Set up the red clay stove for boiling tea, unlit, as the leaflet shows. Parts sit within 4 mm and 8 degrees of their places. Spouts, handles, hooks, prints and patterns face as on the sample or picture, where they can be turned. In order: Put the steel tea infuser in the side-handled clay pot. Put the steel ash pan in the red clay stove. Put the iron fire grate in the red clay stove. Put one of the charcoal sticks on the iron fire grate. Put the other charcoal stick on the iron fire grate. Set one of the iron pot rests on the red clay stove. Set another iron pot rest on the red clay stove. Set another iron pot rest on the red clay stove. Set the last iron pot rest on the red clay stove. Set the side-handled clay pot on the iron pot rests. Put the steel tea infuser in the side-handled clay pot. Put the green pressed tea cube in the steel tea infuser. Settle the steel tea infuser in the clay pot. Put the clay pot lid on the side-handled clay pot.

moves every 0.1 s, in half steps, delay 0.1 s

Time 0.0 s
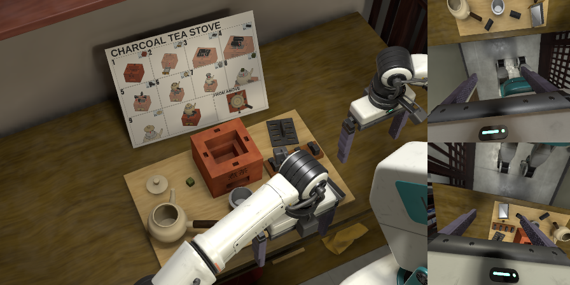C556 R577771429500600500410500456128e650715422 L527760365500600500590500544128e471706317

hold
B505500503
B517500511
B532501521
B545501529
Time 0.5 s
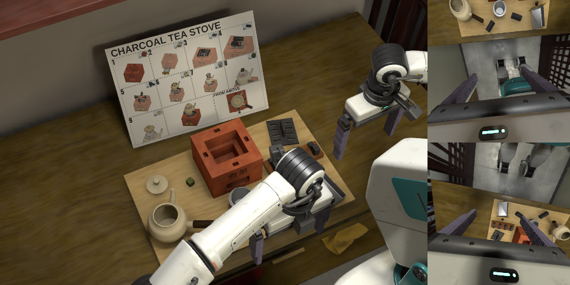C556 R572770433500600500411500454128e648715425 L524759367500600501589500546128e470706318

B552501534
B552502534
R498500499 B546502530
B535501523
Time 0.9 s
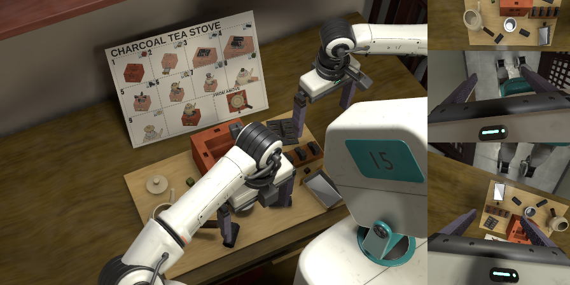C556 R549771451500600500416500445128e626715449 L508760381500600500584500555128e460706325

B520500514
R505498498
hold
R503498497
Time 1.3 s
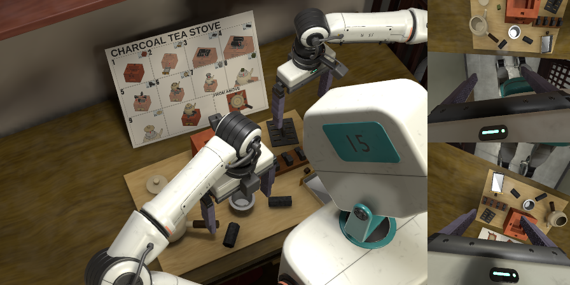C556 R541771456501600500418500442128e615715460 L503760385500600500582500558128e455706328

hold
hold
hold
hold
R503510499500500500460 L500508506500498500460
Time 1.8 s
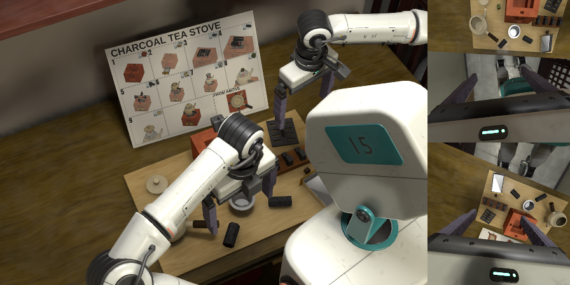C556 R542771455500600500418500443128e616715460 L503760384500600500582500558128e455706328

R504524500500500500460 L500518515500498500460
R507544499500500500460 L502534527500496500460
R512562498500500500460 L504546538500492500460
R516580498500502500460 L504560549500490500477e502504542
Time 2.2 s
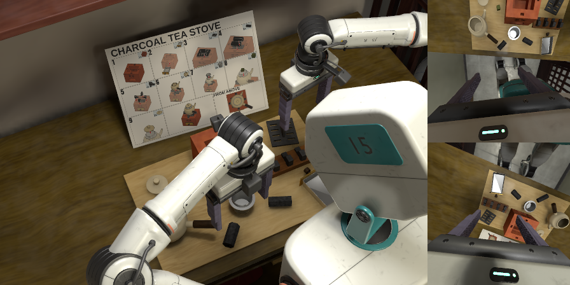C556 R543776455500600500418500442092e617717461 L503764388500600500580500559098e455707331

R517592496500502500460 L505570558500488500500e506506550
R517596494500502500461e516532513 L503574562500488500500e505510556
R519598495e516534513 L502576564502488501500e506514561
R519598495e514538514 L504576564502488501500e508518561
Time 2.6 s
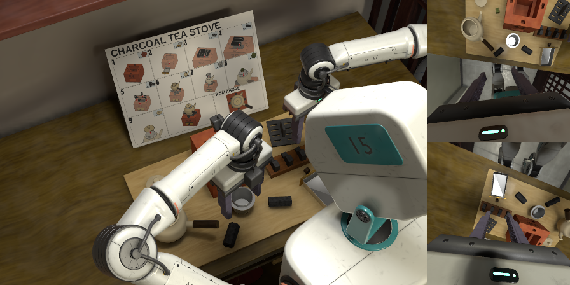C556 R546796454500600500417501444041e620725465 L504779400500600499575501566075e456709343

R517594494e509538515 L505576562503488499500e511522563
R514582497e506532511 L504576564503486499500e511524563
R512568498499502502500e503526510 L504576564502486501500e515528564
R507548499 L505576562502488501500e518532563
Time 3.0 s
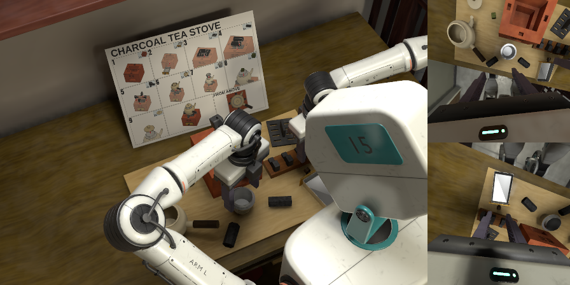C556 R550816453500600500417500444041e622733468 L505796414500600499568500573075e458713357

R503530499500500500500 L504574560503488499500e518536557
R501514498 L502564548503490499500e515534547
L500554537502494501500e514528536
L502540522502496501500
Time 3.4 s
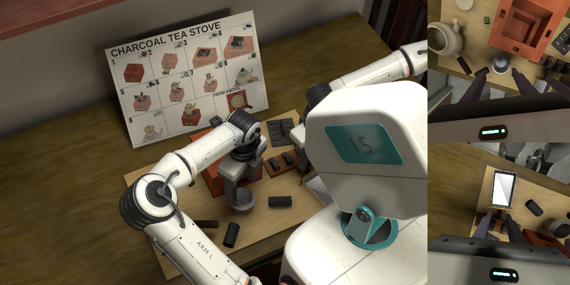C556 R551824453500600500417500444041e622736469 L506812427500600499561500579075e462721370

L501528509
L499512502
hold
hold
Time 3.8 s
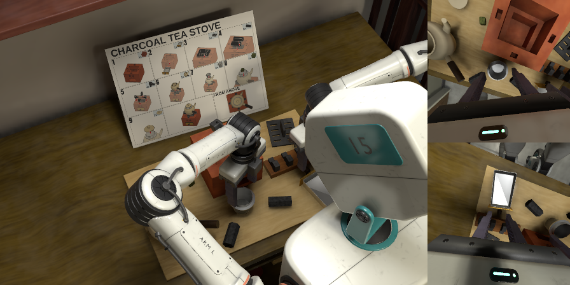C556 R551824453500600500417500444041e622736469 L506819429500600500560500580075e463724374

hold
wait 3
L498506499
L499514497
L500524496
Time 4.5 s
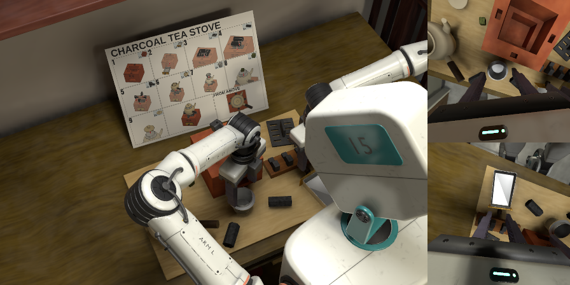C556 R551824453500600500417500444041e622736469 L506819429500600500560500580075e463725374

L498528495
L499524497
L500518500
hold
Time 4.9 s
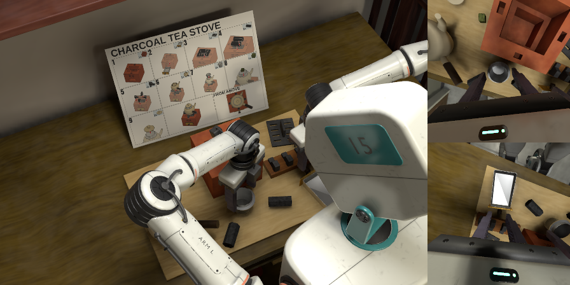C556 R551824453500600500417500444041e622736469 L505824429500600500560500580075e463727375

hold
L500500500500498500472
hold
hold
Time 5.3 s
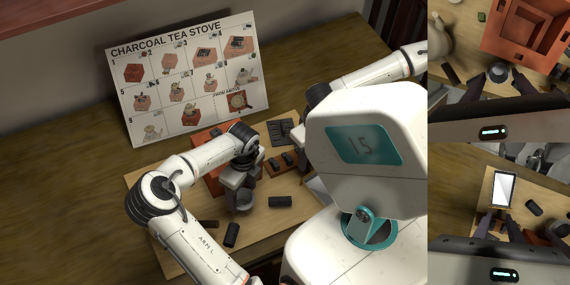C556 R551824453500600500417500444041e622736469 L505826429500600500560500580075e463728375

hold
hold
hold
L500498500
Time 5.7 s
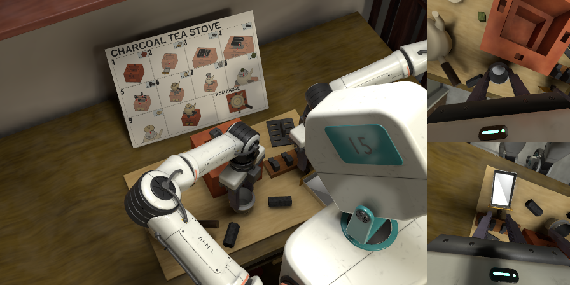C556 R551824453500600500417500444041e622736469 L505826429500600500559500581053e463728375

L498488499
L493480497
L470480490
L448484483
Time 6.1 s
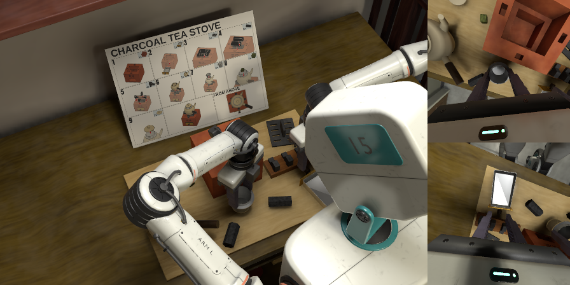C556 R551824453500600500417500444041e622736469 L504823428500600500560500580053e462727374

L437490481e466496456
L437496479e471498460
L453500483e480500470
L470502490e488502482
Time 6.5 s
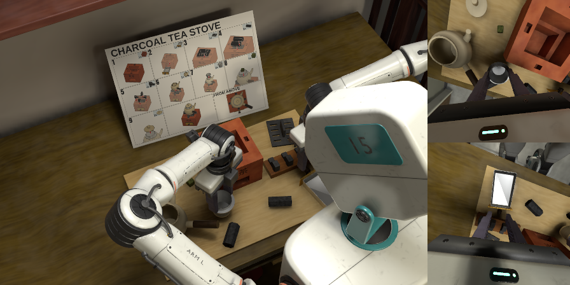C556 R551824453500600500417500444041e622736469 L491821424500600500559500581053e455726365

L486500497e496500494
L496500498
hold
hold
hold
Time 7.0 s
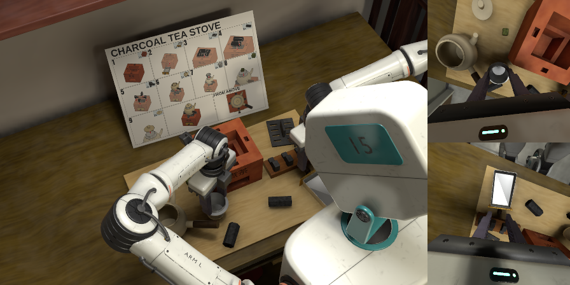C556 R551824453500600500417500444041e622736469 L488821423500600500559500580053e453726362

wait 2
R498512499 L500510500
R494526498500498500500 L500518500
R496544498 L499522502
R501556498 L499518502
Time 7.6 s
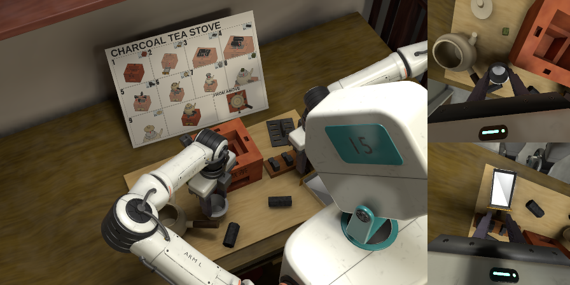C556 R550828453500600500418500443041e621737469 L488824423500600500559500580053e453727363

R504548495 L502510501
R506532491
R503516493
hold
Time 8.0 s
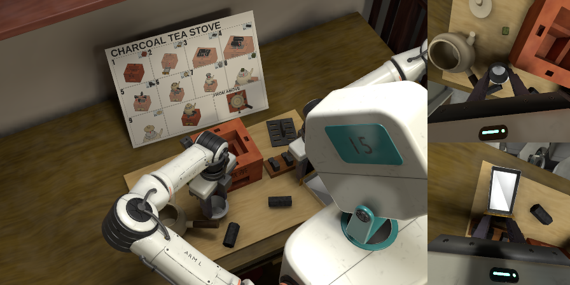C556 R551837452500600500418500443041e619742470 L488826423500600500559500580053e453728364

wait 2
R502500501500500500460 L498502499500500500516
hold
R500500500
hold
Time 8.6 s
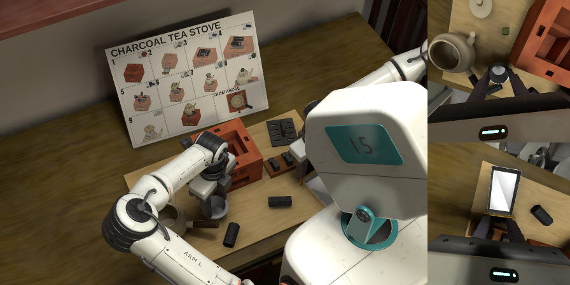C556 R551837452500600500418500443041e619742470 L488826423500600500559500580053e453728363

hold
hold
hold
hold
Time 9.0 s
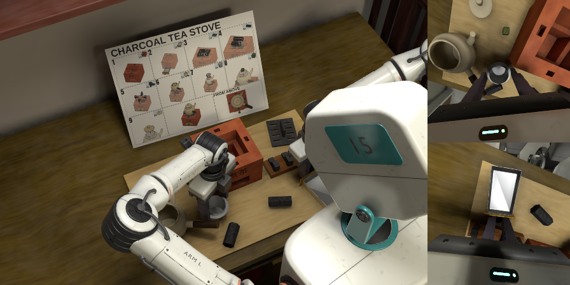C556 R551837452500600500418500443015e619742470 L488826423500600500559500580069e453728363

R500494500 L500492500
R500482500500502500500 L500480500
R497466492500516500500 L501466498
R490454481500536500500e490472494 L499452493
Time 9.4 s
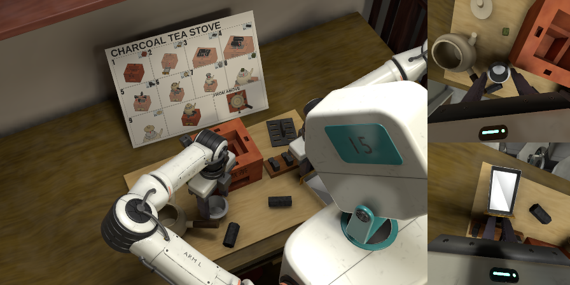C556 R551835451500600500416500445015e619741470 L488823423500600500559500580069e453728363

R484452470500556500500e480464492 L490448472500492500509
R479460461498574499500e471468492 L478460442500482500500
R477470456498584499500e462476493 L470470419500476500500
R477478456500586500500e460476492 L468472407498472499500
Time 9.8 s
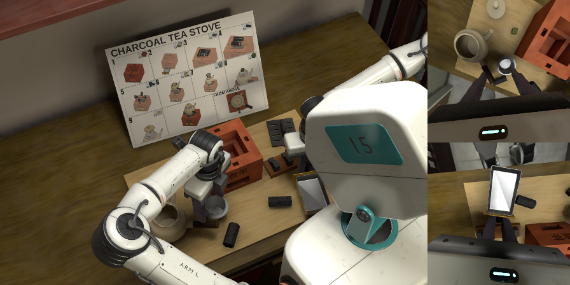C556 R547825444500600500400500490015e616735469 L485813414500600501552499586078e451722354

R477484456500588500500e459476490 L470474410498472499500
R478488454498588499500e457476489 L472478420498476499500
R475490455498588499500e456476486 L478484437498482499500
R474492457499588502500e457476485 L484490459498488499500
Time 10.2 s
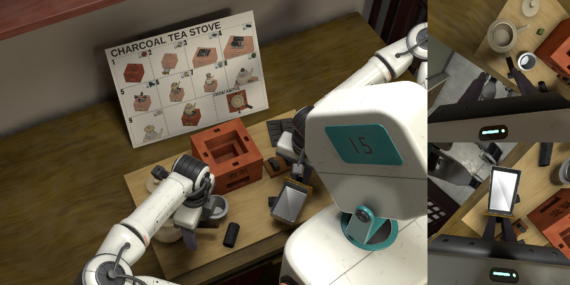C556 R542822434501600500416501554015e606729467 L478808395500600501534499594078e446721332

R473492459499588502500e457476483 L490494477497492501500
R473490459498588499500e456476480 Le496506494
R471492460500590500500e453478477
R468492461499588502500e456474471
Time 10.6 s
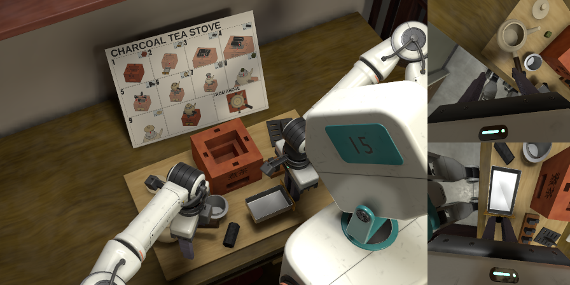C556 R536820425501600500469500595015e595723462 L477806391500600500530500595078e445722325

R465490464499588502500
R461490469499588502500
R457492474499588502500
R454494479500588500500
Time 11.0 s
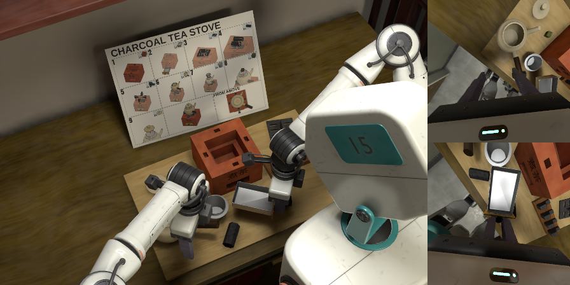C556 R528818417500600500535500594015e585718456 L477806391500600500530500595078e444723325

R455504484500584500500
R457522489499580502500
R464540492499566502500e456502471
R476556495499544502500
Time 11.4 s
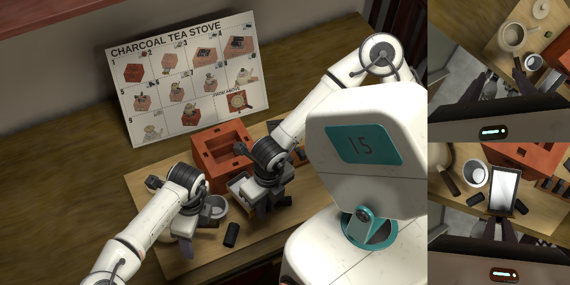C556 R519821414500600499584500555015e575716449 L477806391500600500530500595078e444723325

R486556497501524503500
R494542498502510501500
R497522501
R500508500
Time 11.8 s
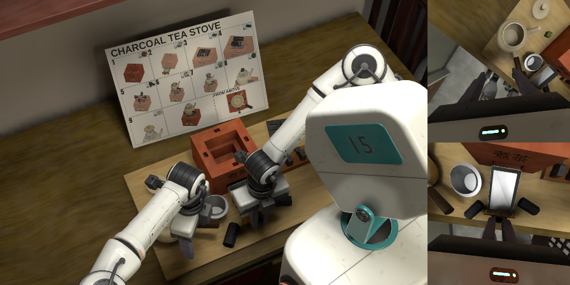C556 R516832413500600500592500540015e567719445 L477807391500600500530500595078e444723325

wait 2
R500498500500500500500
hold
R500500500
hold
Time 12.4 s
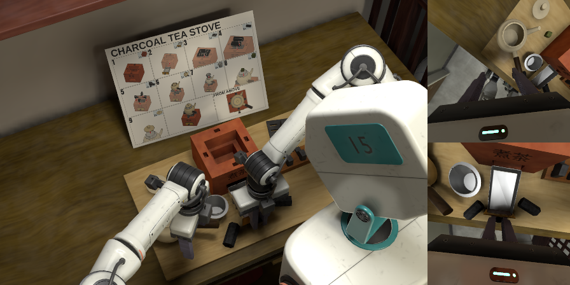C556 R516833413500600500592500540015e567720445 L477807391500600500530500595078e444723325

hold
hold
R498500510
R495500517501502498500
R492500525
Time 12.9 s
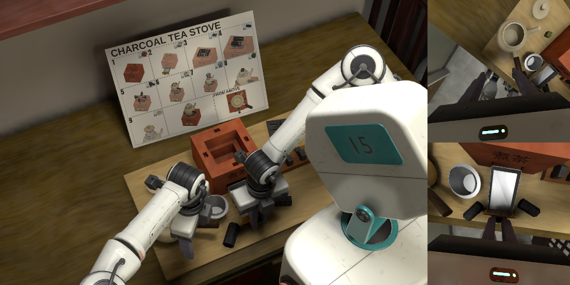C556 R516833415500600500592500540015e567720445 L477806391500600500530500595078e444723325

R488500530
R483500541
R476500553
R473500560
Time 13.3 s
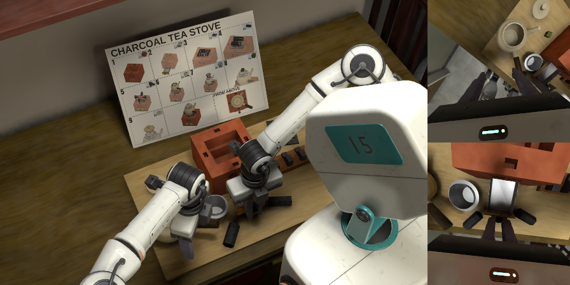C556 R512833422501600500592499539015e568722448 L477806391500600500530500595078e444723325

R473502562501500503500
R475502557
R479502547
R486500533
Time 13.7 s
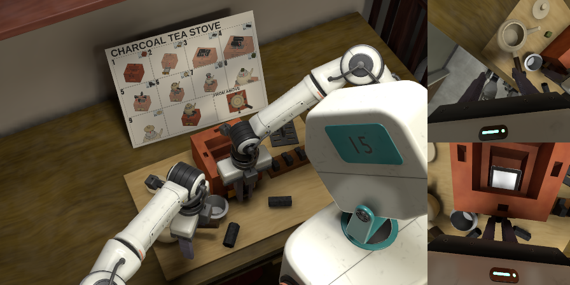C556 R507833435500600499592500539015e569728452 L477807391500600500530500595078e444723325

R492500520
hold
R498498504
hold
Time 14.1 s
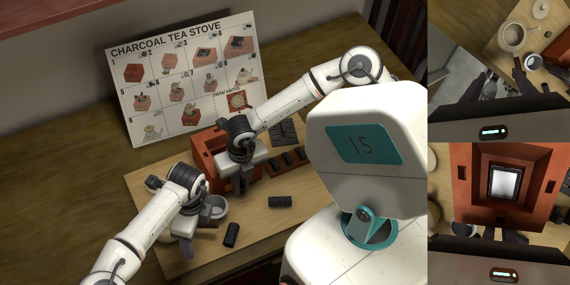C556 R505834439500600500592500540015e569730453 L477806391500600500530500595078e444723325

hold
R498500504500500500519
hold
hold
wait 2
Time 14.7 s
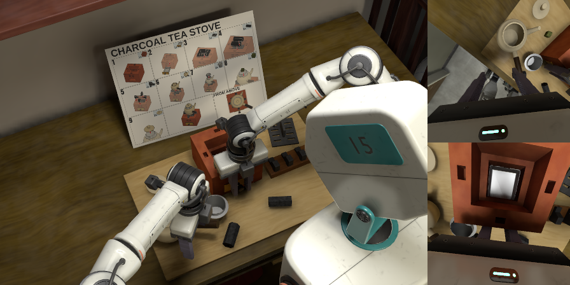C556 R505834439501600499592500540034e569730453 L477806391500600500530500595078e444723325

hold
R498492499
R500480494 L500500500
R510464491
R525450491500502500500
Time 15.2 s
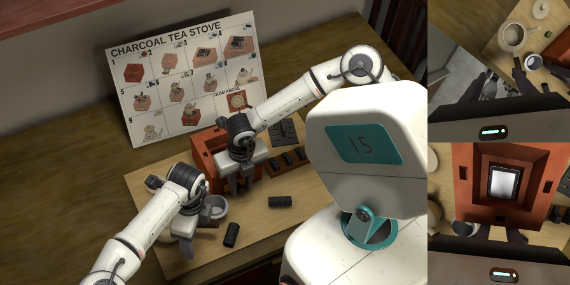C556 R505832439500600500592500540034e570728453 L477807391500600500530500595078e444723325

R552452495500506500500
R583470497500510500500
R599486510501510498500
R598492529499510497500
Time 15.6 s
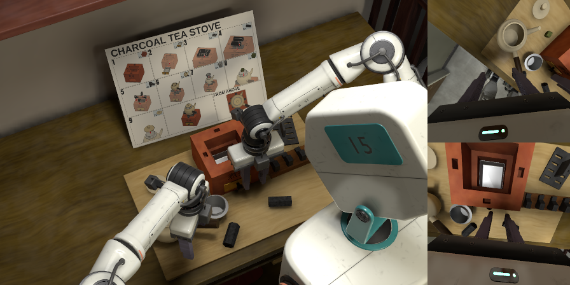C556 R517822437500600500593500536034e581719455 L477807391500600500530500595078e444723325

R583496555498512499500
R562496581498512499500e585522535
R542496599501512498500e572550540
R526498607501512498500
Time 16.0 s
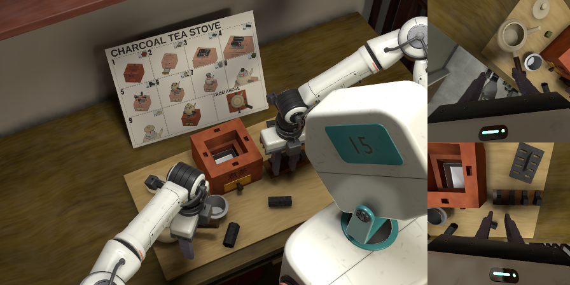C556 R535821449499600500596501527034e601718461 L477806391500600500530500595078e444723325

R512498608501512498500
R501496608501512498500
R496498602501510498500e500538515
R494502590502508501500e494540515
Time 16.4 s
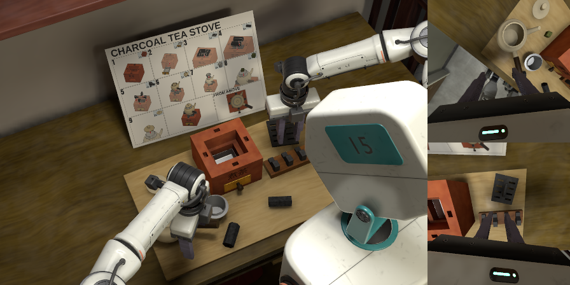C556 R538820473500600499598500518034e608726466 L477806391500600500530500595078e444723325

R495510565502506501500
R495518535503504499500
R497518514
hold
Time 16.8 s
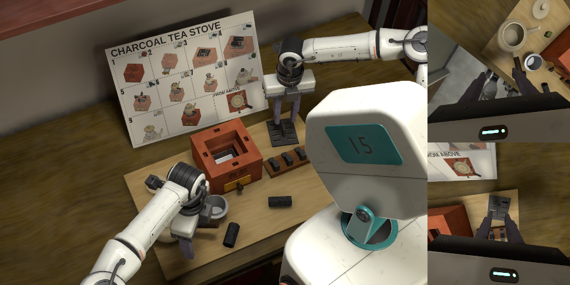C556 R537822488501600499599499514034e606733468 L477806391500600500530500595078e444723325

hold
hold
hold
hold
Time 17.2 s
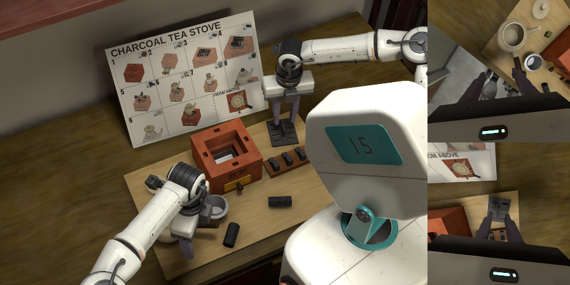C556 R537823488501600500599499513034e606734468 L477806391500600500530500595078e444723325

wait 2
R498510499499500502500
R498520499
R498532499
R498540499
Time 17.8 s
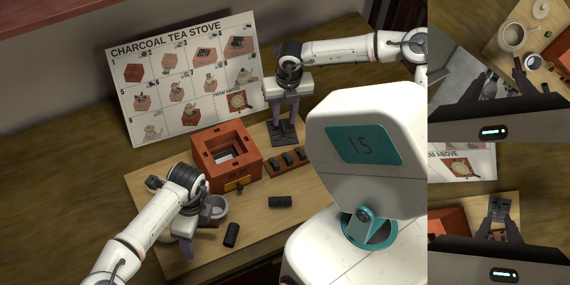C556 R537825488500600500599500513034e606735468 L477806391500600500530500595078e444723325

R500534500
R500524500500500500466
hold
R500504500
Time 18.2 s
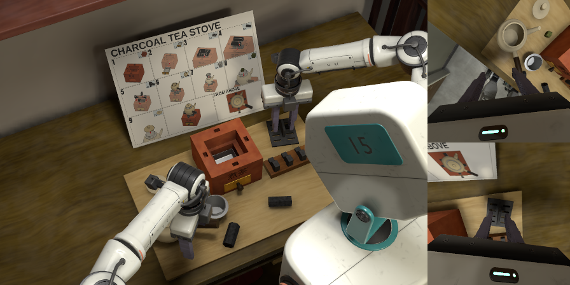C556 R537832488500600500599500513034e604738469 L477806391500600500530500595078e444723325

hold
R500500500
hold
R500496500
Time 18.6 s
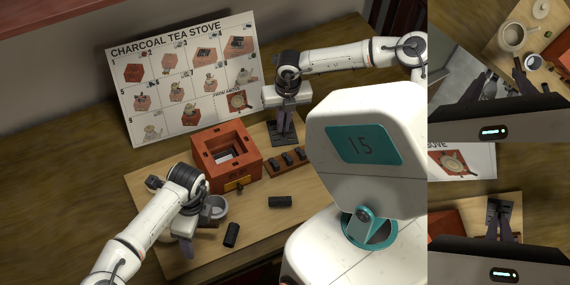C556 R537833488500600500599500513007e604738469 L477806391500600500530500595078e444723325

R500486500
R498470499
R496448498502496501500
R493426495502490501500
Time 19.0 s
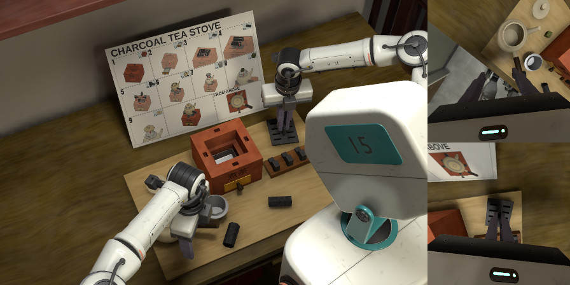C556 R537830488500600500599500513007e605737469 L477807391500600500530500595078e444723325

R482410486500478500500
R470402479498462499500
R454412469500442500500
R441430459500424500500e455476484 L502502501
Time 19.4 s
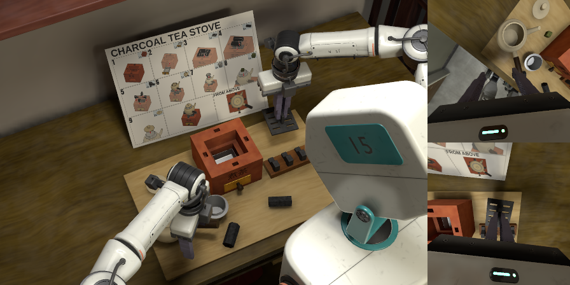C556 R533812485500600500595500531007e604730467 L477806391500600500530500595078e444723325

R435454452500416500500e446486485 L510504506
R431472451499412502500e443498486 L520508515
R433488453500410500500 L538516528
R433494453500412500500 L555524540
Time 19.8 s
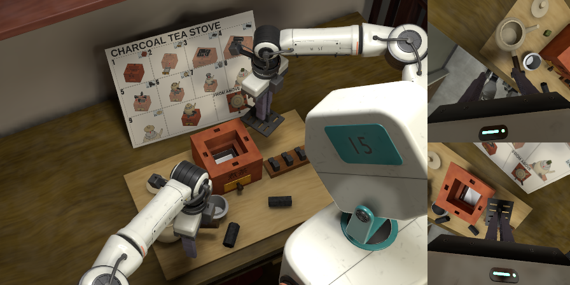C556 R519801475500600499559500581007e593727463 L479807393500600500530500595078e445722328

R433496453499412502500 L567534549e522488589
R434498454499412502500 L572544551e531494599
R441500459501422503500 L559556541e526508586
R451506465501436503500 L536560528e516518562
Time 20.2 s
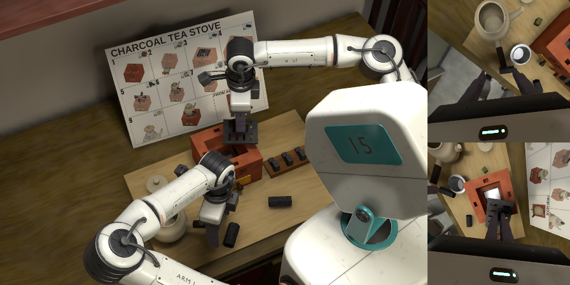C556 R504800465501600499494501600007e579730459 L493815403500600499530501595078e450720348

R469512476500458500500 L518550514e507518537
R484518487500478500500 L507534505e500514517
R495512496 L502516501e498508504
Le497502497
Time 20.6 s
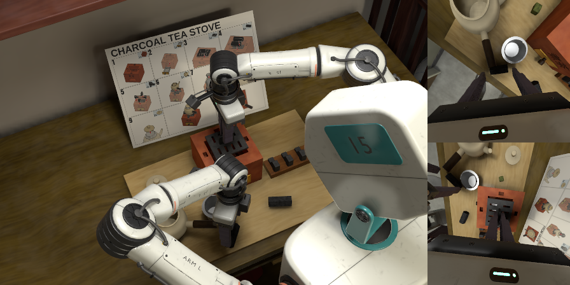C556 R496803459500600500461500592007e571733456 L498826407500600500530500595078e453723358

R500498500500500500500
hold
R500498500
hold
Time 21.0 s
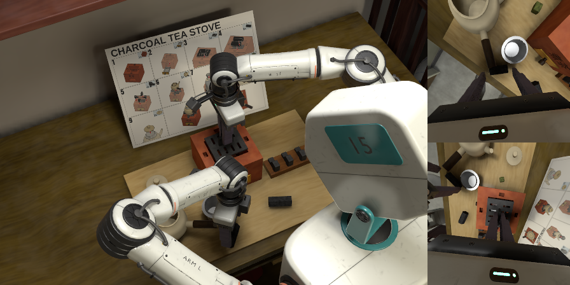C556 R496803459500600500460500592007e571734456 L498826407500600500530500595078e453724358

hold
L500500500
L500502500
R500506500 L500510500
R500516500 L500518500
R500528500 L500530500501500498500
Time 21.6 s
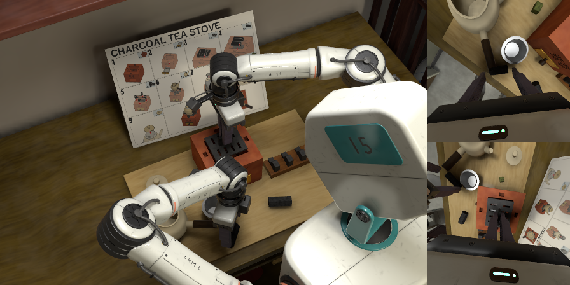C556 R496804459500600500460500592007e571734456 L498827407500600500530500595078e453724359

R500536500 L500538500
R500542500 L500534500
R500542500 L502524501
R501532498
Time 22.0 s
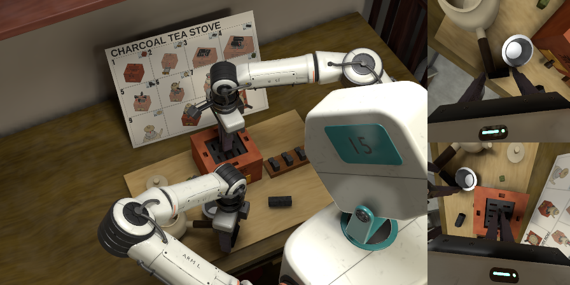C556 R496812459500600500460500592007e571738457 L498835407501600500530500595078e452728361

R501520498 L501502498
R500508500
L500500500
hold
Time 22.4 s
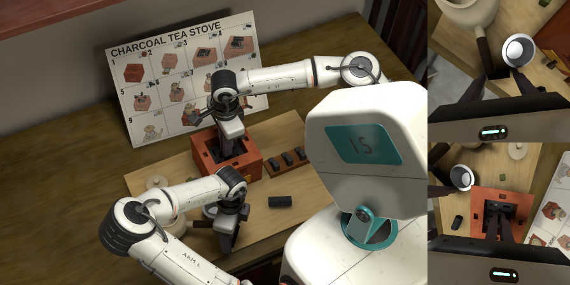C556 R496818459500600500460500592007e571740458 L498836407501600500530499595078e452729362

hold
R500500500500500500519 L500500500500500500460
L500500500500500500460
L500500500500500500460
hold
L500500500500500500460
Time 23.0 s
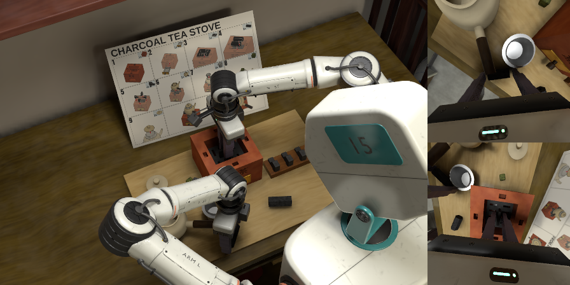C556 R496818459500600500460500592026e571740458 L498836407501600500530499595070e452729362

L500500500500500500490
L500500500500500500490
R500490500 L500500500500500500490
R502476501500502500500 L500498500
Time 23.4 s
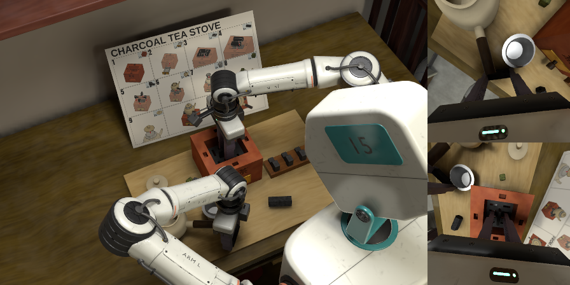C556 R496817459500600500460500592026e571740458 L498836407501600500530499595059e452729362

R508458501500506500500 L500486500
R521448502500514500500 L500472500e504480491
R547454506500534500500 L501452503500502500500
R573470510498554499505 L499430508499506502500
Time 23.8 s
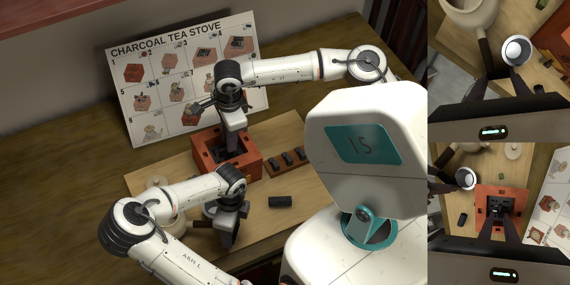C556 R500808459500600500469500595026e573736458 L498832407501600501530499595059e452727361

R591492511498566499500e586468526 L500414522497510501500
R599510512500572500500 L501406535498518499500
R601516513500574500500 L500414554500528500500
R601518513498574499500 L500430574500538500500e524488531
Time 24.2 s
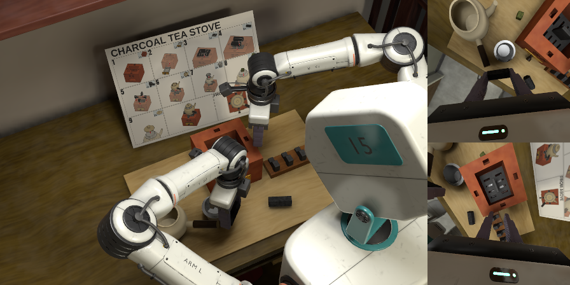C556 R520807462499600500520500598031e592729464 L498812413501600500541500591059e454721357

R598520514499574497500 L502454591500548500500e530504553
R598520514499572497500 L501476604502552501500e533520567
R598520514498572499500 L500490608502554501500e540530572
R592524512498570499500 L500496606502554501500e544534572
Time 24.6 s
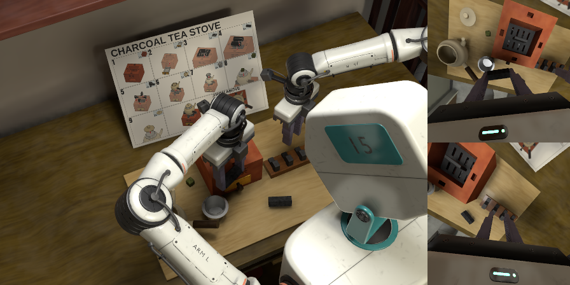C556 R542811465499600500569500572031e613727466 L498803434501600499571500571059e460722368

R576534509499556497500 L500502595504550502500e544534563
R553540508501538498500 L499510577504540502500e540530551
R529536503501522498500 L498518549502526501500
R511526500 L497520524502512501500
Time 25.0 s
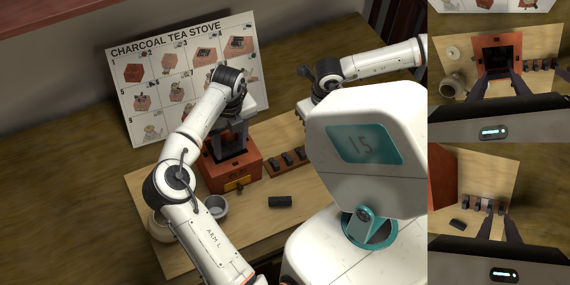C556 R557819467500600500591500542031e629730466 L499804452501600499590499543059e470729382

R503514499500502500500 L496514509
R500504500 L499506502502502501500
hold
hold
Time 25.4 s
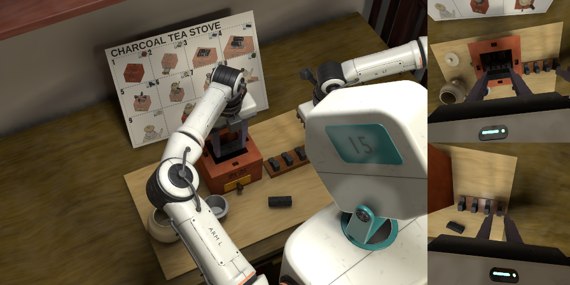C556 R558822467499600500592501539031e630732466 L498807454501600500592499539059e471732384

hold
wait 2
L498512499500498500500
L498526499
L498542499
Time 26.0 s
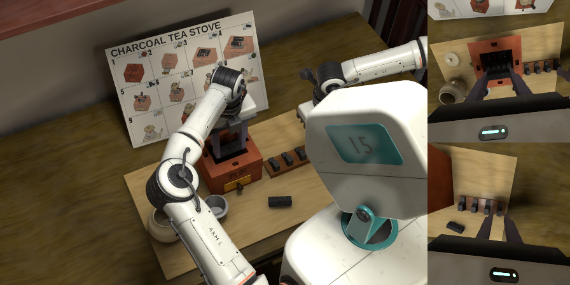C556 R558822467500600500592500540031e630732466 L498808454501600500592500540059e471732384

L499552502
L500544500
L500528500
L500514500
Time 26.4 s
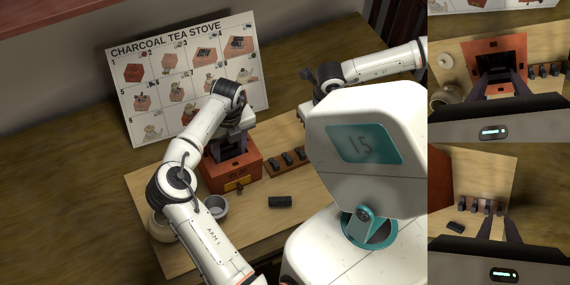C556 R558822467500600500592500540031e630732466 L498818454501600500592500540059e470737385

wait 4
L500500500500500500510
L500500500500500500507
hold
hold
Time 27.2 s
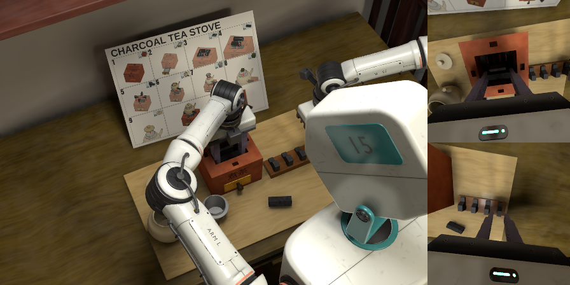C556 R558822467500600500592500540031e630732466 L498819454501600500592500540059e470738386

hold
hold
L500494500
L500482500
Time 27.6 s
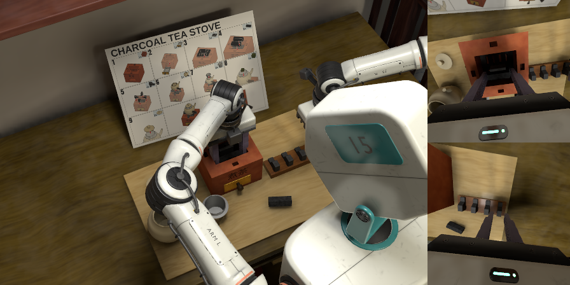C556 R558822467500600500592500540031e630732466 L498819454501600500592500540066e470738386

L500466500
L503452499
L515454489500506500500
L537466474500514500500e503468488
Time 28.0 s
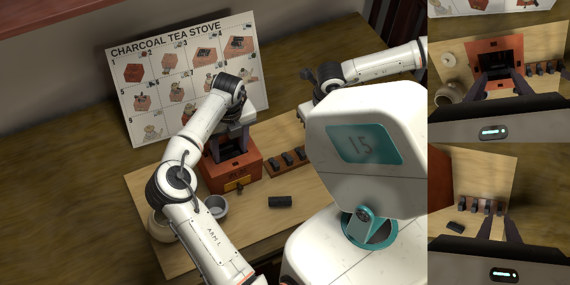C556 R558822467500600500592500540031e630732466 L499811454501600500592499540066e470734385

L557480456500520500511
L573488448500524500500
L582496442500528500500
L582506441498528499500
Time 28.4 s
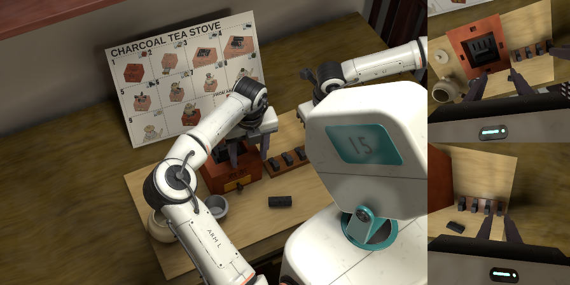C556 R558822467500600500592500540031e630732466 L512807444500600501597499524067e470728382

L576524445498526499500
L566550453498522499500e516506515
L547566465498516499500
L527570481500510500500
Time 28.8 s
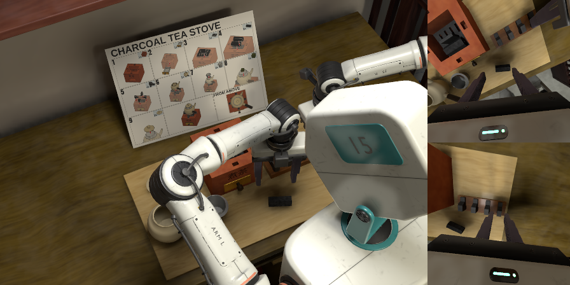C556 R558822467499600500592500540031e630732466 L528814432500600500600500505077e473727384

L513558490
L504540495
L500522500
L500508500
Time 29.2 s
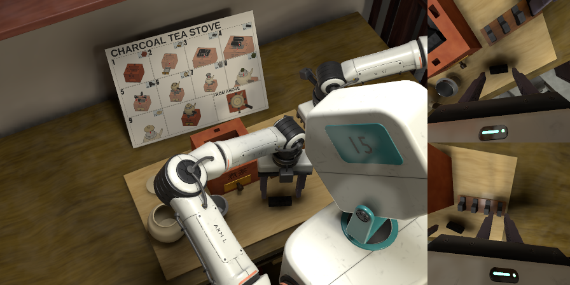C556 R558822467500600500592500540031e630732466 L531826430500600500600500503077e475733387

L500502500
hold
hold
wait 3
L500508500
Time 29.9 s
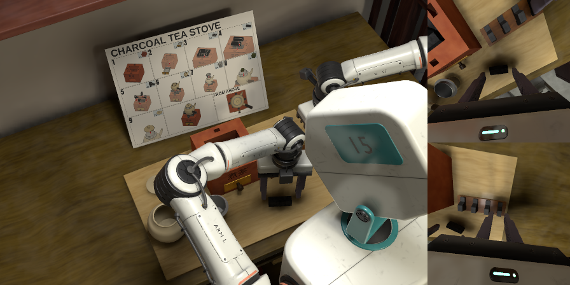C556 R558822467500600500592500540031e630732466 L531826430500600500600500503077e475733387

L502518501500502500500
L502532501
L500540500
L500534500
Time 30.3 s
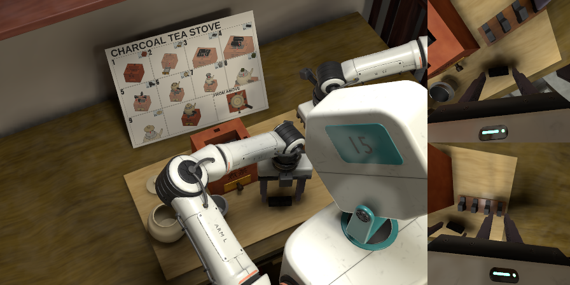C556 R558822467500600500592500540031e630732466 L531831431500600500600500502077e475736388

L500522500
L500510500
L500504500
hold
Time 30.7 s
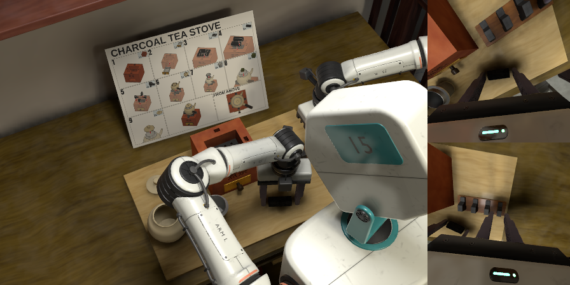C556 R558822467500600500592500540031e630732466 L531836431500600500600500502077e475739389

L500500500500500500460
L500498500500500500460
L500498500500500500460
L500500500
L500500500500500500460
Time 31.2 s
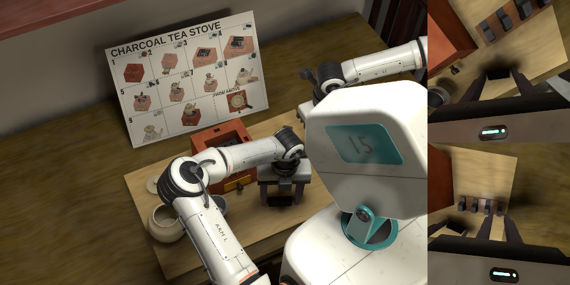C556 R558822467500600500592500540031e630732466 L531836431500600500600500502065e475739389

L500500500500500500490
L500500500500500500490
L500490500500500500490
L500478500
L497458501e497474490
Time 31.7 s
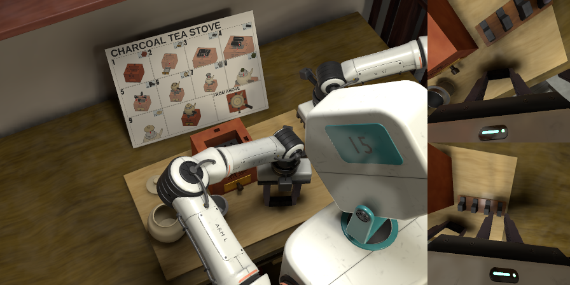C556 R558822467500600500592500540031e630732466 L531835431500600500600500502059e475738389

L494440504500498500500e497466486
L489424511498496499500e494464483
L480416518498494499500e493464480
L469418528500492500500
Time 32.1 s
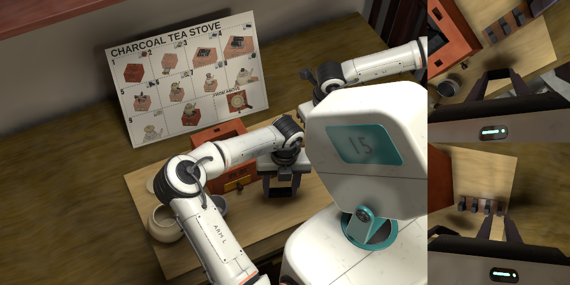C556 R558822467500600500592500540031e630732466 L529822432500600500600500503059e474732386

L458426539500488500500
L445442551500482500500
L436462558500480500500
L431480563500480500500
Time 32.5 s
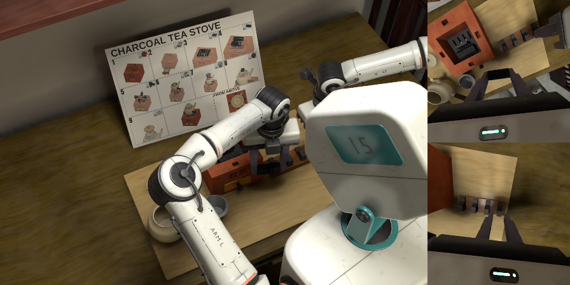C556 R558822467499600500592500540031e630732466 L520806440501600500599499513059e473727383

L428492566501478503500
L428498566501478503500e518514520
L431500565502480501500
L441504556502482501500
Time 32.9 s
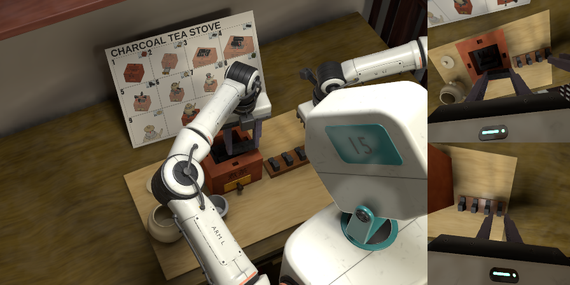C556 R558822467500600500592500540031e630732466 L504803454501600499596499529059e474730386

L454510544501486503500
L472516527501492503500
L488518514502496501500
L496512505502498501500
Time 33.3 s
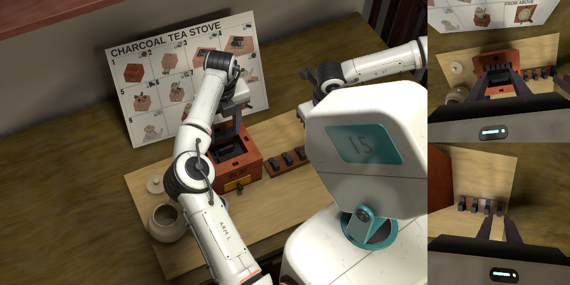C556 R558822467500600500592500540031e630732466 L494805464501600499592500539059e479736391

hold
hold
hold
hold
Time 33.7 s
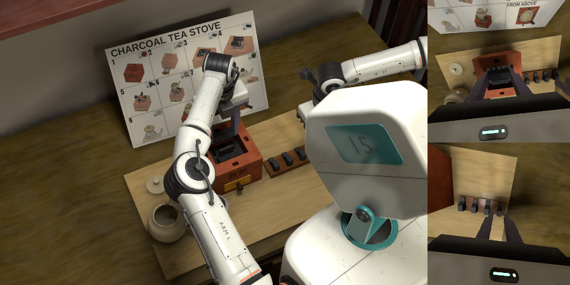C556 R558822467500600500592500540031e630732466 L494806464500600500592500540059e479736391

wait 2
R502510501 L500512500
R502520501501498498500 L498526499
R500532500 L498542499
R500540500e498530510 L500552500
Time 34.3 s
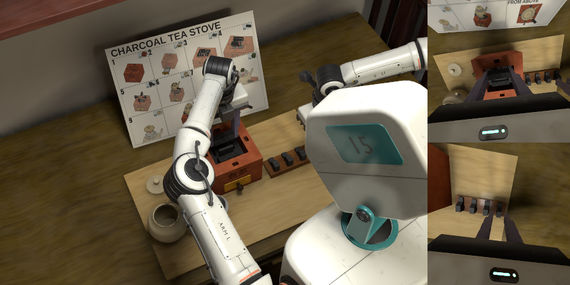C556 R558825467500600500591500540031e629732466 L494810464500600500592500540059e478738391

R502534501e501532509 L500544500
R502524501 L499528502
L500514500
hold
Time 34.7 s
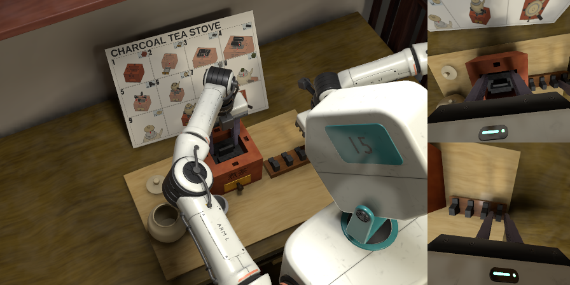C556 R558831467500600500592499540031e628738468 L493819464500600500592500540059e477742391

hold
R500502500500500500469 L500502500500500500510
L500502500500500500507
hold
hold
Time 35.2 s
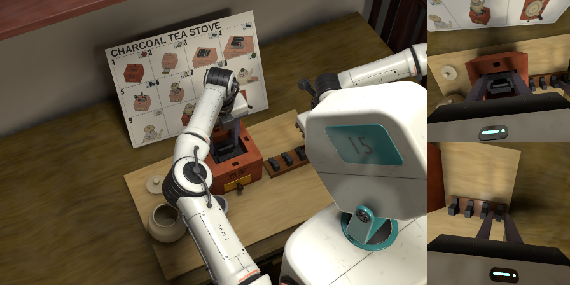C556 R558831467500600500591500540031e628738468 L494819464500600500592500540069e477742391

hold
hold
L500498500
L500488500
L500476500
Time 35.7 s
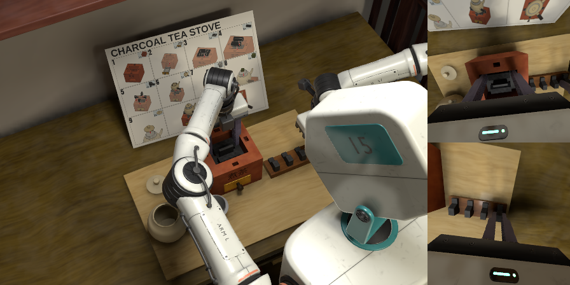C556 R558832467500600500591499540014e628738468 L493819464500600500592500540066e477742391

L500462500
R500498500 L497454497500496500500
R500488500 L491460485498480499500
R498476499 L483474474498462499500
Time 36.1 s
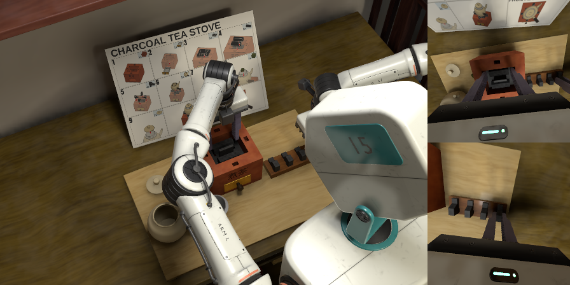C556 R558832467500600500591500540014e628738468 L493811464500600500591500541066e477739391

R496462498500496500500 L473488461500444500500e462468465
R489448500498490499500 L466496452500428500520
R468440500500470500500 L464498445500420500500
R442440498500448500500 L460500443498418499500
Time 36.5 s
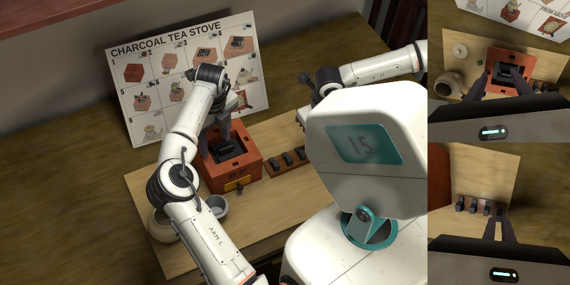C556 R557823467500600500590500544014e629735467 L488808456500600500567500574066e470732383

R424450497500432500500 L460500443498418499500
R415460496500422500500 L460500443498416499500e467470448
R413462497500420500500 L462498444498416499500e472470448
R411462496499418502500 L462498444500418500500e473474448
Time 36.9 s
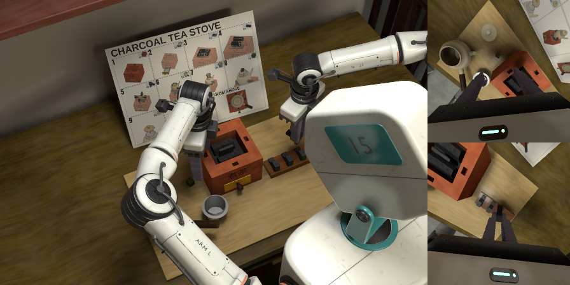C556 R541812467501600500558500581014e615731468 L479808443500600500509500600086e460726372

R411464496501418503500 L462500444500418500500e476476447
R413466495501420503500 L462498444498416499500e480478449
R422468496499426502500 L462498446498416499500e478486448
R432472498500434500500 L462500446498418499500e472498446
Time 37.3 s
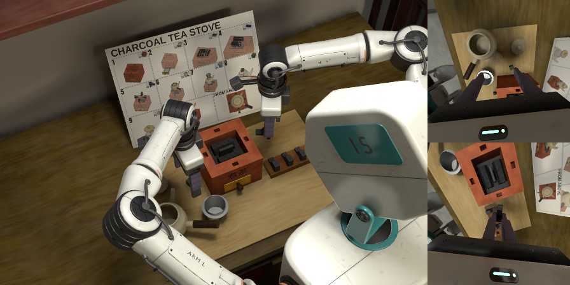C556 R522804466501600500500500600014e596731466 L471807431500600500448500585086e455721360

R449484499502450501500 L462500444498418499500e468512442
R464494498501468503500 L462500446499420502500e471512443
R483508500499484502500 L467502454499430502500e476514452
R496518500 L475508462498444499500e479518461
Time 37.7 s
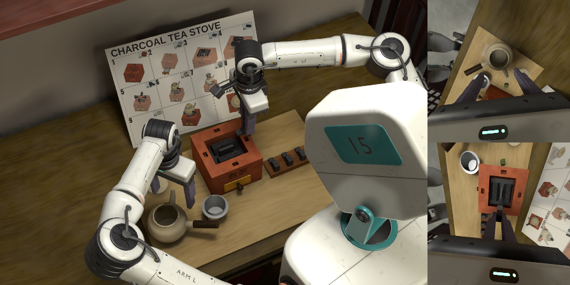C556 R510800465501600500462501593014e585732462 L462807418500600501408500538086e448722346

R502514501 L484516476498464499500e487514478
L492520488500482500500
hold
hold
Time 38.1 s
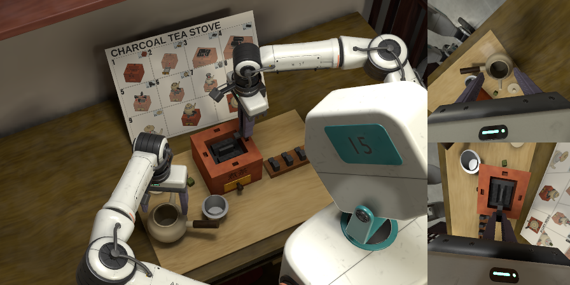C556 R509803465500600499460501592014e584733463 L458810413501600500400501509086e445725340

L500500500
hold
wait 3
R498508499502500501500
R498516499
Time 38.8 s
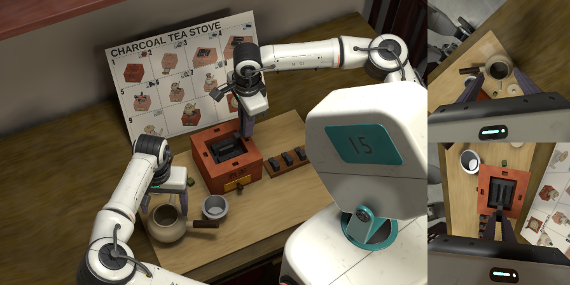C556 R509803465500600500460501592014e584733463 L458811413501600500400501509086e445725340

R501522498
R503524499
R502522501
R499518502
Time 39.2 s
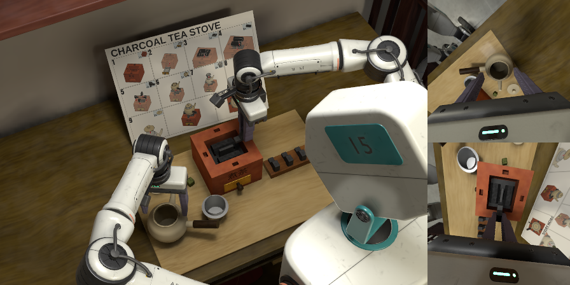C556 R509808465500600500460500592014e584735463 L458811413501600500400501509086e445725340

R500510500
hold
hold
R500502500501500498517
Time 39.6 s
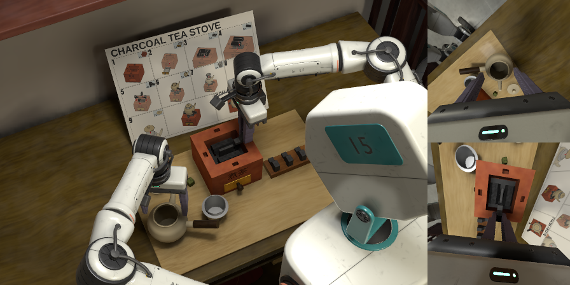C556 R509809465500600500460500592014e584736464 L458811413501600500400501509086e445725340

hold
hold
hold
hold
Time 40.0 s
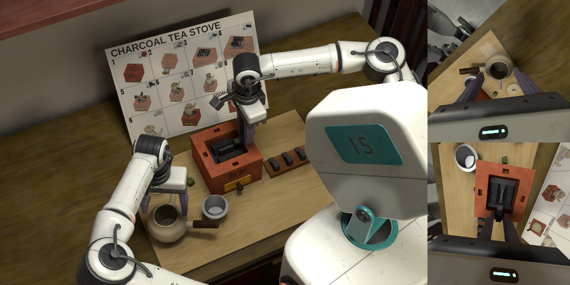C556 R509810465501600501460500592031e584736464 L458811413501600500400501509086e445725340

hold
R500492500
R500482500
R504468500499496502500
R512454498500486500500
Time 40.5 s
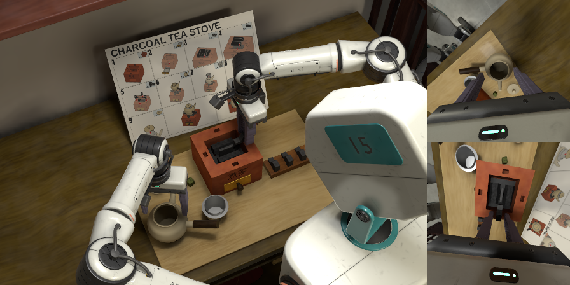C556 R509808465501600501460500592031e584735463 L458811413501600500400501509086e445725340

R528456500500468500500
R546476499500448500500
R562500497498430499500e560498518
R570520498498420499500
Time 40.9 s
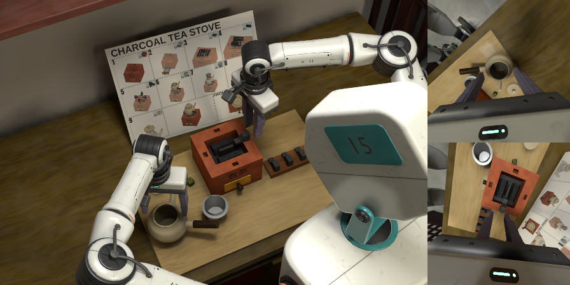C556 R515800465500600501439499579031e591732465 L458811412501600500400501509086e445725340

R574532498501414498500
R577536497501412498500
R575538496499414497500
R574542498499414497500
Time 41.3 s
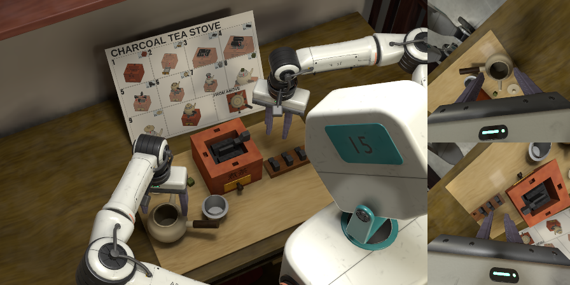C556 R532806464500600501404500527031e607736469 L458811413501600500400501509086e445725340

R565548498498422499500e563526504
R553552498498438499500
R538548498501458498500
R517538500501478498500
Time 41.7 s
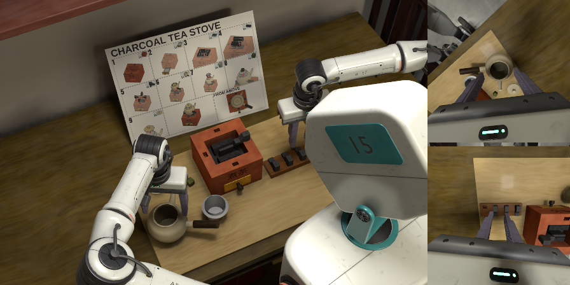C556 R546816464500600500405500469031e621743470 L458811413501600500400501509086e445725340

R504524500
hold
R500502500500500500500
hold
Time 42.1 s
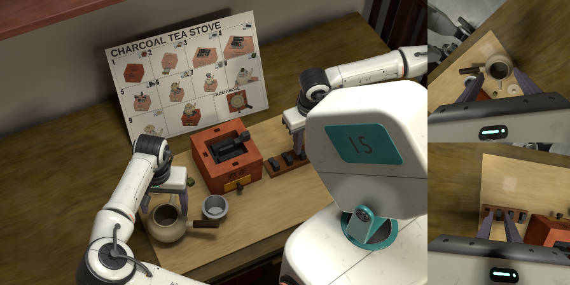C556 R548822463501600500408501460031e623745471 L458811413501600500400501509086e445725340

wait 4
R500508500
R500518500
R500530500
R500538500
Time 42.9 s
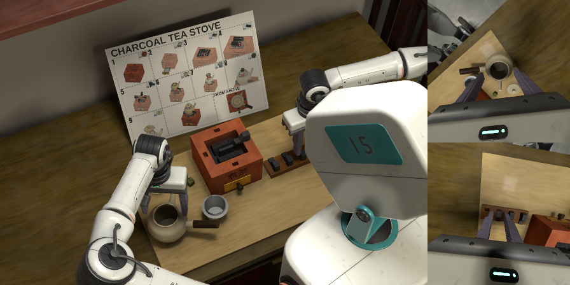C556 R549824463501600500408501460031e622746471 L458811413501600500400501509086e445725341

R500534500
R500524500499500502469
R500512500
hold
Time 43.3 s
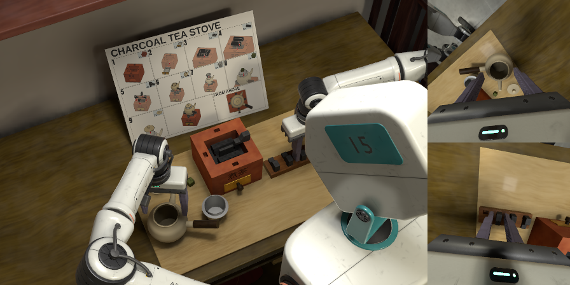C556 R548831463500600500408500460031e622750471 L458811413501600500400501509086e445725341

hold
hold
hold
R500498500
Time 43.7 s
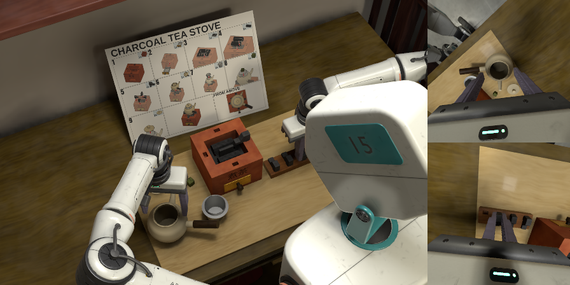C556 R549831463500600500408500460014e622750471 L458811413501600500400501509086e445725341

R500488500
R500474500
R498458499500502500500
R495442502500508500500
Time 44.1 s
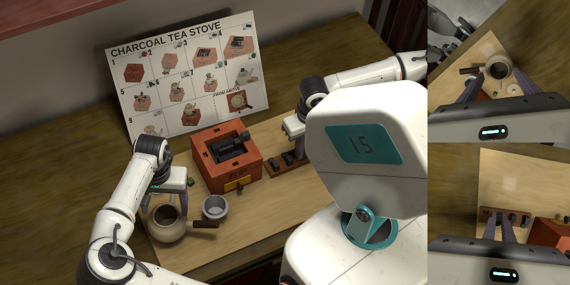C556 R549829463500600500408500460014e623749471 L458811413501600500400501509086e445725341

R484428508500528500500e489462495
R471424514501548498500
R459436520501566498500 L500500500500498500500
R451454525500580500500
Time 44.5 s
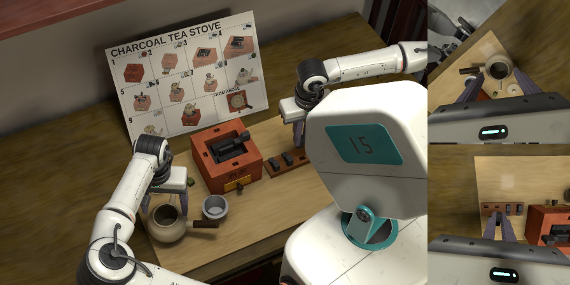C556 R545814465500600500402500480014e620742470 L458811412501600500400501509086e445725341

R448470527499586502500
R448478527502586501500e453480494
R447482524502586501500e452478491
R446486521502586501500e448484490
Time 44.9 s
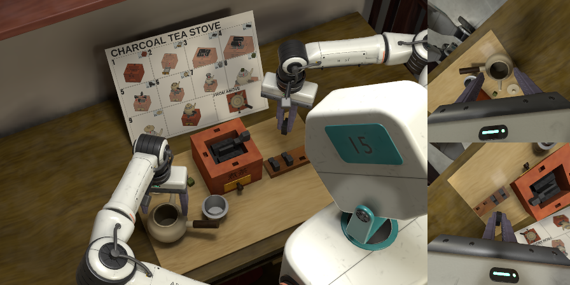C556 R534806471501600500409501542014e609737469 L458811413500600500400500508086e445725341

R446486517502586501500e446488489
R444484512502586501500e445488486
R442484509501584503500e444488484
R443486507499584502500e441490480
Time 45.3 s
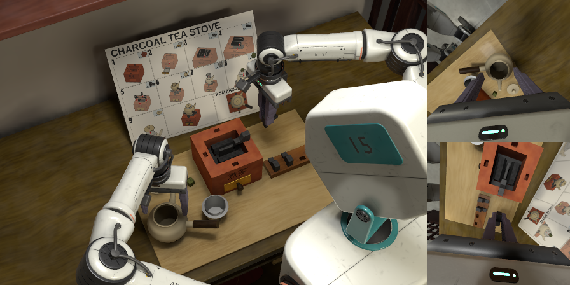C556 R522803475501600500455500589014e596734467 L458811413500600500400500508086e445725341

R443486503500586500500
R442486498502586501500
R442484494502586501500
R442486494502586501500
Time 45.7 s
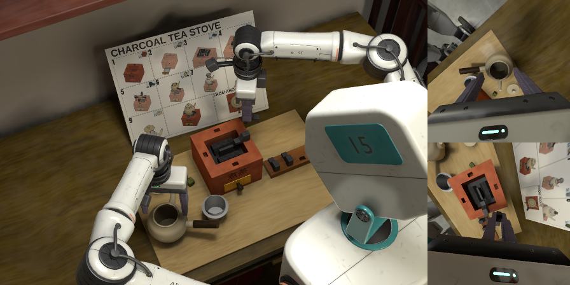C556 R509800475501600500519500598014e582732461 L458811413500600500400500508086e445725341

R443490492502586501500
R445496491500582500500
R451506493500572500500
R461518495502560501500
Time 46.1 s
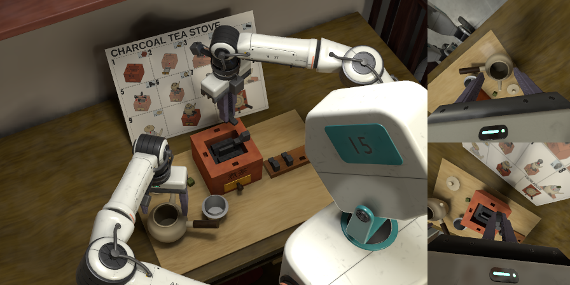C556 R496797473501600499575500566014e568733453 L458811413500600500400500508086e445725341

R477524497502538501500
R490522498502516501500
R496512498
R500504500
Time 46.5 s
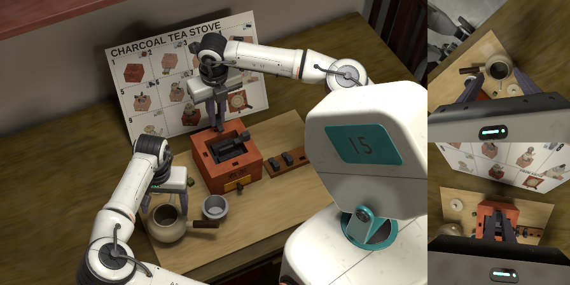C556 R490802472501600500592499540014e562737449 L458811413500600500400500508086e445725341

hold
hold
hold
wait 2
R499508497498502499500
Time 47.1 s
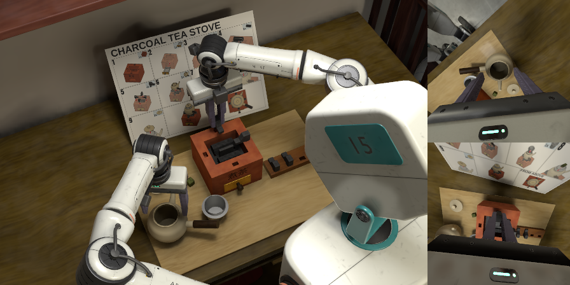C556 R490803472500600500592499540014e562737450 L458811413501600500400501508086e445725341

R500516496
R502522496
R502522501
R500522500
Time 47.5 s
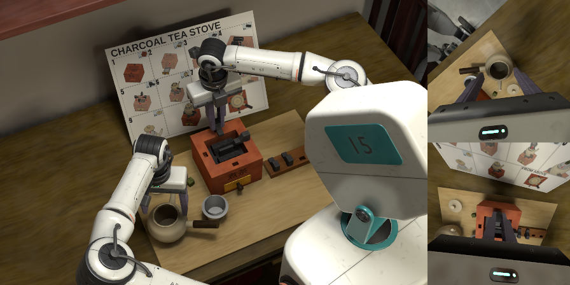C556 R490806472501600500592499539014e562738450 L458811413501600500400501508086e445725341

R499518502
R499510502
hold
hold
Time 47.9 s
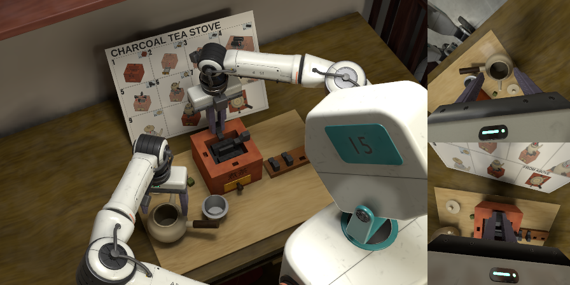C556 R490809472501600500592499539014e562740451 L458811412501600500400500508086e445725341

R500502500500500500517
hold
hold
hold
hold
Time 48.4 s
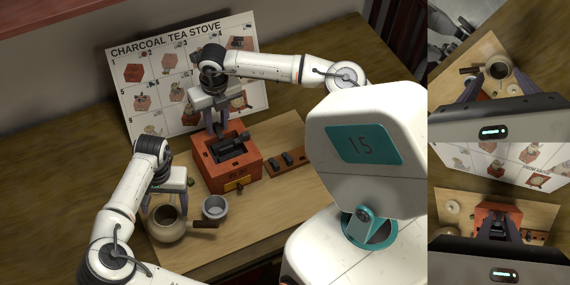C556 R490810472501600500592499539031e562740451 L458811413501600500400501508086e445725341

R500490500
R501476498
R509460495
R522452489
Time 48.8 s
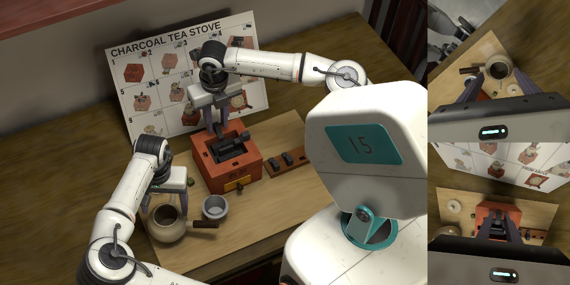C556 R491806472501600500592499539031e562739450 L458811413501600500400501508086e445725341

R547462480
R571480468e586450539
R584494463 L500500500
R590504459
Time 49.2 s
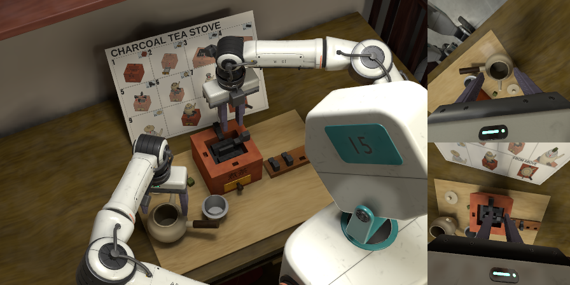C556 R502799467500600500592500539031e574730456 L458811413501600500400501508086e445725341

R592516460
R589530461498500499500
R576550466
R559568472
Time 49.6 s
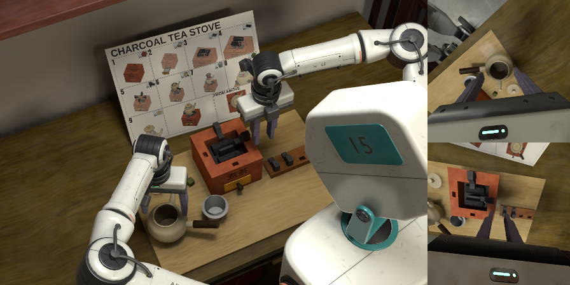C556 R522804458500600501592500539031e594725463 L458811412501600500400501508086e445725340

R538572481
R521566491
R510550497
R503532499
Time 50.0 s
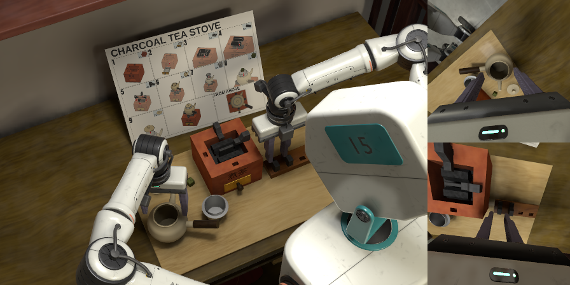C556 R529819454501600500592500539031e600730466 L458811412501600500400501508086e445725340

R501516498e494502500
Re498498499
hold
R500500500
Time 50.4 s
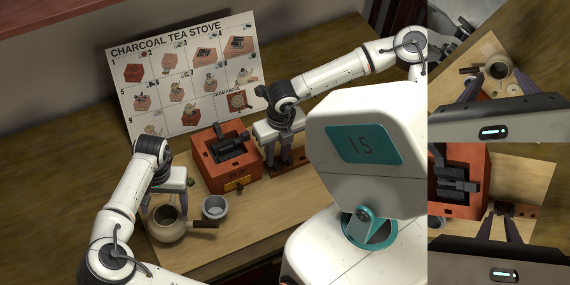C556 R530822454501600500592500539031e600731466 L458811412501600500400500508086e445725341

hold
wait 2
R499508502
R501520503
R501532503
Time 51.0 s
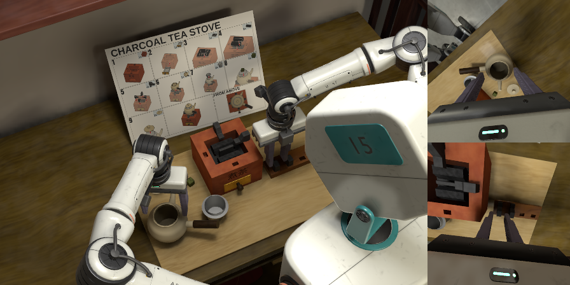C556 R529823455501600500592500539031e600731467 L458811412501600500400501508086e445725341

R499538502
R500534500
R500524500
hold
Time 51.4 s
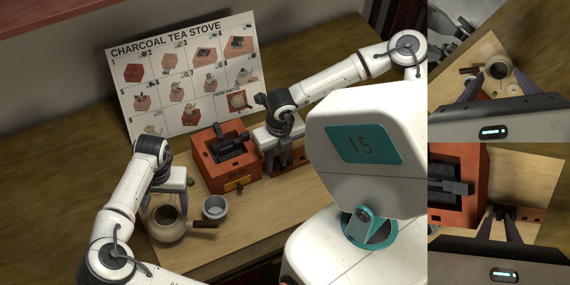C556 R530830455501600500592500539031e598735468 L458811413501600500400501508086e445725341

R500502500
hold
R499500502499500502469
hold
hold
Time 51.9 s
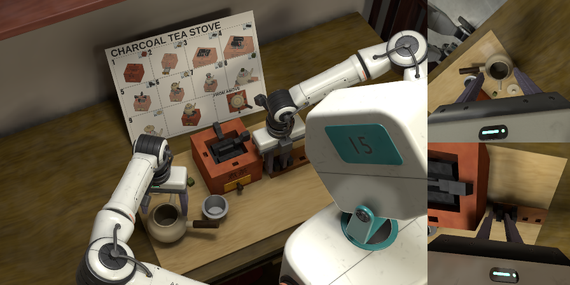C556 R529831455500600500592500539031e598736468 L458811412501600500400501508086e445725341

hold
hold
hold
hold
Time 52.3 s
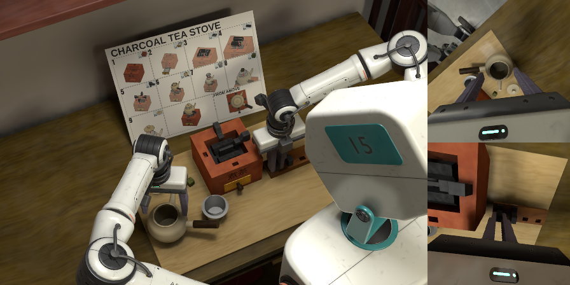C556 R529831455500600499592500539014e599736468 L458811412501600500400501508086e445725341

hold
R500494500
R500486500
R500470500
R501456498
R499440497e506466490
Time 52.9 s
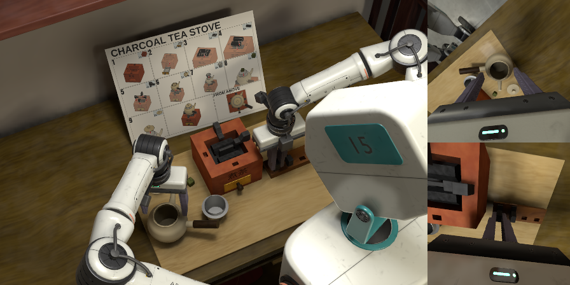C556 R529828455500600499592501539014e599734468 L458811413501600500400501508086e445725341

R496424500
R488412497
R481410494
R466418488
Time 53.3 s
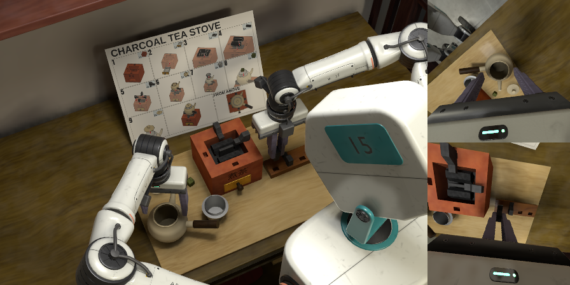C556 R528812455500600499592501539014e601727465 L458811413501600500400501508086e445725341

R447434483
R431458479
R420488474
R420508474
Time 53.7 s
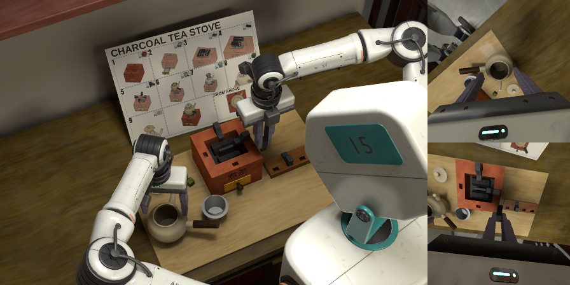C556 R517797451500600499592500539014e592722460 L458811412500600500400500508086e445725341

R433518479502500501500
R454520486
R477520493
R492516499
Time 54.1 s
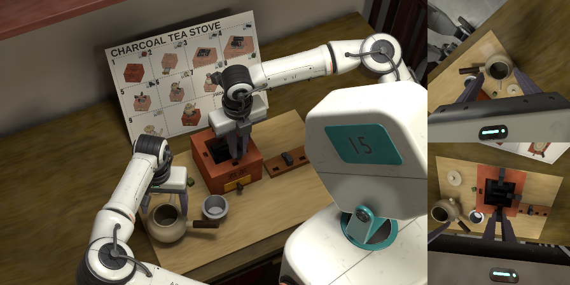C556 R503800446501600500592499539014e577725455 L458811412500600500400500508086e445725341

hold
hold
hold
hold
hold
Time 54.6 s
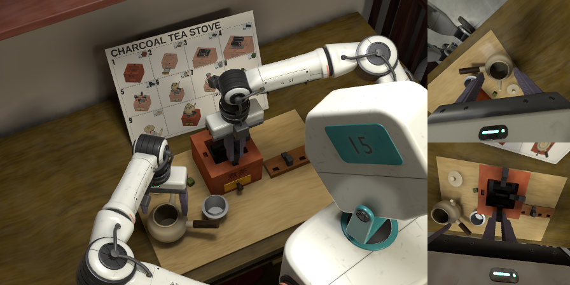C556 R502802446500600500592500539014e576726455 L458811413501600500400501508086e445725341

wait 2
R502508501
R503518499500498500500
R501522498
R500524500
R501524498
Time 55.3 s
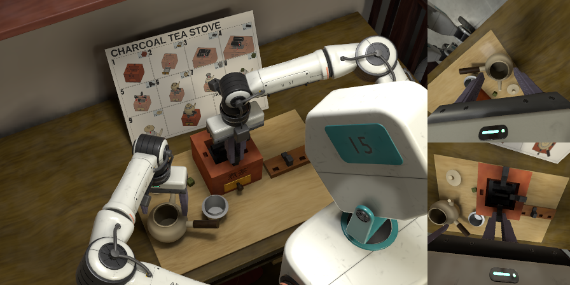C556 R502805446500600500592500540014e576727456 L458811413501600500400501508086e445725341

R501518498
R501508498
hold
hold
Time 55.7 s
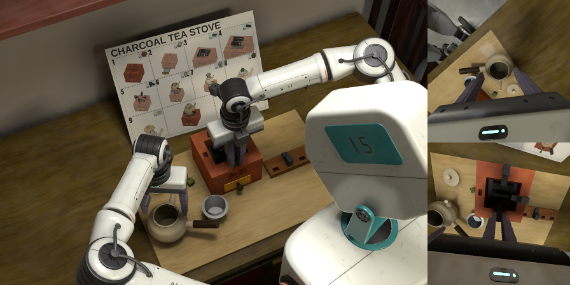C556 R502809446500600500592500540014e575728456 L458811413501600500400501508086e445725341

R501504498498500499517
hold
hold
hold
hold
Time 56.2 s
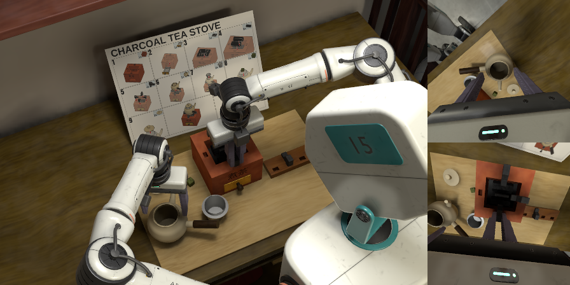C556 R502809446500600500592500540014e575729456 L458811412501600500400501508086e445725341

hold
R499492502
R499480502
R506466502e507476492
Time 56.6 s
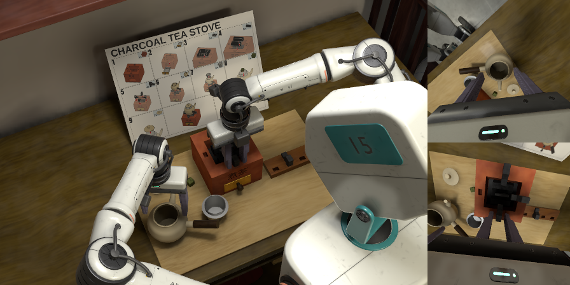C556 R502809446500600499592500540031e575729456 L458811412501600500400501508086e445725341

R516452504e519468495
R536458512e537476509
R562486523
R583516529
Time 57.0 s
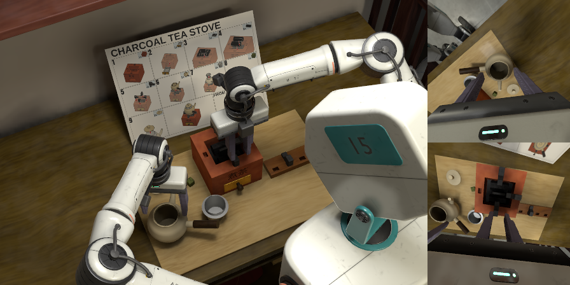C556 R506800447500600500592500540031e580723456 L458811412501600500400501508086e445725340

R590536532
R589546532
R587550531501500498500
R578554527
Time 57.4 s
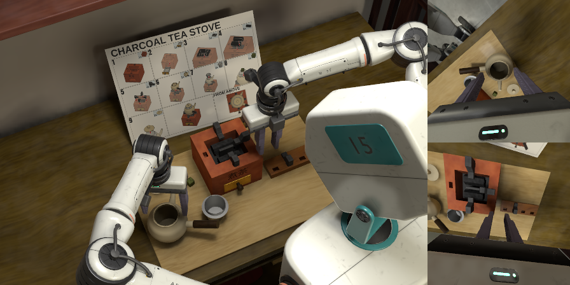C556 R525807454500600500592501540031e599725464 L458811413501600500400501508086e445725340

R559556520
R538550513
R517538507
R506524502
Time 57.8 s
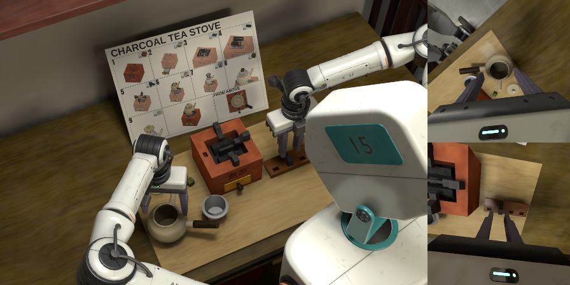C556 R538819459500600500592500540031e610730467 L458811413501600500400501508086e445725340

hold
hold
hold
hold
hold
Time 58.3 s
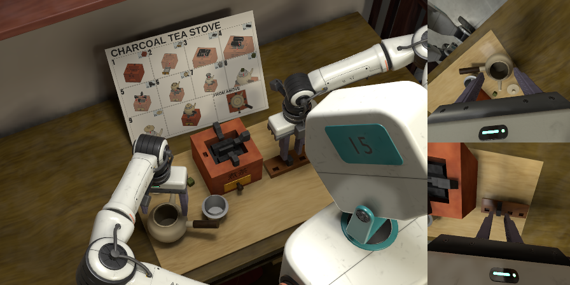C556 R539822459501600500592500540031e610732468 L458811413501600500400501508086e445725340

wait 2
R499510502
R497520501e496500500
R500532500
R500538500
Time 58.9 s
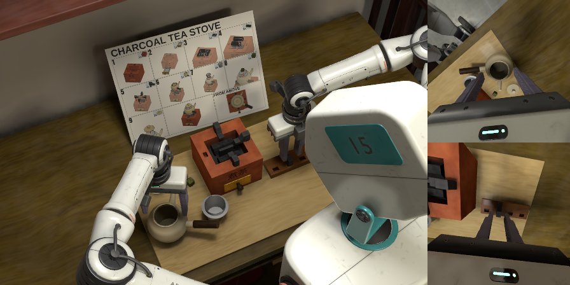C556 R539824459500600500592500540031e609732468 L458811413501600500400500508086e445725341

R500534500
R500524500499500502469
R500512500
hold
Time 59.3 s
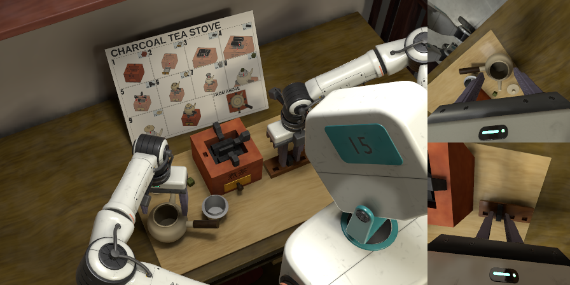C556 R539831459500600500592500540031e608735469 L458811413501600500400501508086e445725340

hold
hold
hold
R500498500
R500488500
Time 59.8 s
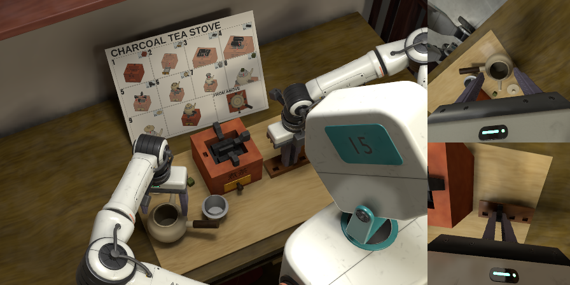C556 R539831459500600499592500540014e608735469 L458811413501600500400501508086e445725340

R500472500
R498454499
R496438500501504498500
R483420500501514498500
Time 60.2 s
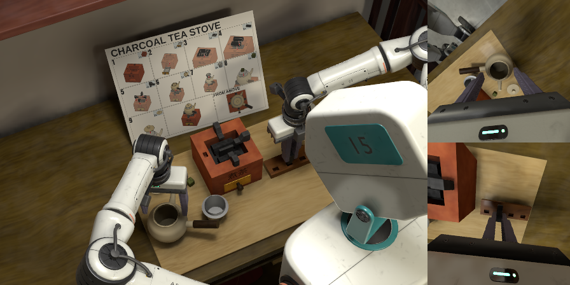C556 R539824459500600500592500540014e610733468 L458811413501600500400501508086e445725340

R469410496500524500500
R448414494500542500500
R428424492500558500500e436456472
R411444492500570500500e417462466
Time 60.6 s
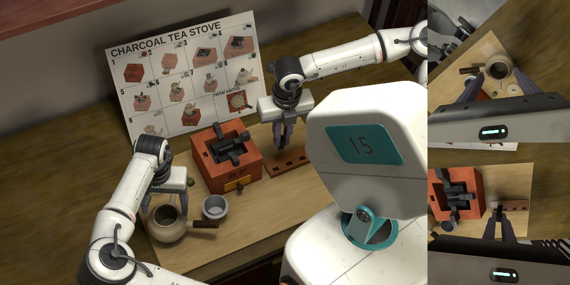C556 R530805458500600500599500515014e605725465 L458811413500600500400500508086e445725341

R401462490500578500500
R396478490500584500500
R393486491502586501500
R393490491502586501500
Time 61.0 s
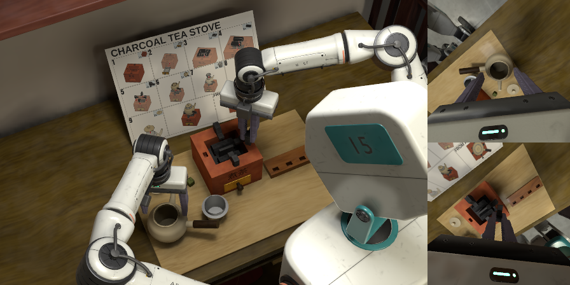C556 R508797456501600499589499455014e584719456 L458811413500600500400500508086e445725341

R396496490502584501500
R411510492501574503500
R431524496503558503500
R461528501502534501500
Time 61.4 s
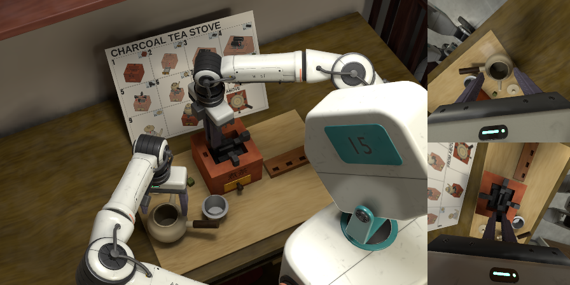C556 R487798453501600499549499413014e562725444 L458811412500600500400500508086e445725341

R484526502502512501500
R497516503
R501506503500500500500
hold
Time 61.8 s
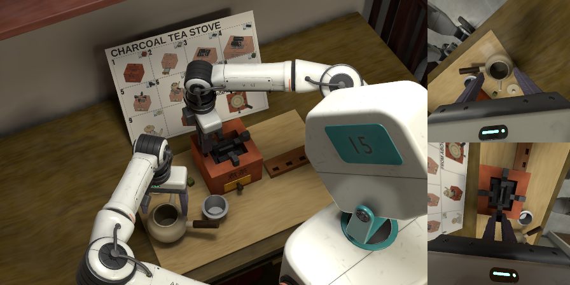C556 R483803453500600500540500408014e557730441 L458811413500600500400500508086e445725341

hold
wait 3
R499506497 L498506499
R500514496 L498514499
R499522497 L498524499e493520506
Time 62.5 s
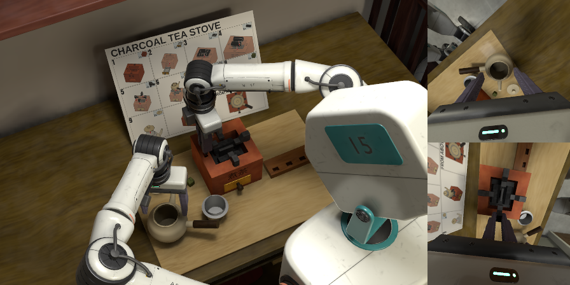C556 R483803453500600500540500408014e557730441 L458811412501600500400501508086e445725341

R500524500 L500530500497500501500e489530506
R500522500 L500526500
R500518500 L500516500
L500508500
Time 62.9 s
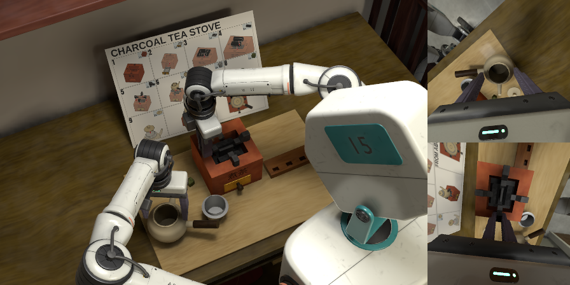C556 R483808453501600500540500408014e556732442 L458817412500600499400500508086e444730342

R498502499
hold
L500500500
R500502500499500502517 L500500500500500500460
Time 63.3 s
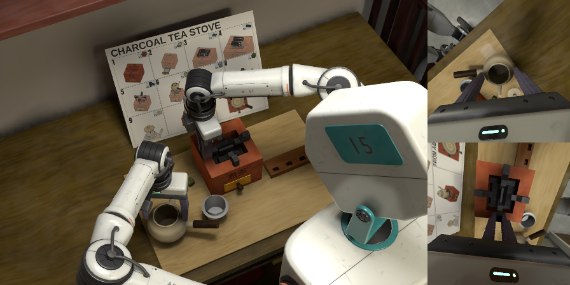C556 R483809453501600500540500408014e556733442 L458818412500600499400500508086e443730342

L500500500500500500460
R500502500500500500500 L500500500500500500460
hold
L500500500500500500460
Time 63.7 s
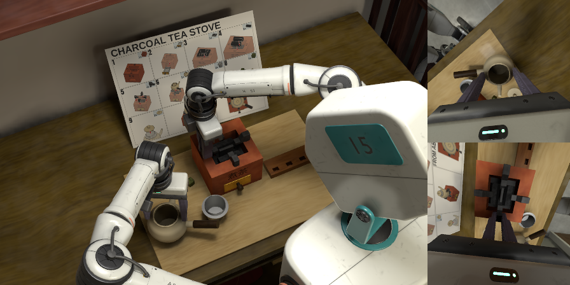C556 R483809453500600500540500408022e557732442 L458818412500600499400500508070e443730342

L500502500500500500490
R500498500 L500502500501500498490
R500488500 L500502500501500498490
R501476498
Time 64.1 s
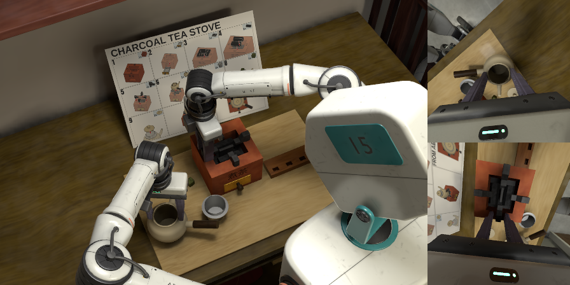C556 R483809453500600500540500408031e557732442 L458818412500600500400500508066e443730342

R509460495500498500500
R520450489500492500500
R544454472500482500500
R569468459500472500540
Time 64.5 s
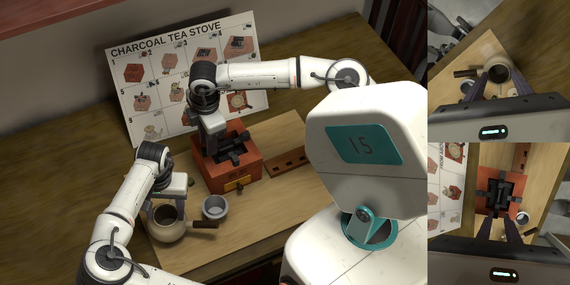C556 R486800451500600500544500410031e559727442 L458818412500600500400500508066e443730342

R582480451498468499540
R586488448498466499540 L501500498
R586490446499464497540 L500490500
R588490447499464497540e569464511 L502474501
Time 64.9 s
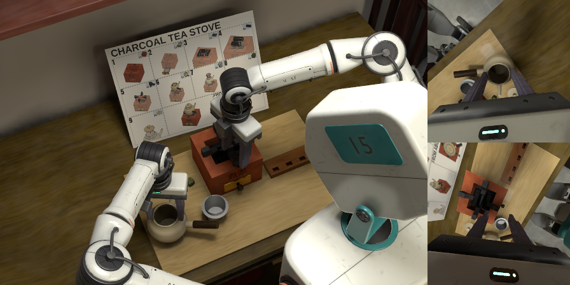C556 R504796440499600501565501424067e576715449 L458818412500600499400500508066e443730342

R588490447498466499540 L504446506
R588490447498466499532 L508424512
R586490448499466497500 L518410525499502502500
R583490449499466497500 L530408538500504500500
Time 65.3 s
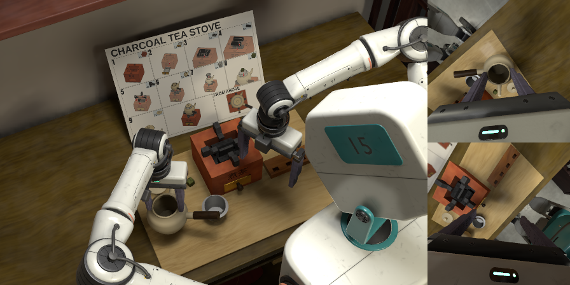C556 R524793429499600501583501444128e592708451 L459805414501600499400501508066e445727341

R574492456498470499500 L542416551502504501500
R562494465498476499500 L551428561502504501500e541464558
R543496474499484497500 L558442571500504500500e549470572
R526498483499490497500 L562454577500504500500e553480577
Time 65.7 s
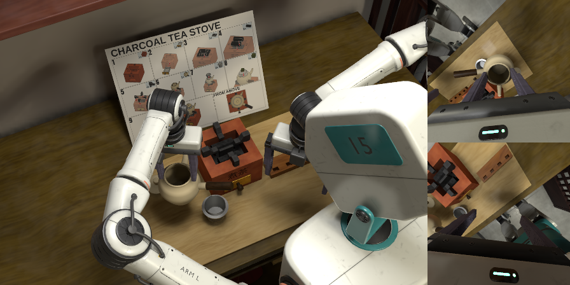C556 R539792420499600500592501462128e604706452 L469788426500600499401500511066e452719351

R514500493 L565464580502504501500e557490577
R504500500500498500500 L567470581502506501500e564496578
R500500500 L567472581503506499500e570502578
L565474580503504499500e575508576
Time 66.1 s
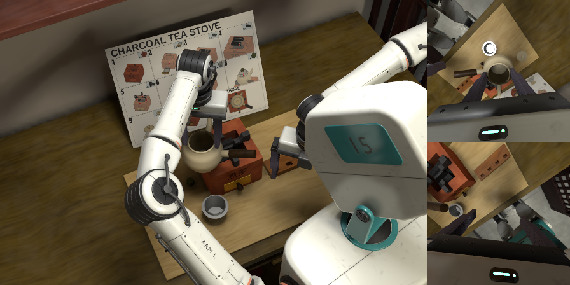C556 R541791419500600500594500465128e606705452 L483780444500600499401500515066e465716369

L556490570502504501500e570518567
L545508555502504501500e556522553
L526520532e529518529
L507522514e506510511
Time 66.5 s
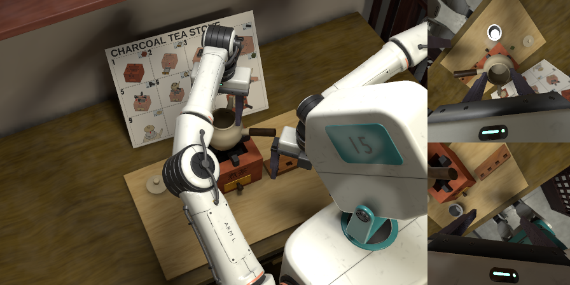C556 R541792419500600500594500465128e606705452 L495780458500600499402500518066e481720384

L499514502
hold
L500496500
hold
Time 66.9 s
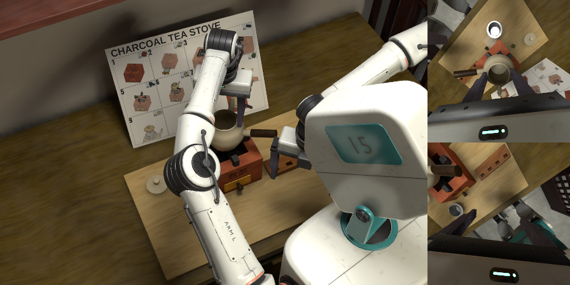C556 R541791418500600500594500465128e606705452 L495783459500600500402500518066e481721385

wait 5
R501498498
hold
hold
hold
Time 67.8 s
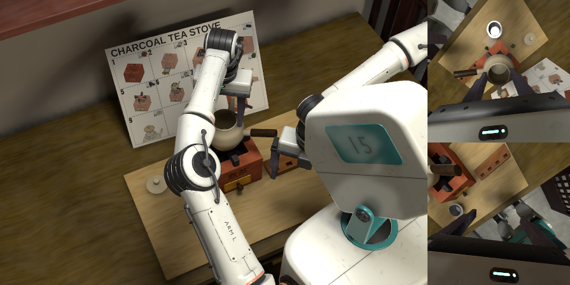C556 R541791418500600500594500465128e606705452 L495783459500600500402500518066e481721385

L500510500499500497500
L501522498499498497500
L501526498
L501520498
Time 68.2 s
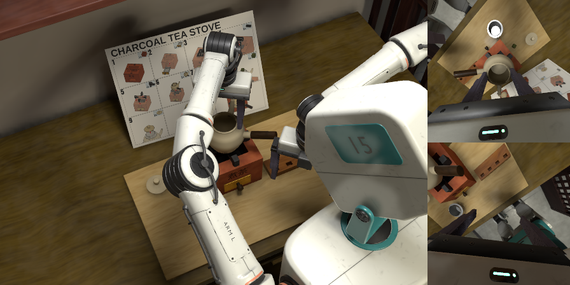C556 R541791418500600500594500465128e606705452 L495786459501600499401501517066e480723386

L502510501
hold
L501500498
hold
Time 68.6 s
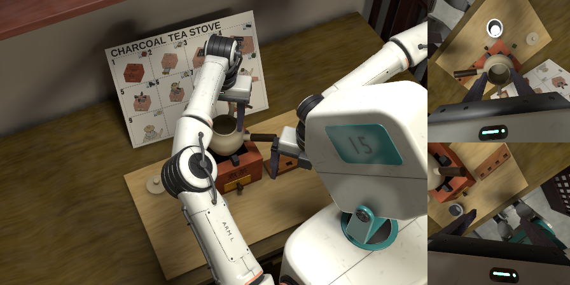C556 R541791418500600500594500465128e606705452 L495788459501600499401501517066e480724386

hold
hold
L500502500500500500518
hold
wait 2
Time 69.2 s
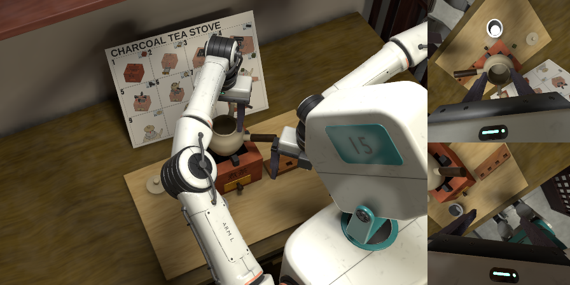C556 R541791418500600500594500465128e606705452 L495788459500600500401500517066e479723386

hold
hold
L501498498
L500488500
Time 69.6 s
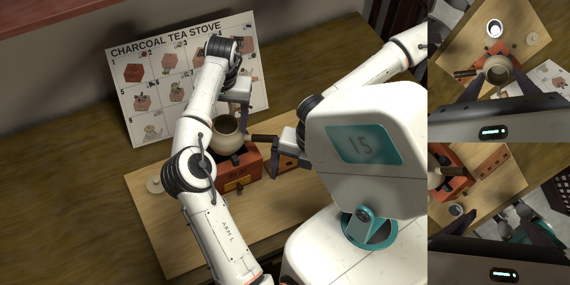C556 R541791418500600500594500465128e606705452 L495789459501600500402501517084e479724386

L501478498
L498470488500504500500
L495472476500510500491
L488494454500518500500
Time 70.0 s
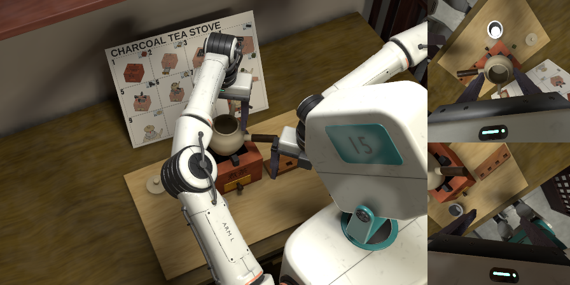C556 R541791418500600500594500465128e606705452 L495784458501600500402501518084e479722384

L485522436500524500500
L483542424500528500500
L485552420500530500500
L485558420498530499500
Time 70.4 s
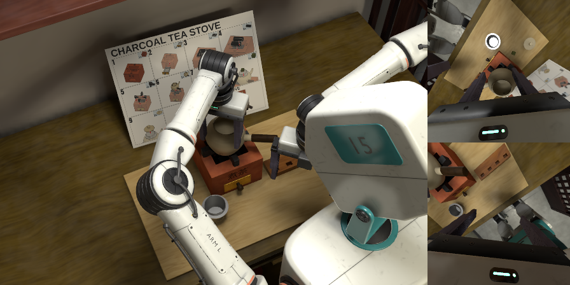C556 R541791418500600500594500465128e606705452 L492788445500600500406500535075e467719374

L485564425498528499500e449514449
L487574436498524499500e460518460
L491578449498520499500
L495574464498512499500
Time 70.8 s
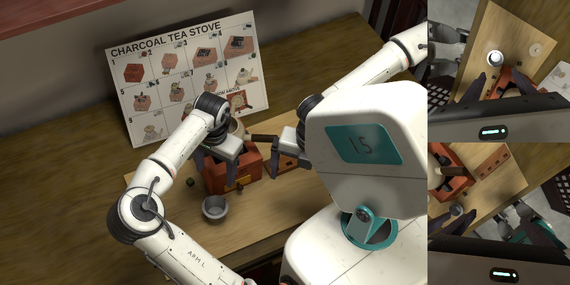C556 R541791418500600500594500465128e606705452 L489802429500600500416500554075e456722362

L496564479500506500500
L497548490500504500500
L500530496
L501514498
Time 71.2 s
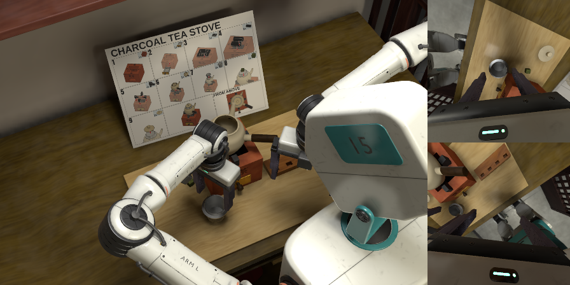C556 R541791418500600500594500465128e606705452 L488816423500600500420500560075e452728361

hold
hold
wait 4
L499506502
L499514502
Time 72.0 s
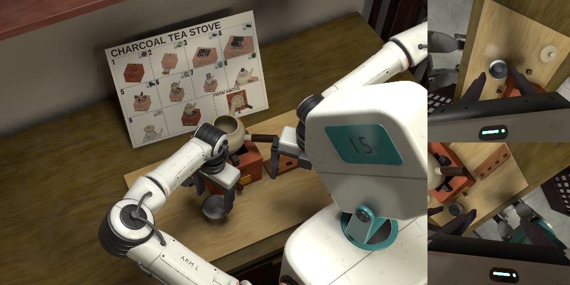C556 R541791418500600500594500465128e606705452 L488818423500600500420500560075e452729361

L499524502
L500530500
L501526498
L500518500
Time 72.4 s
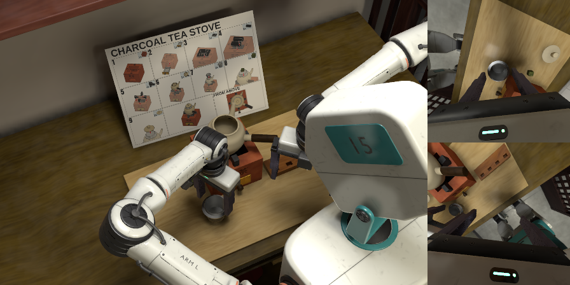C556 R541791418500600500594500465128e606705452 L488823423500600500420500560075e451731362

hold
L500502500
L500500500500500500472
hold
hold
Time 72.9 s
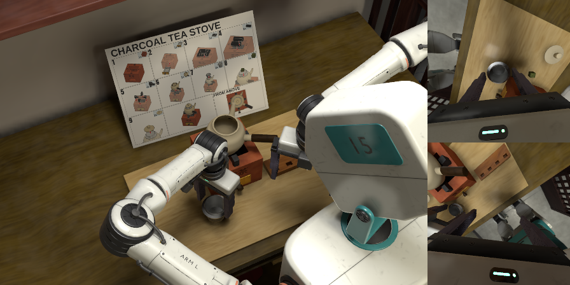C556 R541791418500600500594500465128e606705452 L488825423500600500420500560075e451732363

hold
hold
hold
L500498500
L500488500
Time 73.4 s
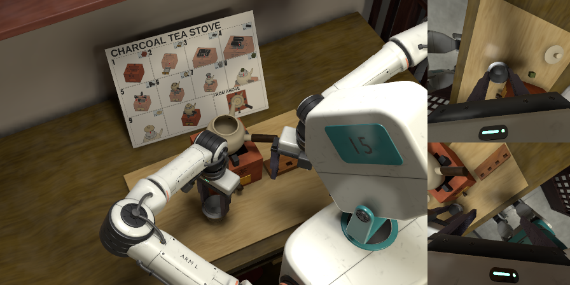C556 R541791418500600500594500465128e606705452 L488825423500600500420500560053e451732363

L500474500
L500452500e505472489
L499432502e508464486
L501412507e510462485
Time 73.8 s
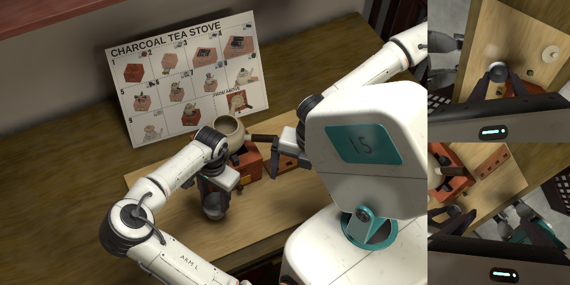C556 R541791418500600500594500465128e606705452 L488819423500600500420500560053e452729361

L502400512e513462488
L502396516e519462495
L506398522e526464506
L508402533e534466518
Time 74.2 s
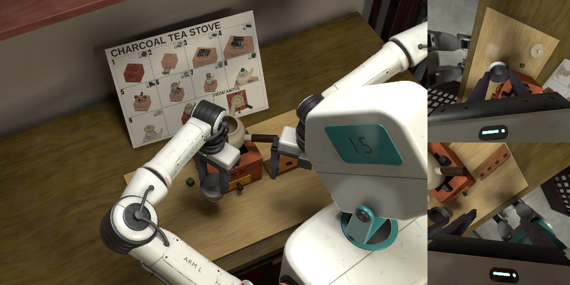C556 R541791418500600500594500465128e606705452 L488798426500600500420500560053e455720359

L510406545499500502500
L514418562
L518432574501500503500
L519446585500500504500
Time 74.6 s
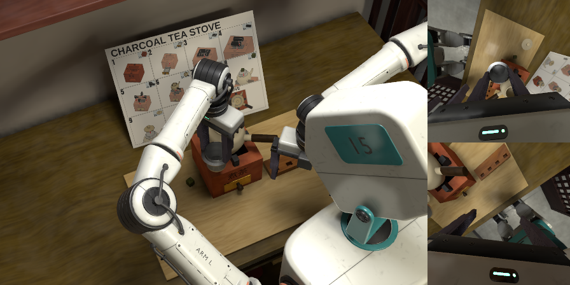C556 R541791418500600500594500465128e606705452 L491777435500600499420500560053e464714366

L520458590
L518480583501498503500
L513500568501498503500
L505516541501500503500
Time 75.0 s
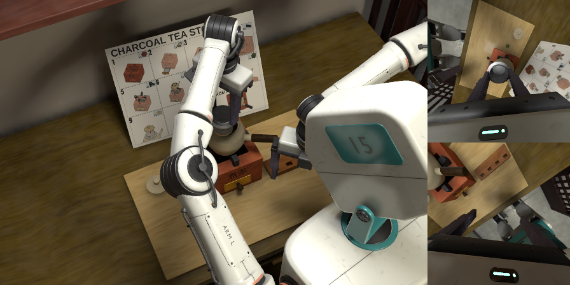C556 R541791418500600500594500465128e606705452 L495768454498600498420500560053e482716383

L501522518
L498516504
hold
hold
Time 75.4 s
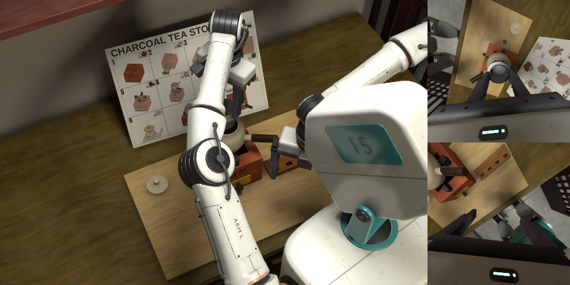C556 R541791418500600500594500465128e606705452 L496771459497600499420499560053e487720388

hold
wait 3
L502508501
L502518501501500503500
L500532500
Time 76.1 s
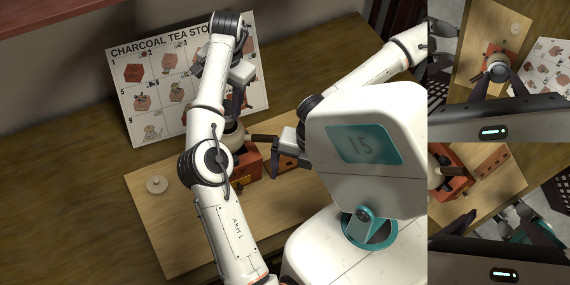C556 R541791418500600500594500465128e606705452 L496772459497600499420499560053e487720387

L498542499
L496546498
L498542499
L500530500
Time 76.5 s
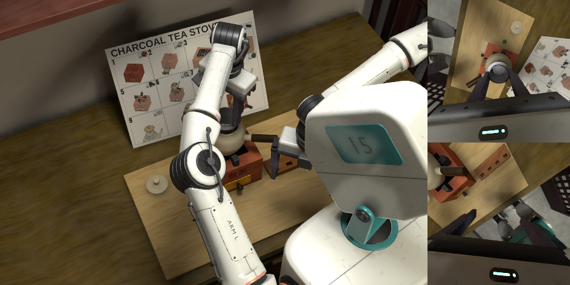C556 R541791418500600500594500465128e606705452 L496781459496600499420497560053e483722387

L500518500
L500508500
hold
hold
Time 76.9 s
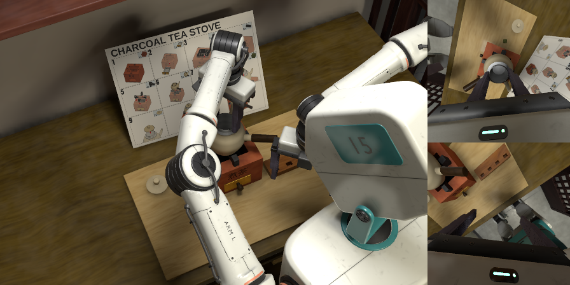C556 R541791418500600500594500465128e606705452 L496785459496600499420497560053e481724387

L500500500500500500518
hold
hold
hold
hold
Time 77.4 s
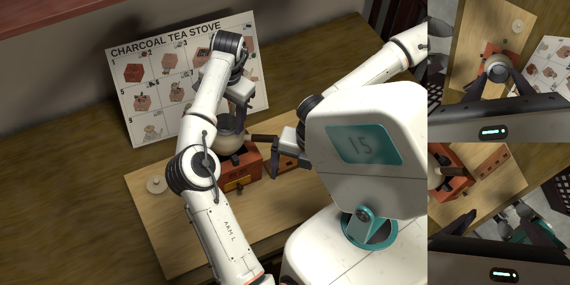C556 R541791418500600500594500465128e606705452 L496785459496600499420498560071e481724387

hold
L500494500
L500484500
L493474497
L481464492500504500500
L464472483499510497460
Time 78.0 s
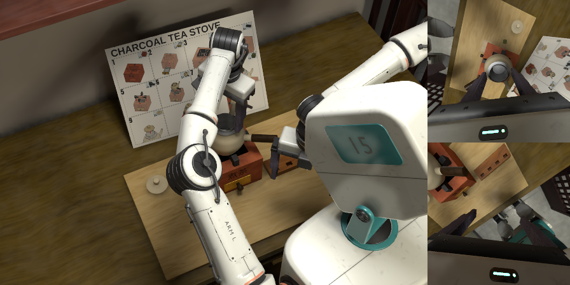C556 R541791418500600500594500465128e606705452 L495782459496600499420497560071e482723386

L440494472499514497460e455490467
L427522466501516498460e439498458
L429544467502516496500e435512459
L440566472500512496476
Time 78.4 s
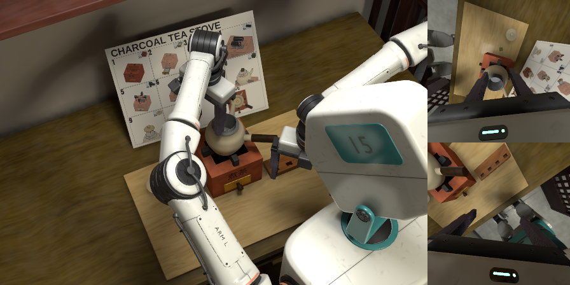C556 R541791418500600500594500465128e606705452 L484780453498600500426498567050e473721380

L456582480499508497500
L471592486500506500500
L480596490500506500500
L486596492
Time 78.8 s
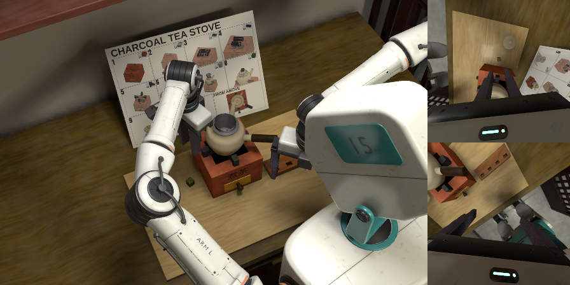C556 R541791418500600500594500465128e606705452 L473798449500600500431500573031e462728374

L491596496
L494588498
L498574499502502501500
L500556500
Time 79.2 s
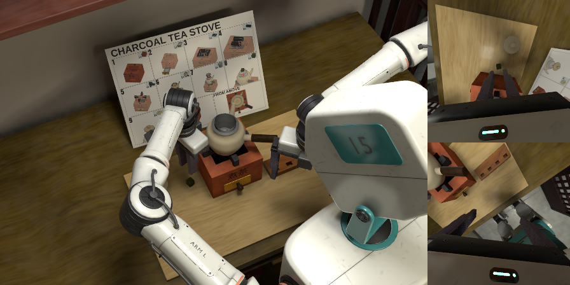C556 R541791418500600500594500465128e606705452 L471819447500600500432500574026e458738375

L500538500500500500500e501510503
L500520500
L500508500
hold
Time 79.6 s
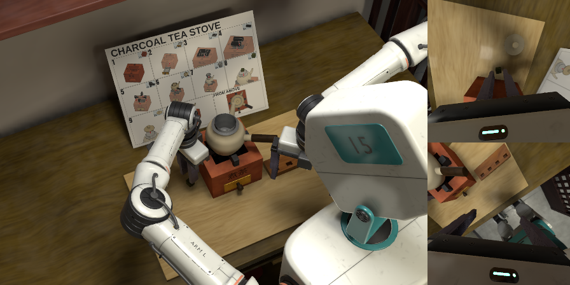C556 R541791418500600500594500465128e606705452 L471828447500600500433500574026e458741376

hold
hold
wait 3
L498488499500500500513
L494478498
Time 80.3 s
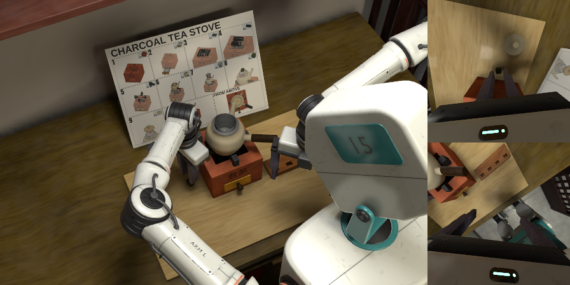C556 R541791418500600500594500465128e606705452 L471828447500600500433500574026e458741376

L487472495500494500500
L478470491500484500500
L472474489500466500500
L471482486500448500500
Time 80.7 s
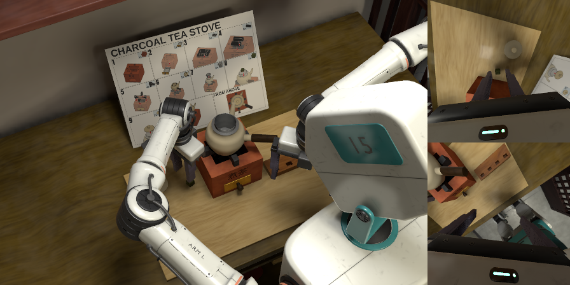C556 R541791418500600500594500465128e606705452 L467822446500600500426500568039e457739374

L475488488500430500500
L482494491498416499500
L487496495498408499500
L493498497500404500500e505482498
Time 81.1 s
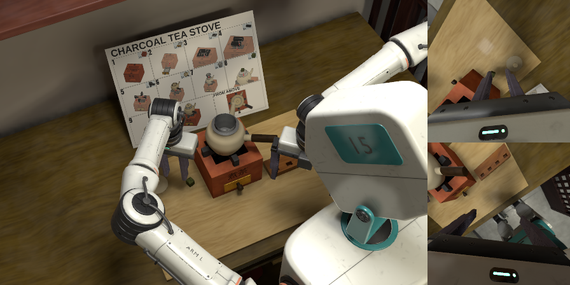C556 R541791418500600500594500465128e606705452 L462820443500600499401500517039e455736371

L496498498500404500500
L499498497500402500500
L498500499500402500500
L500502500498402499500
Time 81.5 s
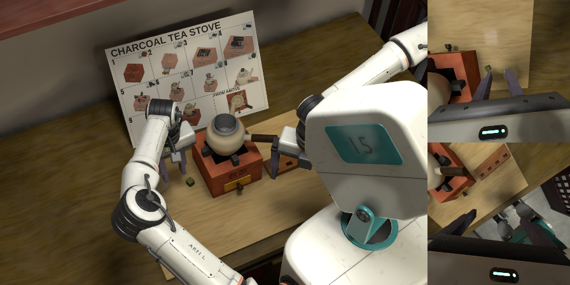C556 R541791418500600500594500465128e606705452 L461819443501600500416501445039e456733370

L502500501498402499500
L502500501499402502500e504496502
L506504502499402502500
L509508504500404500500e500506504
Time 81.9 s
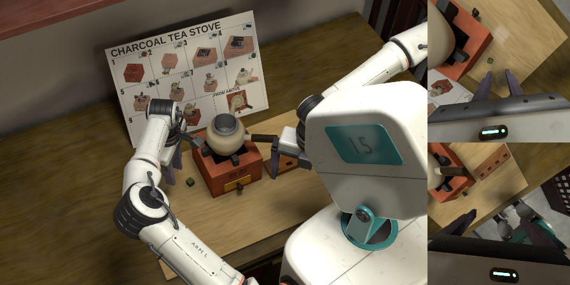C556 R541791418500600500594500465128e606705452 L462819443500600500476500403039e457731371

L515508506500406500500e501506507
L519514508498410499500e511500511
L523518512500424500500
L525522512500440500500
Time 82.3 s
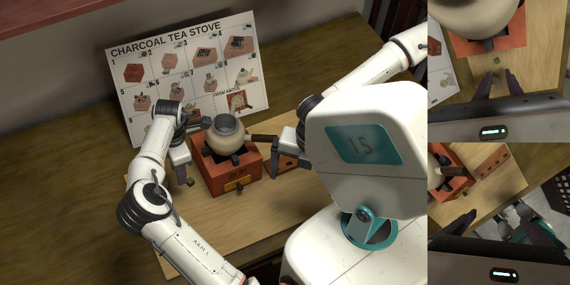C556 R541791418500600500594500465128e606705452 L465822445501600500544500410039e459732373

L524524510500460500500
L522524509500478500500
L517516507500490500500
L509510504
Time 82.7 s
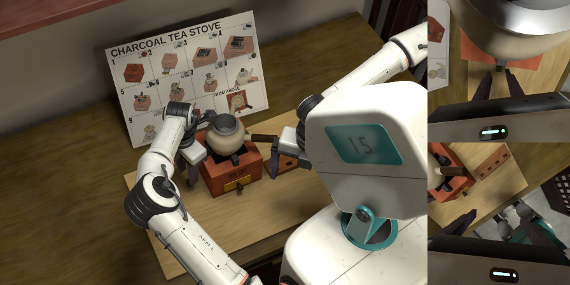C556 R541791418500600500594500465128e606705452 L471827447500600500566500425039e462733377

L504506502
hold
hold
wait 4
L498512499
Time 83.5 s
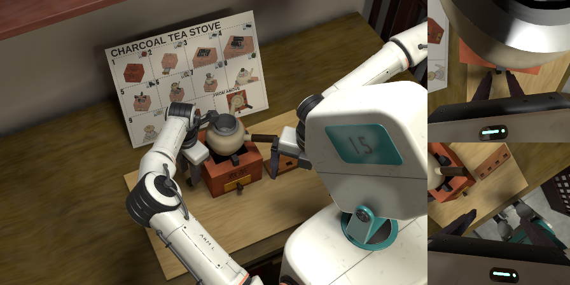C556 R541791418500600500594500465128e606705452 L471828447500600500567500426039e462733378

L498524499
L498528499
L500524500
L500516500
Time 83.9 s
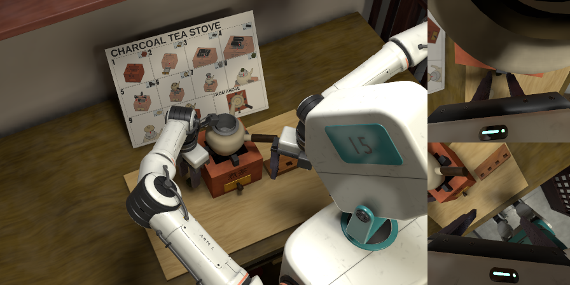C556 R541791418500600500594500465128e606705452 L471832447501600500567500426039e462735378

hold
hold
L500500500500500500477
hold
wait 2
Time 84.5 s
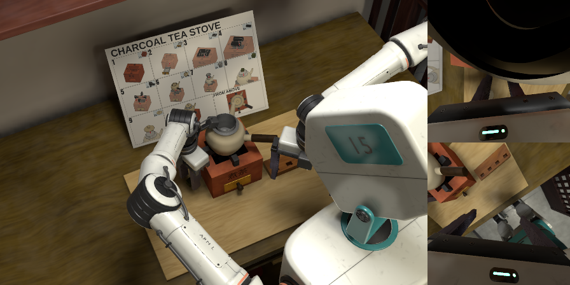C556 R541791418500600500594500465128e606705452 L471834447500600500567500426039e462737379

hold
hold
L500498500
L500488500
L500472500
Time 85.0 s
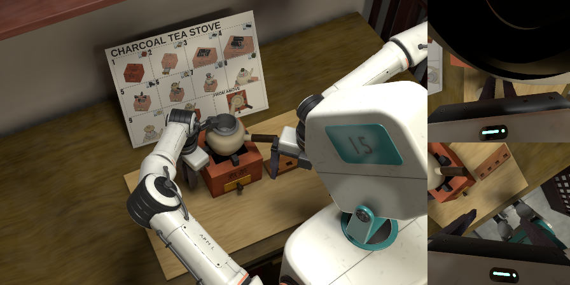C556 R541791418500600500594500465128e606705452 L471834447500600500567500426018e462737379

L500452500
L502432501
L504412502
L504400502500502500500
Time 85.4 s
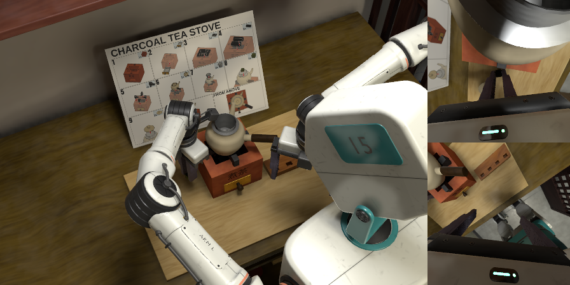C556 R541791418500600500594500465128e606705452 L471824447500600500567500426018e462731377

L507394505
L510394506497504501500
L518396509497508501500
L523398512499510502500
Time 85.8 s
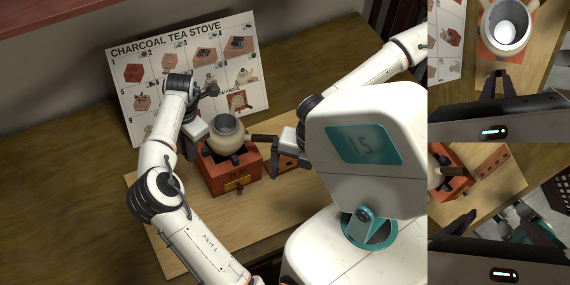C556 R541791418500600500594500465128e606705452 L473801448500600500565500424018e466722374

L534404516499512502500
L549414522499516502500
L567436531499524502500
L576462537498528504500
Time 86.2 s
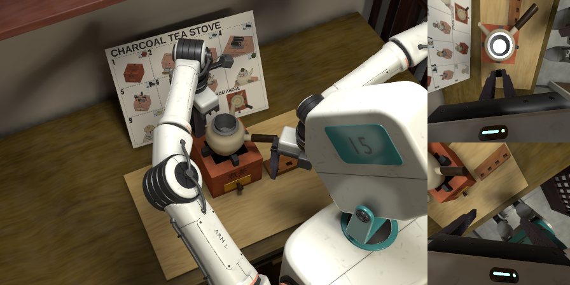C556 R541791418500600500594500465128e606705452 L481779452499600500558500418018e474716377

L566498533498524504500
L550526525499518502500
L527534513500510500500
L509530504500504500500
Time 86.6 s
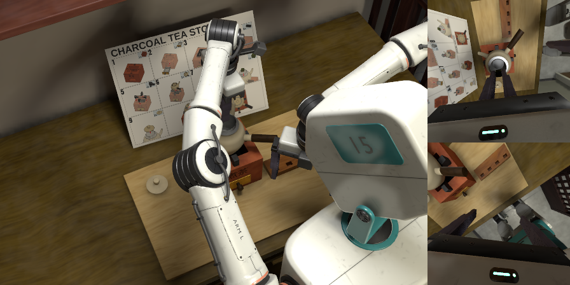C556 R541791418500600500594500465128e606705452 L495777459496600499542500409018e486718386

L502516501
hold
hold
hold
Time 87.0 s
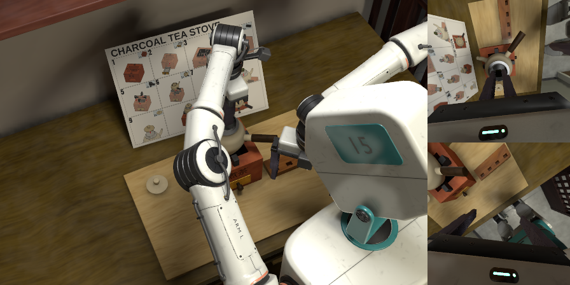C556 R541791418500600500594500465128e606705452 L496781459496600499540500408018e486719386

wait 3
L498506499501500498500
L498512499
L498514499
L498514499
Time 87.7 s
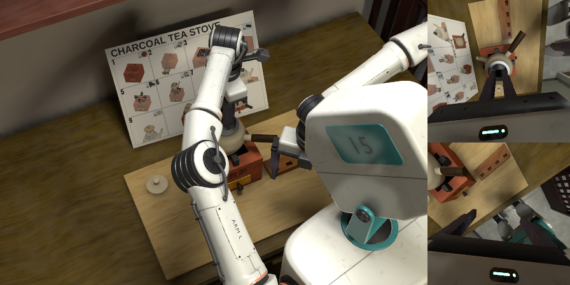C556 R541791418500600500594500465128e606705452 L496782459497600499540500408018e485719386

L500508500
hold
hold
L500500500500500500503
hold
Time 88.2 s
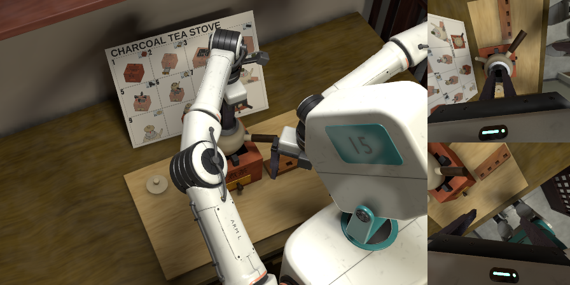C556 R541791418500600500594500465128e606705452 L496784459497600499540500408018e484720386

hold
hold
hold
hold
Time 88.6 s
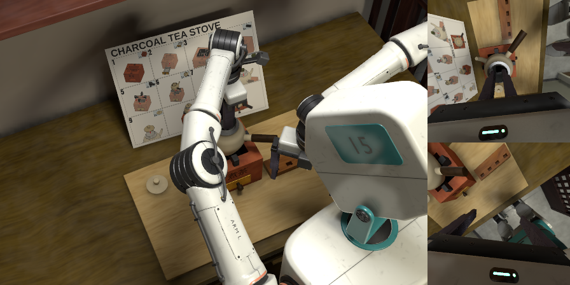C556 R541791418500600500594500465128e606705452 L496784459497600499540500408020e484720386

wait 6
L500500500500500500494
hold
hold
hold
L500494500
L500482500
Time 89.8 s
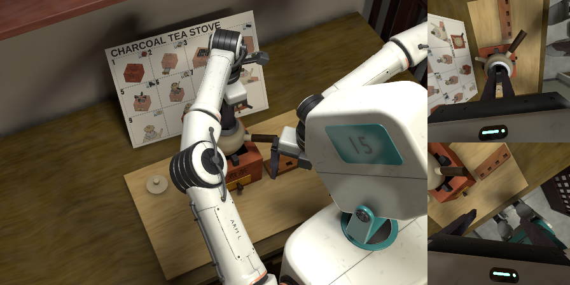C556 R541791418500600500594500465128e606705452 L496784459497600499540500408014e484720386

L488472497
L469472492e493486486
L443488486501500498524e474490479
L422514479
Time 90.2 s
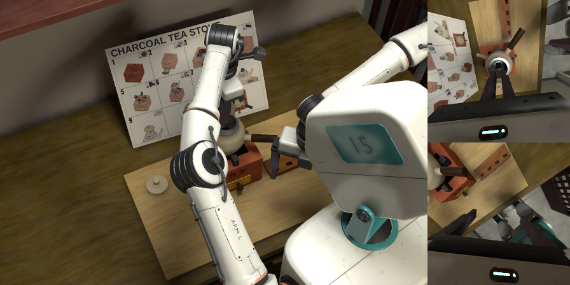C556 R541791418500600500594500465128e606705452 L493779458497600499540500408014e484718385

L410534477501500498500
L407542475
L409548474
L413556476501500498500
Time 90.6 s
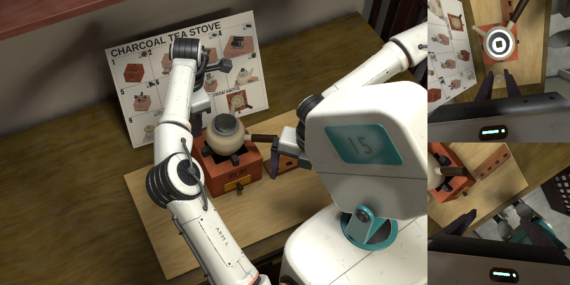C556 R541791418500600500594500465128e606705452 L474785453499600500540500408038e472720378

L420564479
L428576482
L441586485
L455594488
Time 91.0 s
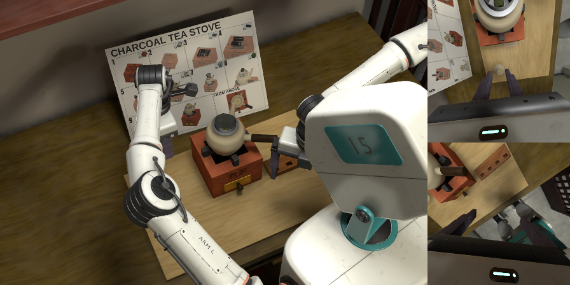C556 R541791418500600500594500465128e606705452 L456799448500600500540500408038e462727373

L469592492500500500500
L483582495
L492564499
L498544499
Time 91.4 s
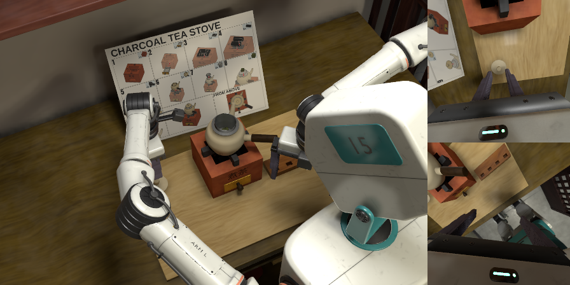C556 R541791418500600500594500465128e606705452 L448819446500600500540500408038e457737373

L500524500
hold
hold
hold
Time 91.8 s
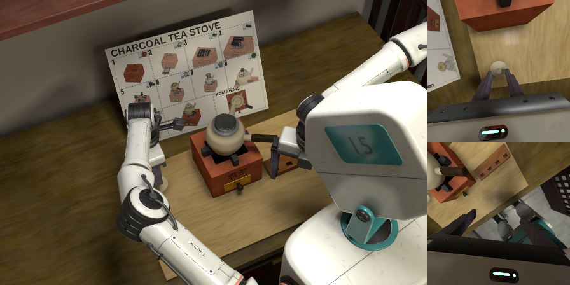C556 R541791418500600500594500465128e606705452 L448826446500600500540500408038e457740374

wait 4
L500508500
L500516500
L501526498
L500532500
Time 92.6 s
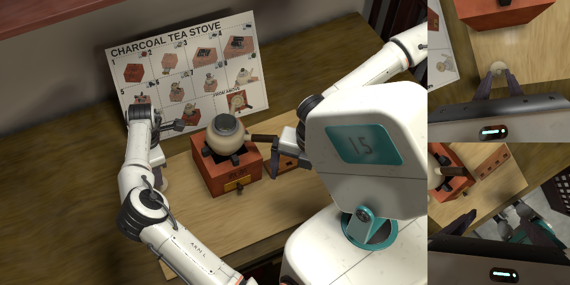C556 R541791418500600500594500465128e606705452 L448827446500600500540500408038e456740374

L500528500
L500520500e496518500
hold
hold
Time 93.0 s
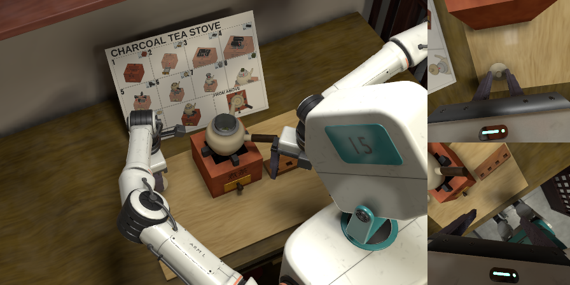C556 R541791418500600500594500465128e606705452 L448833446500600500540500408038e456744375

hold
L500500500500498500462
hold
hold
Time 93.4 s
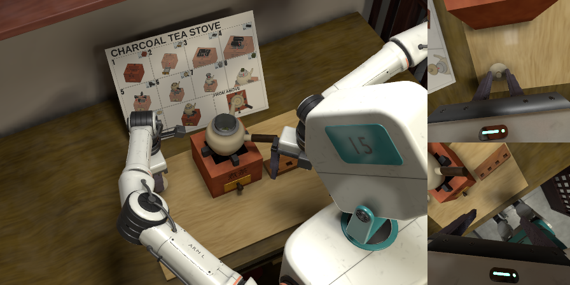C556 R541791418500600500594500465128e606705452 L448833446500600500541500409038e456744374

hold
hold
hold
L500494500
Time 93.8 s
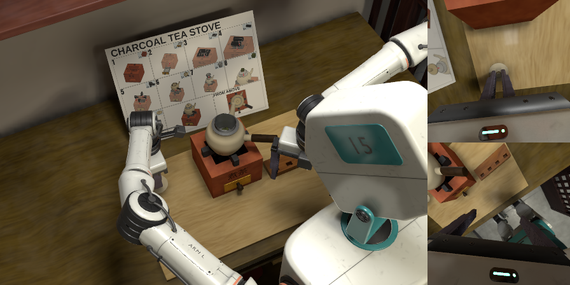C556 R541791418500600500594500465128e606705452 L448833446500600500541500409015e456744374

L500482500
L502462501
L504442502
L510422502
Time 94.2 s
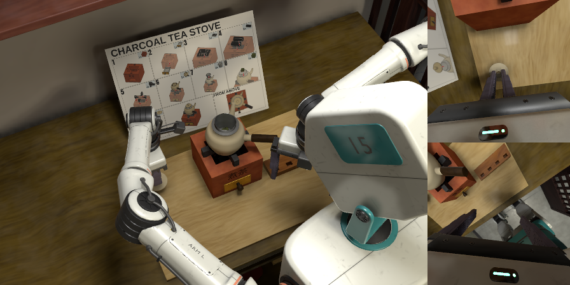C556 R541791418500600500594500465128e606705452 L448828446500600500541500409015e456742374

L517406505
L527400509
L537402511
L547408512
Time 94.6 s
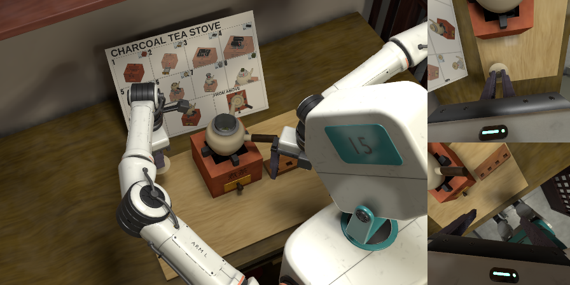C556 R541791418500600500594500465128e606705452 L453807447500600500541500409015e458733373

L557414514
L564420517
L572426520499500502500
L578432521
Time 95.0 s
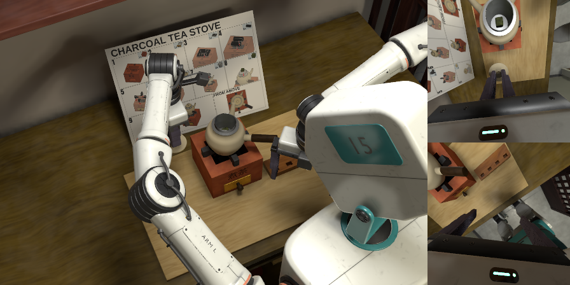C556 R541791418500600500594500465128e606705452 L466788451500600500541500409015e465724375

L580436521
L580440521499500502500
L581446524
L575466522
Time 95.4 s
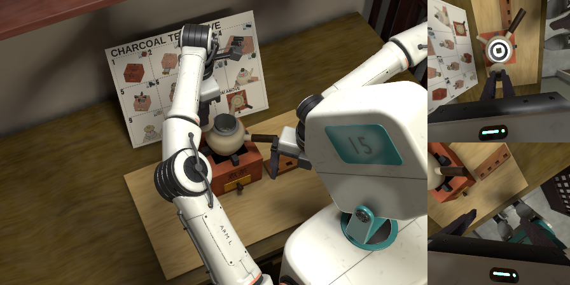C556 R541791418500600500594500465128e606705452 L484774456498600499541500409015e477719381

L560496516
L539518511
L517526505
L506522500
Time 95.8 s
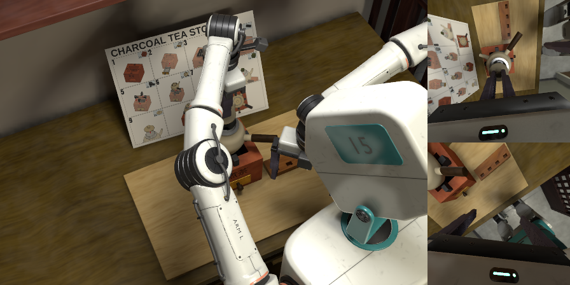C556 R541791418500600500594500465128e606705452 L496774459498600499541500409015e486718386

hold
hold
hold
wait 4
L500508500499500502500
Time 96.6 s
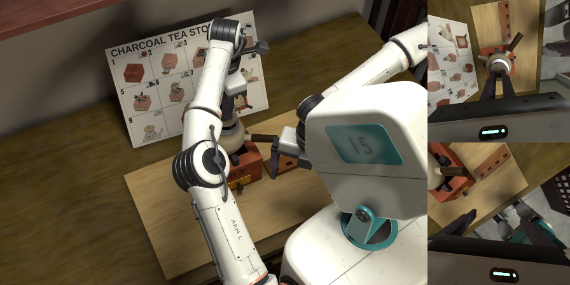C556 R541791418500600500594500465128e606705452 L496776459498600499541500409015e485719386

L500516500
L500520500
L498518499
hold
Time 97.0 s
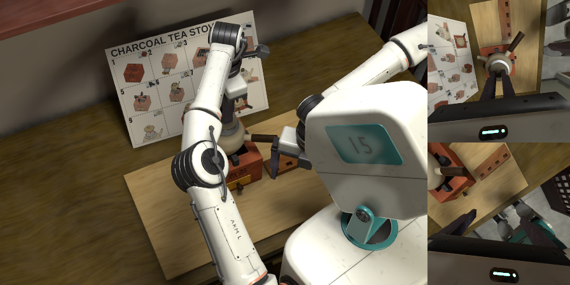C556 R541791418500600500594500465128e606705452 L496780459497600499541500409015e485720386

L500502500
hold
hold
L500500500500500500518
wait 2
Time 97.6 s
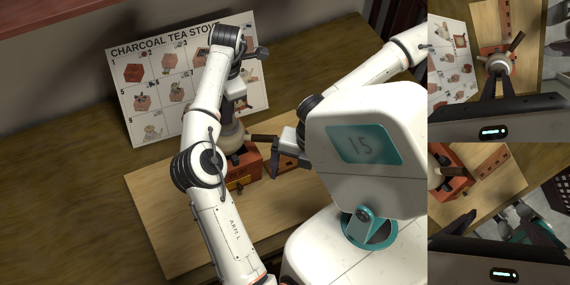C556 R541791418500600500594500465128e606705452 L496780459497600499541500409015e484720386

hold
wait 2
L500498500
L500488500
L499476497
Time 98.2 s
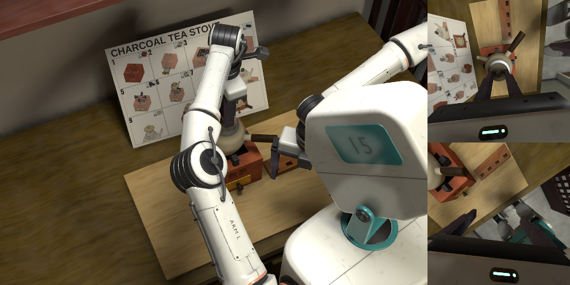C556 R541791418500600500594500465128e606705452 L496780459497600499541500409033e484720386

L494468483
L486470460e473464461
L476484432
L470498408501500498540
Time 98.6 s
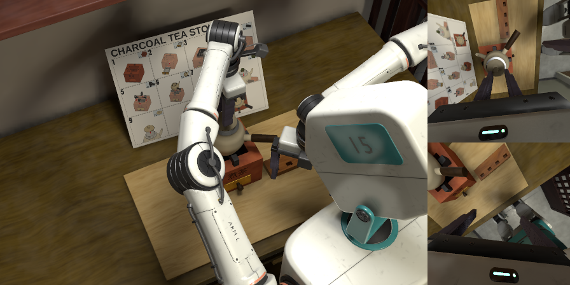C556 R541791418500600500594500465128e606705452 L494774455497600499541501409033e482715382

L468504398499500497540
L467506396499500497540
L467506396499500497540
L466506398499500497540
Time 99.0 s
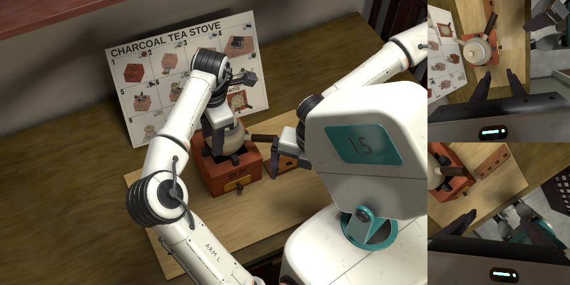C556 R541791418500600500594500465128e606705452 L487775433498600500541501409057e466709362

L470506408499500497540
L475504423498500499533
L481504445
L488502467
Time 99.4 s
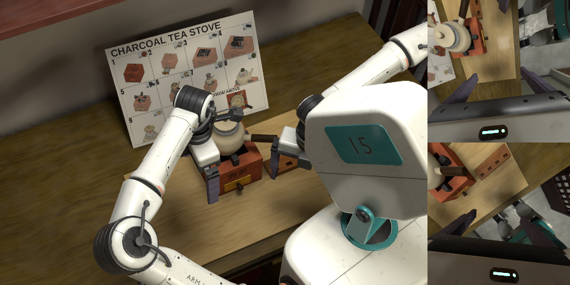C556 R541791418500600500594500465128e606705452 L481776413499600501541501409128e455709342

L493500484
L498500495498500499500
hold
hold
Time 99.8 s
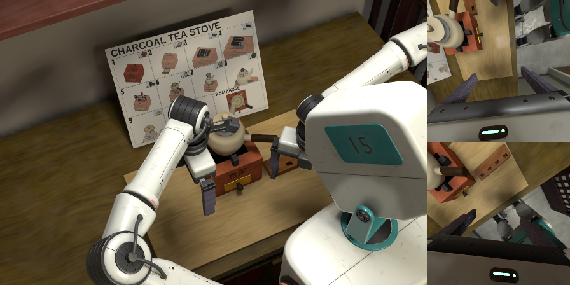C556 R541791418500600500594500465128e606705452 L479776408499600500541500409128e454710338

hold
hold
hold
hold
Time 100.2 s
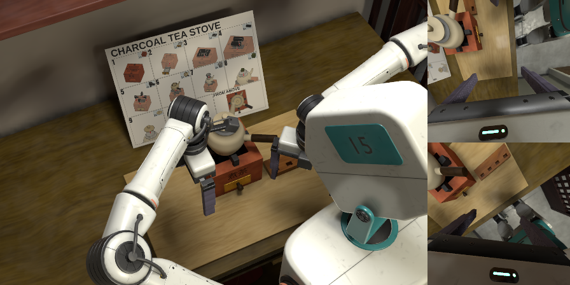C556 R541791418500600500594500465128e606705452 L479776408500600500541500409128e454710338

hold
hold
hold
hold
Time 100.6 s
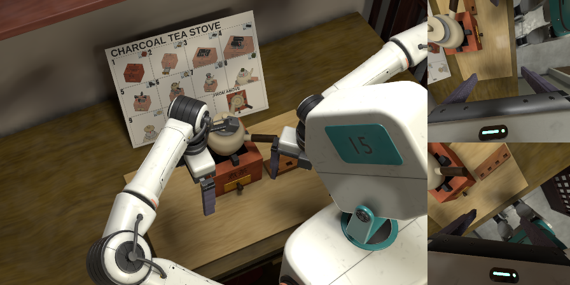C556 R541791418500600500594500465128e606705452 L479776409500600500541500409128e454710338

done
